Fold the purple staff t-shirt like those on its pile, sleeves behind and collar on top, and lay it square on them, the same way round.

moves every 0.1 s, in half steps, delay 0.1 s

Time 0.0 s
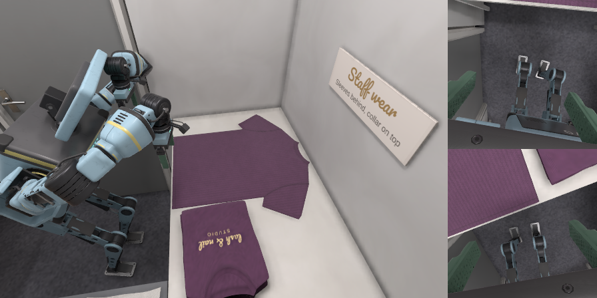C544 R446659407500600500499500400110e399621348 L392655474501600500499500400110e390632543

hold
R500494486 L518492498500500497500
R500482463 L549482495500500494500
R498476448 L569474493500500492500e508490483
R500476443 L575472492500500492500e500476483
R498474445 L574470494500500492500e501478482
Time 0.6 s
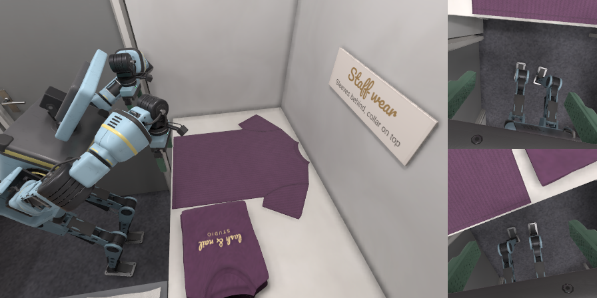C544 R446655399500600500499500400110e397621343 L403651473505600500499500400110e391631541

R498472445 L574470494500500492500
R500474446 L574472494500500489500
R501476445 L574472494500500489500
R500476446e483494475 L574472494500500492500
R498474445e481492476 L574472494500500492500
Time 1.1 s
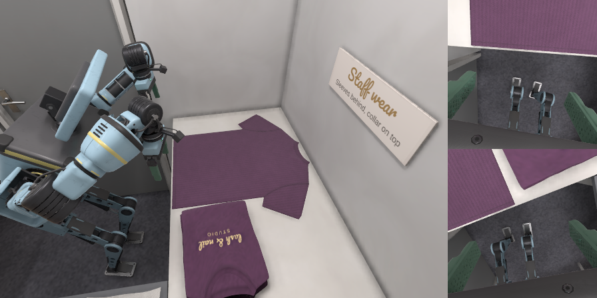C544 R445647383500600500499500400110e392620333 L425642471513599500499500400110e395627533

R498474445e483494477 L572472493500500489500e507482467
R500476446e486496480 L572470493500500489500e505480466
R498474445 L574470494500500489500e510482462
R500474446 L574472494499500490500e511482458
R500474446 L572472493500500492500
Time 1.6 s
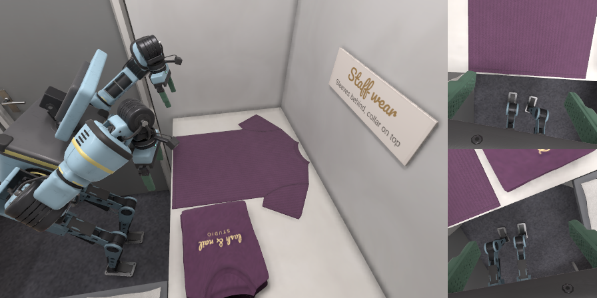C544 R445640368500600500499500400110e388619328 L446635469521598499499500400110e397623523

R500474446 L572470493501500490500
R498482459 L554478494500500492500
R498492482 L525490497
hold
hold
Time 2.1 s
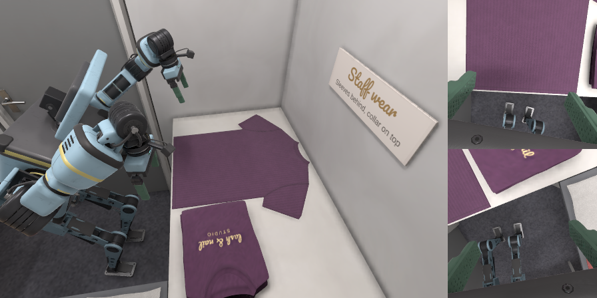C544 R445636359500600500499500400110e386617326 L457630468526597500499500400110e399620514

hold
B503501497
B511505489
B522511479
B534515469
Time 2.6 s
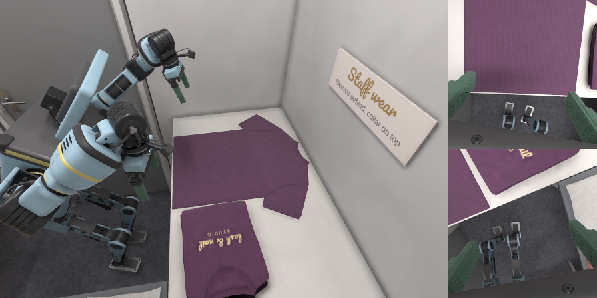C544 R446636357500600500496500400110e387617326 L461630465527596499496500400110e406620514

B543519460
B551522453
B556524447
B559525445
B559525444
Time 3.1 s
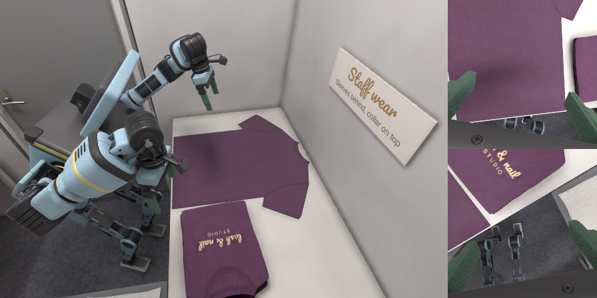C544 R460636345500600500478500402110e395617324 L495630449526596494478500402110e448620506

B557524446
B554523449
B548520455
B539517462
B529513472
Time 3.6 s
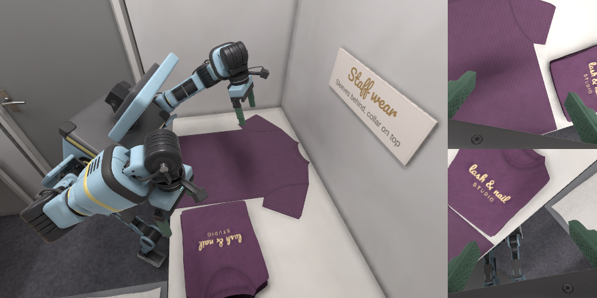C544 R471636331500600500462500408110e402617322 L522630427524597490462500408110e482620493

B519509482
B508504492
hold
hold
hold
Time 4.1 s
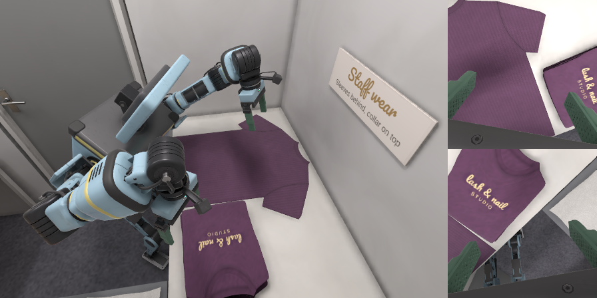C544 R472636327500600500458500409110e404617321 L528630421524596489458500409110e495620487

hold
hold
hold
hold
hold
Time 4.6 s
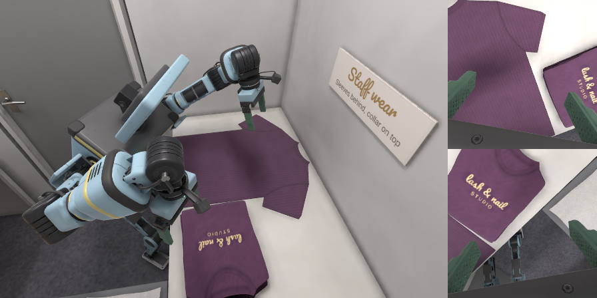C544 R472636327500600500458500409110e404617321 L528630421524596489458500409110e495621487

hold
R496508516500498500497 L510512493499500499497
R489516531500494503493 L518522487499500499493
R487520538500492503500 L521528484500500497500
R489522540501492501494 L524530481500500497494
R486524543500490503500 L525534480499500496500
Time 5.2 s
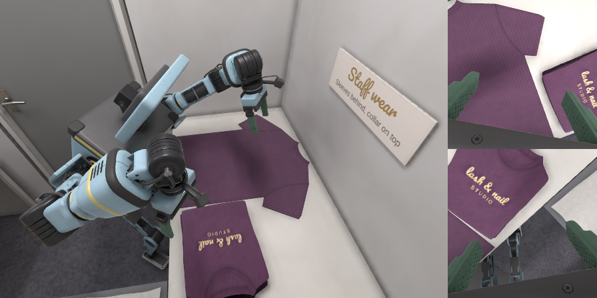C544 R471639332499600500461499408103e403618319 L531634419525596488458500409103e496623486

R485526547500490503494 L528536480499500496494
R483530554501490504500e494500497 L532540479499500496500
R482536558501488504493 L534546474497500497493
R481540562501486504500 L535550473497500494500
R479544564501484504491 L538554473497500494491
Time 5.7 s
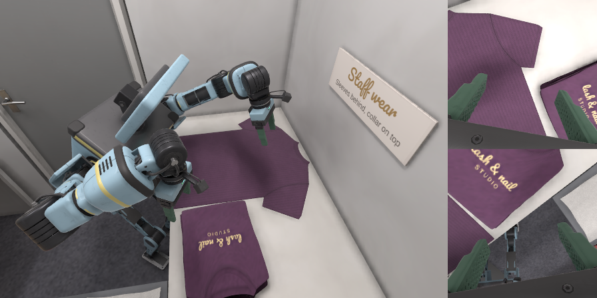C544 R466648347495600500471499404084e402620318 L540646412528595487458500409084e499630482

R478550568501484504500 L542560471497500494500
R478554571501484504491 L544564470497500494491e508528486
R476558572501482507500 L542568469496500493500
R475564571501480507490e531524500 L542570469497500492490
R476568569501480507500e538530501 L542576469497500492500
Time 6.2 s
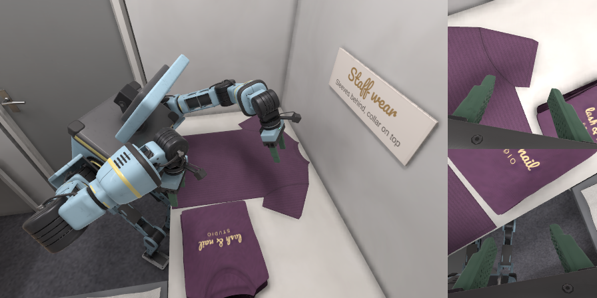C544 R460661364491600500485498401066e405622318 L550661405533593484457500410066e501636479

R476570567501480507490e538524507 L542576469496500493490
R476570564503480506500e535516513 L539576471496500493500
R476570558503480506491 L537576474497500492491
R478572551501480507500 L535576476497500492500
R480572545500482506500 L532574476496502493500
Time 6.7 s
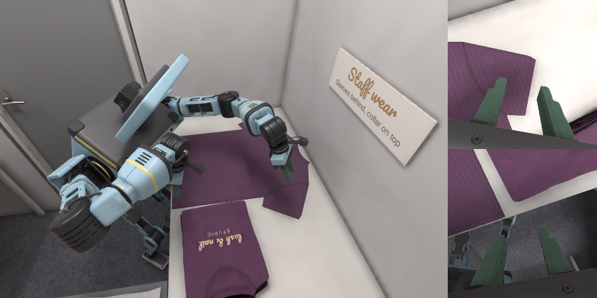C544 R453680382485599499505499400037e415628320 L561682397539590482457500410037e503648473

R483568543500488503500 L530570479
R485566538501494501500e530518515 L525566483
R485564533 L520560483500500497500
R485562527 L518558484
R487558524 L515554487
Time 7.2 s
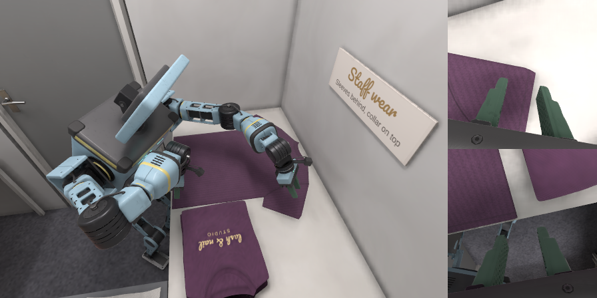C544 R447700394482598497514500401037e427635326 L568702391542588480457500410037e503660465

R490554518 L515548490
R492548517 L514542491
R492544514 L510538493
R492540511e514512508 L508534494
R494536509 L507532493
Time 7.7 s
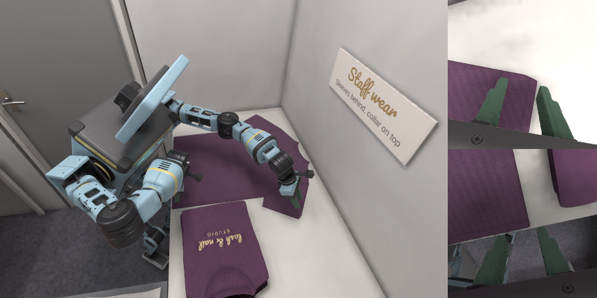C544 R445713398482598497514500401037e431640328 L572713388542588480457500410037e501666460

R496532507 L506530494
R496530507 L504528496
R497518506 L504516499
R499506501
hold
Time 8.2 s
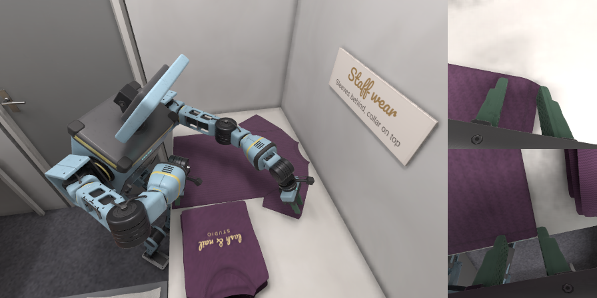C544 R443721400482598497514500401037e435644330 L574721387543588480457500410037e498669455

hold
R501504501 L499504501
R500512503 L497510503
R499518507 L496516504
R499520507 L496518504
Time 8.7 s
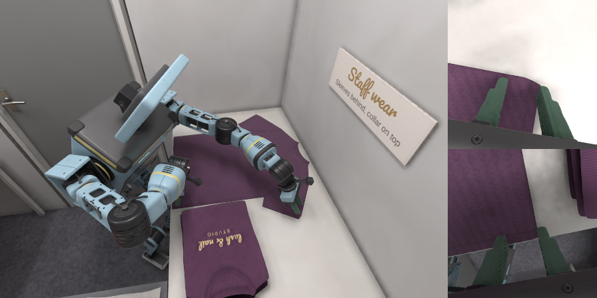C544 R443723401482598497514500401037e435645331 L573722387543588480457500410037e499670457

R500520506 L496518504
R500516503 L497514503
R500508503 L499506501
hold
hold
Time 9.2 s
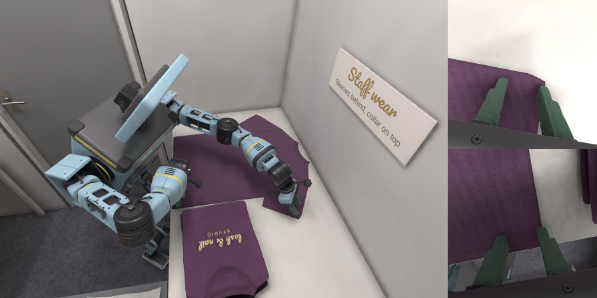C544 R443726402482598497514500401037e437647332 L572725388543588480457500410037e500672458

hold
R500504500 L500504500
R500506500 L500508500e501496496
R500506500
R500502500
hold
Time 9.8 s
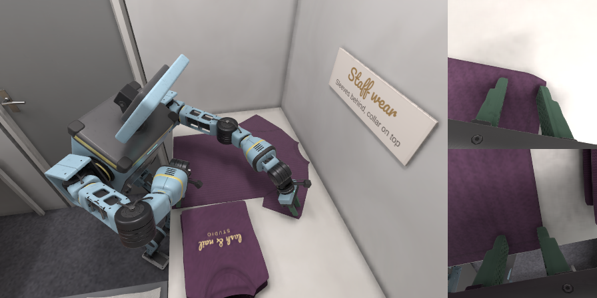C544 R443727402482598497514500401037e437648332 L572726388543588480457500410037e500671458

hold
R500502500 L500504500
R500506500 L500506500
hold
hold
L500500500
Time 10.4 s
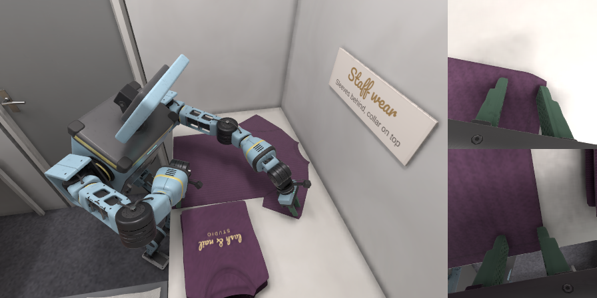C544 R443728402482598497514500401037e437648332 L572727388542588480457500410037e500672458

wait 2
R500502500 L500504500
R500504500 L500506500
R500504500
hold
L500500500500500500497
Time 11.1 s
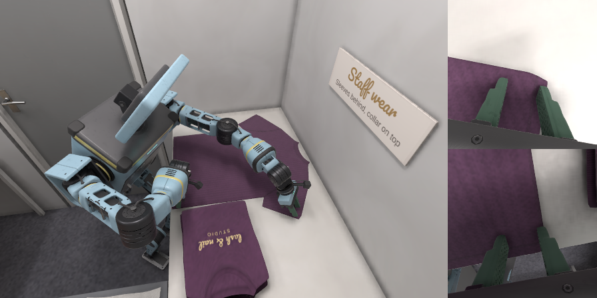C544 R443729402482598497514500401037e437649332 L572728388542588480457500410037e499672458

hold
hold
hold
R500504500 L500502500
R500506500 L500504500
R500504500500500500497 L500504500
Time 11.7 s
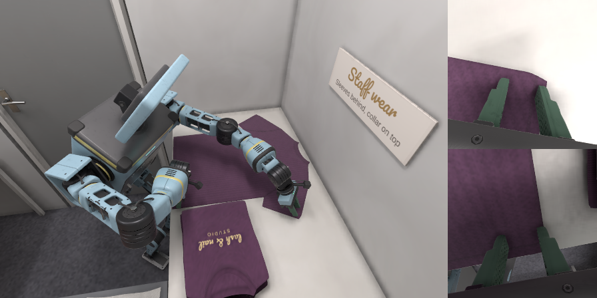C544 R443729402482598498514500401037e438649332 L572728388542588480457500410034e499672458

R500502500500500500496
hold
hold
R501502499500500500503
hold
hold
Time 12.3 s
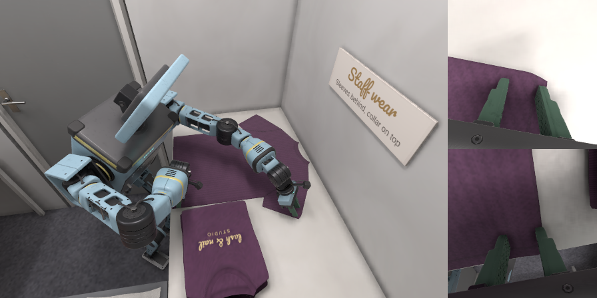C544 R443729402483598498514500401036e437649332 L572728388542588480457500410034e499672458

hold
R500504500500500500497 L500504500
R500504500500500500492 L500504500500500500495
R499504501 L501504501
R499504501497500500497 L503504503500500500490
R500504503 L503504506
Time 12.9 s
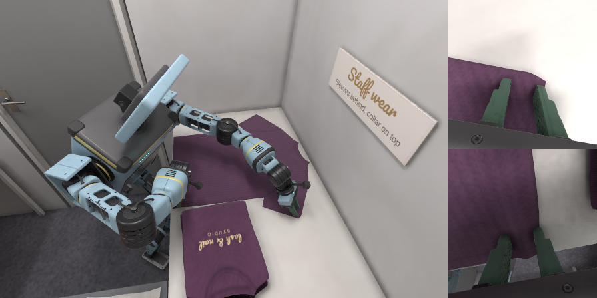C544 R443729403483598498515500401025e438649332 L572729388543588479457500410024e500672458

R500504503500500500496 L503504506501500501497
R499504504 L503504506
R499504504500502500496 L503504503500500500496
R499504504 L503504506
R499504504499500501497 L504504507500498500496
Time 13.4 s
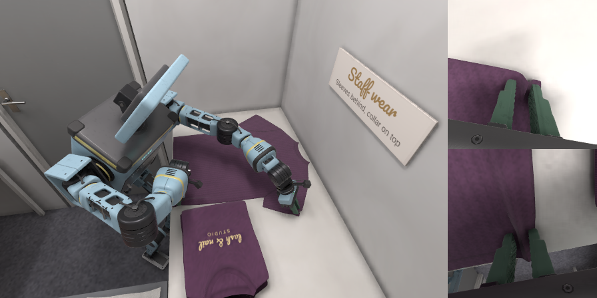C544 R443729404483599498514500401017e438649333 L573729389542588479456500410018e500672459

R499504504 L504504507
R499504504500500500493 L503504506500500500493
R499504507500500500493 L504504507500500500493
R497504509e506496508 L506504508
R499504507499500501495e506494508 L504504507
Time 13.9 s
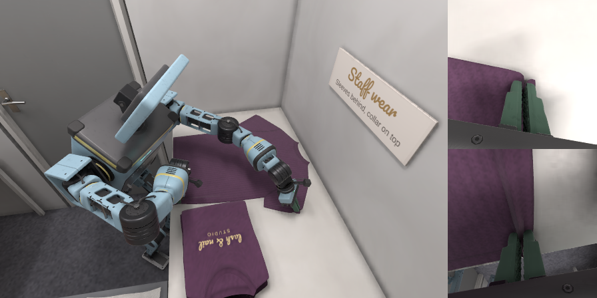C544 R443729405483599498514500401005e439649334 L573729391543588479457500410004e501673461

hold
hold
hold
R499498501 L503492503500498503500
R499492501500500503500 L501476504501494504500
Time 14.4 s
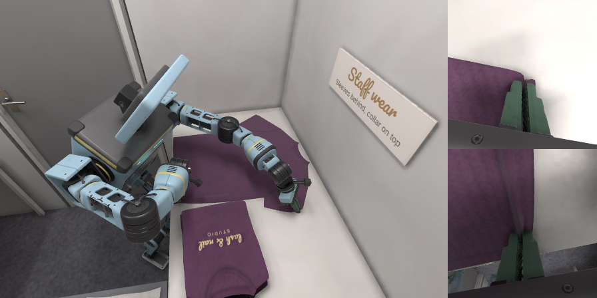C544 R442729406483598497514500401004e440648336 L574728391542588480458499409004e501672461

R499486501499500504500 L499460504500492506495
R499484501496500504500 L497452506499490507500
R499482504496500504500 L497448514499488510500
R499480507494500506500 L496442518499488510500
R500480508494500506500 L496440524499486510500
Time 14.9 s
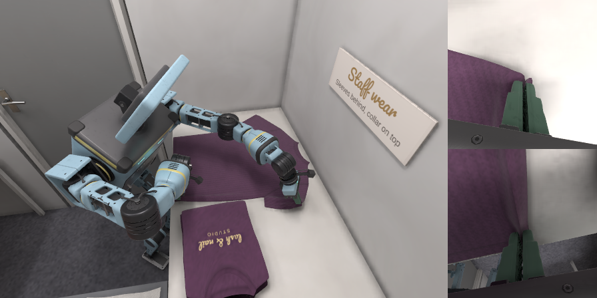C544 R442725407479598494514497401004e440646338 L573715394537591483467496406002e501666461

R497478511496500507500 L495438531496486510500
R496478513496500507500 L495438540494484511500e514462537
R499480516494500506500 L495440548496484513500
R499480518494500506500 L492442554497484511500
R497482520494500506500 L492446559496484510500
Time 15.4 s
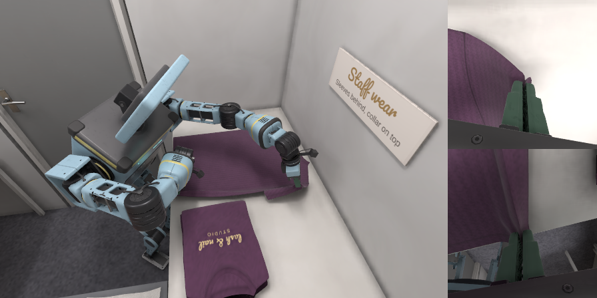C544 R442719410474596490514494401004e442644342 L572700404531594485480491403002e504658468

R496484521494500506500 L492452565494484511500
R494484523496500507500 L491458569493484513500
R496486521496502507500 L489466571494486511500
R497490523494502506500 L489472568496486510500
R497492523494500506500 L490478567496486510500e502488561
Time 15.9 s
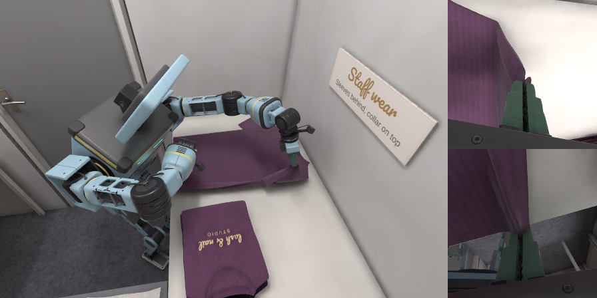C544 R441715416468594486514490401004e446643351 L569688424524596484497484401002e507653489

R497494520494500506500 L490484567496488510500
R497496520496500504500 L492490565494488509500
R497496520496500504500 L493494555494490509500
L495498534497494506500
hold
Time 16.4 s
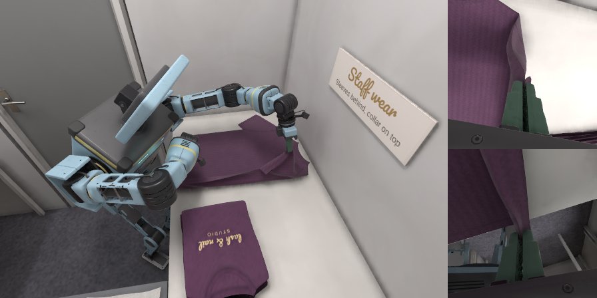C544 R440714421464592482514487402004e448643357 L567685439518597482507480402002e507652504

hold
L501500499
hold
hold
hold
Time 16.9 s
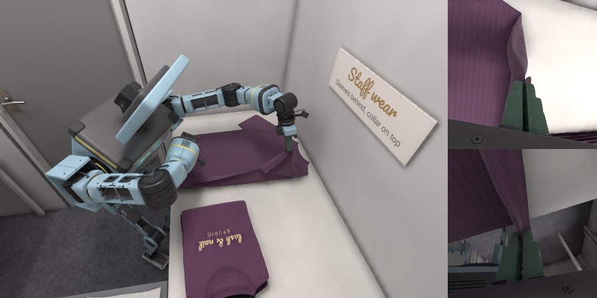C544 R440714421464592482514487402004e448643357 L567685439518597482507480402002e507652503

hold
hold
hold
hold
hold
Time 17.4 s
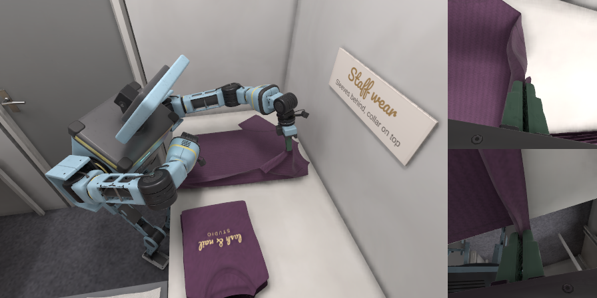C544 R440714421464592482514487402004e448643357 L567685439518597482507480402002e507652503

hold
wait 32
Re506528491
Re510556484
Re508566486 Le501500499
Re508568491
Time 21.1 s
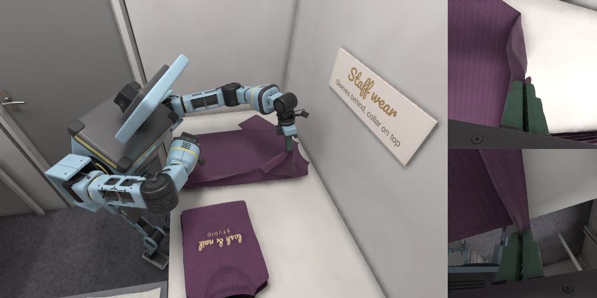C544 R440714421464592483514487402004e449649356 L567685439519597482507480402002e507652504

Re506564494
R501502499e504564499
R501502504499502501500e504548507 L497500514499496501500
R497502511497502503500 L495504540496492504500
R497498520496500504500 L493502558494490506500
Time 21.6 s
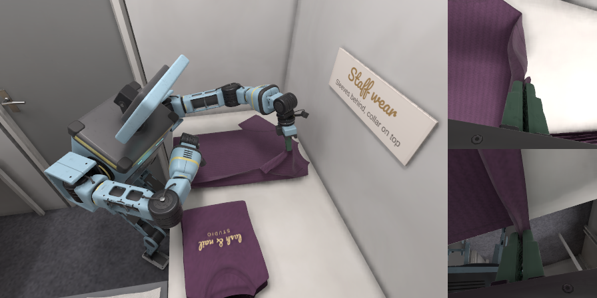C544 R440714421463591483514487402004e451665354 L567685440518597482508480402002e507653505

R497500523 L490510567493488507500
R496504521496500501500 L490516567492488509500
R496506521496500499500 L490520567492486509500e486512562
R497506520496500499500 L490524567493486507500e482510561
R497508520496500499500 L492530565493486507500
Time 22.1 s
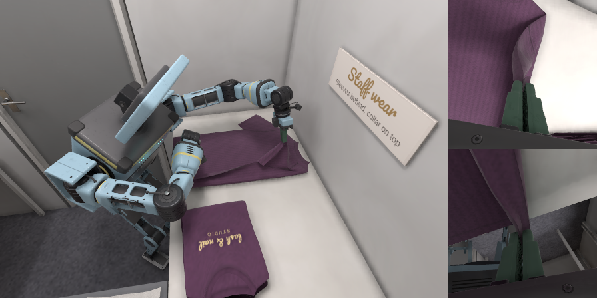C544 R439715428462590479514483402004e453665363 L564689459514596477522474406002e502657525

R497510520 L493538561492488509500
R499512518497500500500 L492540557492488509500
R499514516494500500500 L493544552493488507500
R497514514 L495548548492486506500
R497514511497500500500 L495552542492488506500
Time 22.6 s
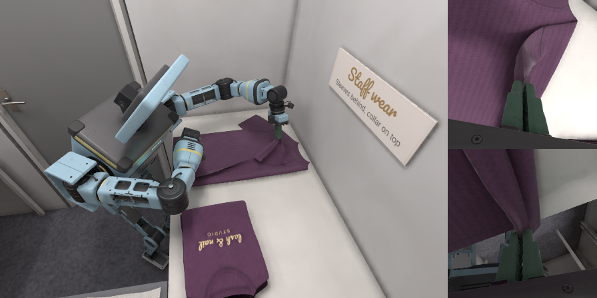C544 R439717432462589476514480403004e454666368 L562698473511595472533470411002e498662536

R499514510497500500500 L496552535492488506500
R500514508496500499500 L496550527492488506500
R499514507 L497550523492490503500
R499514504497500500500 L499548518493490501500
R500514503497500500500 L499546513494490503500
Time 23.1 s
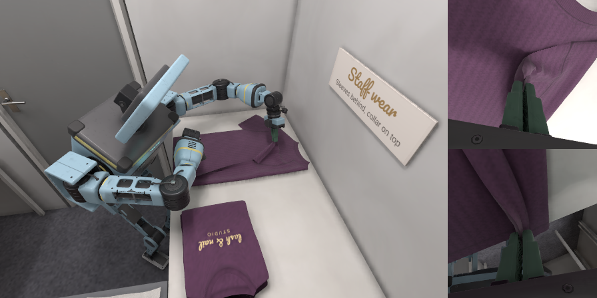C544 R438722435463589473514477404004e455668373 L561713483510593465545464418002e491669545

R500512503497500500500 L500544508493492504500e494504509
R499512501497500500500e500518506 L499540507494492503500e493506507
R500510500e499518504 L500532506496494501500e493510507
R500508500499502499500e499512501 L500526503496496501500
Re500504503 L500516500
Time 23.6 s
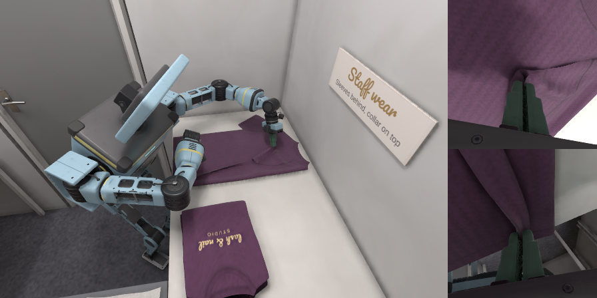C544 R438725435463588471514475404004e455671374 L560723485510592461551462423002e490671547

hold
L500502500500498500500
R500500500 L500500500
hold
hold
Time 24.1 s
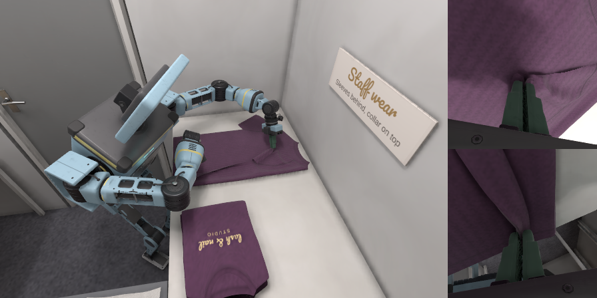C544 R438725435463588471513475404004e455672374 L560725485510591460552461424002e490672547

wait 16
R500500503501500501510 L497498503501500501511
R500498508506500500523 L496496507504502504524
R499496513507500501500e500498500 L494496509507502504500
R499496513507500501514e501486501 L493496510507500504515
R499498513507500501500 L492496511507500504500
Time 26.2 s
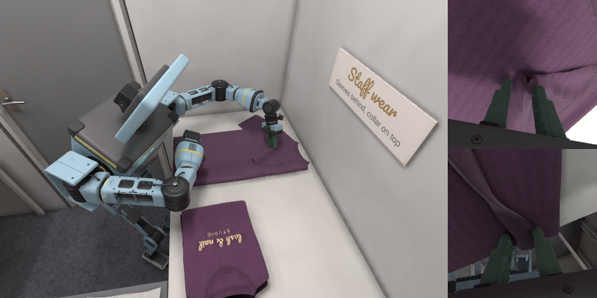C544 R438725437462589475513479403034e455671374 L559724486508593464552465422033e490671547

R497498514508498500500 L492496511507500504500
R497496514510500501500 L492496511507500504500
R497496517511500503500 L490496516510502504500
R499498521513500501500 L490498518513502504500
R500498523511500500500 L489498517513502504500
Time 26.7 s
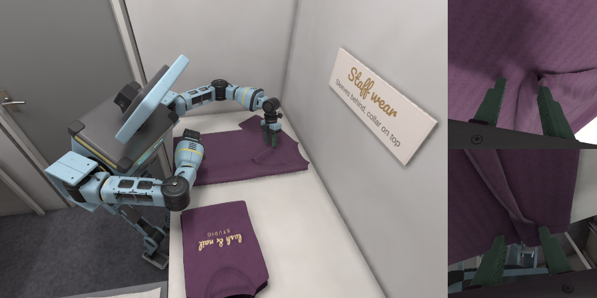C544 R437724441461590483514487402040e455672374 L557723490504596471553473420040e490670547

R500496520510500501500 L489496517511502503500
R500496520511500503500 L489494517511502503500
R502496518513500501500 L487494516510500504500
R504494513513500501500 L489494514511502503500
R510488510511500500500 L489490511513506501500
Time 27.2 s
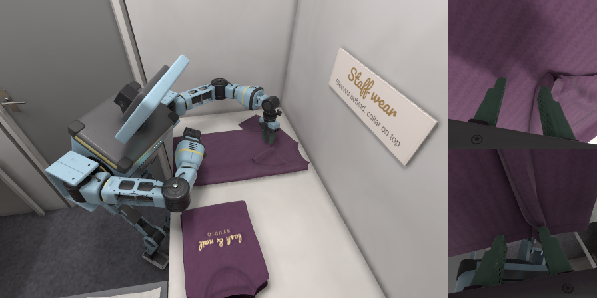C544 R438723446460591492514497401040e454674374 L554722494501598480553483417040e490669547

R517484511511500497500 L489482509513508499500
R528474511511500494500 L489472509513508496500
R538466510513500493500 L489462509513510496500
R550458510514502494500 L490452507513510496500
R557454511513502496500 L490446504511510497500
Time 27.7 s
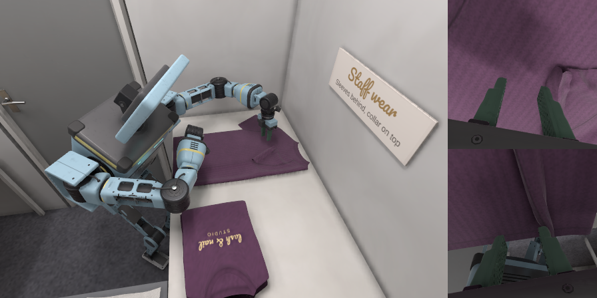C544 R444717449463593502514508401040e454672372 L551716497502600492547492412040e489667548

R562450511511500494500 L490442504511510497500e504474496
R562450511511500494500 L489444503513510499500
R538468507 L493464501
R513490501 L497488500503502500500
hold
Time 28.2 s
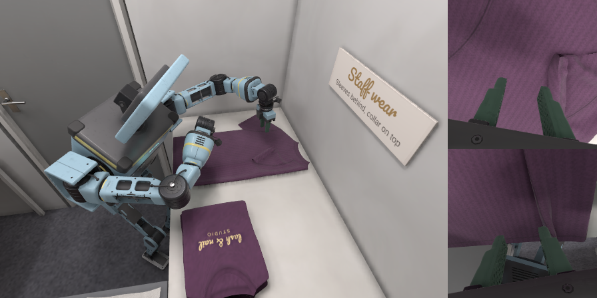C544 R458705452467594512514517402040e455667373 L549703498504600502539500408040e490662547

hold
hold
hold
R494504492501500501496 L500504480501498501496
R487508482501500501489 L500508458503496503490
R483512472500500503500 L500510441504494504500
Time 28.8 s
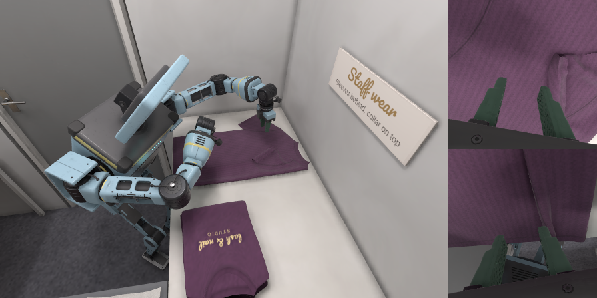C544 R458706451467594512514517403037e455668372 L549703497504600502540500408036e491662546

R479516468500500503491 L498512434506492506490
R474520463499500504500e493510462 L500518426509492506500
R471524461499498504489 L501524419510490507489
R469528458499498504500 L501528419509488508500
R466532461499500504492 L501534428509488508492
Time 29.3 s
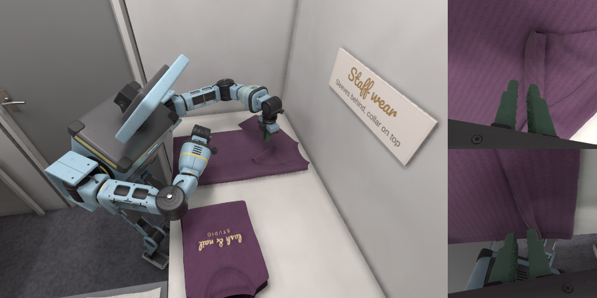C544 R451711441464592511514518403008e452673360 L549708476497600509547510412007e502663527

R464534465500500506500 L501538445510490510500
R464534471500498506500 L503540463509492508500
R467534476499498507500 L504542476509496506500e512508456
R472532480 L504542484507498504500
R476530485499500504500 L506536489507500504500
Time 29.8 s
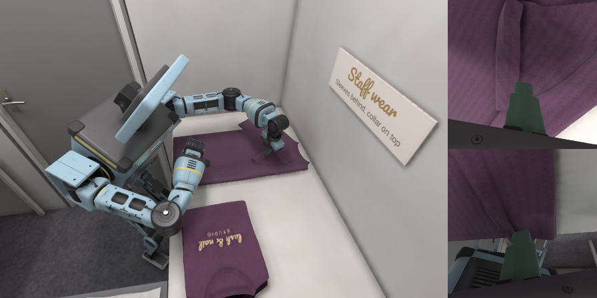C544 R442720433459590511514518403000e448679351 L549719464489598518552521417000e506666512

R480526489499500504500 L506534494506500503500
R484520493499498504500 L506530497504500501500
R487516496 L504524501503500503500
R493508499 L503512500
L500504500
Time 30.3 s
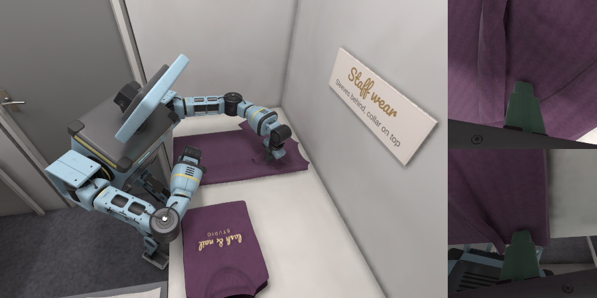C544 R437726431456589509514517403000e447683350 L551726463486597522552526418000e507669508

R500500500
hold
L500500503
R499500510 L493500513
R497502523 L486500523
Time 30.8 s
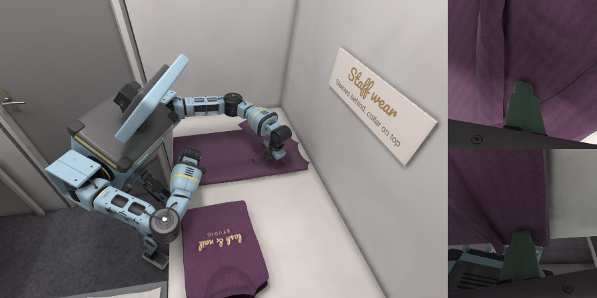C544 R437726430456589509514517403000e447683349 L551727463486597522552526418000e507670508

R496502527 L482500530
R497500525 L482500530
R496500524 L483500528
R496500524 L483500528
R496500524 L483500528
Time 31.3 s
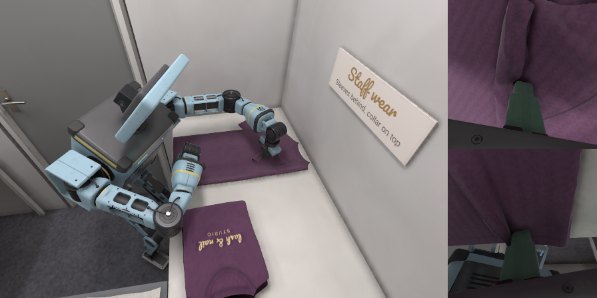C544 R436726437456589509514517403000e449683355 L546727470486597521552526418000e505670517

R496500524 L483500526
R497502523501500501500 L483500526
R499500524 L483500526
R497500525503500500500 L485500527e490492527
R496500527503500500500 L486500526
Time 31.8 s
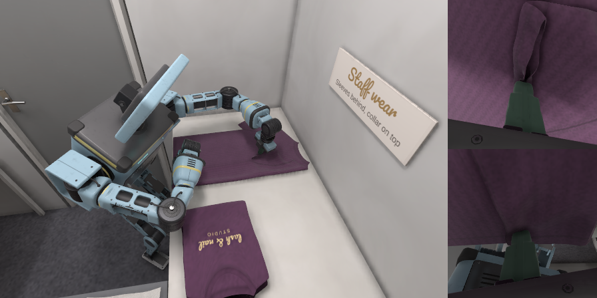C544 R435726444456589510514518403000e451684362 L541727478486597521551526418000e501669528

R499500524503500500500 L485500524
R500498523503500500500 L485500521
R502498518 L487498521
R503498514503500500500 L489496520
R513490510503502497500 L489486520503504497500
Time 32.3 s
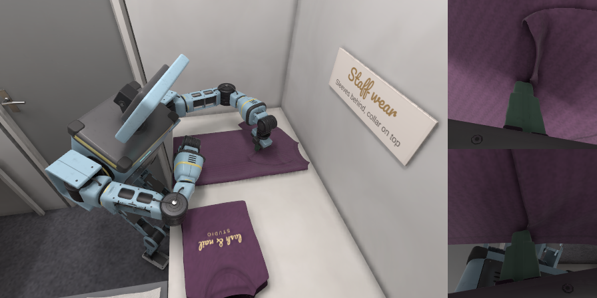C544 R435726450456589512514520403000e452685367 L537726484486597521552526418000e498669534

R526478508503502494500 L489474517504508496500
R545462508501502493500 L490456516504508493500
R561448510501502493500 L492440514504508493500
R572436512500502492500e511448523 L492426514503508494500
R572436512501500493500e511446528 L492426511503508494500e492466509
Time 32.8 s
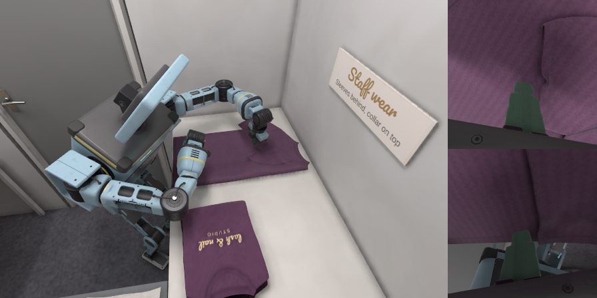C544 R444718452460591514513521403000e453679369 L535717488492597525548526416000e496666538

R547458507 L496452507e497472503
R516486501
R503500500 L500500500501500501500
hold
hold
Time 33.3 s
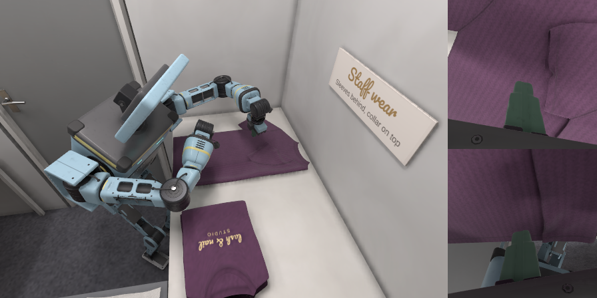C544 R454709454463592515514521403000e454672372 L534707490496596527546526415000e495661540

R500500500499502499500 L500500497 B500500501
R500500497 L501500493 B500500503
R501500496500502500500 L504500490500502500500 B500499504
R503500494 L507500487500504500500 B500499506
R503500491500504500500 L507500482500504500500 B499499508
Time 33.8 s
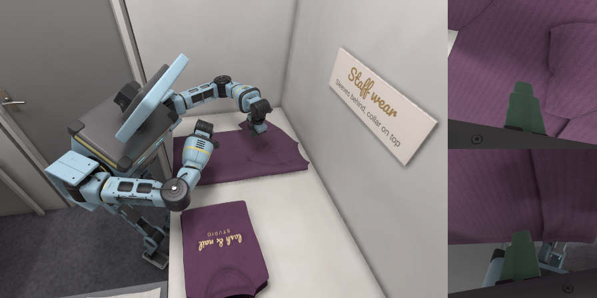C544 R455710454463592514514521403000e455672372 L534707490495596527546526415000e495661539

R503500491500504500500 L508500480500504500500 B499498510
R503500491500506500500 L508500480500504500500 B500498511
R503500489500506500500 L510500473500506500500 B500498513
R506500486500506500500 L513500470500506500500 B499498515
R506500486500506500500 L513500467500506500500 B499498516
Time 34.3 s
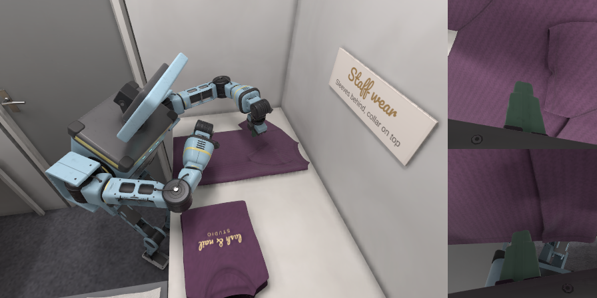C544 R454710453463592515513521403000e457672371 L534707489495596527545526415000e494661538

R503500486500506500500 L513498465499508499500 B499498517
R504500484500508500500 L515500462500508500500 B500497518
R507500484500510500500 L517500460500508500500 B500497520
R507500482500508500500 L517500457500508500500 B499497521
R507500482500508500500 L517500457500510500500 B499497522
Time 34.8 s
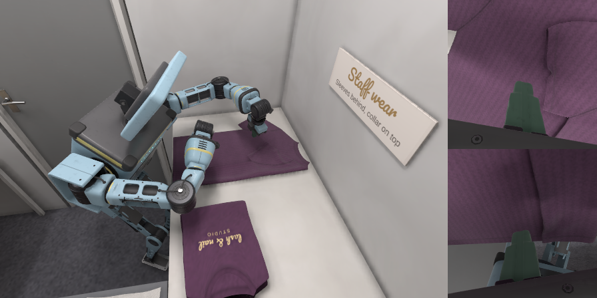C544 R455709453463592515513521403000e460673371 L534707489495596527545526415000e492661536

R504500482500510500500 L515500456500510500500e518492459 B499496522
R506500480500510500500 L517500452499510499500e518488459 B499496523
R507500479500510500500 L518500450499510499500 B499497524
R507500479500510500500 L518500453500510500500 B499497524
R508498480500510500500 L518500453500510500500 B499496524
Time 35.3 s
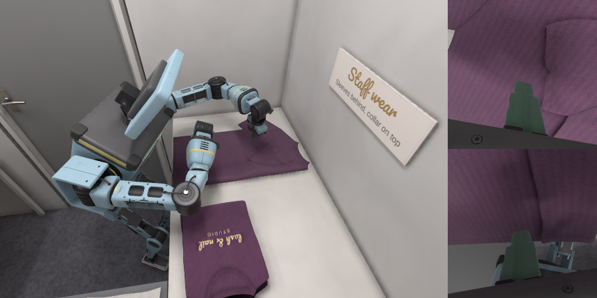C544 R454710453463592515513521403000e465673370 L534707488496596527545526414000e488659533

R507500479500510500500 L517502449500510500500 B500496524
R507500479500510500500 L518500448501510499500 B500496524
R507502479500510500500 L520500452500510500500 B499497524
R506500480500510500500 L518500453500510500500 B499497524
R504500482500510500500 L517498455499510499500 B499496524
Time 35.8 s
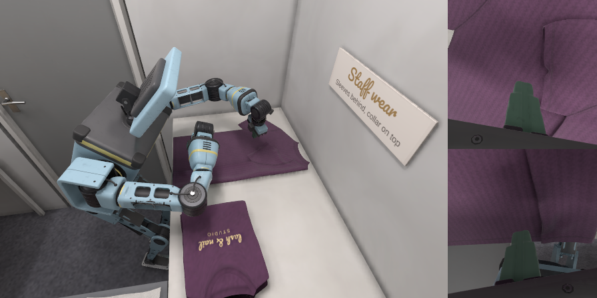C544 R455710453463592515512521403000e470674369 L534707488495596527544526414000e484659528

R507500482500510500500 L517500455499510499500 B499496523
R508500480500508500500 L517500455500508500500 B499497522
R506500483500508500500 L515500456500508500500 B499497521
R504500484500508500500 L514500460500508500500 B499497520
R506500483500508500500 L515500462501508499500 B500497519
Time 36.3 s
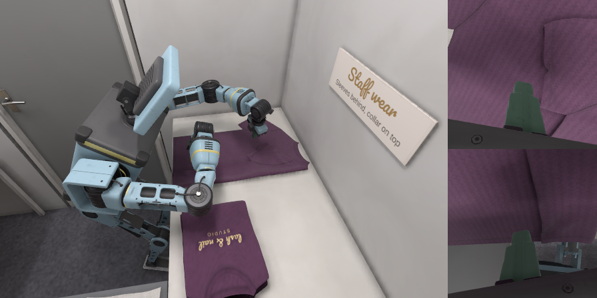C544 R455710453464592515512521403000e475674369 L534707487496596527544526414000e480659524

R506500483500508500500 L514500463501508499500e508492463 B500497518
R506500486500506500500 L513500467500508500500 B499498517
R504500487500506500500 L513498470500506500500 B499498516
R501500490500506500500 L510498473499506499500 B500498514
R503500489500506500500 L508502474500506500500 B500498512
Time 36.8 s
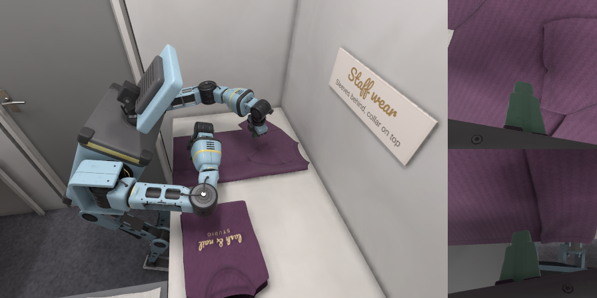C544 R455709453464592515512521403000e479675369 L534707487496596527544526414000e476658519

R504500490500504500500 L508502477500504500500 B500498510
R503500494500504500500e500492489 L507500482500504500500 B499499509
R501500496 L504498487 B499499508
R501500496500502500500 L503500491500502500500 B500499506
R501500496 L503502494 B500499504
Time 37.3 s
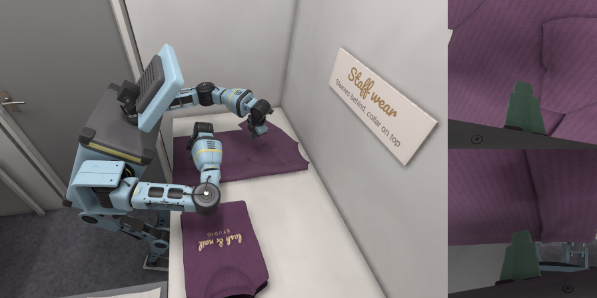C544 R454709453464592515512521403000e481674369 L534707487496596527544526414000e474658516

L503502494
hold
hold
hold
R500500503501498499510 L501500501500500500510
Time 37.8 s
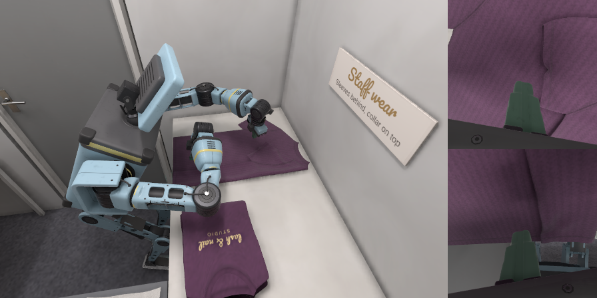C544 R454709452464592515512521403000e482674368 L534707487496596527544526414000e474658516

R497502511504492490507 L506498511499500499506
R494502523507484482507 L510496524499498496503
R493502530511480477500 L514496531499496496500
R493502533511478477505 L516496532499496496503
R493504530511480477500 L516496532499498496500
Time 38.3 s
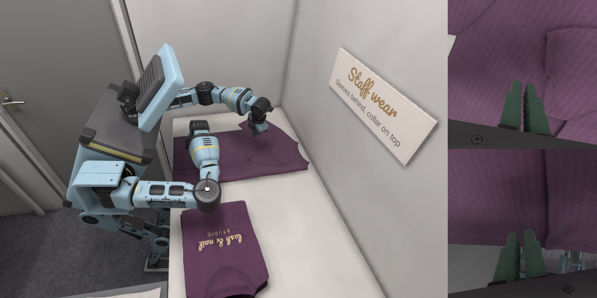C544 R453710457474595518527525407012e482672374 L537706492498597526546524415007e473658519

R492504528511480477505 L516496535499498496504
R490504530511478477500 L517496539497496494500
R492504531510480476503 L520496542499496493504
R492504531510480476500 L521496547499496493500
R490504530511480477505 L520496548497496492505
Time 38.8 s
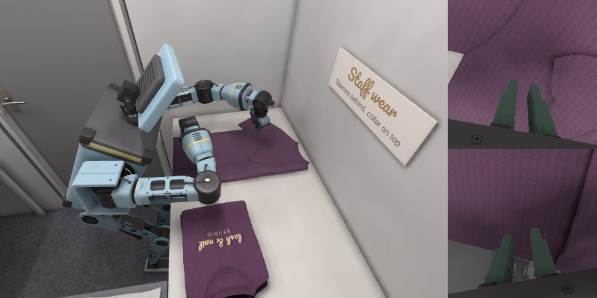C544 R451711465491597524550525417020e482670381 L542705502502597524550520416015e472658523

R489504531511480477500 L520498551497496492500
R489504531511480477504 L519498555497496492506
R489504531511478477500 L519498558497494492500e487494527
R489504528510480479500 L516500555497494492500
R493502518506488486500e497516517 L510500532499496493500
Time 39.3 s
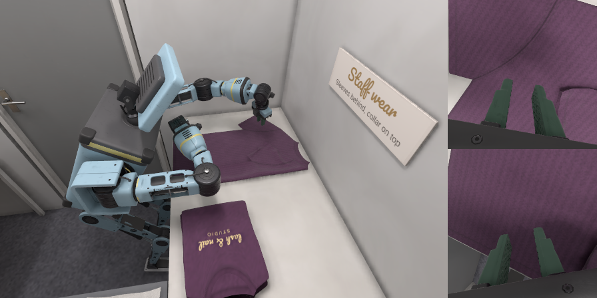C544 R448712473505594533568521430029e481668387 L546704515508597522555514417026e470658529

Re497544509
Re494558506 L501500499
Re492558509
R500502500500500500504e490556507 L499500501500500500505
R497504509503494494500e492540509 L502500518499498499500
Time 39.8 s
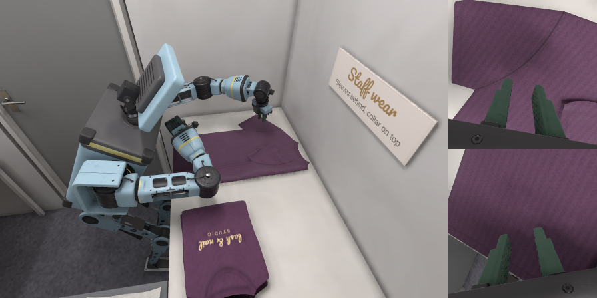C544 R447712475508593535573518434029e479681391 L548705520510597521556512418026e469658531

R493504521507486484500 L506498542497496494500
R487504530508480483500 L506502559496496493500
R486504534510476487500 L505508564496496496500
R487506533508474491500 L503512565497494497500
R485506533510472493500 L502514564497494497500
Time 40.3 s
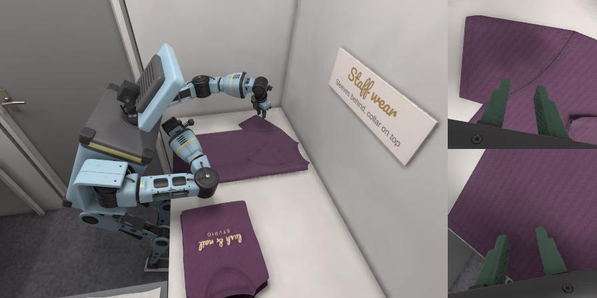C544 R445713481512590543583514446033e478683394 L549705531513597519559508420031e467659537

R483506534510474493500 L499518564494496497500
R482506533510474493500 L499522561494496497500
R482506533510474493500 L500524557497496497500
R482508533508474494500 L500522548497496497500
R480508534508474494500 L500522540497494497500
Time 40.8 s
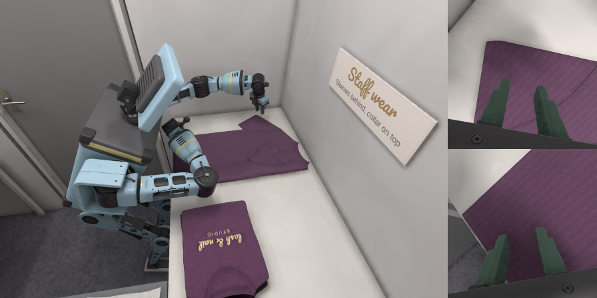C544 R440715491505584554595511472033e477685397 L549711549515598516563503422031e464663543

R482506535508474491500 L499522533496494499500
R482508533508474491500 L499522524
R482508533508474494500 L499520516499498499500
R482508533508474494500 L499518510
R482508533510474493500 L499516510e500500503
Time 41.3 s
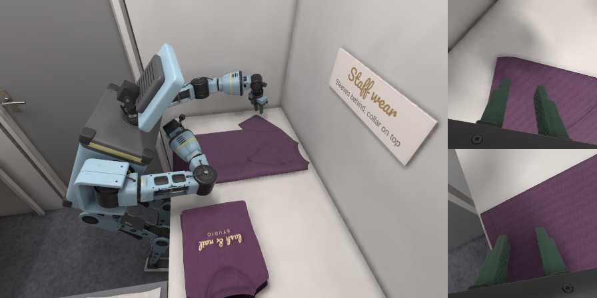C544 R435717499498580560600507495033e475687401 L548716556515598514566500425031e463665544

R482508530510472493500 L500516508
R483508528510474493500 L499514507
R486510528507480496500 L499516504
R486510528504488499500 L500514503
R487512527503492500500 L500512503
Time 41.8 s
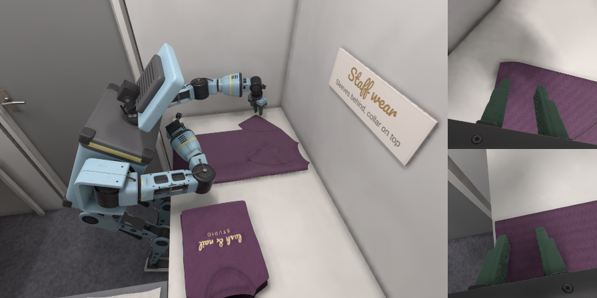C544 R431720507488575565598500518033e473688404 L548720558515598514566500425031e463666544

R487512527503494500500 L500512503
R487512524503494500500 L500512500
R487512524504494501500e486518517 L500510500
R492510517 L500506500
hold
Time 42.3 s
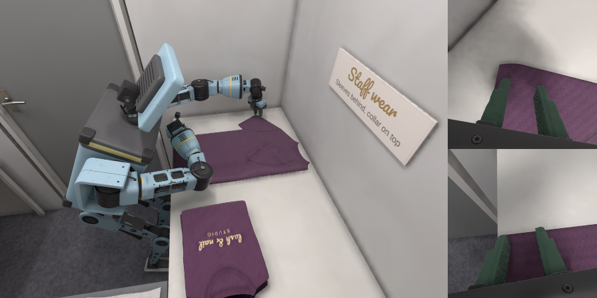C544 R427723515483573566597500525033e470692410 L548724558515598514566500425031e463668544

hold
R501506499 L500506500
R501512499 L500514500
R501514499 L500518500
R500512497 L500516500
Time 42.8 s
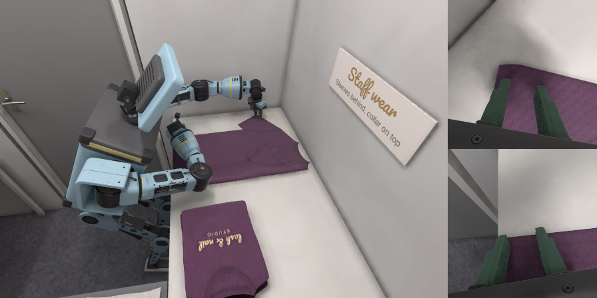C544 R427725515483573566597500525033e469693409 L548726558516598514566500425031e463669544

R500508497
hold
L500500500
hold
R500502500
R500506500 L500506500
R500510500 L500510500
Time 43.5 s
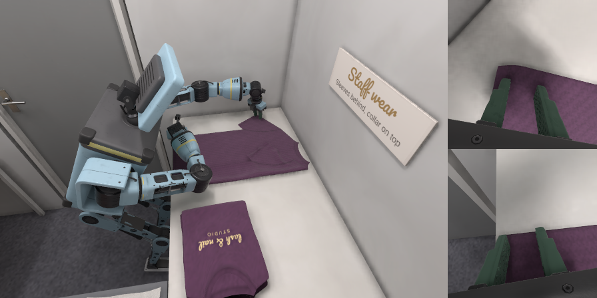C544 R427727515483573566597500525033e469694409 L548727558516598514566500425031e463670544

R500508500 L500508500
hold
hold
L501504501
L501506501
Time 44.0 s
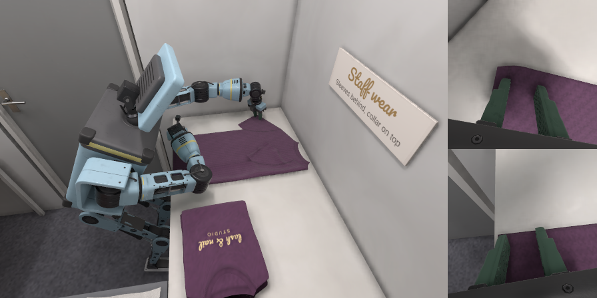C544 R427728515483573566597500525033e469695409 L548729558516598514566500425031e463671543

hold
R501502501 L500504500
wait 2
R503502500500500500493
R504504501 L500504500500500500492
R506504503 L501506499
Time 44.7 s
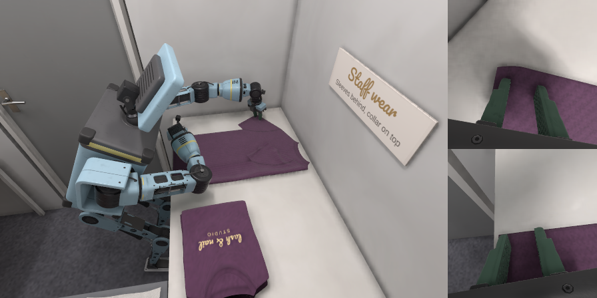C544 R427728515483573567597500525027e469695409 L548729558516598514566500425030e463671543

R506502503499500499490 L503506497500500500497
R507504501 L503504497
L503504497500500500495
R506504500 L504506496
R507504501500500500497 L504506496500500500497
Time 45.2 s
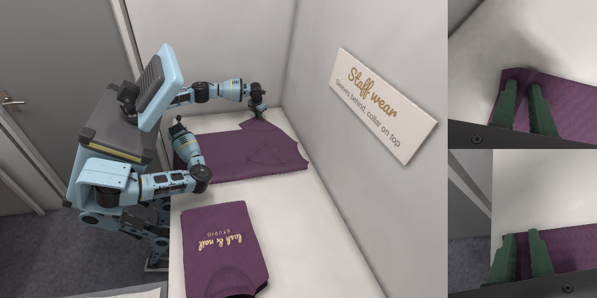C544 R428728515483573566597500525017e469694409 L549729557516598514566500425016e463671543

L504504496
R507504501497500500493 L503504497499500501493
R510504501497500500493 L506506494499500501493
R510504501500500500495 L506506494
L504504493
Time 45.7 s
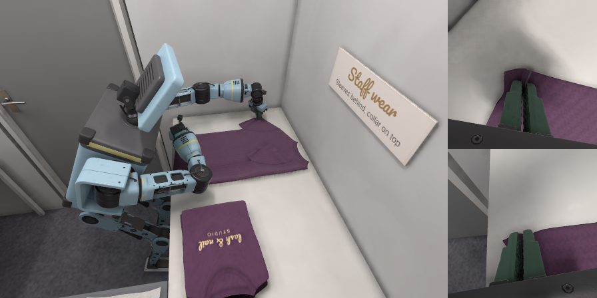C544 R430728515483573566597500525003e470694408 L550729556515598514566500425005e465671541

hold
hold
hold
R503496500 L501490499501504499500
R503486500 L501474499503506500500
R501478499 L501460496503508500500
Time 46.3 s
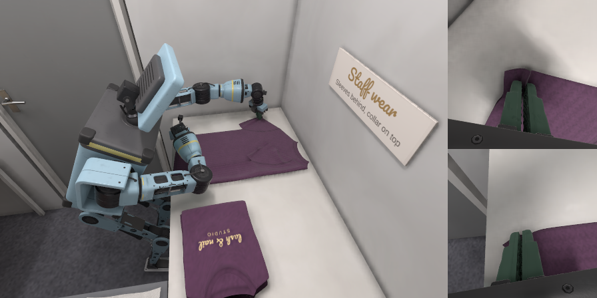C544 R430728515483573566597500525003e470694408 L550728556516598514565500424005e465671541

R499474496 L501452490503510500500
R500472492500502500500 L501444487504512499500
R501472490 L501438482504512499500
R501470487503502500500 L503436475504514499500e500464503
R501468484 L504434467506516500500
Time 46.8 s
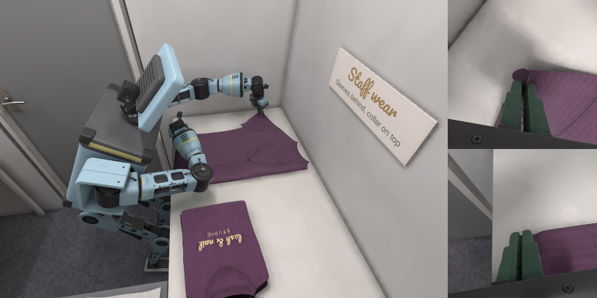C544 R430720514483573566597500524003e472690407 L551713552518597516557503418005e464662543

R503468480 L505434458506516500500
R501468476 L505436449504516499500
R503470472501500501500 L508438443506516497500
R504472470501502501500 L508442438506516497500
R504476467 L509450431506516497500
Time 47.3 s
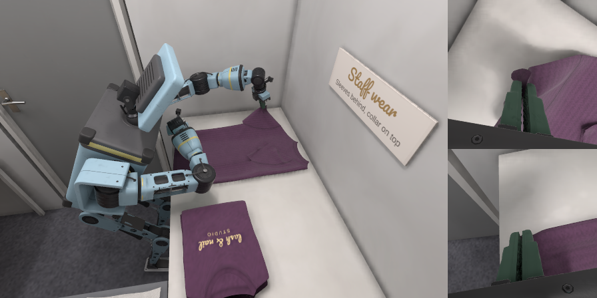C544 R431711507484572568597500524003e475687402 L552696539523596518544506410005e465654539

R504478467 L509456431506516497500
R503482466e513488470 L509462428504516499500e510474465
R503486466503500500500e511490469 L509470428504516499500
R504488467503502500500 L509476428506516497500
R504490467 L509484431504514499500
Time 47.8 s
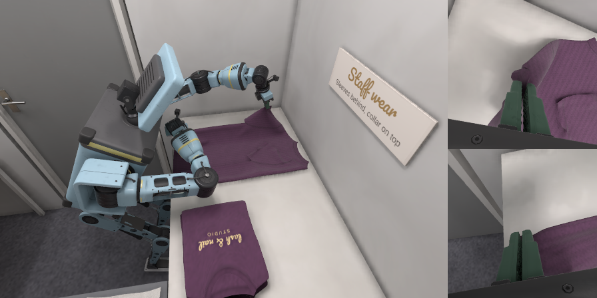C544 R432706498484571569597500523003e478685394 L555685520527594519530510405005e468649530

R504494470 L508488435503512497500
R504498473 L507492442503512497500
R501498484 L504496465
hold
L501500501
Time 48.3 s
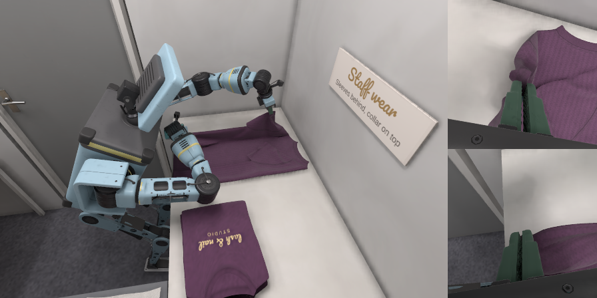C544 R433705492484571569598500522003e479685389 L557683506531593519521512403005e470648524

hold
hold
hold
Re503496497
Re507472496
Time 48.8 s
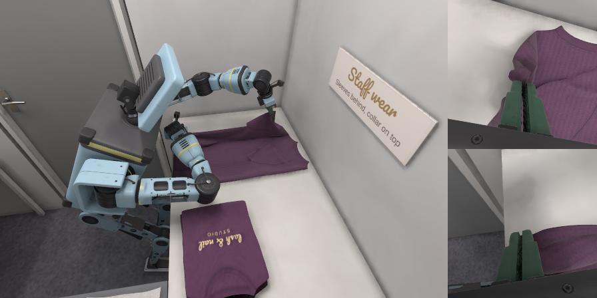C544 R433705492484571569598500522003e479685389 L557683506531593518521512403005e470648524

Re511448494
Re511438494
Re508438494
Re506442494
hold
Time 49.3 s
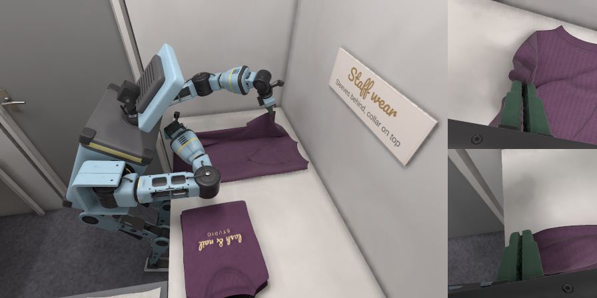C544 R433705492485571569598500522003e481673388 L557683506531593518521512403005e470648524

hold
hold
hold
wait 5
R500500489 L503500475501506499500
R501500476503502500500 L507502448503512497500
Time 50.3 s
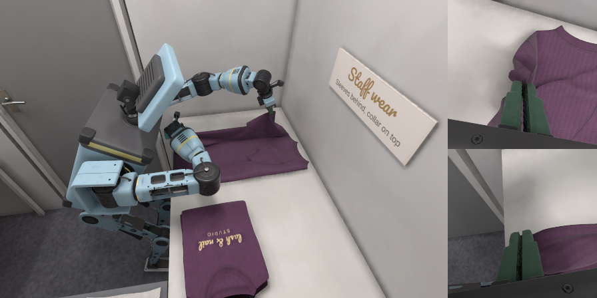C544 R433705492484571569598500522003e481669387 L557683506531593518521512403005e470648524

R503500469 L508506432506514497500
R504504467e503498469 L508510432506514497500e508498463
R504508470 L509516431504514496500
R504510470 L509520431501514496500
R503512469500502500500 L508530432503516497500
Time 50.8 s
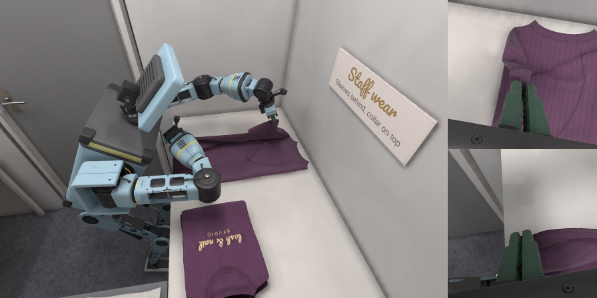C544 R434706484485570570598500521003e482669380 L559685490536592518510515402005e472648515

R504514470 L510534436504516496500
R504518473 L510538439504516496500
R503520475501500501500 L508542443504516496500
R503522477 L507548448504516496500
R503522480 L507550453503516494500
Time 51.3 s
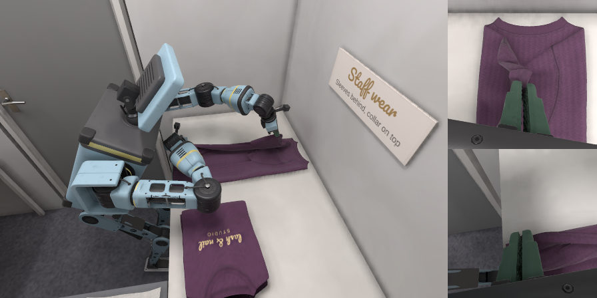C544 R435711476485569571598500520003e482674369 L561696471542590515495519402005e475655504

R500522483500502500500 L505552460501514496500e504520484
R501524487 L505552469501514496500
R503524489 L504550473501514496500
R501522490503500500500 L504550479503514497500
R499522493 L503548486503512497500
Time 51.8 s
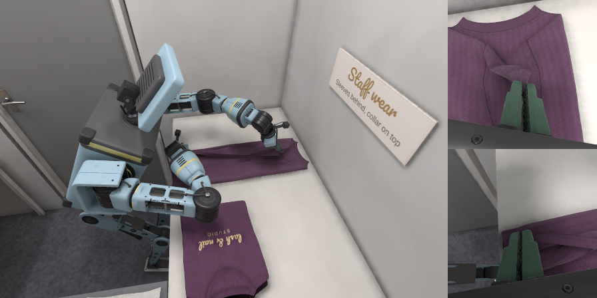C544 R435717472486569571598500519003e480680365 L563710461547588511482521404005e475662501

R500522494500502500500 L501546490501510496500
R501520499 L501544493501510496500
R500518500 L501540496501510496500
R500514500e500506497 L500532497501508499500
R501510499e499504499 L500522500501506499500
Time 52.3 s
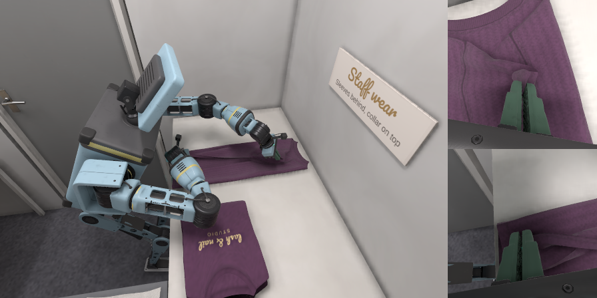C544 R435722471486569571598500519003e480684364 L563721459551586508474524406005e475668503

Re500502497
R500502500 L500504500
hold
hold
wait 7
R499488507 L499476510499494501500
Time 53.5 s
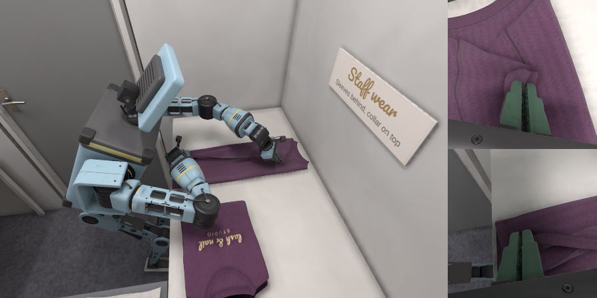C544 R435723471487569571598500519003e479684364 L563724459551586507472524407005e475669503

R497476517 L497452520496488504500
R496472521 L496442527496484504500e499466513
R494474523501500501500 L496448530496484504500e499464513
R497476523 L495450531496486504500
R496478524 L495452537496486504500
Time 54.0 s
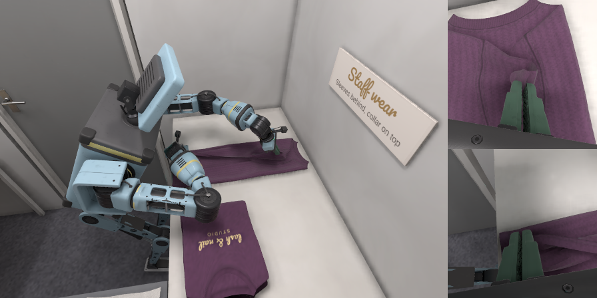C544 R435718475486568572598500519003e481681368 L562713464548587510481521404005e475663506

R497480525 L495454540496484504500
R496482527 L495456542497484506500
R496484527e502484533 L493456550497484506500
R496486530 L492458557496484504500
R495486534 L490458564496484504500
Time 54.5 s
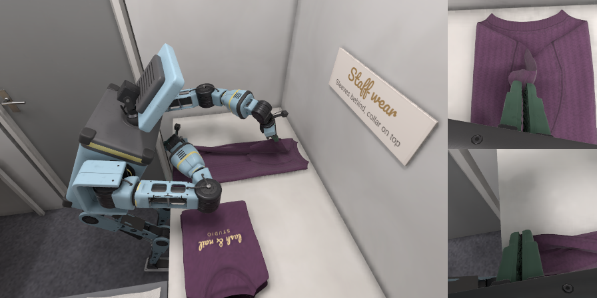C544 R434712483486568572598500518003e482677378 L561699477542590514496517402005e474655514

R495486537 L491458569496484504500
R496488535501498499500 L489460574496484504500
R496492535 L491466575496484504500
R495494534 L491476572497482506500e487482530
R495496534 L492484568497482506500e490484524
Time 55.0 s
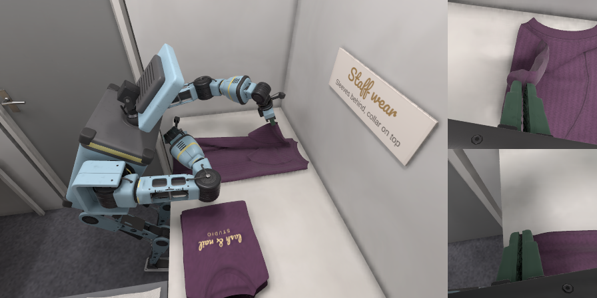C544 R432709492486568572598500520003e481675388 L558689496536592516511513401005e471651523

R496498533500498500500 L493492561497486503500e490490527
R496502530 L492500557497488503500e493502527
R496502530 L492502554497488503500e490504527
R496504530 L493502550497488503500
R497508528 L495506548497488503500
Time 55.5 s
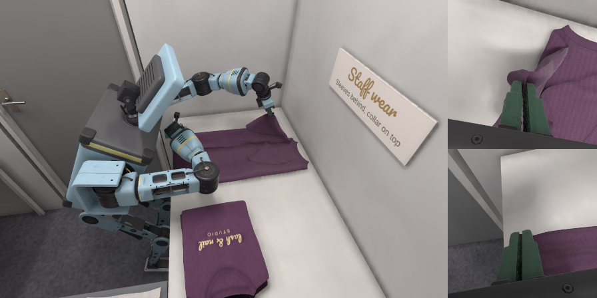C544 R431709501485568572598500521003e479675396 L556688513531593518523511403005e468650530

R497510525500498500500 L493510547497488503500
R496512527 L493514544497488503500
R497512525 L495514540497488503500
R497508514 L497508523
R499502504 L500502508
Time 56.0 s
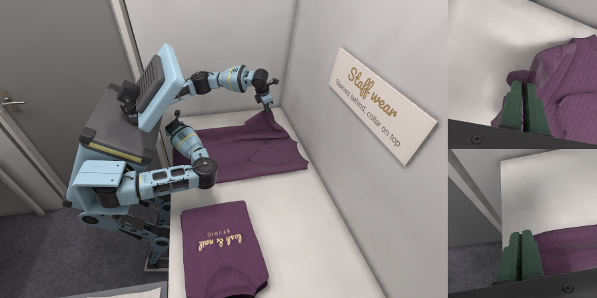C544 R430712508485568571598500521003e477677402 L554691524526595518533509406005e467652534

hold
hold
hold
hold
hold
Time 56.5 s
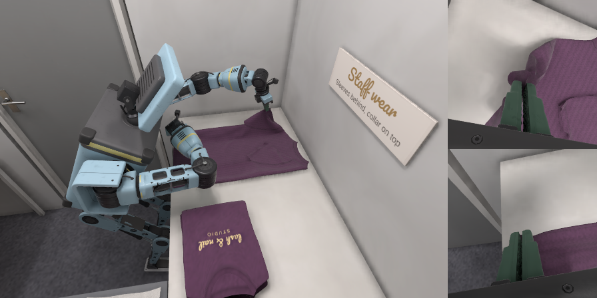C544 R430712508485568572598499521003e477677402 L554691525526595519533509406005e467652534

hold
hold
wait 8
R501496490503500503500 L503496480503504500500
R503494477506500503500 L505490460507510499500
R504494473507500501500e510502467 L505490449508512500500
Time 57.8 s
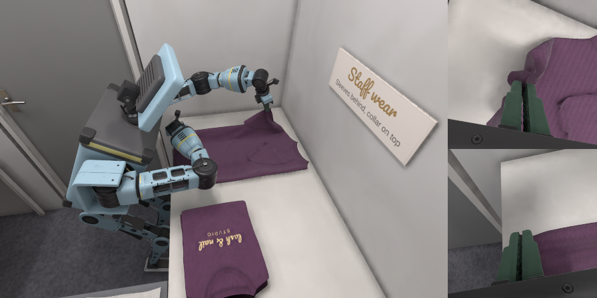C544 R430712506484567573598500521003e478678399 L555690521527594520530511405005e468652532

R503496475507500501500 L505494449508512500500
R504496476507500501500 L507498450507512499500
R503498477507500501500 L508500449508514497500
R503500477507500501500 L508504443511518497500e508494472
R503504477506500503500 L508508441513520499500e505492469
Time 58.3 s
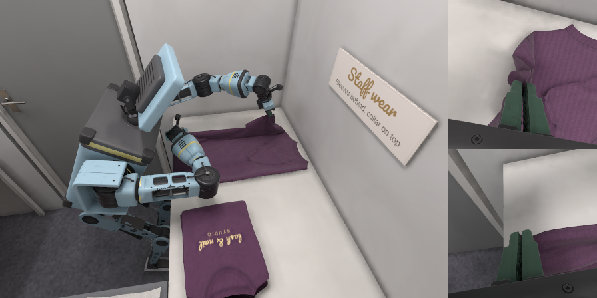C544 R431711500483562577598500521003e479680392 L557689508531592523519518403005e470651526

R503504477504502501500 L508514438511522497500
R503504477504502501500 L508522438513522496500
R504506479504502501500 L508526441513522496500
R501508482504500501500 L508528441511522497500
R503508483503502500500 L508532446511520497500
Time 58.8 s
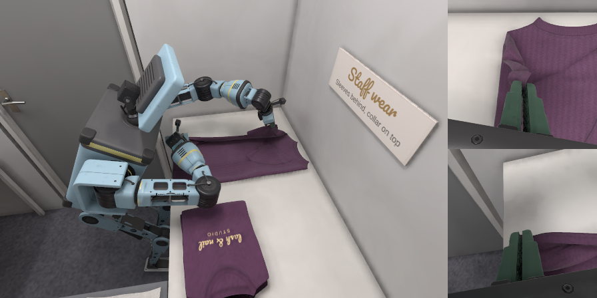C544 R432712494483558580598500520003e480684384 L559694491539588527500529404004e472652518

R503508486 L507536450510518496500
R503510486 L507542453508518494500
R501510487 L507544456508518494500
R503510489500502500500 L505544460508518494500
R503512489 L504542467508516494500
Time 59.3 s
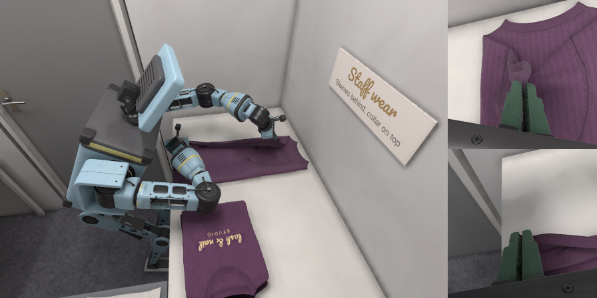C544 R433714490484557580598500519003e479687379 L560705478547584527485538409004e474657512

R501512490 L504538473507512493500e503514489
R500510492499500499500 L503536477506510494500e503510489
R500508492 L504532482504508496500
R501510493497500500500 L503532486506508497500
R501510493 L503528489506508497500
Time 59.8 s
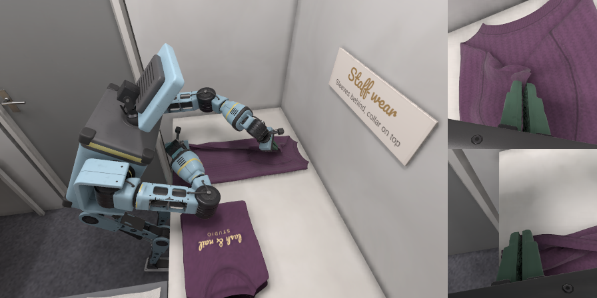C544 R433718487485558580598500519003e479689376 L561716471554580527477545413004e475663508

R501508493 L501526490504506496500
L500516494503504497500
L500506497501502499500
hold
hold
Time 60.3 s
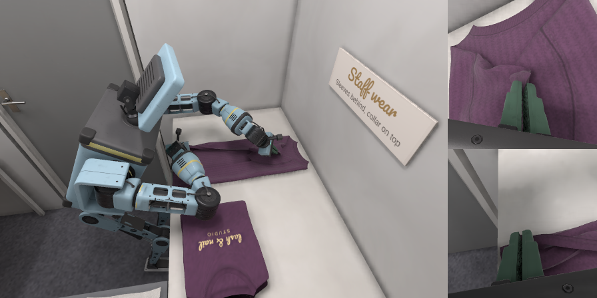C544 R433719486485558580598500519003e479689375 L562719470557578527475547415004e475665507

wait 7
R500502492 L501502493501500499500
R500504486499500499500 L503504486503500500500
R500504480497500500500 L503506480503500500500
R500504480 L503506480504500499500
R500504480 L501506482
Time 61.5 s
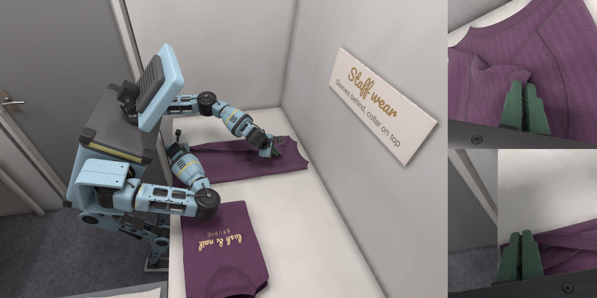C544 R433719484485559579598500519003e479689373 L562720467557577528475548416004e475666504

R500504483499500499500 L501504482
L503502489501500499500
R500502497
hold
R500500500
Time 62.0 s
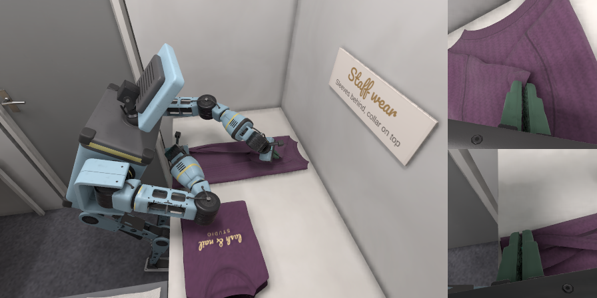C544 R433720480485560579598500519003e479689370 L562721464558576529476550417004e475667500

hold
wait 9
R500500500500500500510 L499500496494500503508
R500500500500500500521 L499498493487500504519
L499498493484500504500
R500498500500500500518 L497502492484500504513
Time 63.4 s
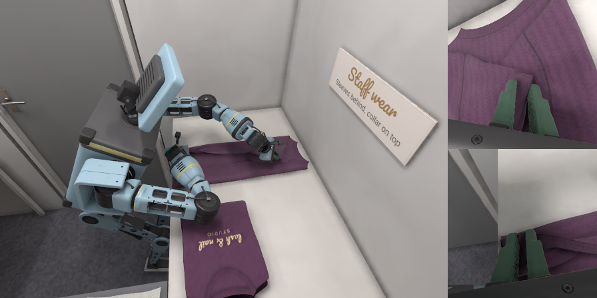C544 R433720480485560579598500519023e479689370 L562721463556579525475545414023e475667501

L496502490484500504500
L496500490484500504500
R501498499 L497500489484500504500
R500498497 L497502489484500504500
R500496494 L496504487484500504500
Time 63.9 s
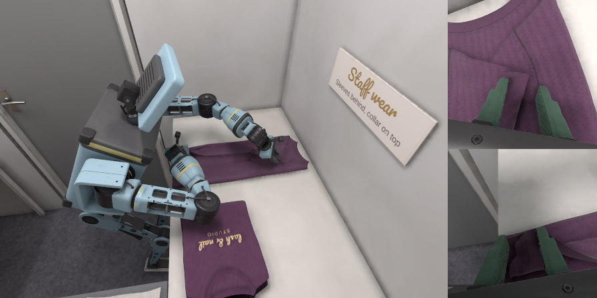C544 R433719480485560579598500519036e479689369 L561721460553584513473531409035e475668504

R501494493 L497504486484500504500
R503492491 L496504484483500506500
R501492493 L496504484483500506500e500500506
R500492494 L494504483483502506500
R499492496 L494502480484500504500
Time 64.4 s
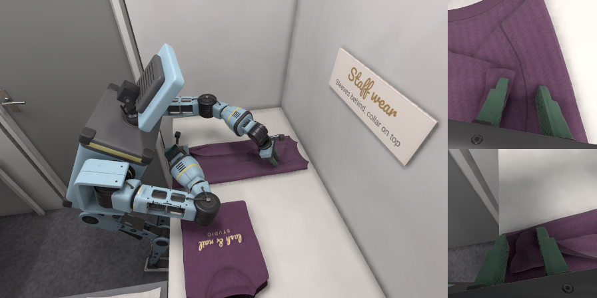C544 R433718478485560579598500519036e479687368 L560722456549587500472515405035e475669506

R500490497497500500500e506482503 L494504477487500504500
R503488500e507474507 L494500472490500501500
R504486501496500499500e506474508 L494498469493500501500
R503486500494500500500e504476510 L494500469493500501500
R503486500494500500500 L491500475492500503500
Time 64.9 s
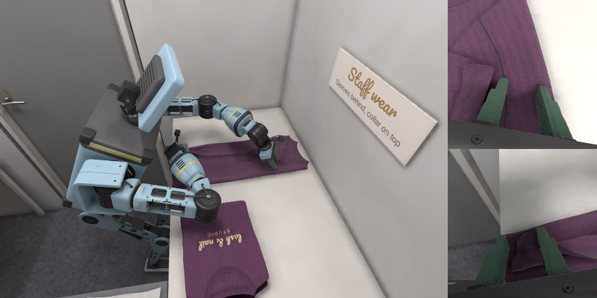C544 R434715478486562577598500519036e480683368 L559722450546588491472505404035e475670505

R504486501496500499500 L489500483493500504500
R504486501496500499500 L489490492496494504500
R503488500494500500500 L486484500500488506500
R503488503494500500500 L484468504503484508500
R501488504494500497500 L483456509501484510500
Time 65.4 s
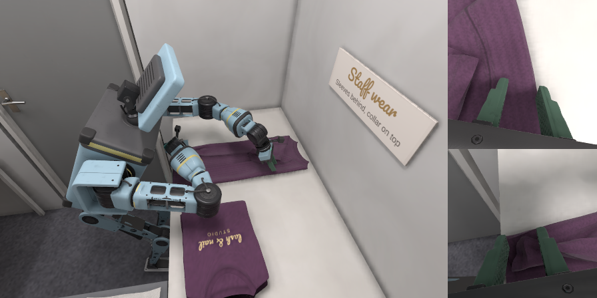C544 R435711478486566574598500518036e481677371 L556720446544589489476500403035e475669504

R501488504494500497500 L482444516501484510500
R503488503494500500500 L480436523501484510500
R503488503494500500500 L479426527501484510500e497452511
R501490504496500499500 L478428528500484508500
R500494503497500500500 L486454520500490506500
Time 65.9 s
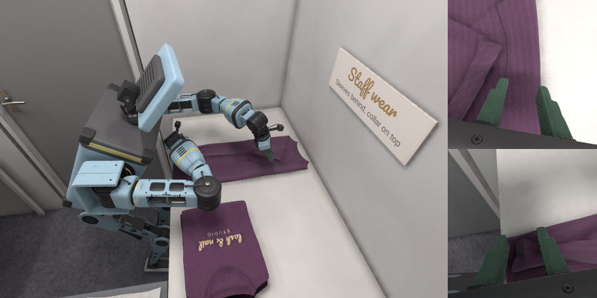C544 R436708479487570571598500518036e482671374 L551705451536593497491500400035e475660505

L494486509
hold
hold
R497500509496500501496 L502504516497504503496
R493500516492500503490 L502508533494508506490
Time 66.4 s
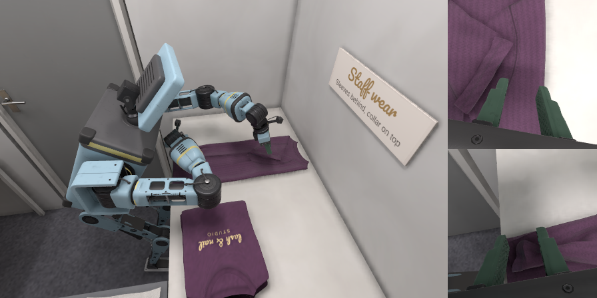C544 R436707479487571569598501518036e482669376 L549699453534594498495500400035e475657508

R492502523489500503500 L502514547493512507500
R492504523487498504492 L500516551492514509492
R489506526486498506500 L500520557489518511500
R487508527482498507491 L500526562486520514491
R489514528479498507500 L502532564485522516500
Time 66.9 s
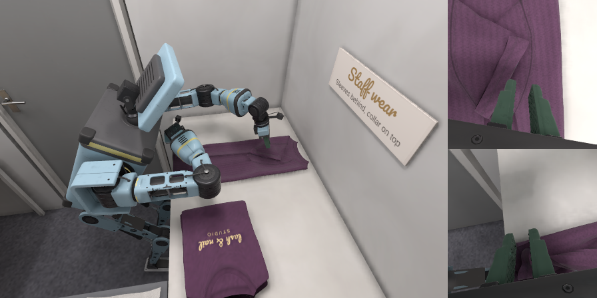C544 R433708486483578560598507519011e481666387 L549703467525596486483491402011e473662519

R490516527477498509493 L502538558483524517493
R490520521477498509500 L505540544485524516500
R492522517482498507500 L506542531487520510500
R494530511486498506500e490502533 L503544520494510506500
R497534509489498503500 L503544517
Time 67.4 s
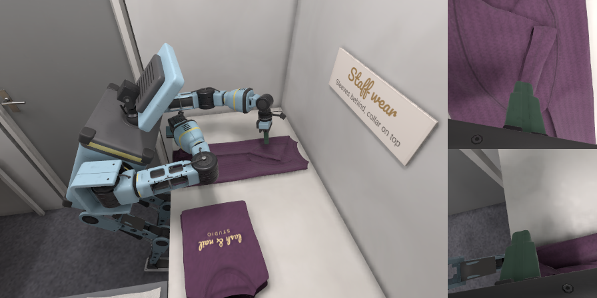C544 R431714492476587544597517519000e478665399 L550714480508595470466475409000e473669520

R497534506490500501500 L503538511500500500500
R499534504493500501500 L504534507e500508500
R500530503496500501500 L504530504
R499524501497498500500 L503524503
R500514500
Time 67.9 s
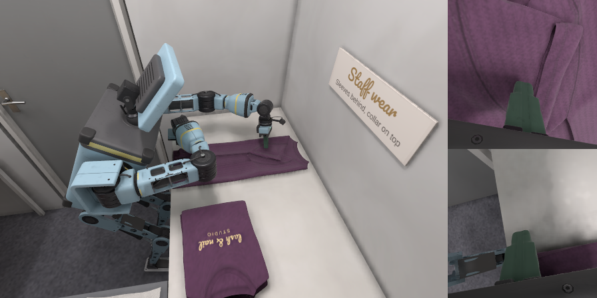C544 R430722493474589538596520518000e477669403 L551723482508595470466474409000e473672520

L500504500
hold
hold
R503500480494500500500 L496504487
R503502460492502500500 L491508477
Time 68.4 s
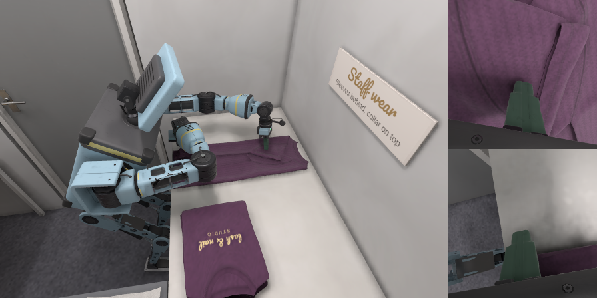C544 R430724493474589537596520518000e477669403 L551725482508595470466474409000e473673519

R504502456492502500500 L490508473
R501502462490502499500 L490504473
R500500466489502500500 L490500473
R500500469489504500500 L490500473
R501502470490504499500 L490500473
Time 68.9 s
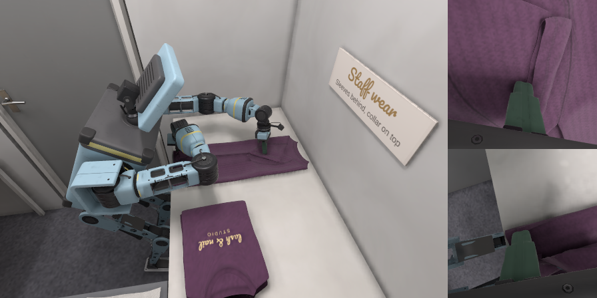C544 R431724481475593528597521514000e479666397 L548726474508595470466475409000e473674520

R501502470490502499500 L490500473
R500502469490502501500e503486489 L490500473
R500500469490504501500 L489500472
R500502466490504501500 L490500470
R498502462490504501500 L489500469
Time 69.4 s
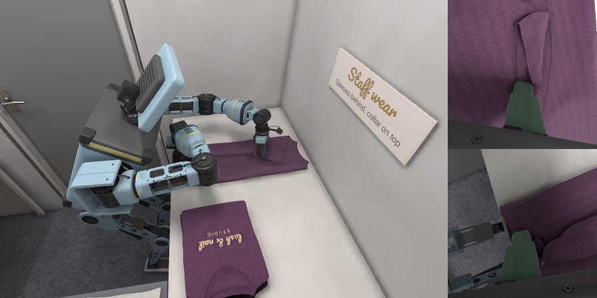C544 R431724474476595521597522509000e480664395 L545726467508595470466474409000e473675519

R498504459490506501500 L487500468
R498504456492506503500 L488498466
R498504456492504503500 L490498468
R500504460492504503500 L489498469
R500504466490506501500 L490498473e503494491
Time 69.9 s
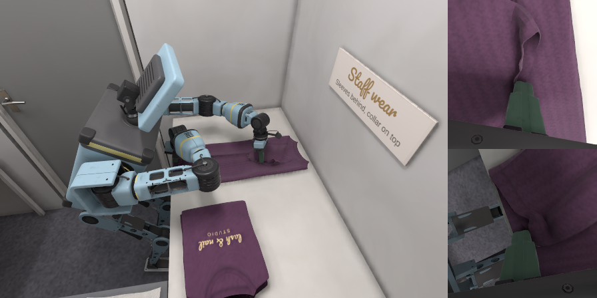C544 R431725462475596514597525503000e481663388 L542725458508595470466474409000e473675516

R501500473492506500500 L491496477
R507492479493508501500 L493486482504494499500
R514482483494512503500 L493476484506490497500
R524470487497514503500 L496458487506488494500
R534458491496514501500 L496444490506486494500
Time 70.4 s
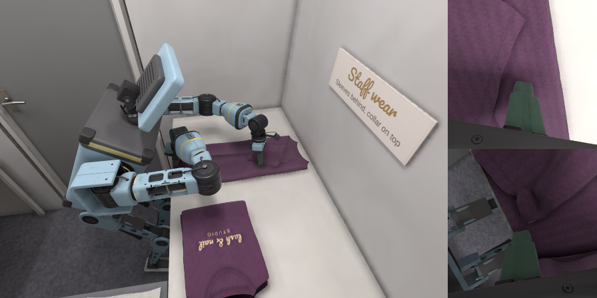C544 R434722456474596510596527491000e482661381 L540720452512596474471478407000e474672515

R541448496496516501500e498466476 L497430492507486496500
R541446498496514501500e497462480 L497430494507488496500
R525466500499508501500 L499454496
R510488501
hold
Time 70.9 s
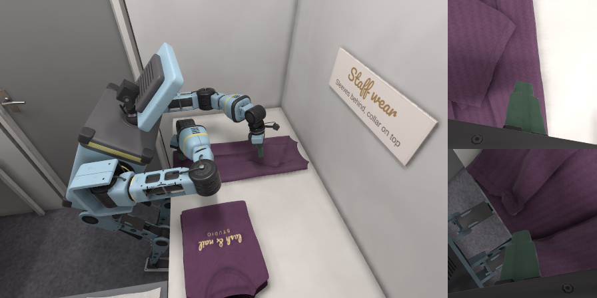C544 R442712455474596510594528482000e481654377 L539707451517596479479483404000e474664514

L500502500500500500500
hold
hold
L500500500 B507495506
B518488515
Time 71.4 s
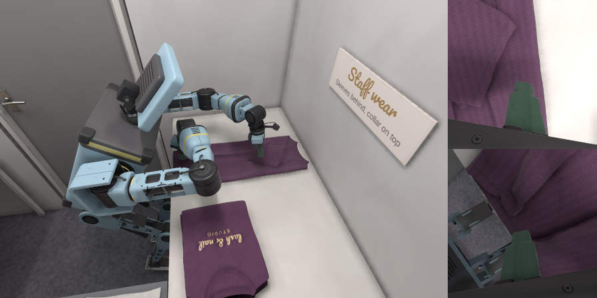C544 R442712455474596510594527482000e481654377 L539707451517596479479483404000e474664514

B530480525
B540475531
B544472535
B544472535
B538475532
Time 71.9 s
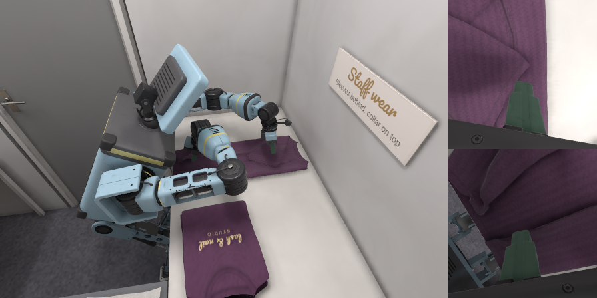C544 R462712451473596507596527493000e510654378 L559707459519596481490483402000e487664513

B529481525
B517489515
hold
hold
hold
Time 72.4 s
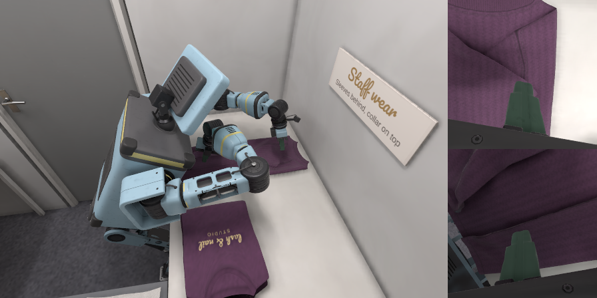C544 R469712451473596506596528498000e522654380 L566707463520596482495483402000e491664514

hold
hold
hold
hold
R511496497499504499510 L499498507500500500510
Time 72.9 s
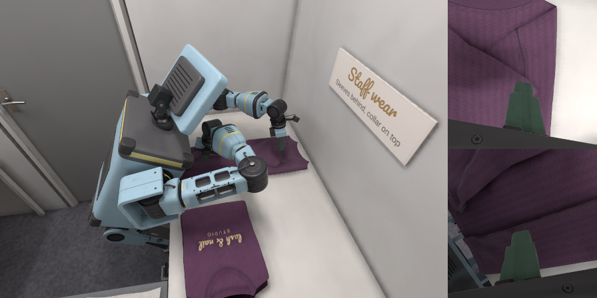C544 R469712451473596506596527498000e521654380 L566707463520596482495483402000e491664514

R525490491500510497507 L501496513501500499507
R531488491500512497500 L502494516503500500500
R532488490499512496500 L500494517503500500509
R535488490499514496505 L499496518503498500500
R538488490500516494506 L500496520503498500510
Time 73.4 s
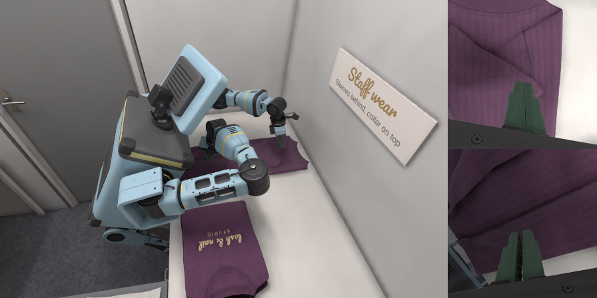C544 R476709448476597508596525489005e522653375 L566706467520597484495484401006e491663515

R542486488500518494500 L500494520504500499500
R545486488499518493505 L500492523503500497505
R551486488499520493500 L500494525503498497500
R557486488499522493504e497478469 L502494527504498499504
R561484487499524493500 L503494528
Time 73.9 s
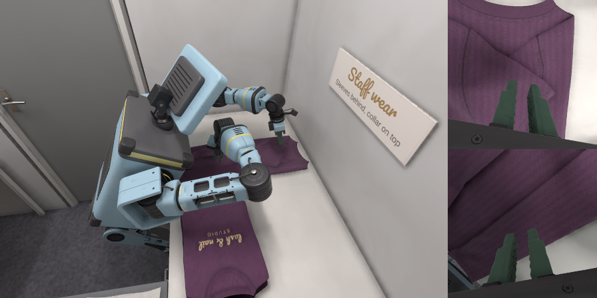C544 R490705445484598511594518470019e522648365 L566704473522597488496488401019e489662519

R565484485499526493506 L502492530504500499506
R569486487497528492500 L502494533507498499500
R573486488499528490506 L502494533507498499506
R576486488499530490500 L502496533504498499500
R578488490497532489506e496486484 L502496533504498499506
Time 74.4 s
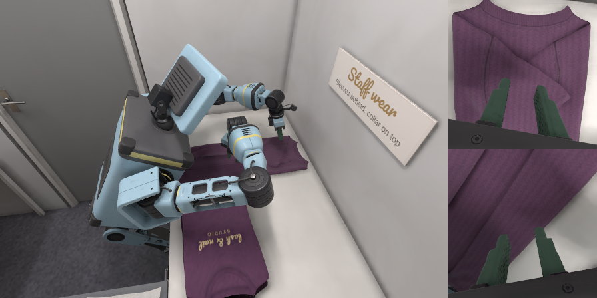C544 R510701442495599512584511446031e521645358 L567702482524597492498493400031e487661523

R581490492497534489500e494480492 L503496531507500499500
R581492495499534490506 L503498531507500499506
R582494497500534489500 L503498528506498497500
R581496501499532487500 L503500528506498497500
R579498502499530490500 L503500525504496499500
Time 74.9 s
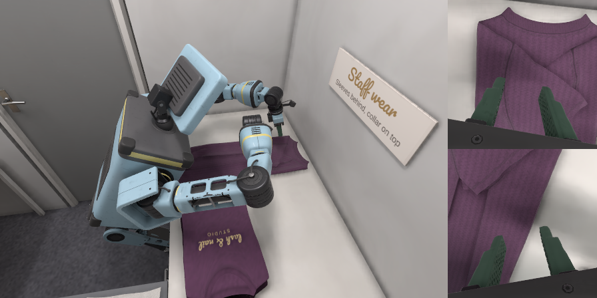C544 R532699441509599509563502423043e520642358 L567702490526597498499499400043e486660526

R576500505500530492500e500498520 L503502525503494500500
R575504507503528491500e500498520 L504502524501494499500e494494509
R572504507503524491503 L504502521501494499503
R568506505501522493500 L504502518501494499500
R562508505503522494500 L503506517500494500500
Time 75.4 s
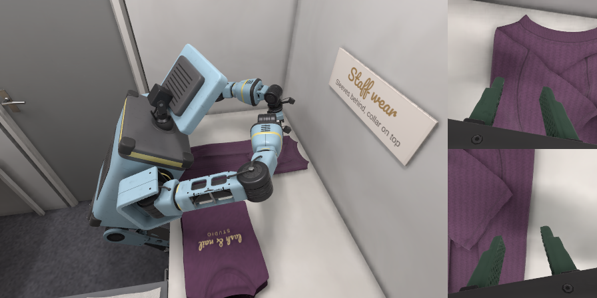C544 R552700442517598507542499409046e521643364 L568702496527596501504500400046e485660527

R559510505503520494500 L503506517500494500500
R554510505503518494500 L503506514500494500500
R548510505503516494500 L503506511500496500500
R545508505501516496500e497502523 L503506511499496499500
R540508505501514496500 L503504508500496497500
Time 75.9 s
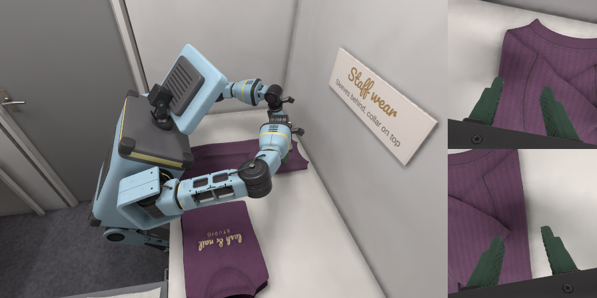C544 R566703443523597506526500403046e521646370 L569704500527596502509500400046e484661528

R537508505501514496500 L503504508501496499500
R534510503501512496500 L503504506500496500500
R531508503501510496500 L503506506
R528508503500510497500 L503506506500498500500
R525508503500508497500 L500504506500496500500
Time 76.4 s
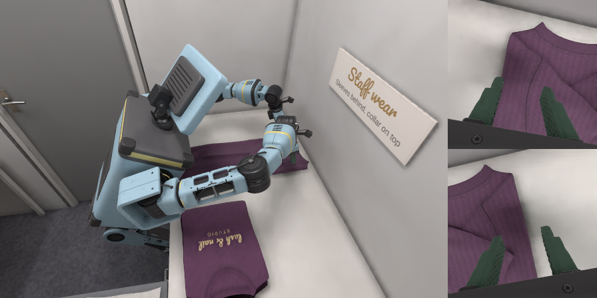C544 R575705445526596504516500401046e521648375 L570705501527596503511500401046e484661528

R516504501 L500502503
R506500500501502499500
hold
hold
R509508506 L509510503499500499500
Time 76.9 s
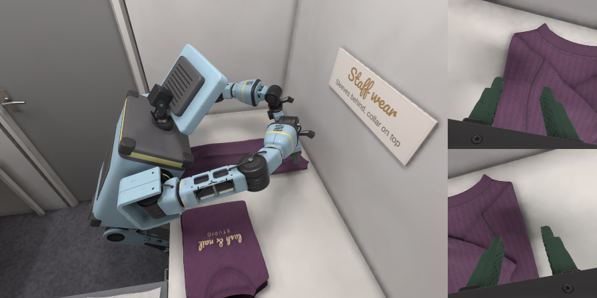C544 R577706445528596504513500401046e521650377 L570705502527596503513500401046e484662528

R520518511501500499500 L518518507
R527528515503500497500 L526526511499500496500
R528532517506500497500 L528530511497500494500
R533534518507500496500 L531536514496500493500
R534538517506500494500 L531538514496500493500
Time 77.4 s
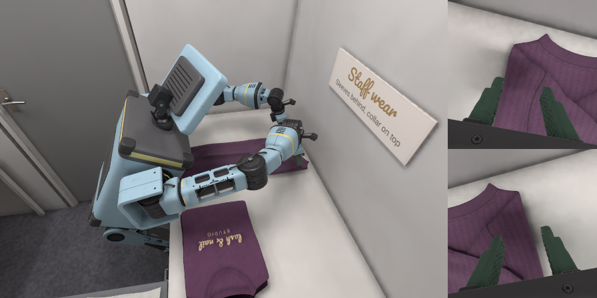C544 R583712448529595507513503401046e521654382 L576712504530595501513497401046e486665526

R531540514506500494500 L528540511496500493500
R524540510506500494500 L524540507496500493500
R517536506504500496500 L518534504
R511532503 L513530501499500499500
R510526501 L508524500
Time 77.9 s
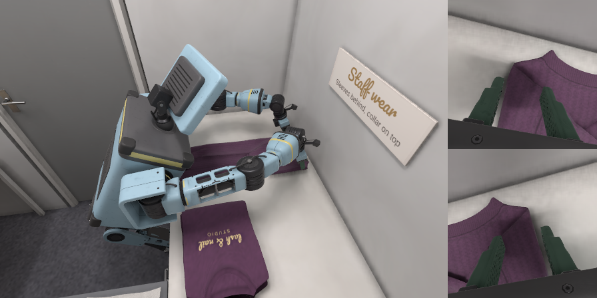C544 R590723451533594511513507401046e520664389 L583722506535594498513493401046e488671521

R506520500 L504520501
R501514501 L503514500
R503510500 L501510501
L500506500
hold
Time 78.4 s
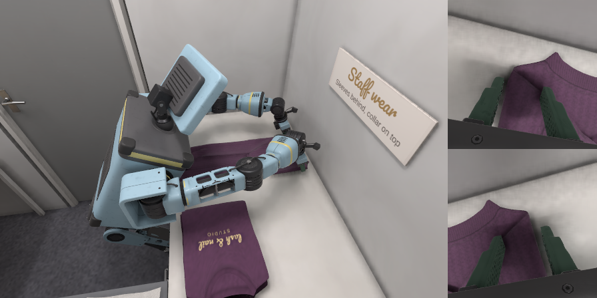C544 R591726451533594511513507401046e519666390 L583726507535594498513493401046e488673520

L500500500
hold
R499500499
R493500501 L494500497
R490502501 L490502496e493496516
R493508501e501494496 L491510497e494498511
R496514501 L499514499
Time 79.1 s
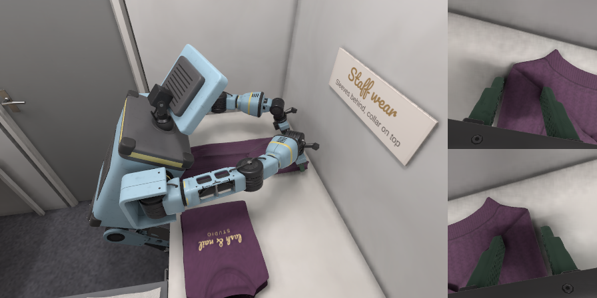C544 R590727451533594511513507401046e520666389 L582727506535594498513493401046e488673522

R499510501
R500506500 L500504500
hold
hold
R501502501 L500502500
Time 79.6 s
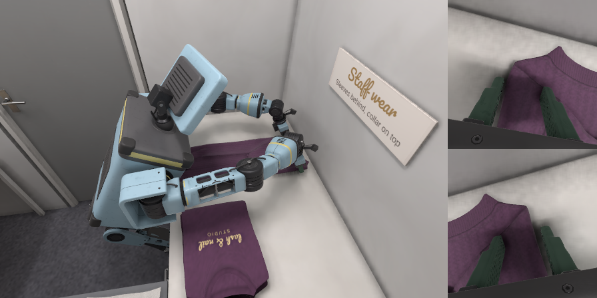C544 R590729451533594511513507401046e520666389 L582728506535594498513493401046e487674522

R501504501500500500494 L500504500500500500494
R500504503 L500504497
R500504503500500500495 L501504496500500500491
R499504504 L501504496
R499504504499502501492 L501504496500500500493
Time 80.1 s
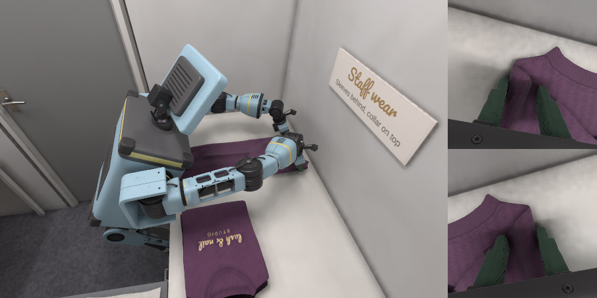C544 R590729452533594511513507401035e519666390 L582729505535594498513493401034e487674522

R499504507 L501504493
R500504506500500500496 L501504496501500501496
R500504506 L501504493
R499504504500500500494 L501504496500500500493
R499504507 L500504494500500500500
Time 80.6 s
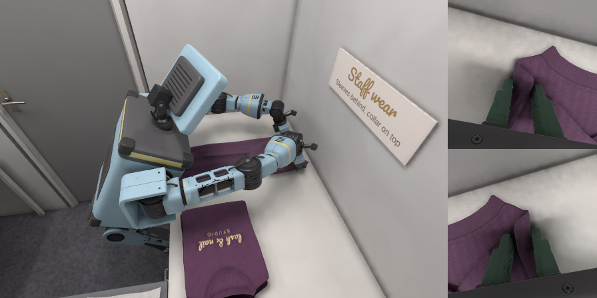C544 R589729454533594511513507401018e519667392 L582728503535594497512493401017e488674521

R500504506499500501496 L501504496501500501497
R499504507 L503504494
R500506506500500500493 L501504496500500500493
R499506507500500500493 L501504493500500500493
R499506507 L500506494
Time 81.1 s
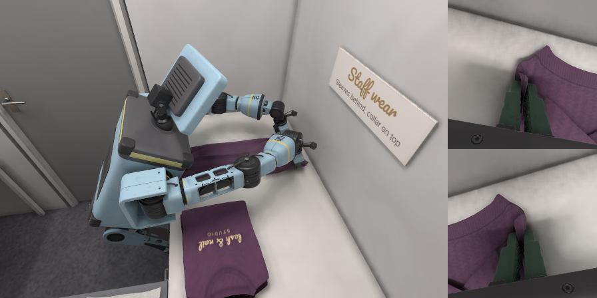C544 R589729455533594511512507401007e518667394 L582728502535594498512493401006e488674520

hold
L501506499
hold
hold
hold
R500498500499500499500 L500498500501500499500
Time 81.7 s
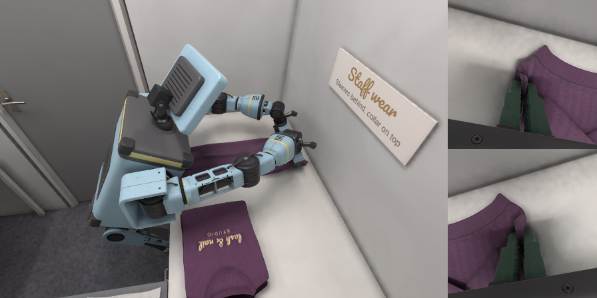C544 R589729456533594511512507401007e518667395 L582728502535594498513493401006e488674520

R500488500500500497500 L500488500500500497500
R500480500500500497500 L500480500500500497500
R497476500500500494500 L500476500501498496500
R496470499500500494490 L497470500503498494500
R497466497500500494500 L496466501503500494500
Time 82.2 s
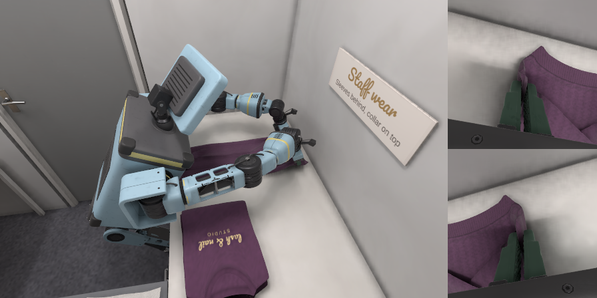C544 R589723456537592511513506401005e519663391 L582723502538592499513494401006e487672523

R494460500500500494500 L494460500501500493500
R493454499499500493500 L494456500501500493500
R490448499499500490500e501458479 L492450500503500491500e486474526
R487444499500500489500e501452476 L487444499504500490500e483472528
R482438496499500487500 L482438499504500487500e482472533
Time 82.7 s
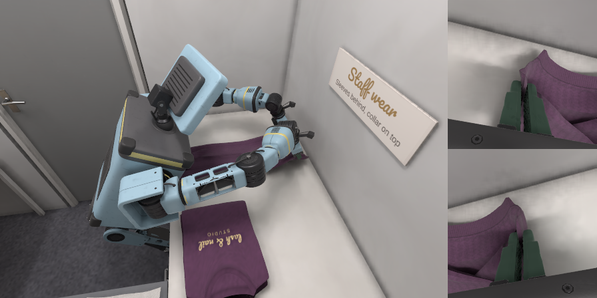C544 R587712456543590510513505401005e520656387 L580712502544590501513495401006e485668528

R476434496497502486500 L477434497504498487500e479472533
R470430496498502484500 L470432496506498486500e473472536
R466430497498500484500 L467432496506500486500e471472536
R465434496498500484500 L465436496504500487500
R465440496500500486500 L465442496504500487500
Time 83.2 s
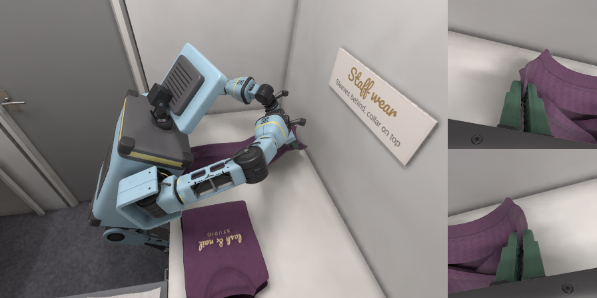C544 R578692455557582509513502401005e518639378 L572692500557582506513498401006e477659539

R466446495500500489500 L465446496504500487500
R465450496500500489500 L465450496503500489500
R466456495499500490500 L467454496501500490500
R467460496499500490500 L469462495503500491500
R470468496500502492500 L473468496501500493500
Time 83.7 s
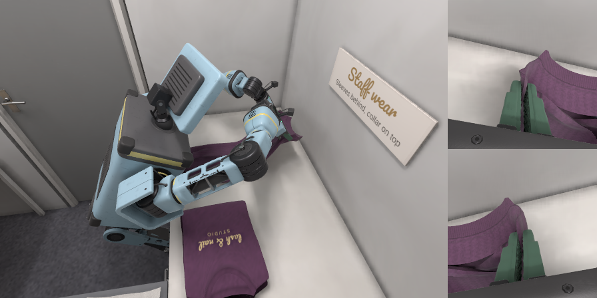C544 R569679453565575509513500401005e516630373 L562679499565575508513499401006e471655545

R475472497501500493500e486474494 L475472497501500493500e485484513
R477474497500500494500 L477476497503500494500
R480478497499500496500 L480478497501500496500
R487486499 L490484499
hold
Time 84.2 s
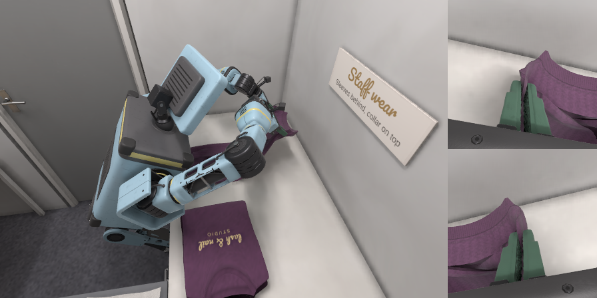C544 R563673452569572509513500401005e513625372 L557673498569572509513500401006e468652547

L500502500
hold
R500500500
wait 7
B498500500
R500500500499500499500 B488501500
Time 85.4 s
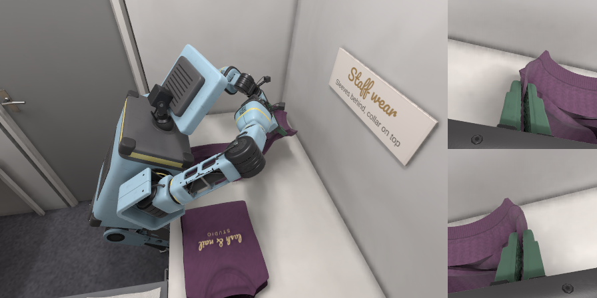C544 R563673452568572509513500401005e513625372 L557673498569572509513500401006e467652547

B472503500
B458504500
B450505500
B452505500
B462504500
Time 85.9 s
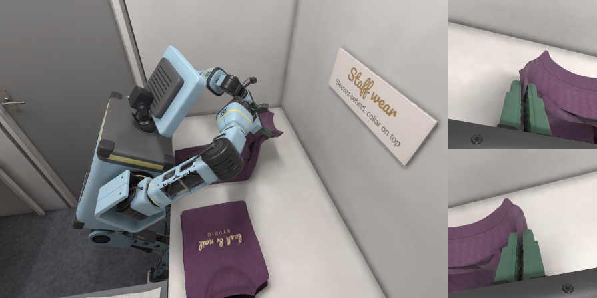C544 R544673450569572509513500401005e497625370 L537673496569572509513500401006e452652545

B478502500
hold
hold
hold
hold
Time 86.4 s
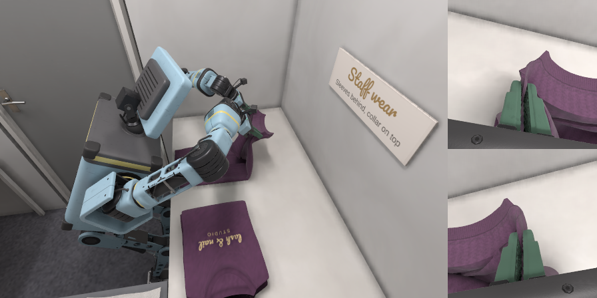C544 R537673449569572509513500401005e486625368 L530673495569572509513500401006e440652544

hold
hold
hold
hold
hold
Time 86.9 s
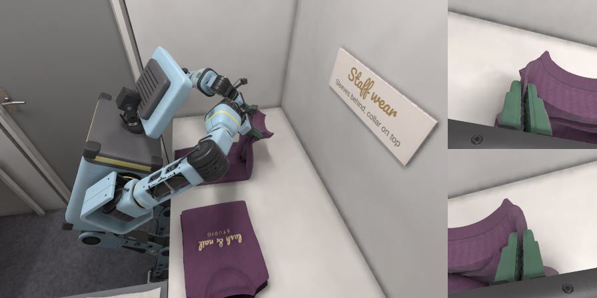C544 R537673449569572509513500401005e486625368 L530673495569572509513500401006e441652544

hold
hold
hold
hold
hold
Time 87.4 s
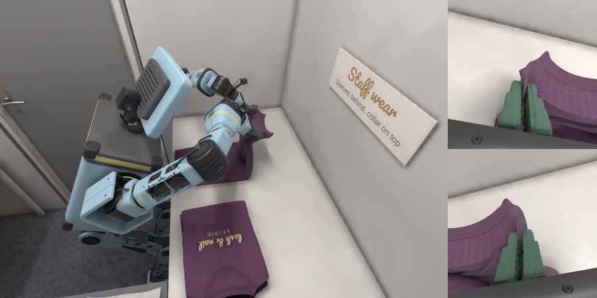C544 R536673449569572509513500401005e486625368 L530673495569572509513500401006e441652544

hold
hold
hold
hold
hold
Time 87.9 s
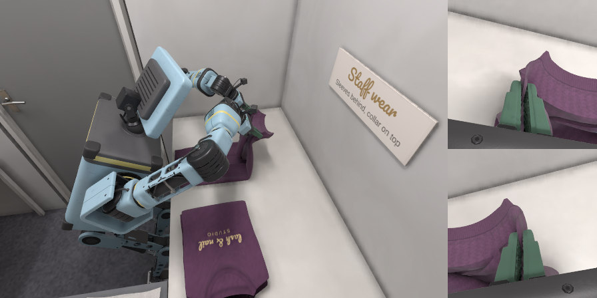C544 R536673449569572509513500401005e486625368 L530673495569572509513500401006e441652544

hold
hold
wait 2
B494501500
B482502500
B467503500
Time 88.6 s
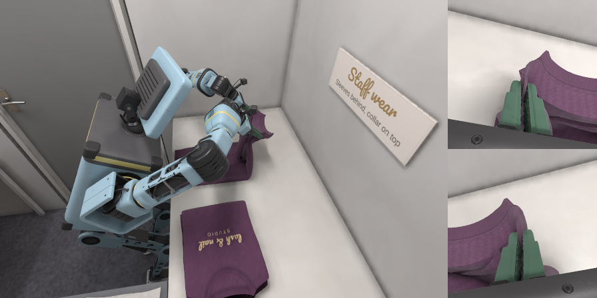C544 R536674449569572509513500401005e485625368 L529674495568572509513500401006e440652544

B454504501
B445505501
B442506500
B444506500
B451505500
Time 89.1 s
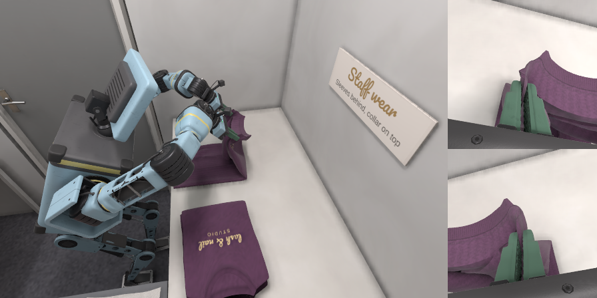C544 R508673446569572509513500401005e461625365 L501673492569572509513500401006e415652541

B461503501
B475502500
B490501500
hold
hold
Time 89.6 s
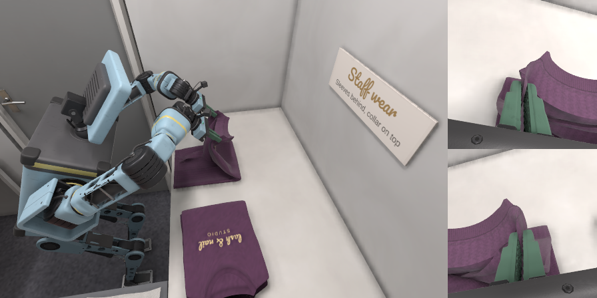C544 R493673444569572509513500401005e443625363 L486673490569572509513500401006e397652539

hold
hold
hold
hold
hold
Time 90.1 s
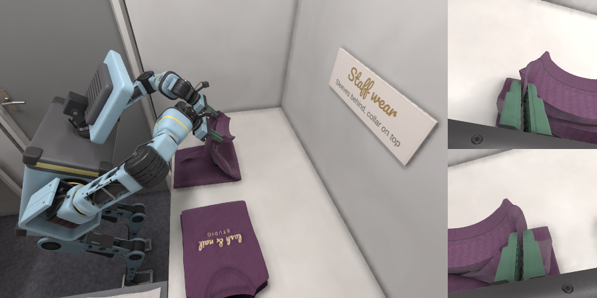C544 R493673444569572509513500401005e443625363 L487673490569572509513500401006e398652539

hold
hold
R500500503 L500500503 B500499500
R503500506 L503500506 B499497500
R504500510 L504500510 B497496500
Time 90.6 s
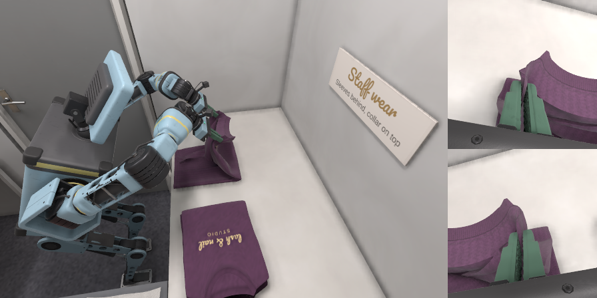C544 R493673444569572509513499401005e443625363 L487673490569572509513500401006e398652539

R504500513 L504500513 B496494500
R504498518 L504498518 B495492500
R507498521 L507500521 B494491500
R510500521 L510500524 B493490500
R511500525 L510500527 B492489500
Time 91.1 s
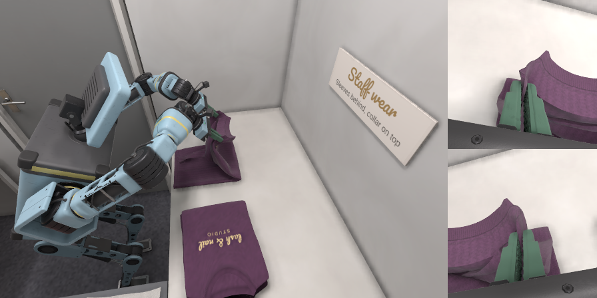C544 R494673444569572509513499401005e441627364 L487673490569572509513500401006e394653535

R511500528 L510498527 B492488500
R510500530 L511498528 B491487500
R511500528 L511500528 B491486500
R510500530 L510500530 B491487500
R510500530 L510500530 B492487500
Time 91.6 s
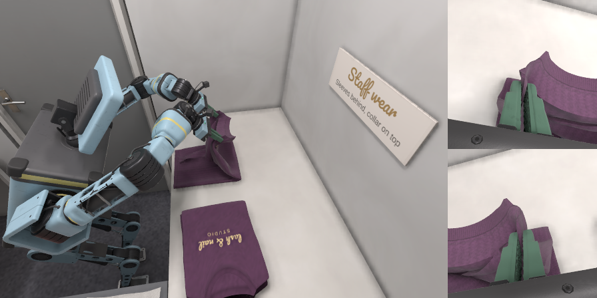C544 R494673444569572509513499401005e439629364 L487673490569572509513500401006e390654530

R510502530 L511500531 B492488500
R510500527 L511500528 B492488500
R510500524 L509500523 B492489500
R507500521e490504527 L507500521 B493490500
R507500518 L506500520e494496503 B495492500
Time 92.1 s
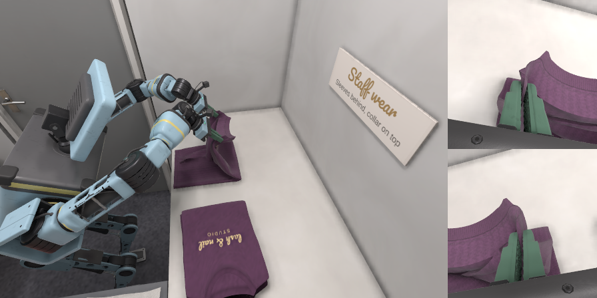C544 R493673444569572509513500401005e433632366 L487673490569572509513500401006e386655522

R507498516 L506500517e494494503 B496493500
R504502513 L506500514 B496495500
R503502508 L503500508 B497496500
hold
L501500501
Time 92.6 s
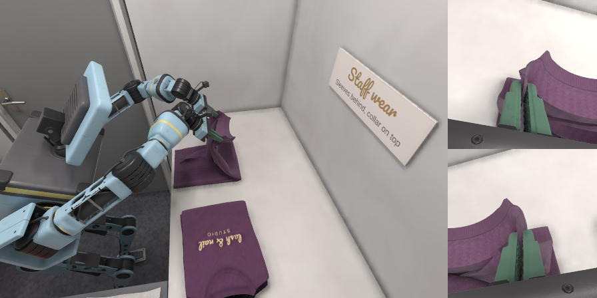C544 R493673444569572509513500401005e431634366 L487673490569572509513500401006e384654520

hold
hold
hold
hold
R500500500
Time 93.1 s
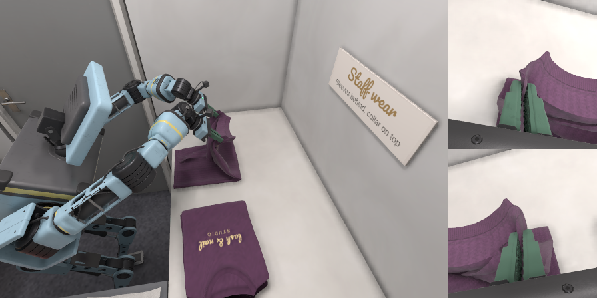C544 R494673444569572509513500401005e431633366 L487673490569572509513500401006e384654520

hold
hold
hold
hold
hold
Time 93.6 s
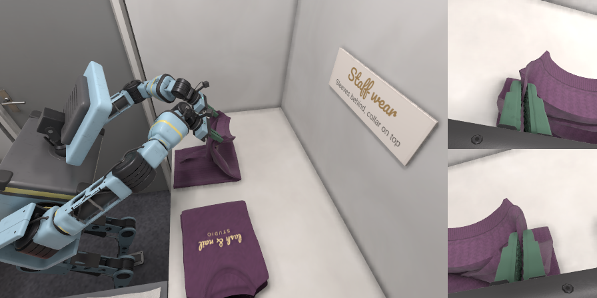C544 R494673444569572509513500401005e431634366 L487673490569572509513500401006e384654520

hold
hold
hold
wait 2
Re507514496
Re513526496
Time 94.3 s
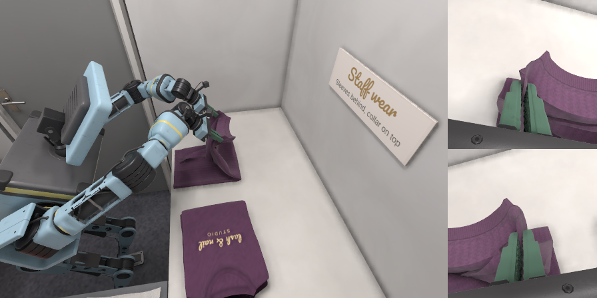C544 R494673445569572509513500401005e432635366 L487673490569572509513500401006e384654520

R499502499 L497502500
R491506497500500494500e510512493 L492506500501500496500
R483508497501500490500e511510483 L484508499501500490500
R479510496501500490500 L479512496500500489500
R476512496503502489500 L476514496501500487500
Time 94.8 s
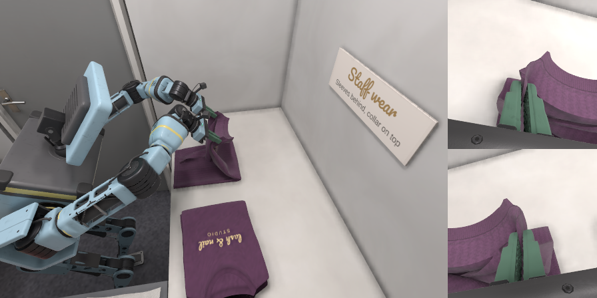C544 R491675444573568510514500401005e434638363 L484675490573568509513500401006e381656523

R473516496503502486500 L473518496503500486500
R469520495501500484500 L470522496504500484500
R465524493501500482500 L467526496503500483500
R462528493503500480500 L462530496503500480500
R458534495503500477500e500502503 L458536495503500477500
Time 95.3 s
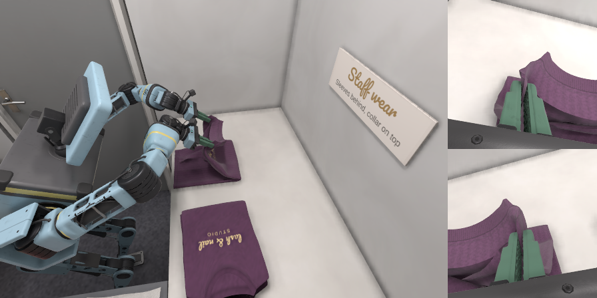C544 R482681442583555511513500401005e436638360 L475681488582556511513500401006e371663529

R453538493501502476500e496502513 L455540495503500475500
R452542492503500475500e496508518 L453546493504500473500
R453546493503500475500 L453548493504500473500
R455550492503500477500 L455548492504500476500
R456548493501502479500 L459548493504500479500
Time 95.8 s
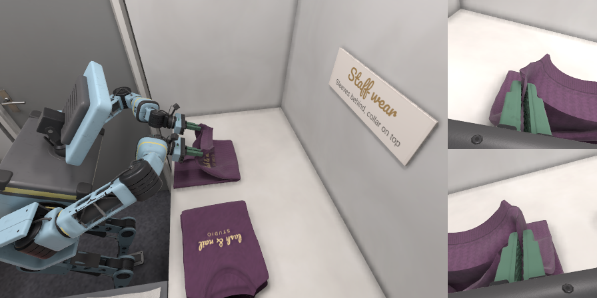C544 R469693440593535513513500401005e435642365 L462693486593534512513500401006e357673534

R462544493503502480500 L465544493504500482500
R469540495503500483500e499540524 L469538495503500483500
R476530496501500487500e504544513 L476530496501500487500
R482524496500500492500e501534513 L483524497501500490500
R486518497500500494500e497516511 L486518497
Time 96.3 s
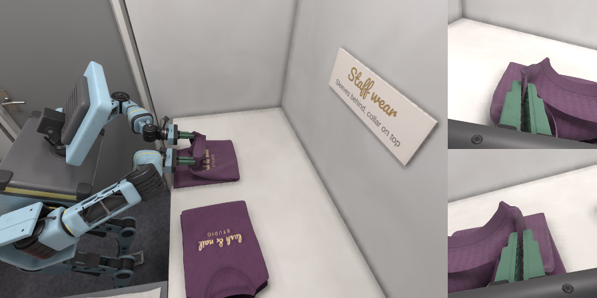C544 R461702439597522513513500401005e435650370 L455702485597522512513500401006e351679535

R490516499500500497500 L489516497501500496500
R493512499500500497500 L493512499
R496508499500500497500 L496508499500500497500
R496506499500500497500 L496506499500500497500
R496504499e501516501 L497506500
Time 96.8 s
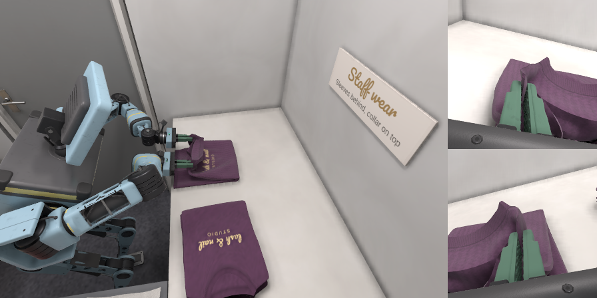C544 R459705438597518513513500401005e434653372 L452705484598518513513500401006e350682535

Re504514496
R501502499
hold
hold
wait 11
R496508496 L494508500
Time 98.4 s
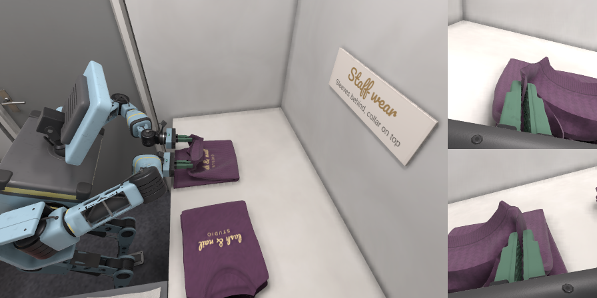C544 R459706438598518513513500401005e435656372 L452706484598518513513500401006e349682535

R491516492 L489516500501500501500
R490518487500500503500 L489518500500500503500
R490514487499502504500 L490516501500500503500
R491510489499502504500 L490512501500500503500
R493508493500500503510 L490508501500500503508
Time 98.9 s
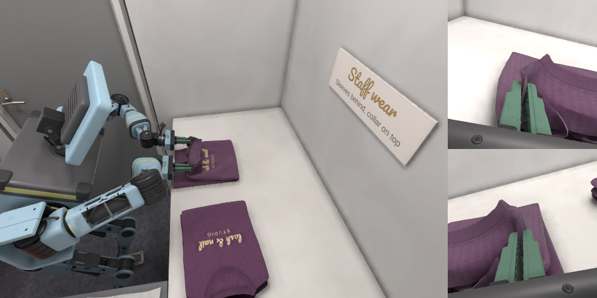C544 R456709435597520512513500401005e435658371 L449709484597520512513500401006e348683535

R493504493499500501509 L492502503
R493502493500500500517 L493500504499500501517
R493500493 L493500504
R496500493500500500525 L493500504500500500514
R496500496 L494500503
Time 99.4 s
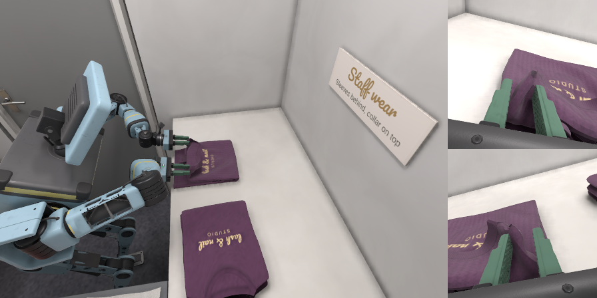C544 R454710433597521513513500401040e436658370 L447710485597521512513500401040e345682535

R496498496 L494500503
R496494499499500507500 L496494501499500507500
R497486500499500513500e506480486 L496486499499500513500
R496472499499500516500e506472483 L496472499499500516500
R496462499499500516500e506468480 L497462500499500516500e500470506
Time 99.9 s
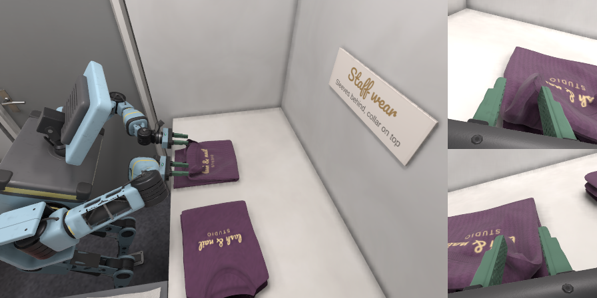C544 R453707433595528512513500401040e437655368 L446707485595528512513500401040e344679536

R497454500499500516500 L497452500497500514500e503466503
R499454501497500514500 L499454499497500514500e501472504
R499470499 L499470499499500510500e504482501
R500490500500500503500
hold
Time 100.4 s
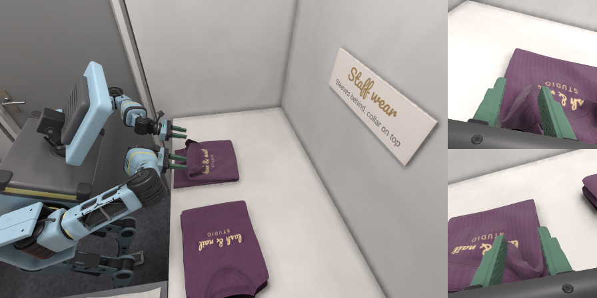C544 R453698433592538512513500401040e437649363 L446698485592537512513500401040e345673537

hold
R501498490499500507500 L511494497499500510505
R501494482499500516500 L520488494497500520511
R503492477497500520500 L524484490496500524500
R503494480497500520500 L524486490496500524505
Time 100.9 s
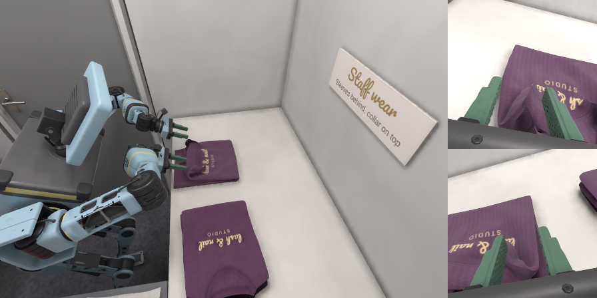C544 R453697430589544512513500401040e439648360 L448697484588546511513500401051e348671536

R503496480497500517500 L523490491497500523500
R503498480499500518500 L523492491497500523506
R501498479497500520500e508494466 L521492490497500523500
R500496480497500520500e507492467 L521492490497500523506
R500498483497500520500e505496472 L521494490497500523500
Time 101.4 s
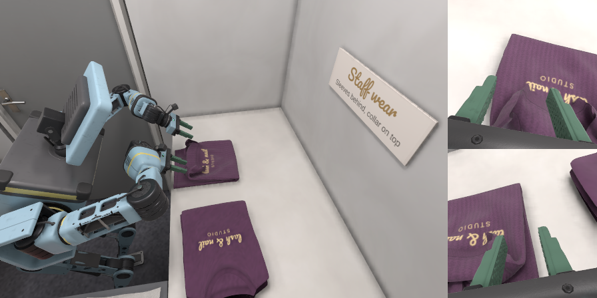C544 R454696424578561510513500401040e441647350 L455694482575566510513500401068e363666533

R500500483496500518500e507500470 L520498491496500524505
R501498482497500517500e505500472 L520496489494500523500
R500498483499500518500e505502472 L520496489496500521506
R498500482497500520500e505504472 L520498489497500523500
R500500483497500520500e503500477 L520498489497500523506
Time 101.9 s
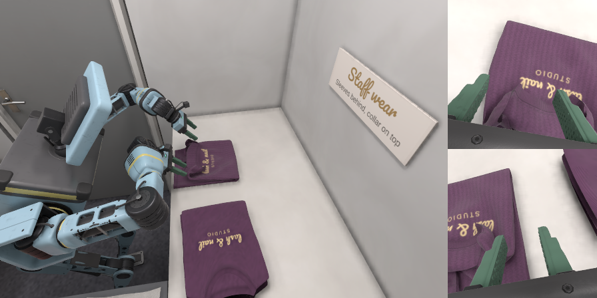C544 R453696420566575509513500401040e443647342 L461693479559580507513500401079e374663527

R500500483499500518500 L518500487497500523500
R498500484499500518500 L517500489497500523500
R497502483496500518500 L518500487497500523500
R497504483497500517500 L520502486497500523500
R497506483499500518500 L521506484497500520500
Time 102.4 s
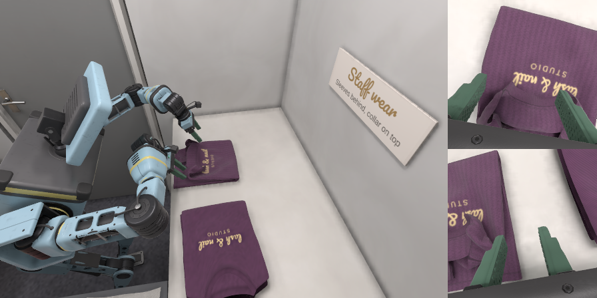C544 R453696416554584507513500401040e443648338 L466693476542591505513500401085e383660521

R496506484499500518500 L521508484497500520500e541490464
R494508483497500517500 L521510484497500523500e541490462
R491510483497500517500 L521510481497500523500e542492457
R491510483497500517500 L521514481497500520500e538496459
R493510484497500517500 L520514483497500520500
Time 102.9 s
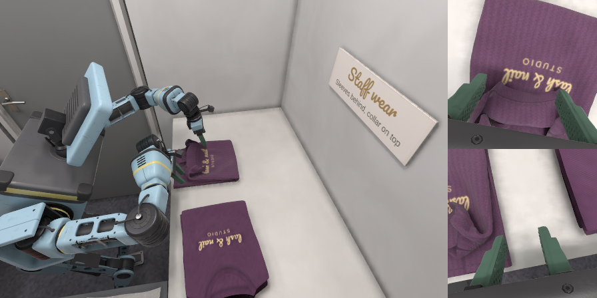C544 R451698411538592505513500401040e444651332 L472696471521598502513500401085e396658509

R493512484499500518500 L517520483499500521500
R491512486499500518500 L515520484497500520500
R493510487497500517500 L514518486496500521500
R493510490496500518500 L513520490496500521500
R493508490497500520500 L508522491499500521500
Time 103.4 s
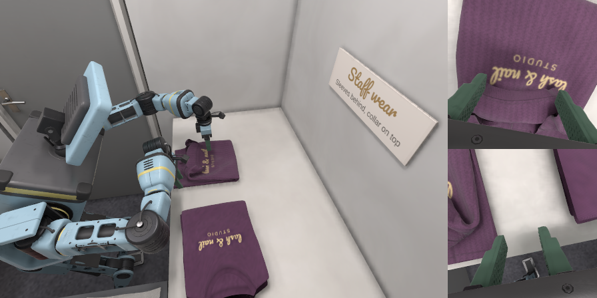C544 R449701407524597503513500401040e445654329 L476701468503600500513499401085e404658499

R494508492497500517500 L504522496497500520500
R496506493499500513500 L503524497499500516500
R497504494500500508500 L500528500499500510500
R499504496499500507500 L500534500499500507500
R497504497499500507500 L500538500499500507500
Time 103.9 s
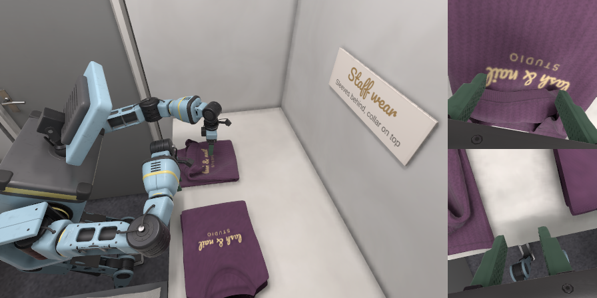C544 R448702405510599501513500401040e445657328 L477709467487599498513499401085e410662488

R497504497499500507500 L500544500500500508500
R499502496500500506500 L499544501500500508500
R497502497500500506500 L497548500499500507500
R499502499499500507500 L497546500500500506500
L497528500
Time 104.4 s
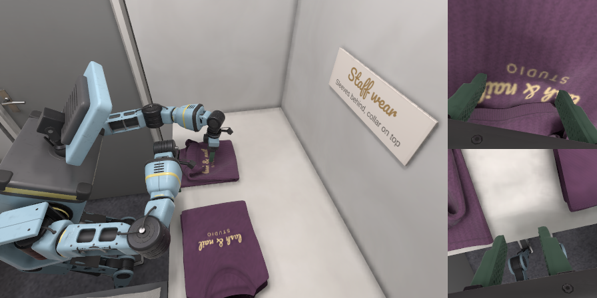C544 R447703404505600501513500401040e445658327 L476720467481598497513500401085e412667484

hold
L500500500500500500500
hold
hold
hold
L486500494499500504500
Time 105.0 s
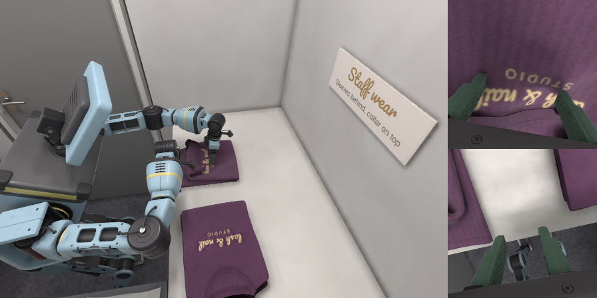C544 R447703405503600500513500401040e445658328 L476722467480598497513500401085e412669483

L470500490499500507500e496498521
L465502490499500510500
L463500492499500510500
L465500490499500510500
L466500495499500510500
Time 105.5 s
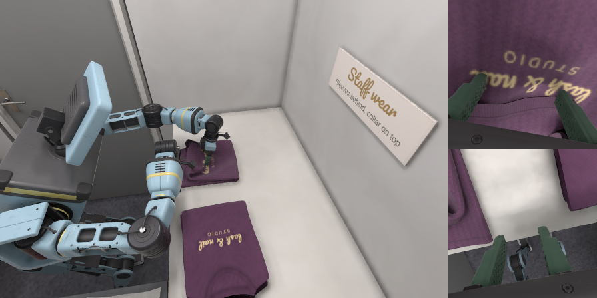C544 R447703405503600500513500401040e445658328 L469723465473596497512500401085e410669488

L466500495499500510500
L466498495499500507500
L466496495500500506500e485492527
L466494497500500506500e486484526
L467494496499500507500e487478521
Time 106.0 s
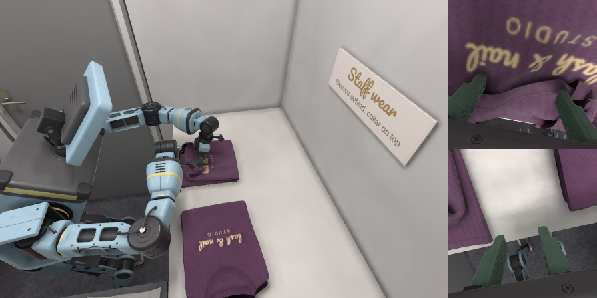C544 R447703405503600500513500401040e445658328 L459722463466594496512500401085e406669496

L467494496e490478521
L467494496499500504500e485486524
L466492497
L466492497
L466494495
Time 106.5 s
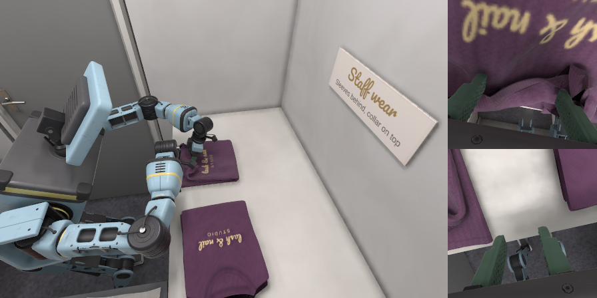C544 R447703405503600500513500401040e445658328 L450720462463593495512500401085e402666502

L466494495
L470492496
L482494499
hold
L499500499
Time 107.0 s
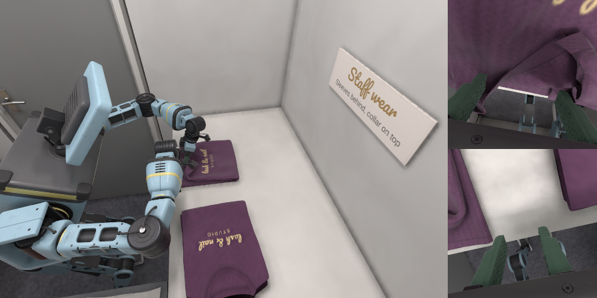C544 R447703405503600500513500401040e445658328 L443718461463593495512500401085e399666506

hold
hold
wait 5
L490502501497500500500
L479502502496500499500
L473502502494498500500
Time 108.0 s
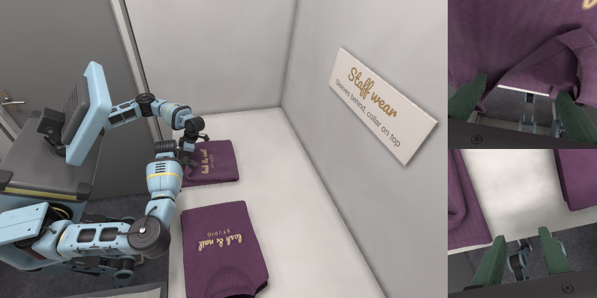C544 R447703404503600500513500401040e445658328 L441719461463593494512498401085e399666507

L473502502494500500500
L473504502493500499500
L472504500
L467504502497500500500e479498521
L463504500e480496520
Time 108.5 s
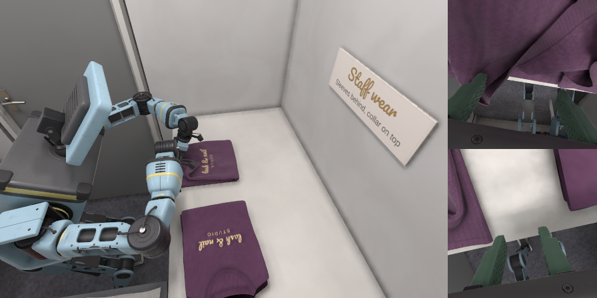C544 R447703405503600500513500401040e445658328 L432720461464593489513493401085e392667514

Re499490499 L462506499
L460506500
L467504502
L472502503500500500500
L480486509503500494500
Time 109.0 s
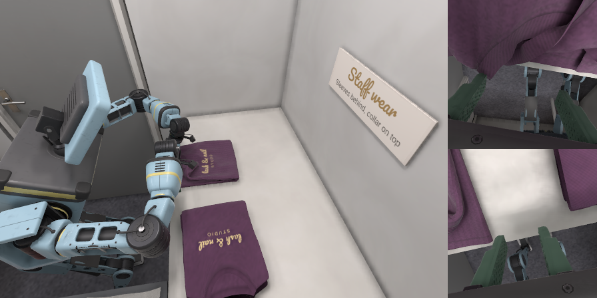C544 R447703405503600500513500401040e445657327 L423721462464593489513493401085e386667519

L485472516506500489500
L486454523508500486500
L486440528508498486500
L490438533508498486500
L493446535507500487500
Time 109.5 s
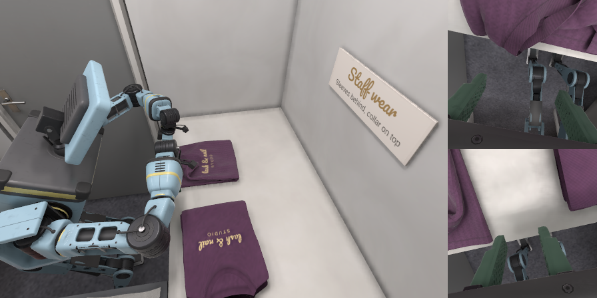C544 R447703405503600501513500401040e445657327 L419710467475597494513498401085e380662524

L497456537504500487500
L500466540503500489500
L506472542501500490500
L513476547501500490500
L519480549501500490500
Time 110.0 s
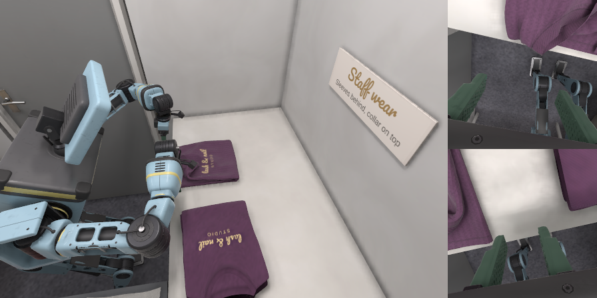C544 R447703405503600500513500401040e445657327 L420699478486599498513499401085e371658528

L520484548501500490500
L511492531
hold
hold
hold
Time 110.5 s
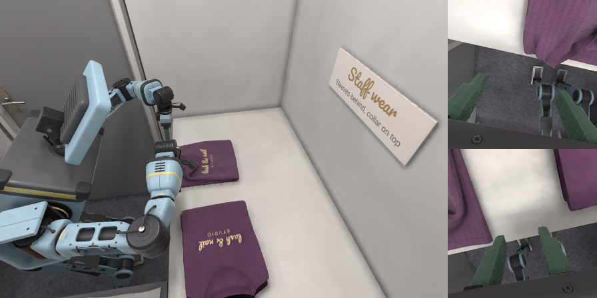C544 R447703405503600500513500401040e445657327 L423697486491600498513499401085e367657531

hold
R499500499 L513500490501500501497
R499500496 L524500479500498503494
R501498493 L531502472499498504500
R501498493e500498497 L535504470499498507496e544492476
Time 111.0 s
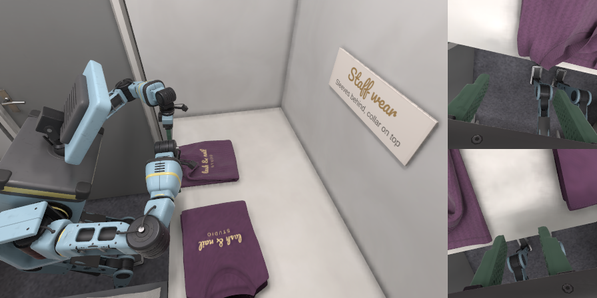C544 R447703404503600500513500401040e445657327 L426697483490599498514500401079e370657529

R500498494e500502494 L538504467499498507500
R500500492 L541504464500496506495
R501498490501500501500 L545506460499496507500
R500500489500500503500 L549510456497496509494
R500498489 L552514453499496510500
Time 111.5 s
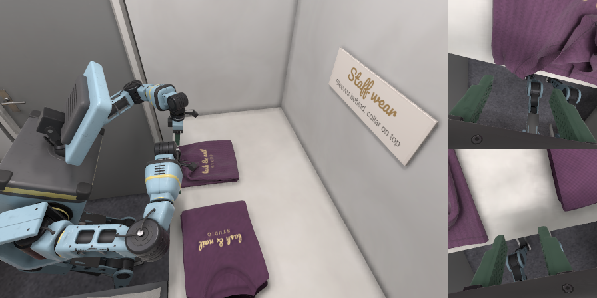C544 R447702401502600501513500401040e445657324 L439699472482598496517499401064e387656518

R501498487 L552518456499496510493
R500496486 L552518456499494510500e553488443
R500496486 L552520459499494510500e548484440
R500496486499500501500 L551524460497494511500
R500498486 L549532462496494513500
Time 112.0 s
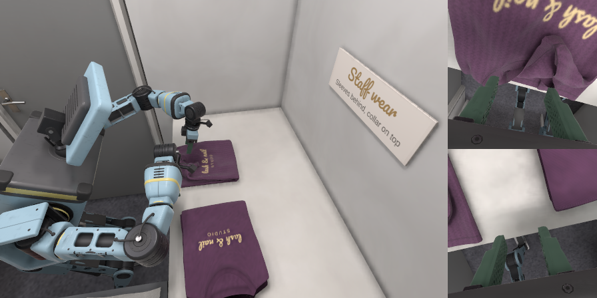C544 R447702398502600500513500401040e445658322 L452703461473596494521500402057e399655505

R500500486500500503500 L541540470497494511500
R501498487 L531540477499494510500
R500498489 L515536487499496507500
R500498489 L504534496
R500498492 L500532500
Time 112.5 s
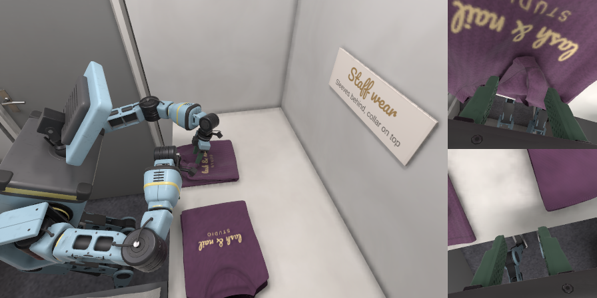C544 R448701394501600500513500401040e444658318 L460714455464593490526500403057e409662490

R500498492 L499528501
R500498492 L499526501
R501498493499500501500 L497524500
R500498494 L497520500
L497516500
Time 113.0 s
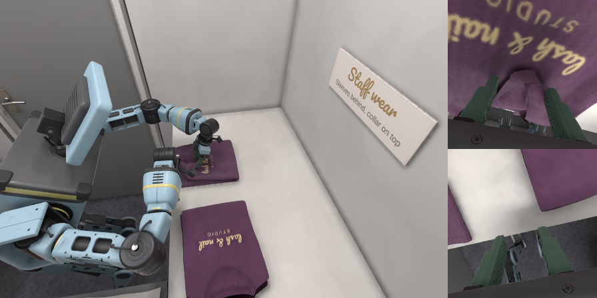C544 R448701392500600500513500401040e444658316 L459721455464593490526500403057e409665491

R500500497 L497510500
hold
hold
hold
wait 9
L499504496e501494499
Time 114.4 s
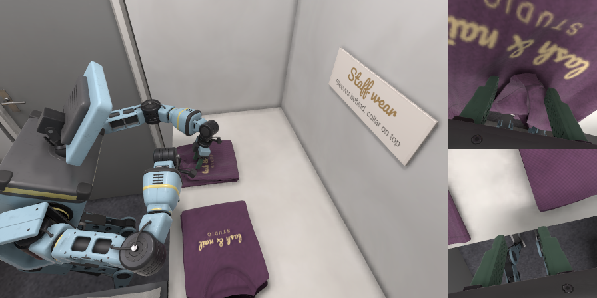C544 R448701392500600500513500401040e444658316 L459722455464593490526500403057e409666492

L497508492500498500490
L499506493
L500504497
hold
hold
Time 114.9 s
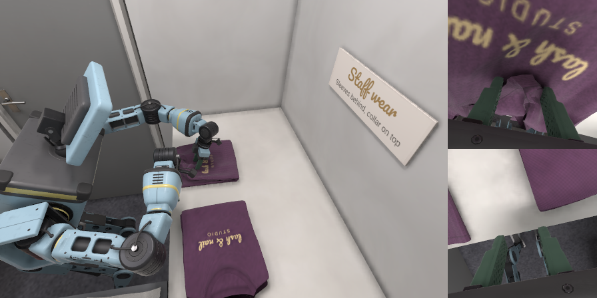C544 R448701392500600500513500401040e444658316 L459724454464593490527500404047e409666491

L500500500500500500490
hold
hold
hold
L500500500500500500490
hold
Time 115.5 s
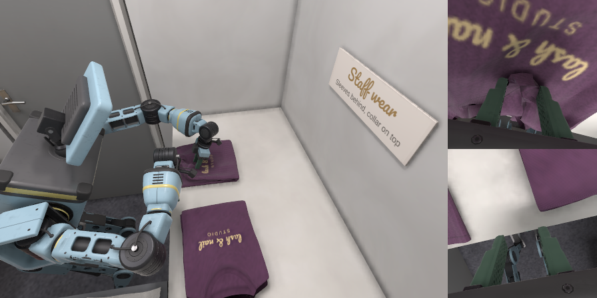C544 R448701392500600500513500401040e444658316 L459724454464593490527500404037e409666491

hold
hold
L500500500500500500490
hold
hold
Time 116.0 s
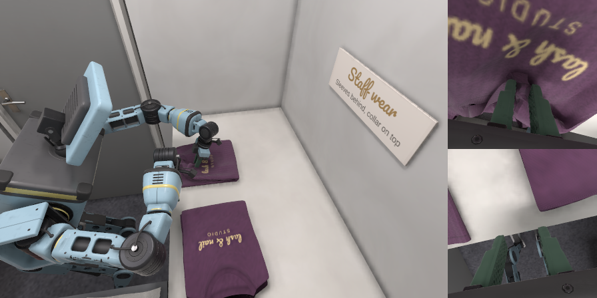C544 R448701392500600500513500401040e444658316 L459724454464593490527500404018e409666491

hold
L500500500500500500491
L500500500500500500491
L500500500500500500495
hold
hold
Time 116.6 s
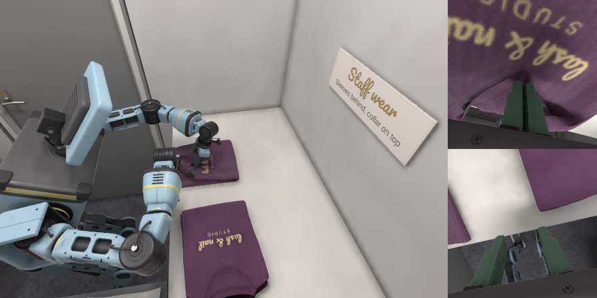C544 R448701392500600500513500401040e444658316 L459723454464593490527500404003e409666491

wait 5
L497492497503502491500
L494482494504502482500
L491476494504502479500
L490476493506502480500
L490478493506502480500
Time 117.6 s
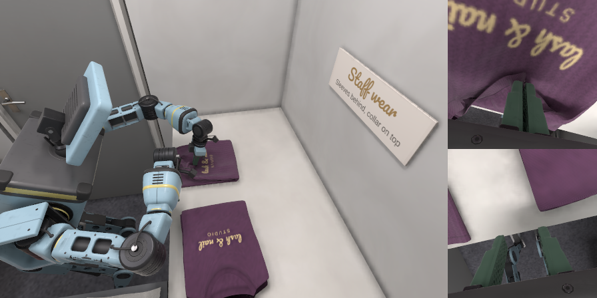C544 R448701392500600500513500401040e444658316 L457719453478597494525500403003e405662498

L490478493506502480500
L487480493506502477500
L487482490506502475500
L486484492506502475500
L483484492507502473500
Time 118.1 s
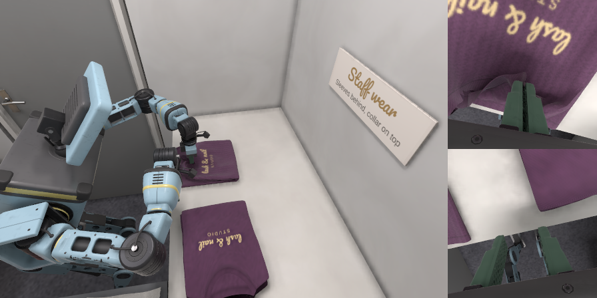C544 R448701392500600500513500401040e444658316 L453714450500600499523500403003e400658505

L482484490507504473500e480476520
L482486490506504475500
L489492494
L496498499501500496500
hold
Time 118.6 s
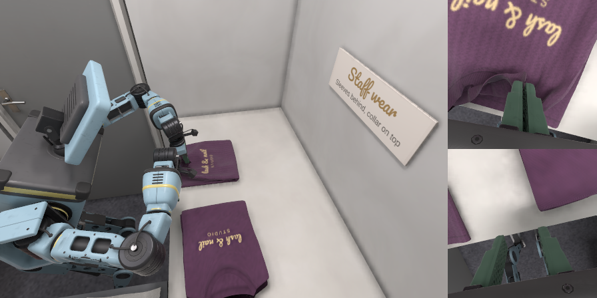C544 R447701392500600500513500401040e444657316 L450711448517599503521499402003e396654509

hold
hold
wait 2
L489500492503500489500
L476500485506500477500
L472500483507500473500
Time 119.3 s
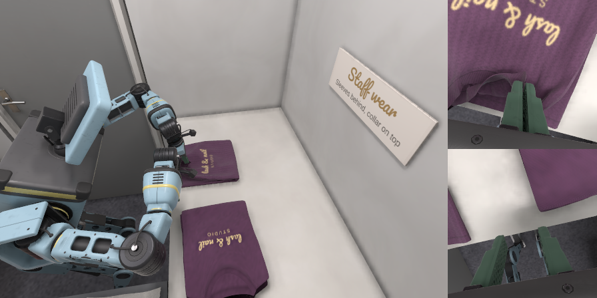C544 R448701392500600500513500401040e444657316 L448711447523597505521500402003e396654509

L472500483507500473500
L474500483507500473500
L476500485506500475500
L479502485504498476500
L479506485506496477500
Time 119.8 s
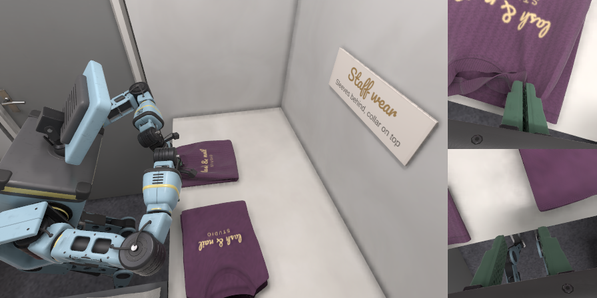C544 R448701392500600500513500401040e444657316 L441711443546588510522500402003e394653511

L479510485507496479500e518502479
L479514485507496479500e522502477
L482514487506496480500
L483514489506496480500
L483516489506494480500
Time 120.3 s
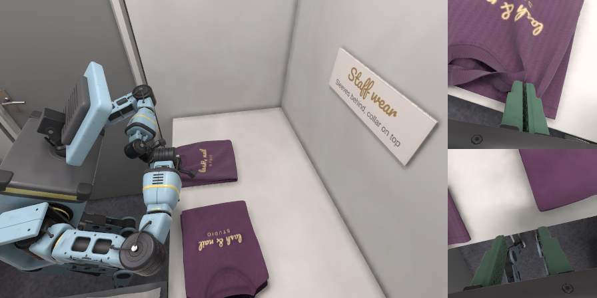C544 R448701392500600500513500401040e444658316 L435714439563575517526500403003e400655504

L486518489506492480500
L489518492507490482500
L487520493507492484500
L491512497504496490500
L497504500500498497500
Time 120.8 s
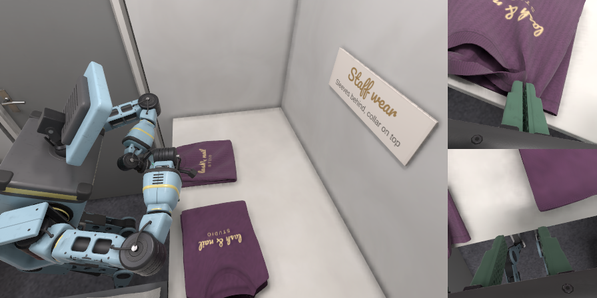C544 R448701392500600500513500401040e444658316 L432718436573564525532500405003e407661495

L500500500
hold
hold
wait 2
L506500494500500503500
L511500489499502504500
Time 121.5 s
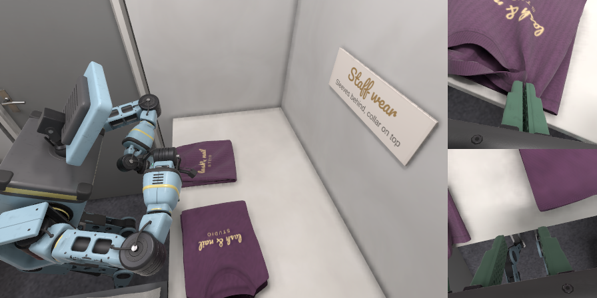C544 R448701392500600500513500401040e444658316 L432718436572565525533500406003e407661495

L511500486497504506500
L510500487497504506500
L507500490497502506500e500492500
L504500493497502506511e499492501
L503500494499502504500e500494500
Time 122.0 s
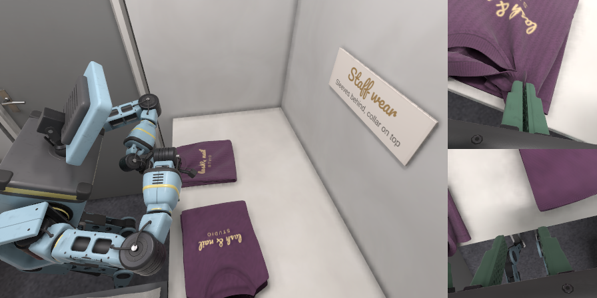C544 R448701392500600500513500401040e444657316 L435718433569569522530500405010e407660495

L503502497501502501517
L501500499500500500500
hold
L499500499
L499502499500500500513
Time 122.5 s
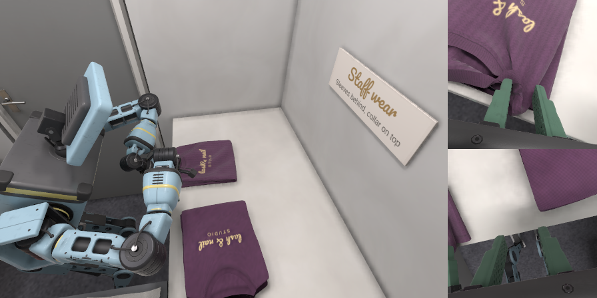C544 R448701392500600500513500401040e444658316 L435719433569569521530500405027e407660494

hold
L500500500
hold
L500498500500500503500
L500492500497502511500
L499484501493502518500
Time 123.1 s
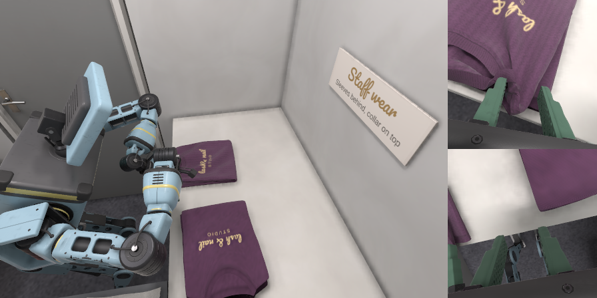C544 R448701392500600500513500401040e444658316 L435718432567571521530500405040e406660495

L496472504493502521500
L494464506493504524500
L494462506492504526500e478468528
L494462509493502524500
L494466514494504523500
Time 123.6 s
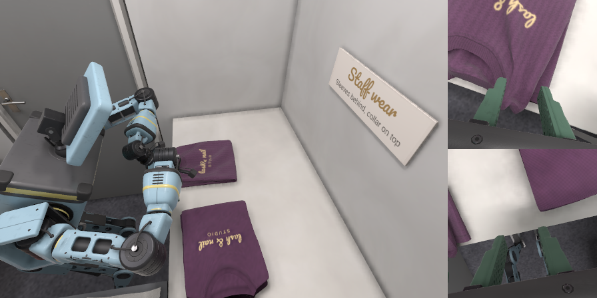C544 R448701392500600500513500401040e444658316 L434711434553583515527500404040e402654501

L493470518493504524500
L493472530493504524500
L492472537494504523500
L490474547494504523500
L489474554494506523500e455490543
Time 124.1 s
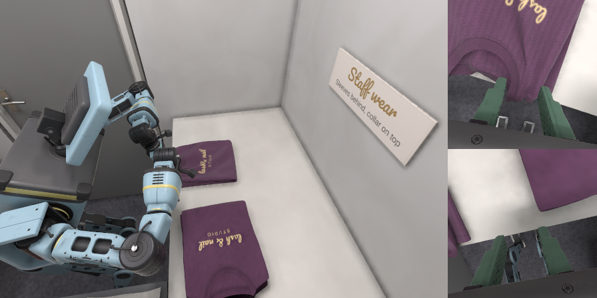C544 R448701392500600500513500401040e444658316 L432703440534594508523500403040e394651510

L489476559494506523500
L490478558494504520500
L495488537496502513500
L499496513
hold
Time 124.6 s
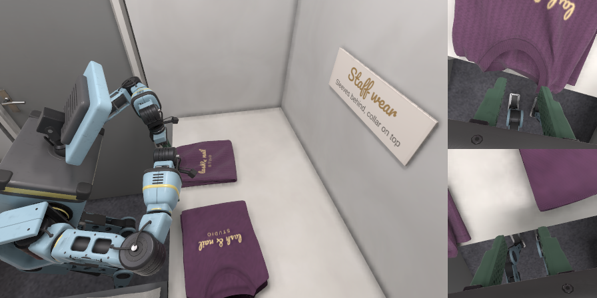C544 R448701392500600500513500401040e444658316 L430697454517598502519499402040e384650519

hold
L501500501500514497504
L501498504500530494507
L501498504499536493500
L500498503497536494503
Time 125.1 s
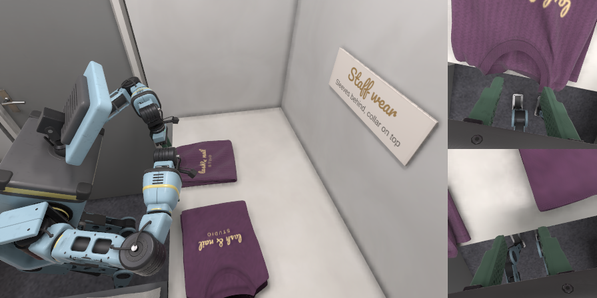C544 R448701392500600500513500401040e444658316 L430696454520598500505499400047e381652521

L500496503497534494500
L501496501497536492503
L501498504497536492500
L501498504497536494504e477502514
L501498504497534494500
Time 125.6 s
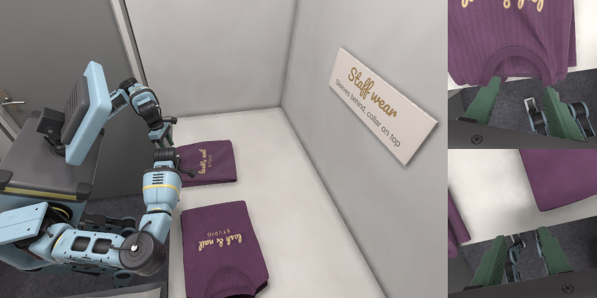C544 R448701392500600500513500401040e444658316 L430696455525596491475497403053e377654525

L501496501497534494503
L501496501499536493500
L501496504497536492503
L501498504496536493500
L500498503497536494503
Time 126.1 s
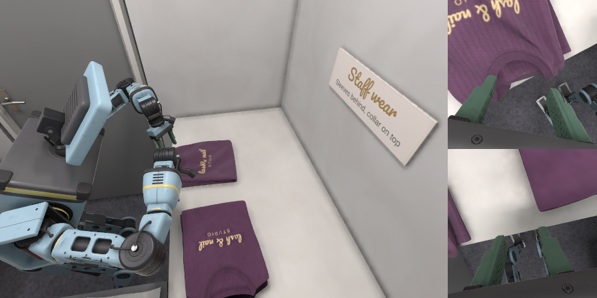C544 R448701392500600500513500401040e444658316 L430695456526595480444498417063e372656528

L501498501499536493500
L501498501497534494500
L501498504494532494500
L501498504491532497500
L500498503490532499500
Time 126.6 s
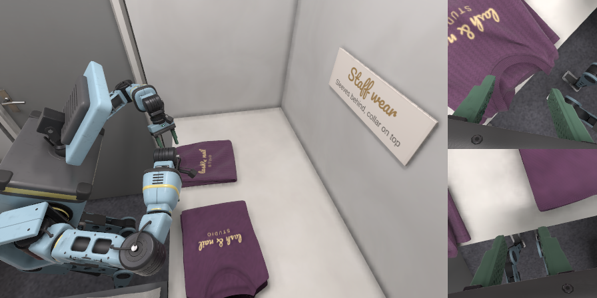C544 R448701392500600500513500401040e444658316 L431694457523592469420499439066e369659530

L501496501492530500500
L500498503493530499500e500504500
L501498501491530497500
L500496503491530497500
L500496503492530500500
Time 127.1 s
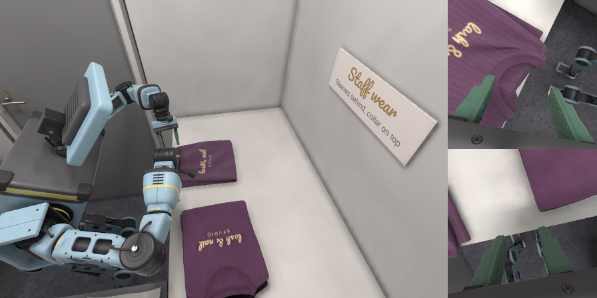C544 R448701392500600500513500401040e444658316 L431694457512589455405497468066e368663531

L501498501492530500500
L501498501490530499500
L500498503491530497500e511506494
L501498504491532497500
L503498503491532497500
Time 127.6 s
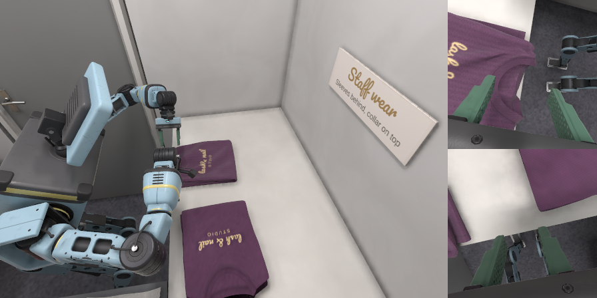C544 R448701392500600500513500401040e444658316 L431693458499585447400497496066e371665529

L501498501492530500500
L500498503492530500500
L500498503491530497500e520500489
L500498503491530497500
L500496500493528499500
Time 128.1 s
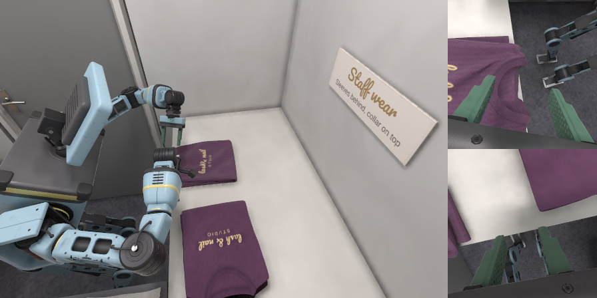C544 R448700392500600500513500401040e444657316 L431692459484580443403499525066e376667526

L500500500494518500500
hold
L500500500500500500500
hold
R500500503501500501505 L500500503501502499500
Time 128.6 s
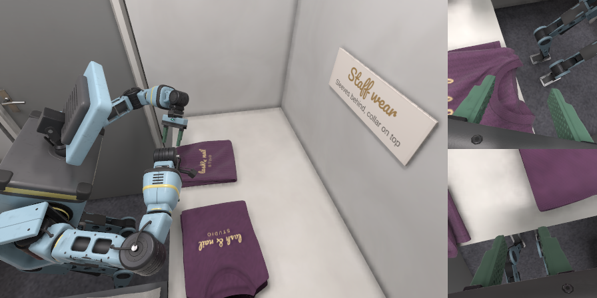C544 R448701392500600500513500401040e444658316 L431692459478579442407500536066e378667525

R497500517 L502502516508512494500
R496502533500500500504 L504504527513524490500
R496502538 L506508531515530487500
R496504538500500500504 L504510533515530487500
R495504537 L504510530515530487500
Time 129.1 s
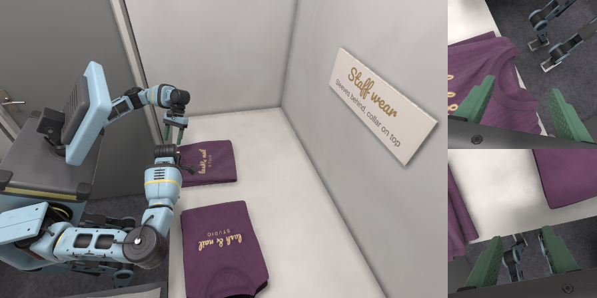C544 R447701399500600500513500401053e445658323 L432693465475585454415503552066e380666524

R495506537500500500505 L503510528515530487500
R495506537e500494534 L503512528517530486500e506486497
R496506535500500500504 L504512527517530486500e501486499
R496506535 L503512525515530487500e501486499
R497508534501500499504 L504514524515530487500e494482503
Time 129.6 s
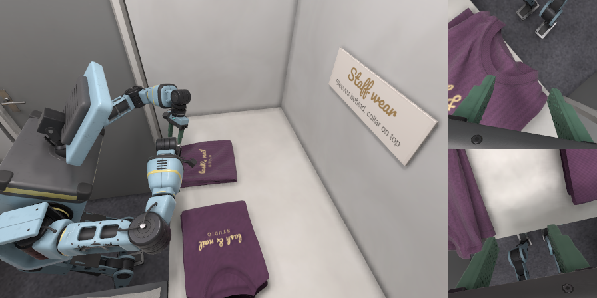C544 R445702407500600500513500401062e445657331 L433696472476593473431503572066e382664523

R496510533 L504516524515530487500e494484503
R496508533 L504514521514528486500e493494504
R496510533 L503518520510524487500e492500506
R496512533 L503520520506522489500
R496512533 L503520520504520490500
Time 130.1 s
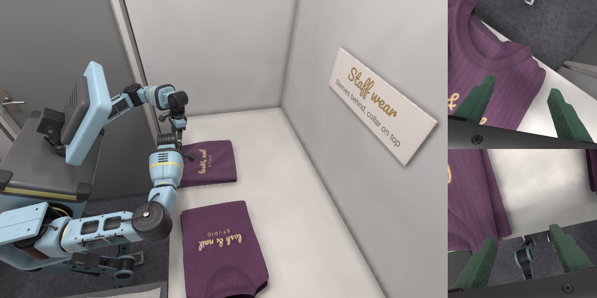C544 R444705417500600500513500401066e445658341 L434701478484598491455500589066e380661524

R496512530 L503522520504520490500
R496514530 L503524517503520489500
R496516530 L502526516503520489500
R497518528 L503526514504520490500
R497520528 L503528514504520490500
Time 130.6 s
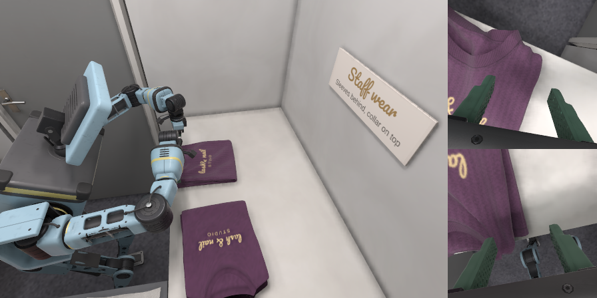C544 R443709426500600500513500401066e443660349 L435707483492600497473501596066e376664526

R496520527 L503530514503520489500
R496518524 L503530511503518489500
R499510516 L501518507
R500504506 L500506503501504499500
hold
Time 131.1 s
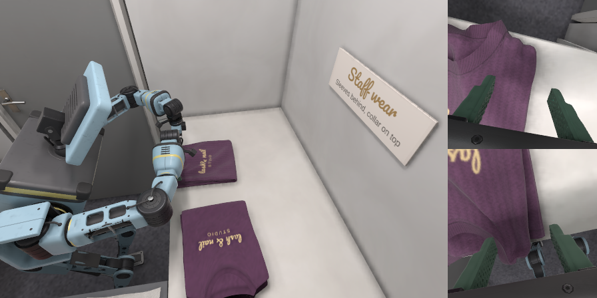C544 R443713431500600500513500401066e442662354 L436713486500600500487500599066e373667528

hold
R496516496504500501500 L496516493496500499497
R491532492509500503500 L491532489490500499494
R491536492511500503500 L491536489487498499500
R493532496511500500500 L494530492489498497500
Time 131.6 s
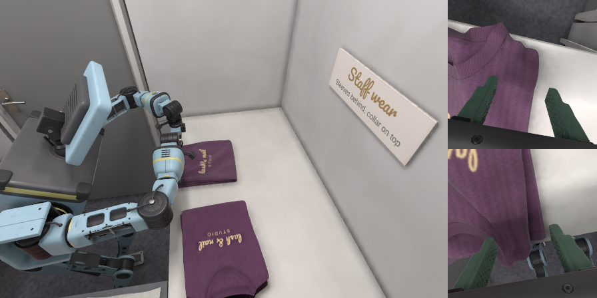C544 R442717430499600503513503401066e443665351 L435717485500600497488503599060e371669529

R497528497 L496528496493500499500
R499526499503500500500 L500526500e494504503
R501522501e500506500 L501524501
R501522501 L500522500
R500518500 L499520499
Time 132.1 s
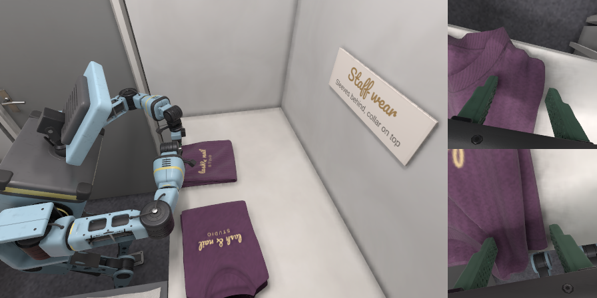C544 R441725430499600509513509401066e444670348 L434724483501600491487509599060e369671530

R499516499 L500516500
R500508500 L501508501
hold
hold
R500500500
hold
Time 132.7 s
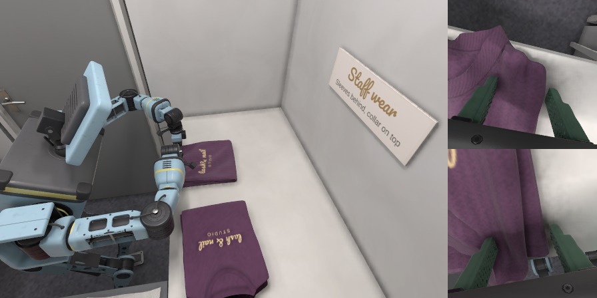C544 R441727430499600509513509401066e444671348 L434727484501600491487509599060e369672530

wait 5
R500506500 L500508500
R500512500 L500512500
L500510500
R500504500
hold
hold
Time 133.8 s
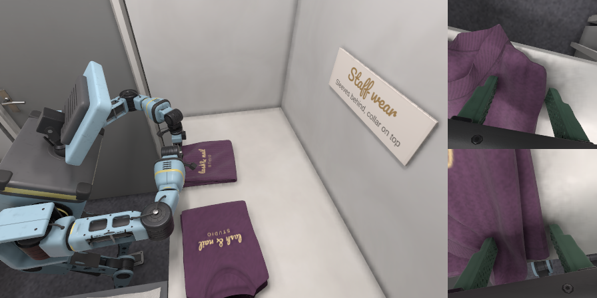C544 R441729430499600509513509401066e444672348 L434729483502600491487509599060e369673530

R501502501499500501494 L500504500501500501495
R500502503 L500504497
R500504506500500500488 L501504496501500501493
R500504506 L501504496
R499502507499500499490 L500504494500500500490
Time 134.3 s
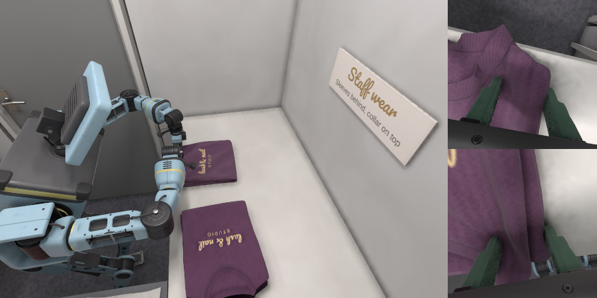C544 R441729431499600509513509401053e444673348 L434728483501600491487509599049e369673529

R500502508497500500490 L500504494500500500490
R500504508499500501493 L501504496501500501496
R500504508 L500504494
R499504507500500500492 L500504494501500501492
R500504508 L500504492
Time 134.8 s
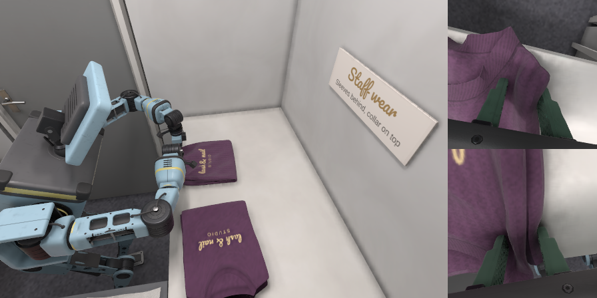C544 R440729433499600510513510401029e443673351 L434728481501600491488509599028e370673529

R500504508499500499495 L500504494503500500494
R499504507 L501504493
R499504507499500501490 L500506494501500501494
R500504508499500501490 L501506493
R500506508500500500492 L500506494500500500491
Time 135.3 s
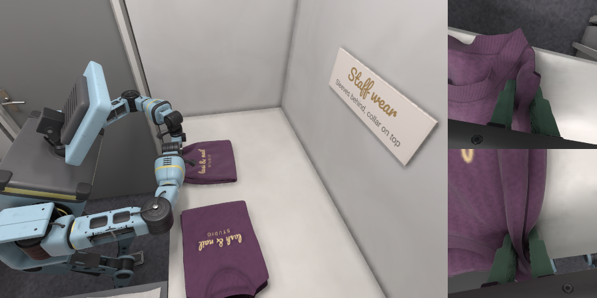C544 R440728435499600509513509401016e442672353 L435728479501600492487508599018e372673528

R499506507500500500492 L500506492500500500491
R499506507500500500495 L501506493501500501494
R499506507500500500495 L501506496500500503494
R500506506500500500495 L500508497499500501495
R500506503499500501495 L499508499500500500495
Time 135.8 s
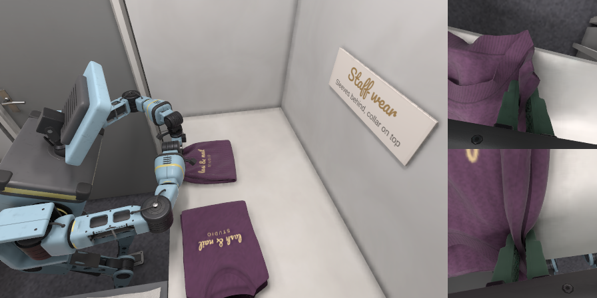C544 R440728437499600509513509401009e442672354 L435728478501600491487509599009e372673528

R500506500499500501495 L500506500500500500495
hold
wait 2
R501500501 L500502500
R501492501 L500494500500500503500
R500486500499500501500 L500486500499502504500
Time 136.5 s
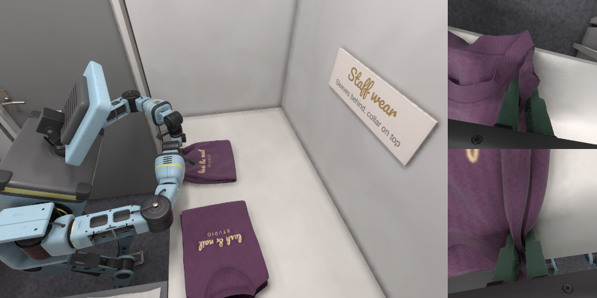C544 R440728436499600509513509401009e442672354 L435728478501600491487509599009e372673528

R501478499500500503500 L501478499499502504500
R503468500500500503500 L503468500500500506500
R503462500499500504500e500476503 L504462501500500506500
R506458500499500504500e500472503 L506456500499502507500
R507454501500500506500 L506454500499502510500
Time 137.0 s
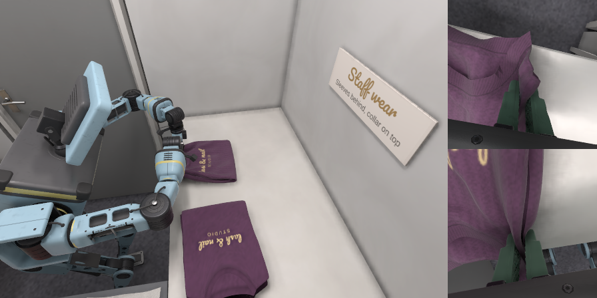C544 R441721436496600508513509401009e442669355 L435721478497600491487508599009e375671527

R508452500500498506500 L508452500497500511500
R510454499 L510454501497500511500e520476489
R510460501500500503500 L511460500499502510500
R509466503499500504500 L510466501499502507500
R508472500 L508472500500502506500
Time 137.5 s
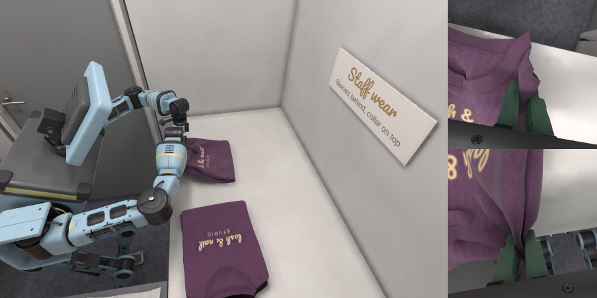C544 R443709437492599508513509401009e442663356 L437709478487599490487509599009e380665524

R506480500500500503500 L506478500
R503488500 L504488499499500501500
hold
L500500500500500500500
hold
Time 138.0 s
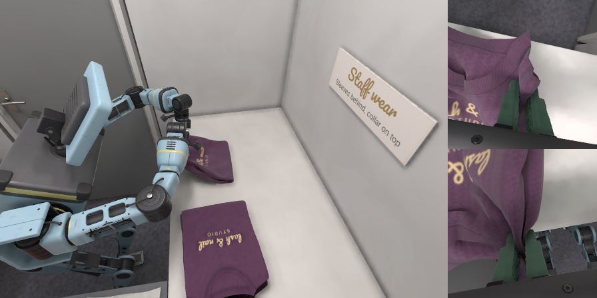C544 R444704437490599507513509401009e442661357 L439704478484598489487509599009e383664522

L500500500
hold
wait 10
R507490499501496499500 L503490500499496501500
R513480499501494499500 L504480499499494504500
R518474498500492500500 L506474497499492504500e506478494
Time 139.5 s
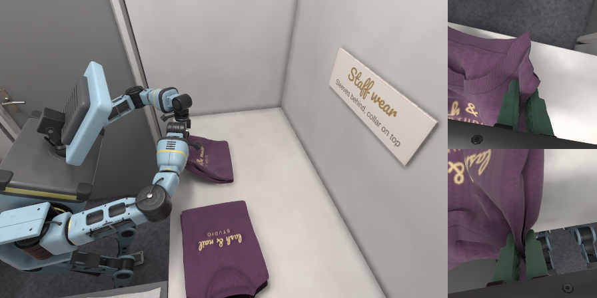C544 R445703437490599508515509402009e442660357 L439703478483598489485509599009e383663521

R520474497500490500500 L507472496500490503500e507472493
R521470496499488499500 L507470493499490504500e508474491
R523468494500488497500 L508470489499488504500e511474489
R528466491501486499500 L508466486500486506500e513470487
R532464487501484499500e499486499 L510462482499486507500e514464483
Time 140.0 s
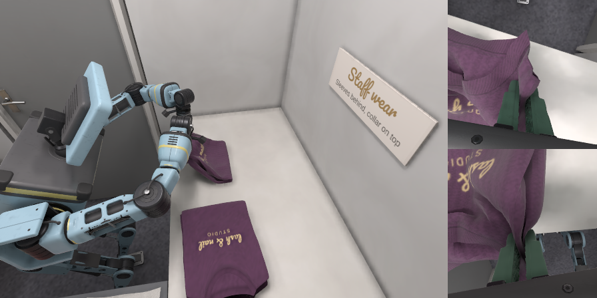C544 R451696436490599507523509403009e441656358 L441696477481597486477509597009e385657519

R537466486500482500500e497482506 L511466477497484509500e517472480
R541464481500478497500e496474504 L511464472497480506500
R547464476501474496500e497476497 L513464462497474506500
R552468467503470494500e500482489 L512466450496468507500
R558470459503466494500e501482487 L514468435496466507500
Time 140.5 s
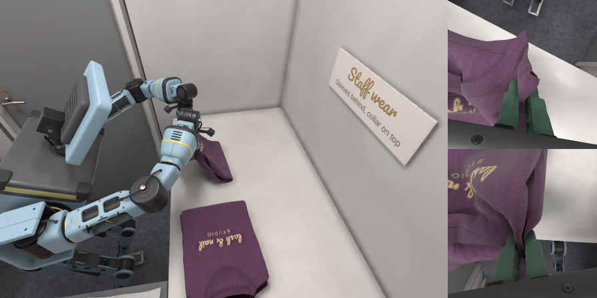C544 R463686431491599506543509410009e440650357 L444686468477595480457509590009e391649513

R559468452504464493500e504480479 L515468422494466506500
R558472447504464493500 L515472414494464506500
R555478445504464493500 L514478412494464506500
R546486447504464496500 L512488414494466506500e524488467
R542490449504466496500 L511492415496466504500e518484470
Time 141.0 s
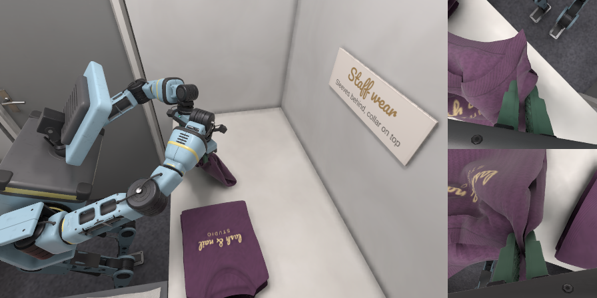C544 R477679418494600507568509427009e441647352 L448679449480593470432509573009e397646506

R536494452504468496500 L509494417497468503500
R531496455506470497500 L508494421497470503500
R525498457506472497500 L507496425496472501500
R522496460504474496500 L507498431497474500500
R520496466503478497500 L504498436499478501500
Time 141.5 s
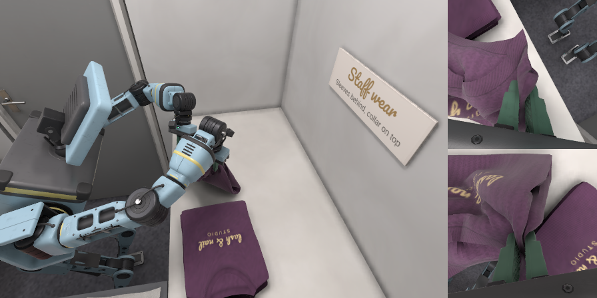C544 R487677404495599510587509452009e443647342 L451677425488591461413509548009e403644496

R517498469504480499500 L504498442499480501500
R514500472504482499500 L503498449497482500500
R513500473501484499500 L501498453497484500500
R508500477501486499500 L501500456499486501500
R507500479501488499500 L503500463499488501500
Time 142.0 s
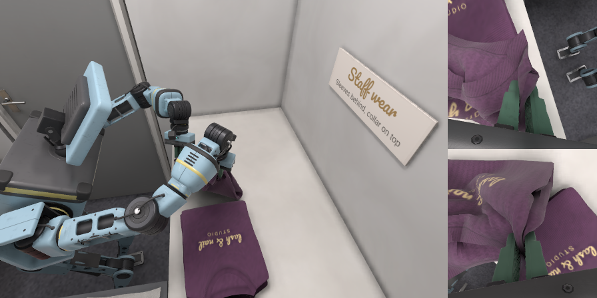C544 R491677396495599512594509468009e444648337 L451677410494590458406509533009e406642489

R504500487 L503500477500492500500
L501500493500496500500
hold
L499500501
hold
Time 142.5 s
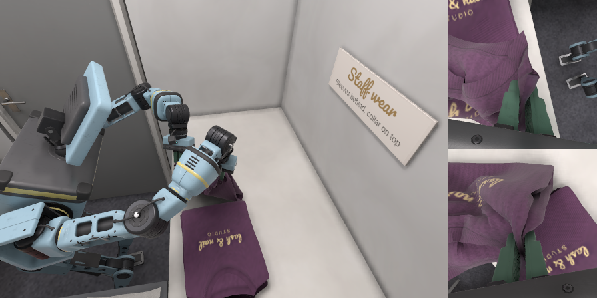C544 R492677394495599512595509471009e444648336 L452677406495590457405509529009e407642488

hold
R500498500503498500500
hold
hold
hold
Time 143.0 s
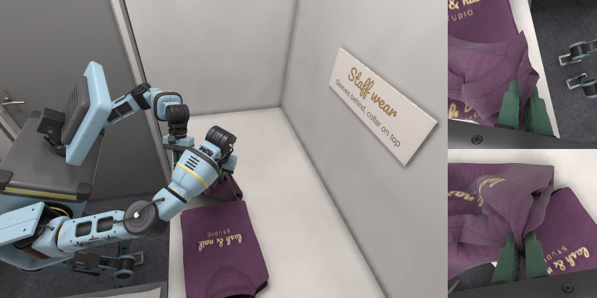C544 R492677394495599513595509472009e444648335 L452677406495590457405509529009e407642488

hold
hold
hold
hold
hold
R500500500
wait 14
R497500503 L497500503 B501500499
R494500506 L494500506500498500500 B502499498
R492500509500498500500 L493500507 B503499497
R490500510 L492498509 B505498496
R489500514500496500500e500494506 L487498510500496500500 B506498495
R487500516e500490506 L485500513 B507497494
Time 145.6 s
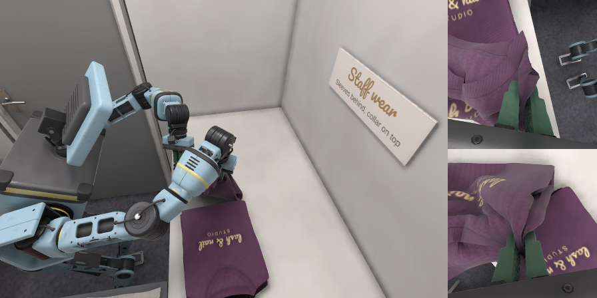C544 R492677394495599513595509471008e445649334 L452677406495590457405509529009e408642489

R485498518500496500500 L482502516501496501500e486490520 B508497493
R480498520500496500500 L480500517 B508496493
R478498523500496500500 L477498517500496500500 B509496492
R476500524500496500500 L476500519500496500500 B511496491
R476500527500494500500 L473500521500496500500 B512496489
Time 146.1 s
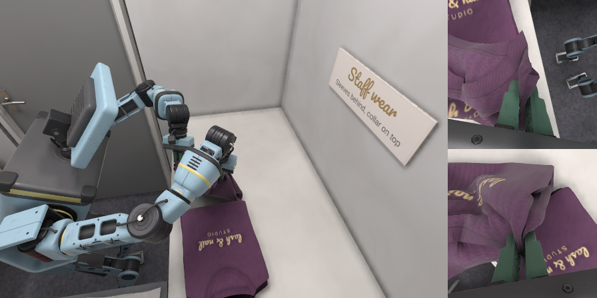C544 R492677394495599512595509472008e448648332 L451677406495590457405509528009e412641492

R476502530500494500500 L473500524499494501500 B512495489
R472500531501494501500 L470500524 B513495489
R469498531501494501500 L468500524501494501500 B513494488
R469500534500494500500 L468500527501494501500 B514494487
R468500533500494500500 L466498526500494500500 B514494487
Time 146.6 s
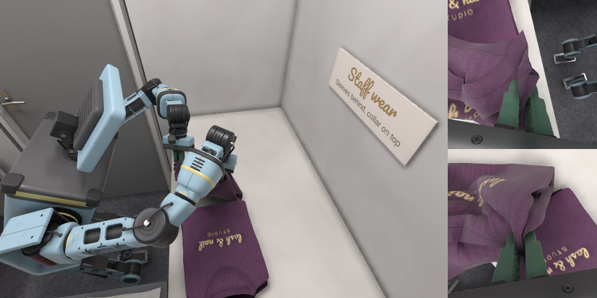C544 R492677395494599512596509472008e453648328 L452677407495590457404508528009e420641497

R468500536500494500500 L465498527500494500500e472494534 B515494487
R466500537500494500500 L465500530500494500500e469494537 B515494486
R466500537501494499500 L465500530500494500500 B516494486
R466500537501494499500 L463500529501494501500 B516494486
R466500537500492500500 L463500529501494501500 B516493486
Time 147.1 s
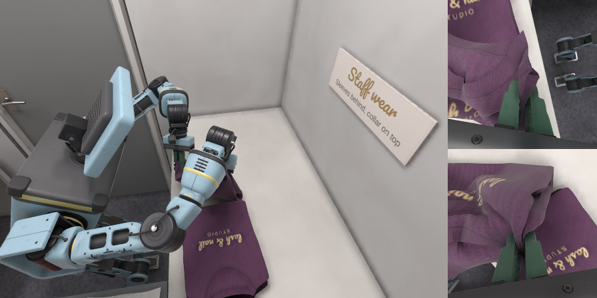C544 R492677395495599512595509472008e458648325 L452677407496590457405509528009e425641500

R465498536501492501500 L463500529500494500500 B516493486
R465498536501494501500 L463498529500494500500 B515494486
R466500537500494500500 L463500529500494500500 B515494486
R466500537500494500500 L463500529499494501500 B515494487
R468500536500494500500e497492520 L465500527500494503500e466498531 B515494487
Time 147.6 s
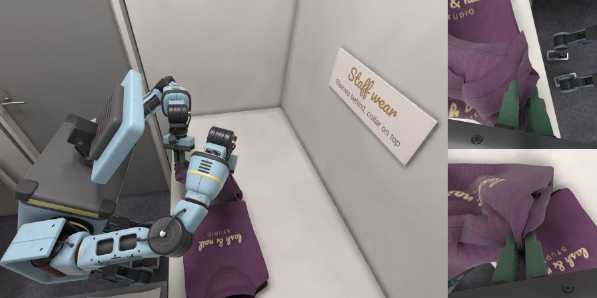C544 R492677395494599513595509472008e463649323 L452677407496590457405509528009e432642502

R470500533500494500500 L468500527501494501500 B514494487
R469498531500494500500 L466498526 B514494487
R469498531500494500500 L468498524500496500500 B513495488
R473500530500494500500 L472500523500494500500 B513495489
R475500528500494500500 L472500523500494500500 B512495490
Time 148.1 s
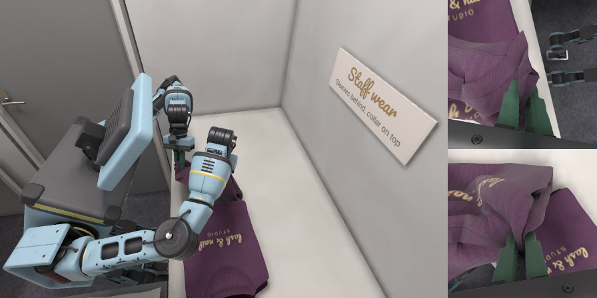C544 R492677395494599512596509472008e469647320 L452677407495590457405509529009e439643504

R475500526 L475500520 B511495490
R478498523501496499500 L476500519501496501500 B510496491
R480498520 L477498517 B509497492
R483500520500496500500 L482498516500496500500 B508497493
R485500518 L483500514 B507497493
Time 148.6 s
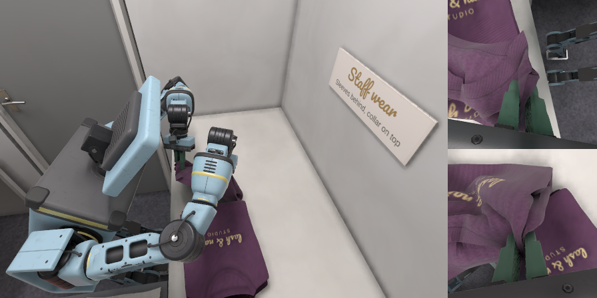C544 R492677395495599513595508471008e471647319 L452677407495591458405508529009e442644504

R486500514500496500500 L486500511500496500500 B506497494
R489500511 L489500509 B505498495
R490500510 L490500507 B504499497
R493500507500498500500 L494500506 B503499498
R496498504 L496500504
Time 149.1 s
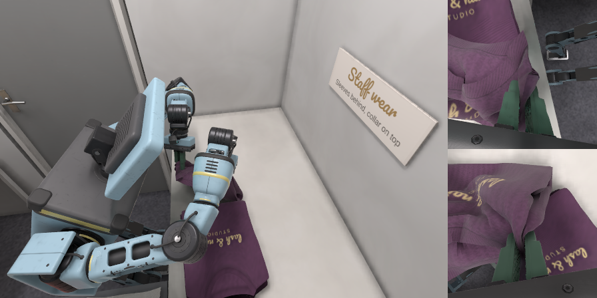C544 R492677395495599512595509471008e473647318 L452677407495591458405509529009e444645504

hold
hold
hold
hold
hold
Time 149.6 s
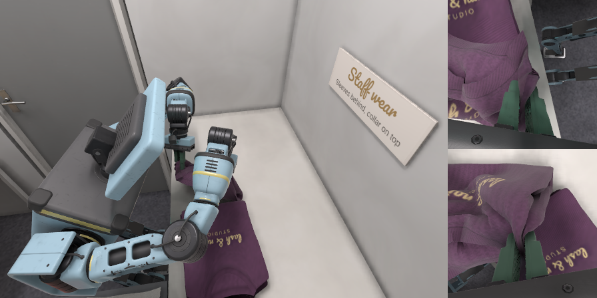C544 R492677395495599512596509472008e473647319 L452677407495590458405509529009e444645504

R500500500
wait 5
R503490500500496500500 L501490496500496500500
R506482500500492500500e494480503 L503482491500492500500
R508478500501490499500e493474501 L506478489499490501500
R508478500501490499500e493474504 L507478487497490500500
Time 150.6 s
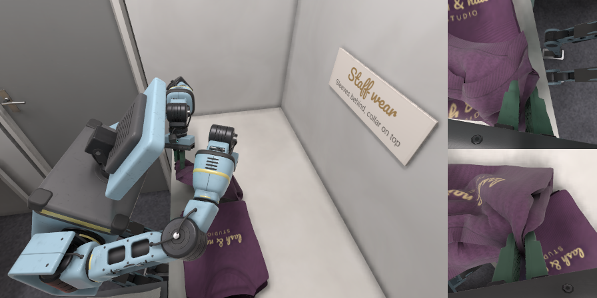C544 R493674395494599512596508475008e473645319 L453675406497590457404508525009e444644503

R510478499501488501500 L507478484499490499500
R510476499501488501500 L506476483500488500500e517488486
R511476497501488499500 L508474480499486501500e523492480
R510476496501486499500e493476507 L510474479497486500500
R511476494500484500500e489472506 L510476473497486500500
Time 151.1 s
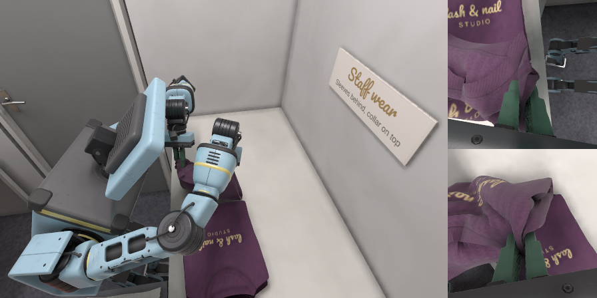C544 R496668394493599512599509486008e470639321 L455668400502590456401509514009e449639498

R513474493500484500500e490478507 L511476469497484500500
R515478490503484500500e494488506 L513478465497482500500e525480469
R517482489503482500500 L515480462497482500500e534488460
R518488484500482500500 L517486457499482501500
R517490480499482499500 L518490450499482501500
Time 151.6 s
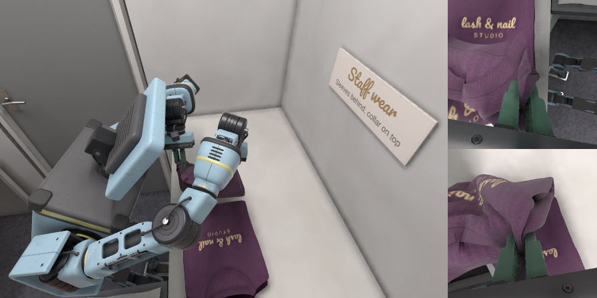C544 R501662391491599512600509502008e469635323 L459662391508589455400508498009e456634489

R518492470499484499500e499490490 L519494440499484499500
R521492456497484500500e497484477 L524496433499486499500e536482438
R522494443497484500500e500490469 L526496425499486499500e545490426
R522498438497486500500e503494463 L526498422497484500500
R521504436496488499500e500490458 L522504423497488500500
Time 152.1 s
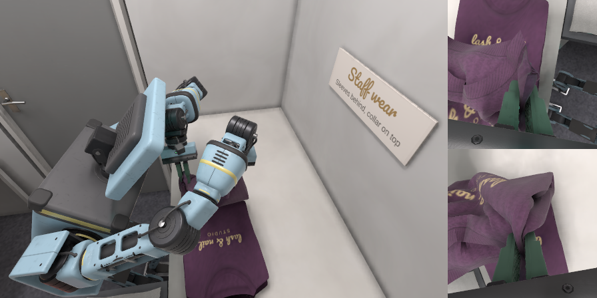C544 R506661379490599508598509516008e469633317 L465661372515588455402508484009e466629471

R518512436493492499500e498492456 L519512426499492499500
R517528435493496499500e503504449 L517530429
R517544432493498499500 L517544432
R517554432492498500500 L517554435
R515558436492498500500 L517558438
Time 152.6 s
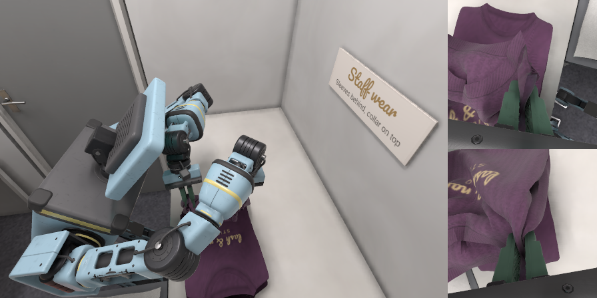C544 R511668363491600502598508519008e469634305 L470668355516588455402509481009e471628456

R514556441493500499500 L514556443
R512552445494500497500 L512554448
R511552449496498499500 L511552449501498499500
R510552453496498499500e497520463 L510552453e510514448
R510548459496500499500e497516469 L510548459e507514456
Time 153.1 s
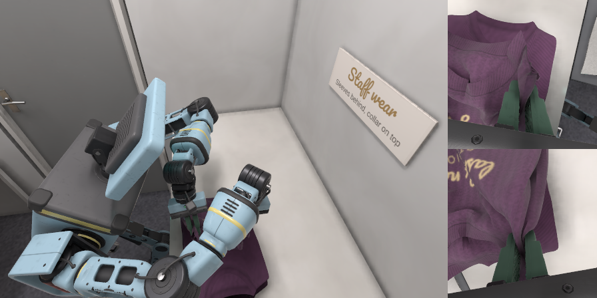C544 R514683348492600496598509519008e470642292 L473683340517588456402509481009e477634441

R508542463e498518473 L508542463500500500500
R508538469497498500500e497516477 L505538469501500501500
R505532472 L506534475
R503528477 L506528477
R506526480 L506524480
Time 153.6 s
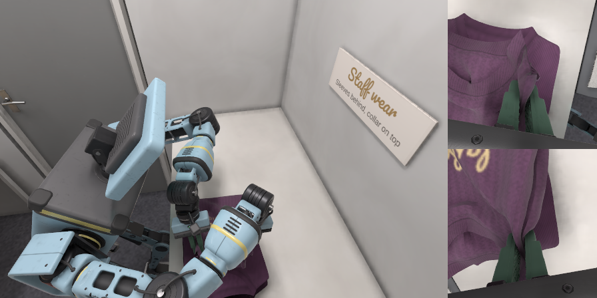C544 R516694339492599493598509519008e469646285 L475694331516589457402508482009e479639430

R506522483 L503522483501498499500
R503520486 L503520486
R501518487 L504518487
R503516489 L503516489501500501500
R503514489 L503514489
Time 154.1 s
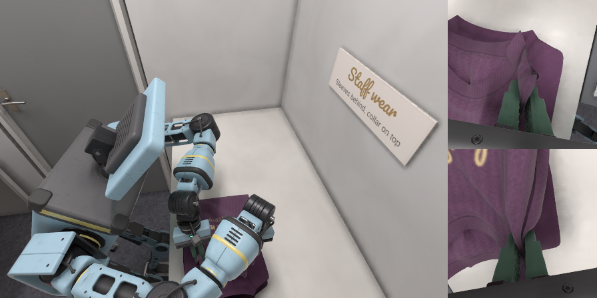C544 R517700334492599493598509519008e469650281 L476700326516589458402509481009e479642425

R501512490 L503514491
R500508494 L501508496
hold
hold
hold
hold
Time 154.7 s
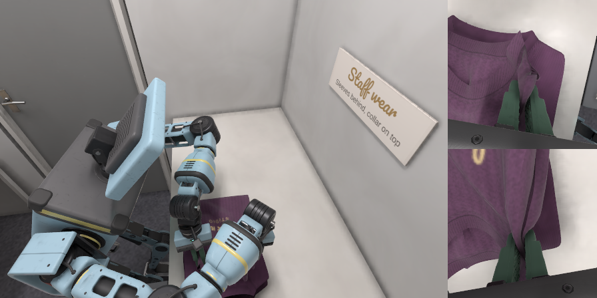C544 R517702333492599493598509519008e469651280 L476702325516589458402509482009e479644423

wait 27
R501506496 L501506493
R503512489 L503512489501498501500
R504518484497500500500 L504518484503498500500
R504520482 L504520482
R504524482 L504524482503500500500e497510475
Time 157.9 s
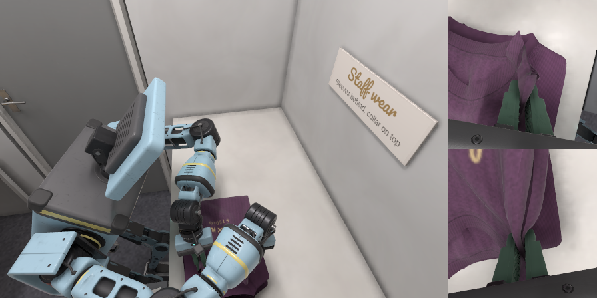C544 R518705330492599492598509518008e468653278 L477705322516590460402509481009e479646419

R504528482 L504528482504500501500e496508473
R506530483 L503528483504498501500
R504528484499498499500 L504528487503498500500
R501522490 L504524490503500500500
R501520493 L503520491503500500500
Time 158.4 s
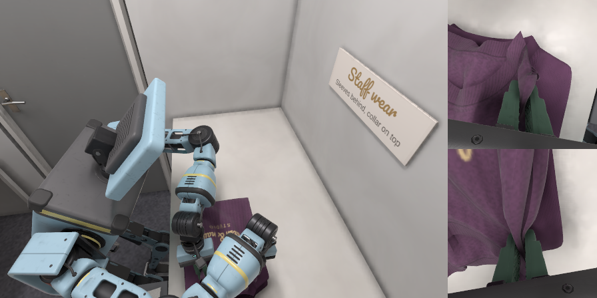C544 R519712326493599492598508519008e468656276 L478712318515592463402509481009e478648413

R501518493 L501520493
R500518494e501498501 L503522494501498501500
Re501498501 L503522494
R501514496
L501520496
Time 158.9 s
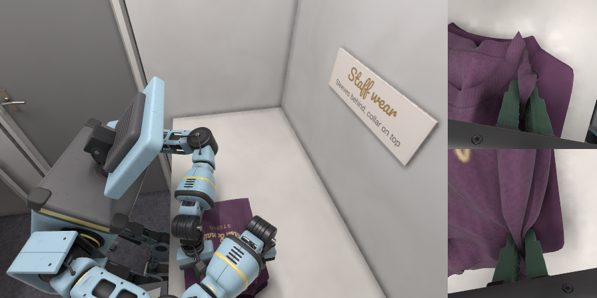C544 R519714326494599492598508519008e468656276 L478713318516592465402510481009e478648412

hold
hold
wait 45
R500512497 L501518496
R500504497 L500506497
R500496497 L500496497
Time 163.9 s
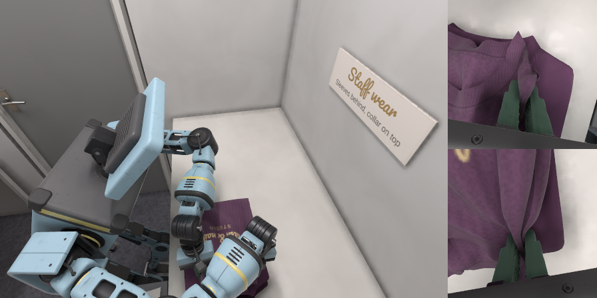C544 R519714325494599492598508519008e468656276 L478713317516592465402510481009e478649412

R500496497 L501496496
L501498499
hold
hold
hold
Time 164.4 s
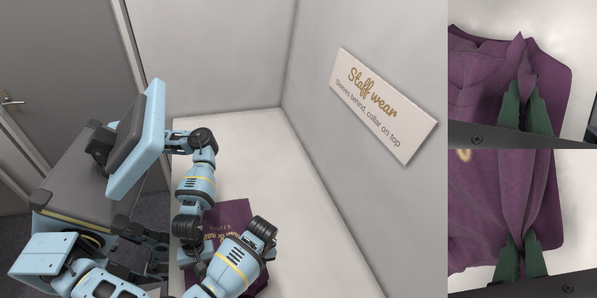C544 R519713325493599492598508519008e467656275 L478712317515592465402509481008e478649412

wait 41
R506500500500500500510 L494500497500500503510
R510500501500500497517 L490500496499502504517
R511502503501500496500 L487502496499502504500
R511500503501500496513 L487502499499500504513
R513500501500500494500 L486500497500500506500
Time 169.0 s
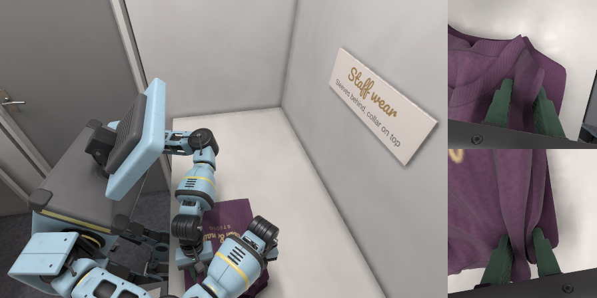C544 R521713325495600492598506519032e468656276 L476712317513592464402506482032e478649412

R513500501500500494513 L486500497500500506513
R511500503501500496500 L486500497499500504500
R511500503501500496513 L486500497499500504513
R511500503501500496500 L489500497499500504500
R511500503501500496500 L489500497499500504500e499496499
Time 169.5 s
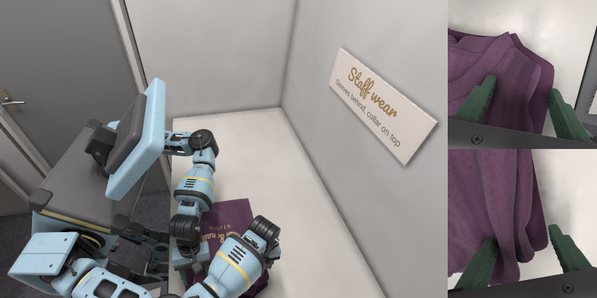C544 R524713326499600493598502519064e468656277 L472712316509593463402502481064e478650411

hold
L496500499
hold
L500500500
hold
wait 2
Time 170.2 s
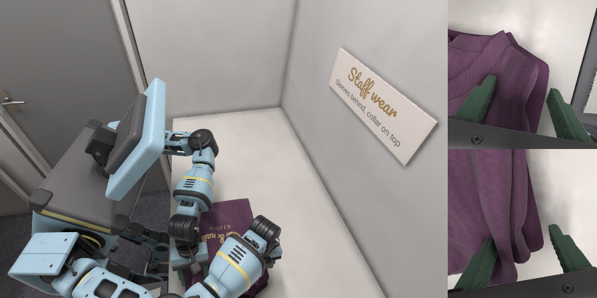C544 R525713326501600493598500519064e468656277 L471712316507593463402500481064e478650411

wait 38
R507500501 L493500499500500503500
R514498503 L486498497500500506500
R517498503 L483498497499500507500
R517500503 L483498497499500507500
R516500504 L483500497499500507500
R518498504 L482500496499500507500
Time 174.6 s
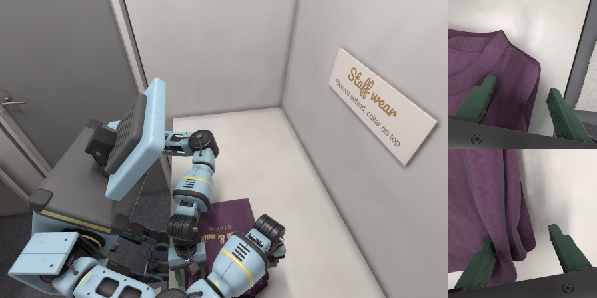C544 R529712327501600493598501519064e469657280 L468711315503593462402496481064e478651411

R521498504500500497500 L479498496499500507500
R524498504500500494500 L475498494499500510500
R525496503501500493500 L472498495499500510500
R527496504501500493500 L472500495499500510500
R521498504501500493500 L477500494499500510500
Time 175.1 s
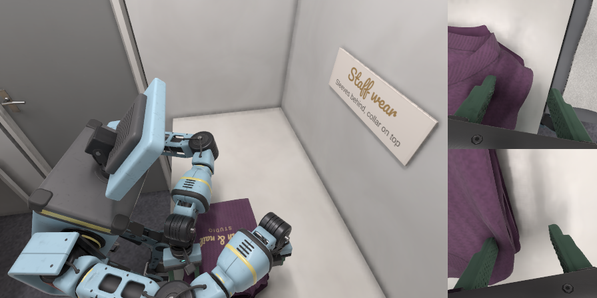C544 R534711328504600494598498519064e471657284 L462710314497592461402489481064e478652410

R516496504501500493500 L484496496499500510500
R507486504e497488500 L493488501
R501474507503500497500e499480501 L497478506
R496462513503500500500 L500464511499500501500
R494452514503500500500 L503454517e502474521
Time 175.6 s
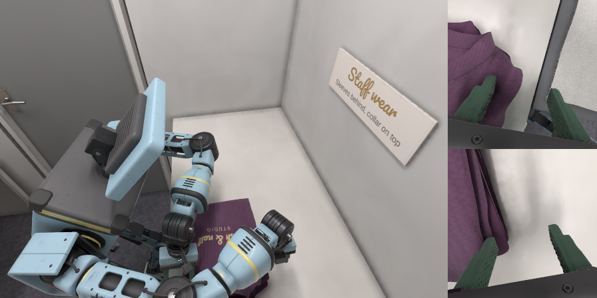C544 R538707330508600496598493519064e471654286 L459706314492591460403483481064e478652412

R492440517504500501500 L509444520e500468523
R489438517 L510442521e499468521
R493460513 L506462514e500484514
R497486506 Le500494506
hold
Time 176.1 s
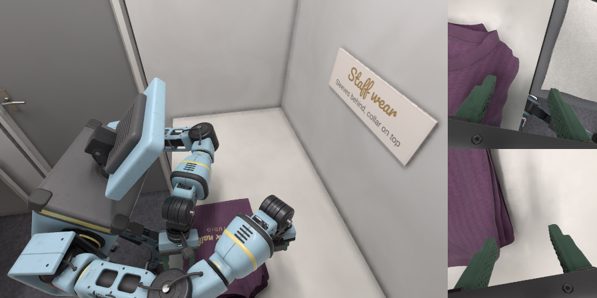C544 R536694334507600498598493518064e471648288 L460694319491591460403483481064e478646416

hold
hold
hold
R499494499500498500503 L501494513500500500503
R496488499500498500506 L503488528501500499506
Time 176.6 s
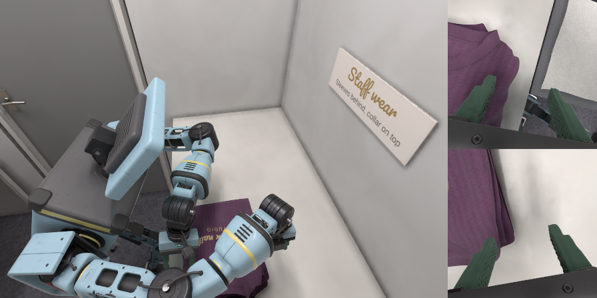C544 R536694333507600498598493519067e471648288 L460694320491591460403483481067e479645417

R496484499 L503484537
R494484500500500503504 L500484537500500497504
R496484499 L503484540
R494482500499500501505 L503484542501500499505
R493480499499498501500 L505482547501500499500
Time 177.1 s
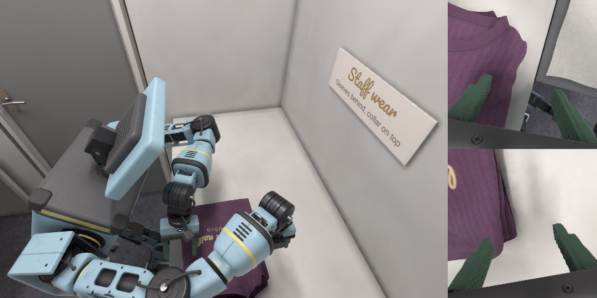C544 R534690333506600498598494519079e470646288 L461690329493592460403485481079e480643425

R491476497500498503506 L503478551500502497506
R490474496 L503476557500502497500e496482552
R490474496500500503507 L503476559501500496507
R489472494 L503474565
R487470493500498503508 L503472568500500497508
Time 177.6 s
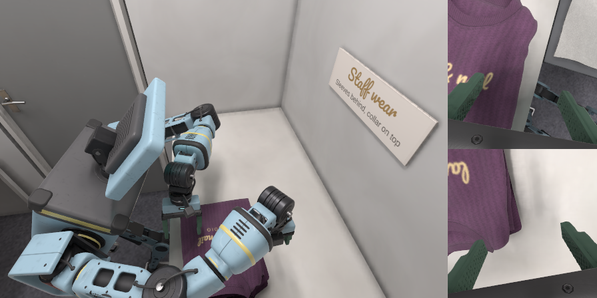C544 R532683332504600497598496520092e469643287 L462683346496592461403488481092e479639442

R486468492 L505472572501500496500
R484466493499498504509 L503470574501500496509
R482464493 L503470574501500496500e478486568
R482464490499498504500 L503472574501500496500
R480464489499496504500e489476494 L505472572503502497500
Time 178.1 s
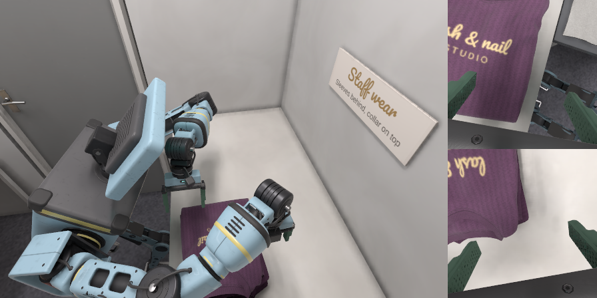C544 R527673330501600497598500522109e467639286 L463675366501592461402493481109e474637462

R480464489499494501500 L503472571503502497500
R482466487499492501500 L505474569503502497500
R479466487499492504500e487476493 L505474566503502497500
R479466485499494504500e483468492 L502476564
R479466485499494501500e483472489 L502478561501502499500
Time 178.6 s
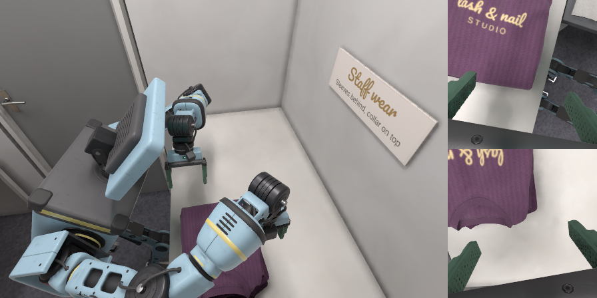C544 R522664326499600495596502528109e464632284 L464668384502593463402495482109e466638478

R479470485499494501500 L502478555503504497500
R479474485497492503500 L503480551
R480474483499494504500 L503482545501502499500
R482476485500494503500 L503486542501502499500e475502531
R483478486499494501500 L502488538e475498526
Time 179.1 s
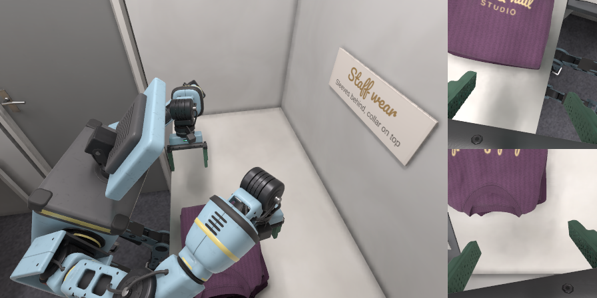C544 R517657322497600494594505533109e461629281 L465664397503593464401497485109e461640487

R483480486499496501500 L500488534501502499500
R486482489499496501500 L502490530501502499500
R489484489 L502490527
R489486489499498501500 L503492523501500499500
R489488489499496501500 L502492521
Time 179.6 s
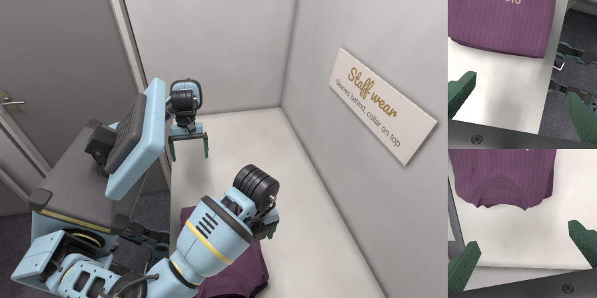C544 R513652318496600493593506537109e459626278 L465661406504594465401499486109e455641494

R489488492 L500494517501502499500
R490490493500498503500 L500494517
R493494496
R499498499500500500500
hold
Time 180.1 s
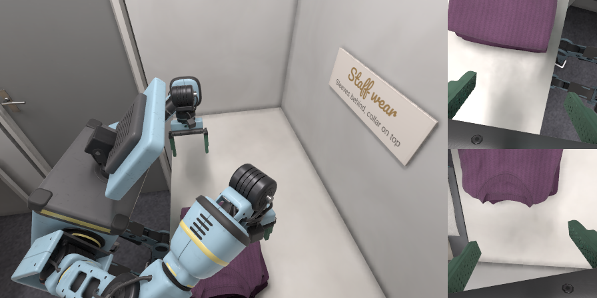C544 R511649317495600493592507538109e457624277 L465659409505594466401500487109e453642496

hold
hold
hold
hold
hold
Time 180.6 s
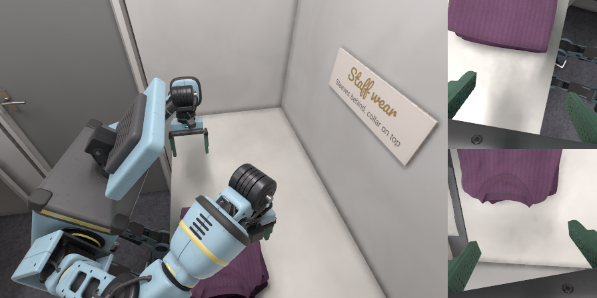C544 R511649317496600493592507538109e457624277 L465659409504594466401500487109e453642496

hold
hold
hold
hold
hold
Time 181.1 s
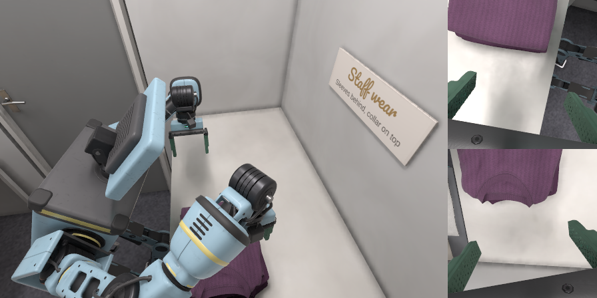C544 R511649317496600493592507538109e457624277 L465659409504594466401500487109e453642496

done
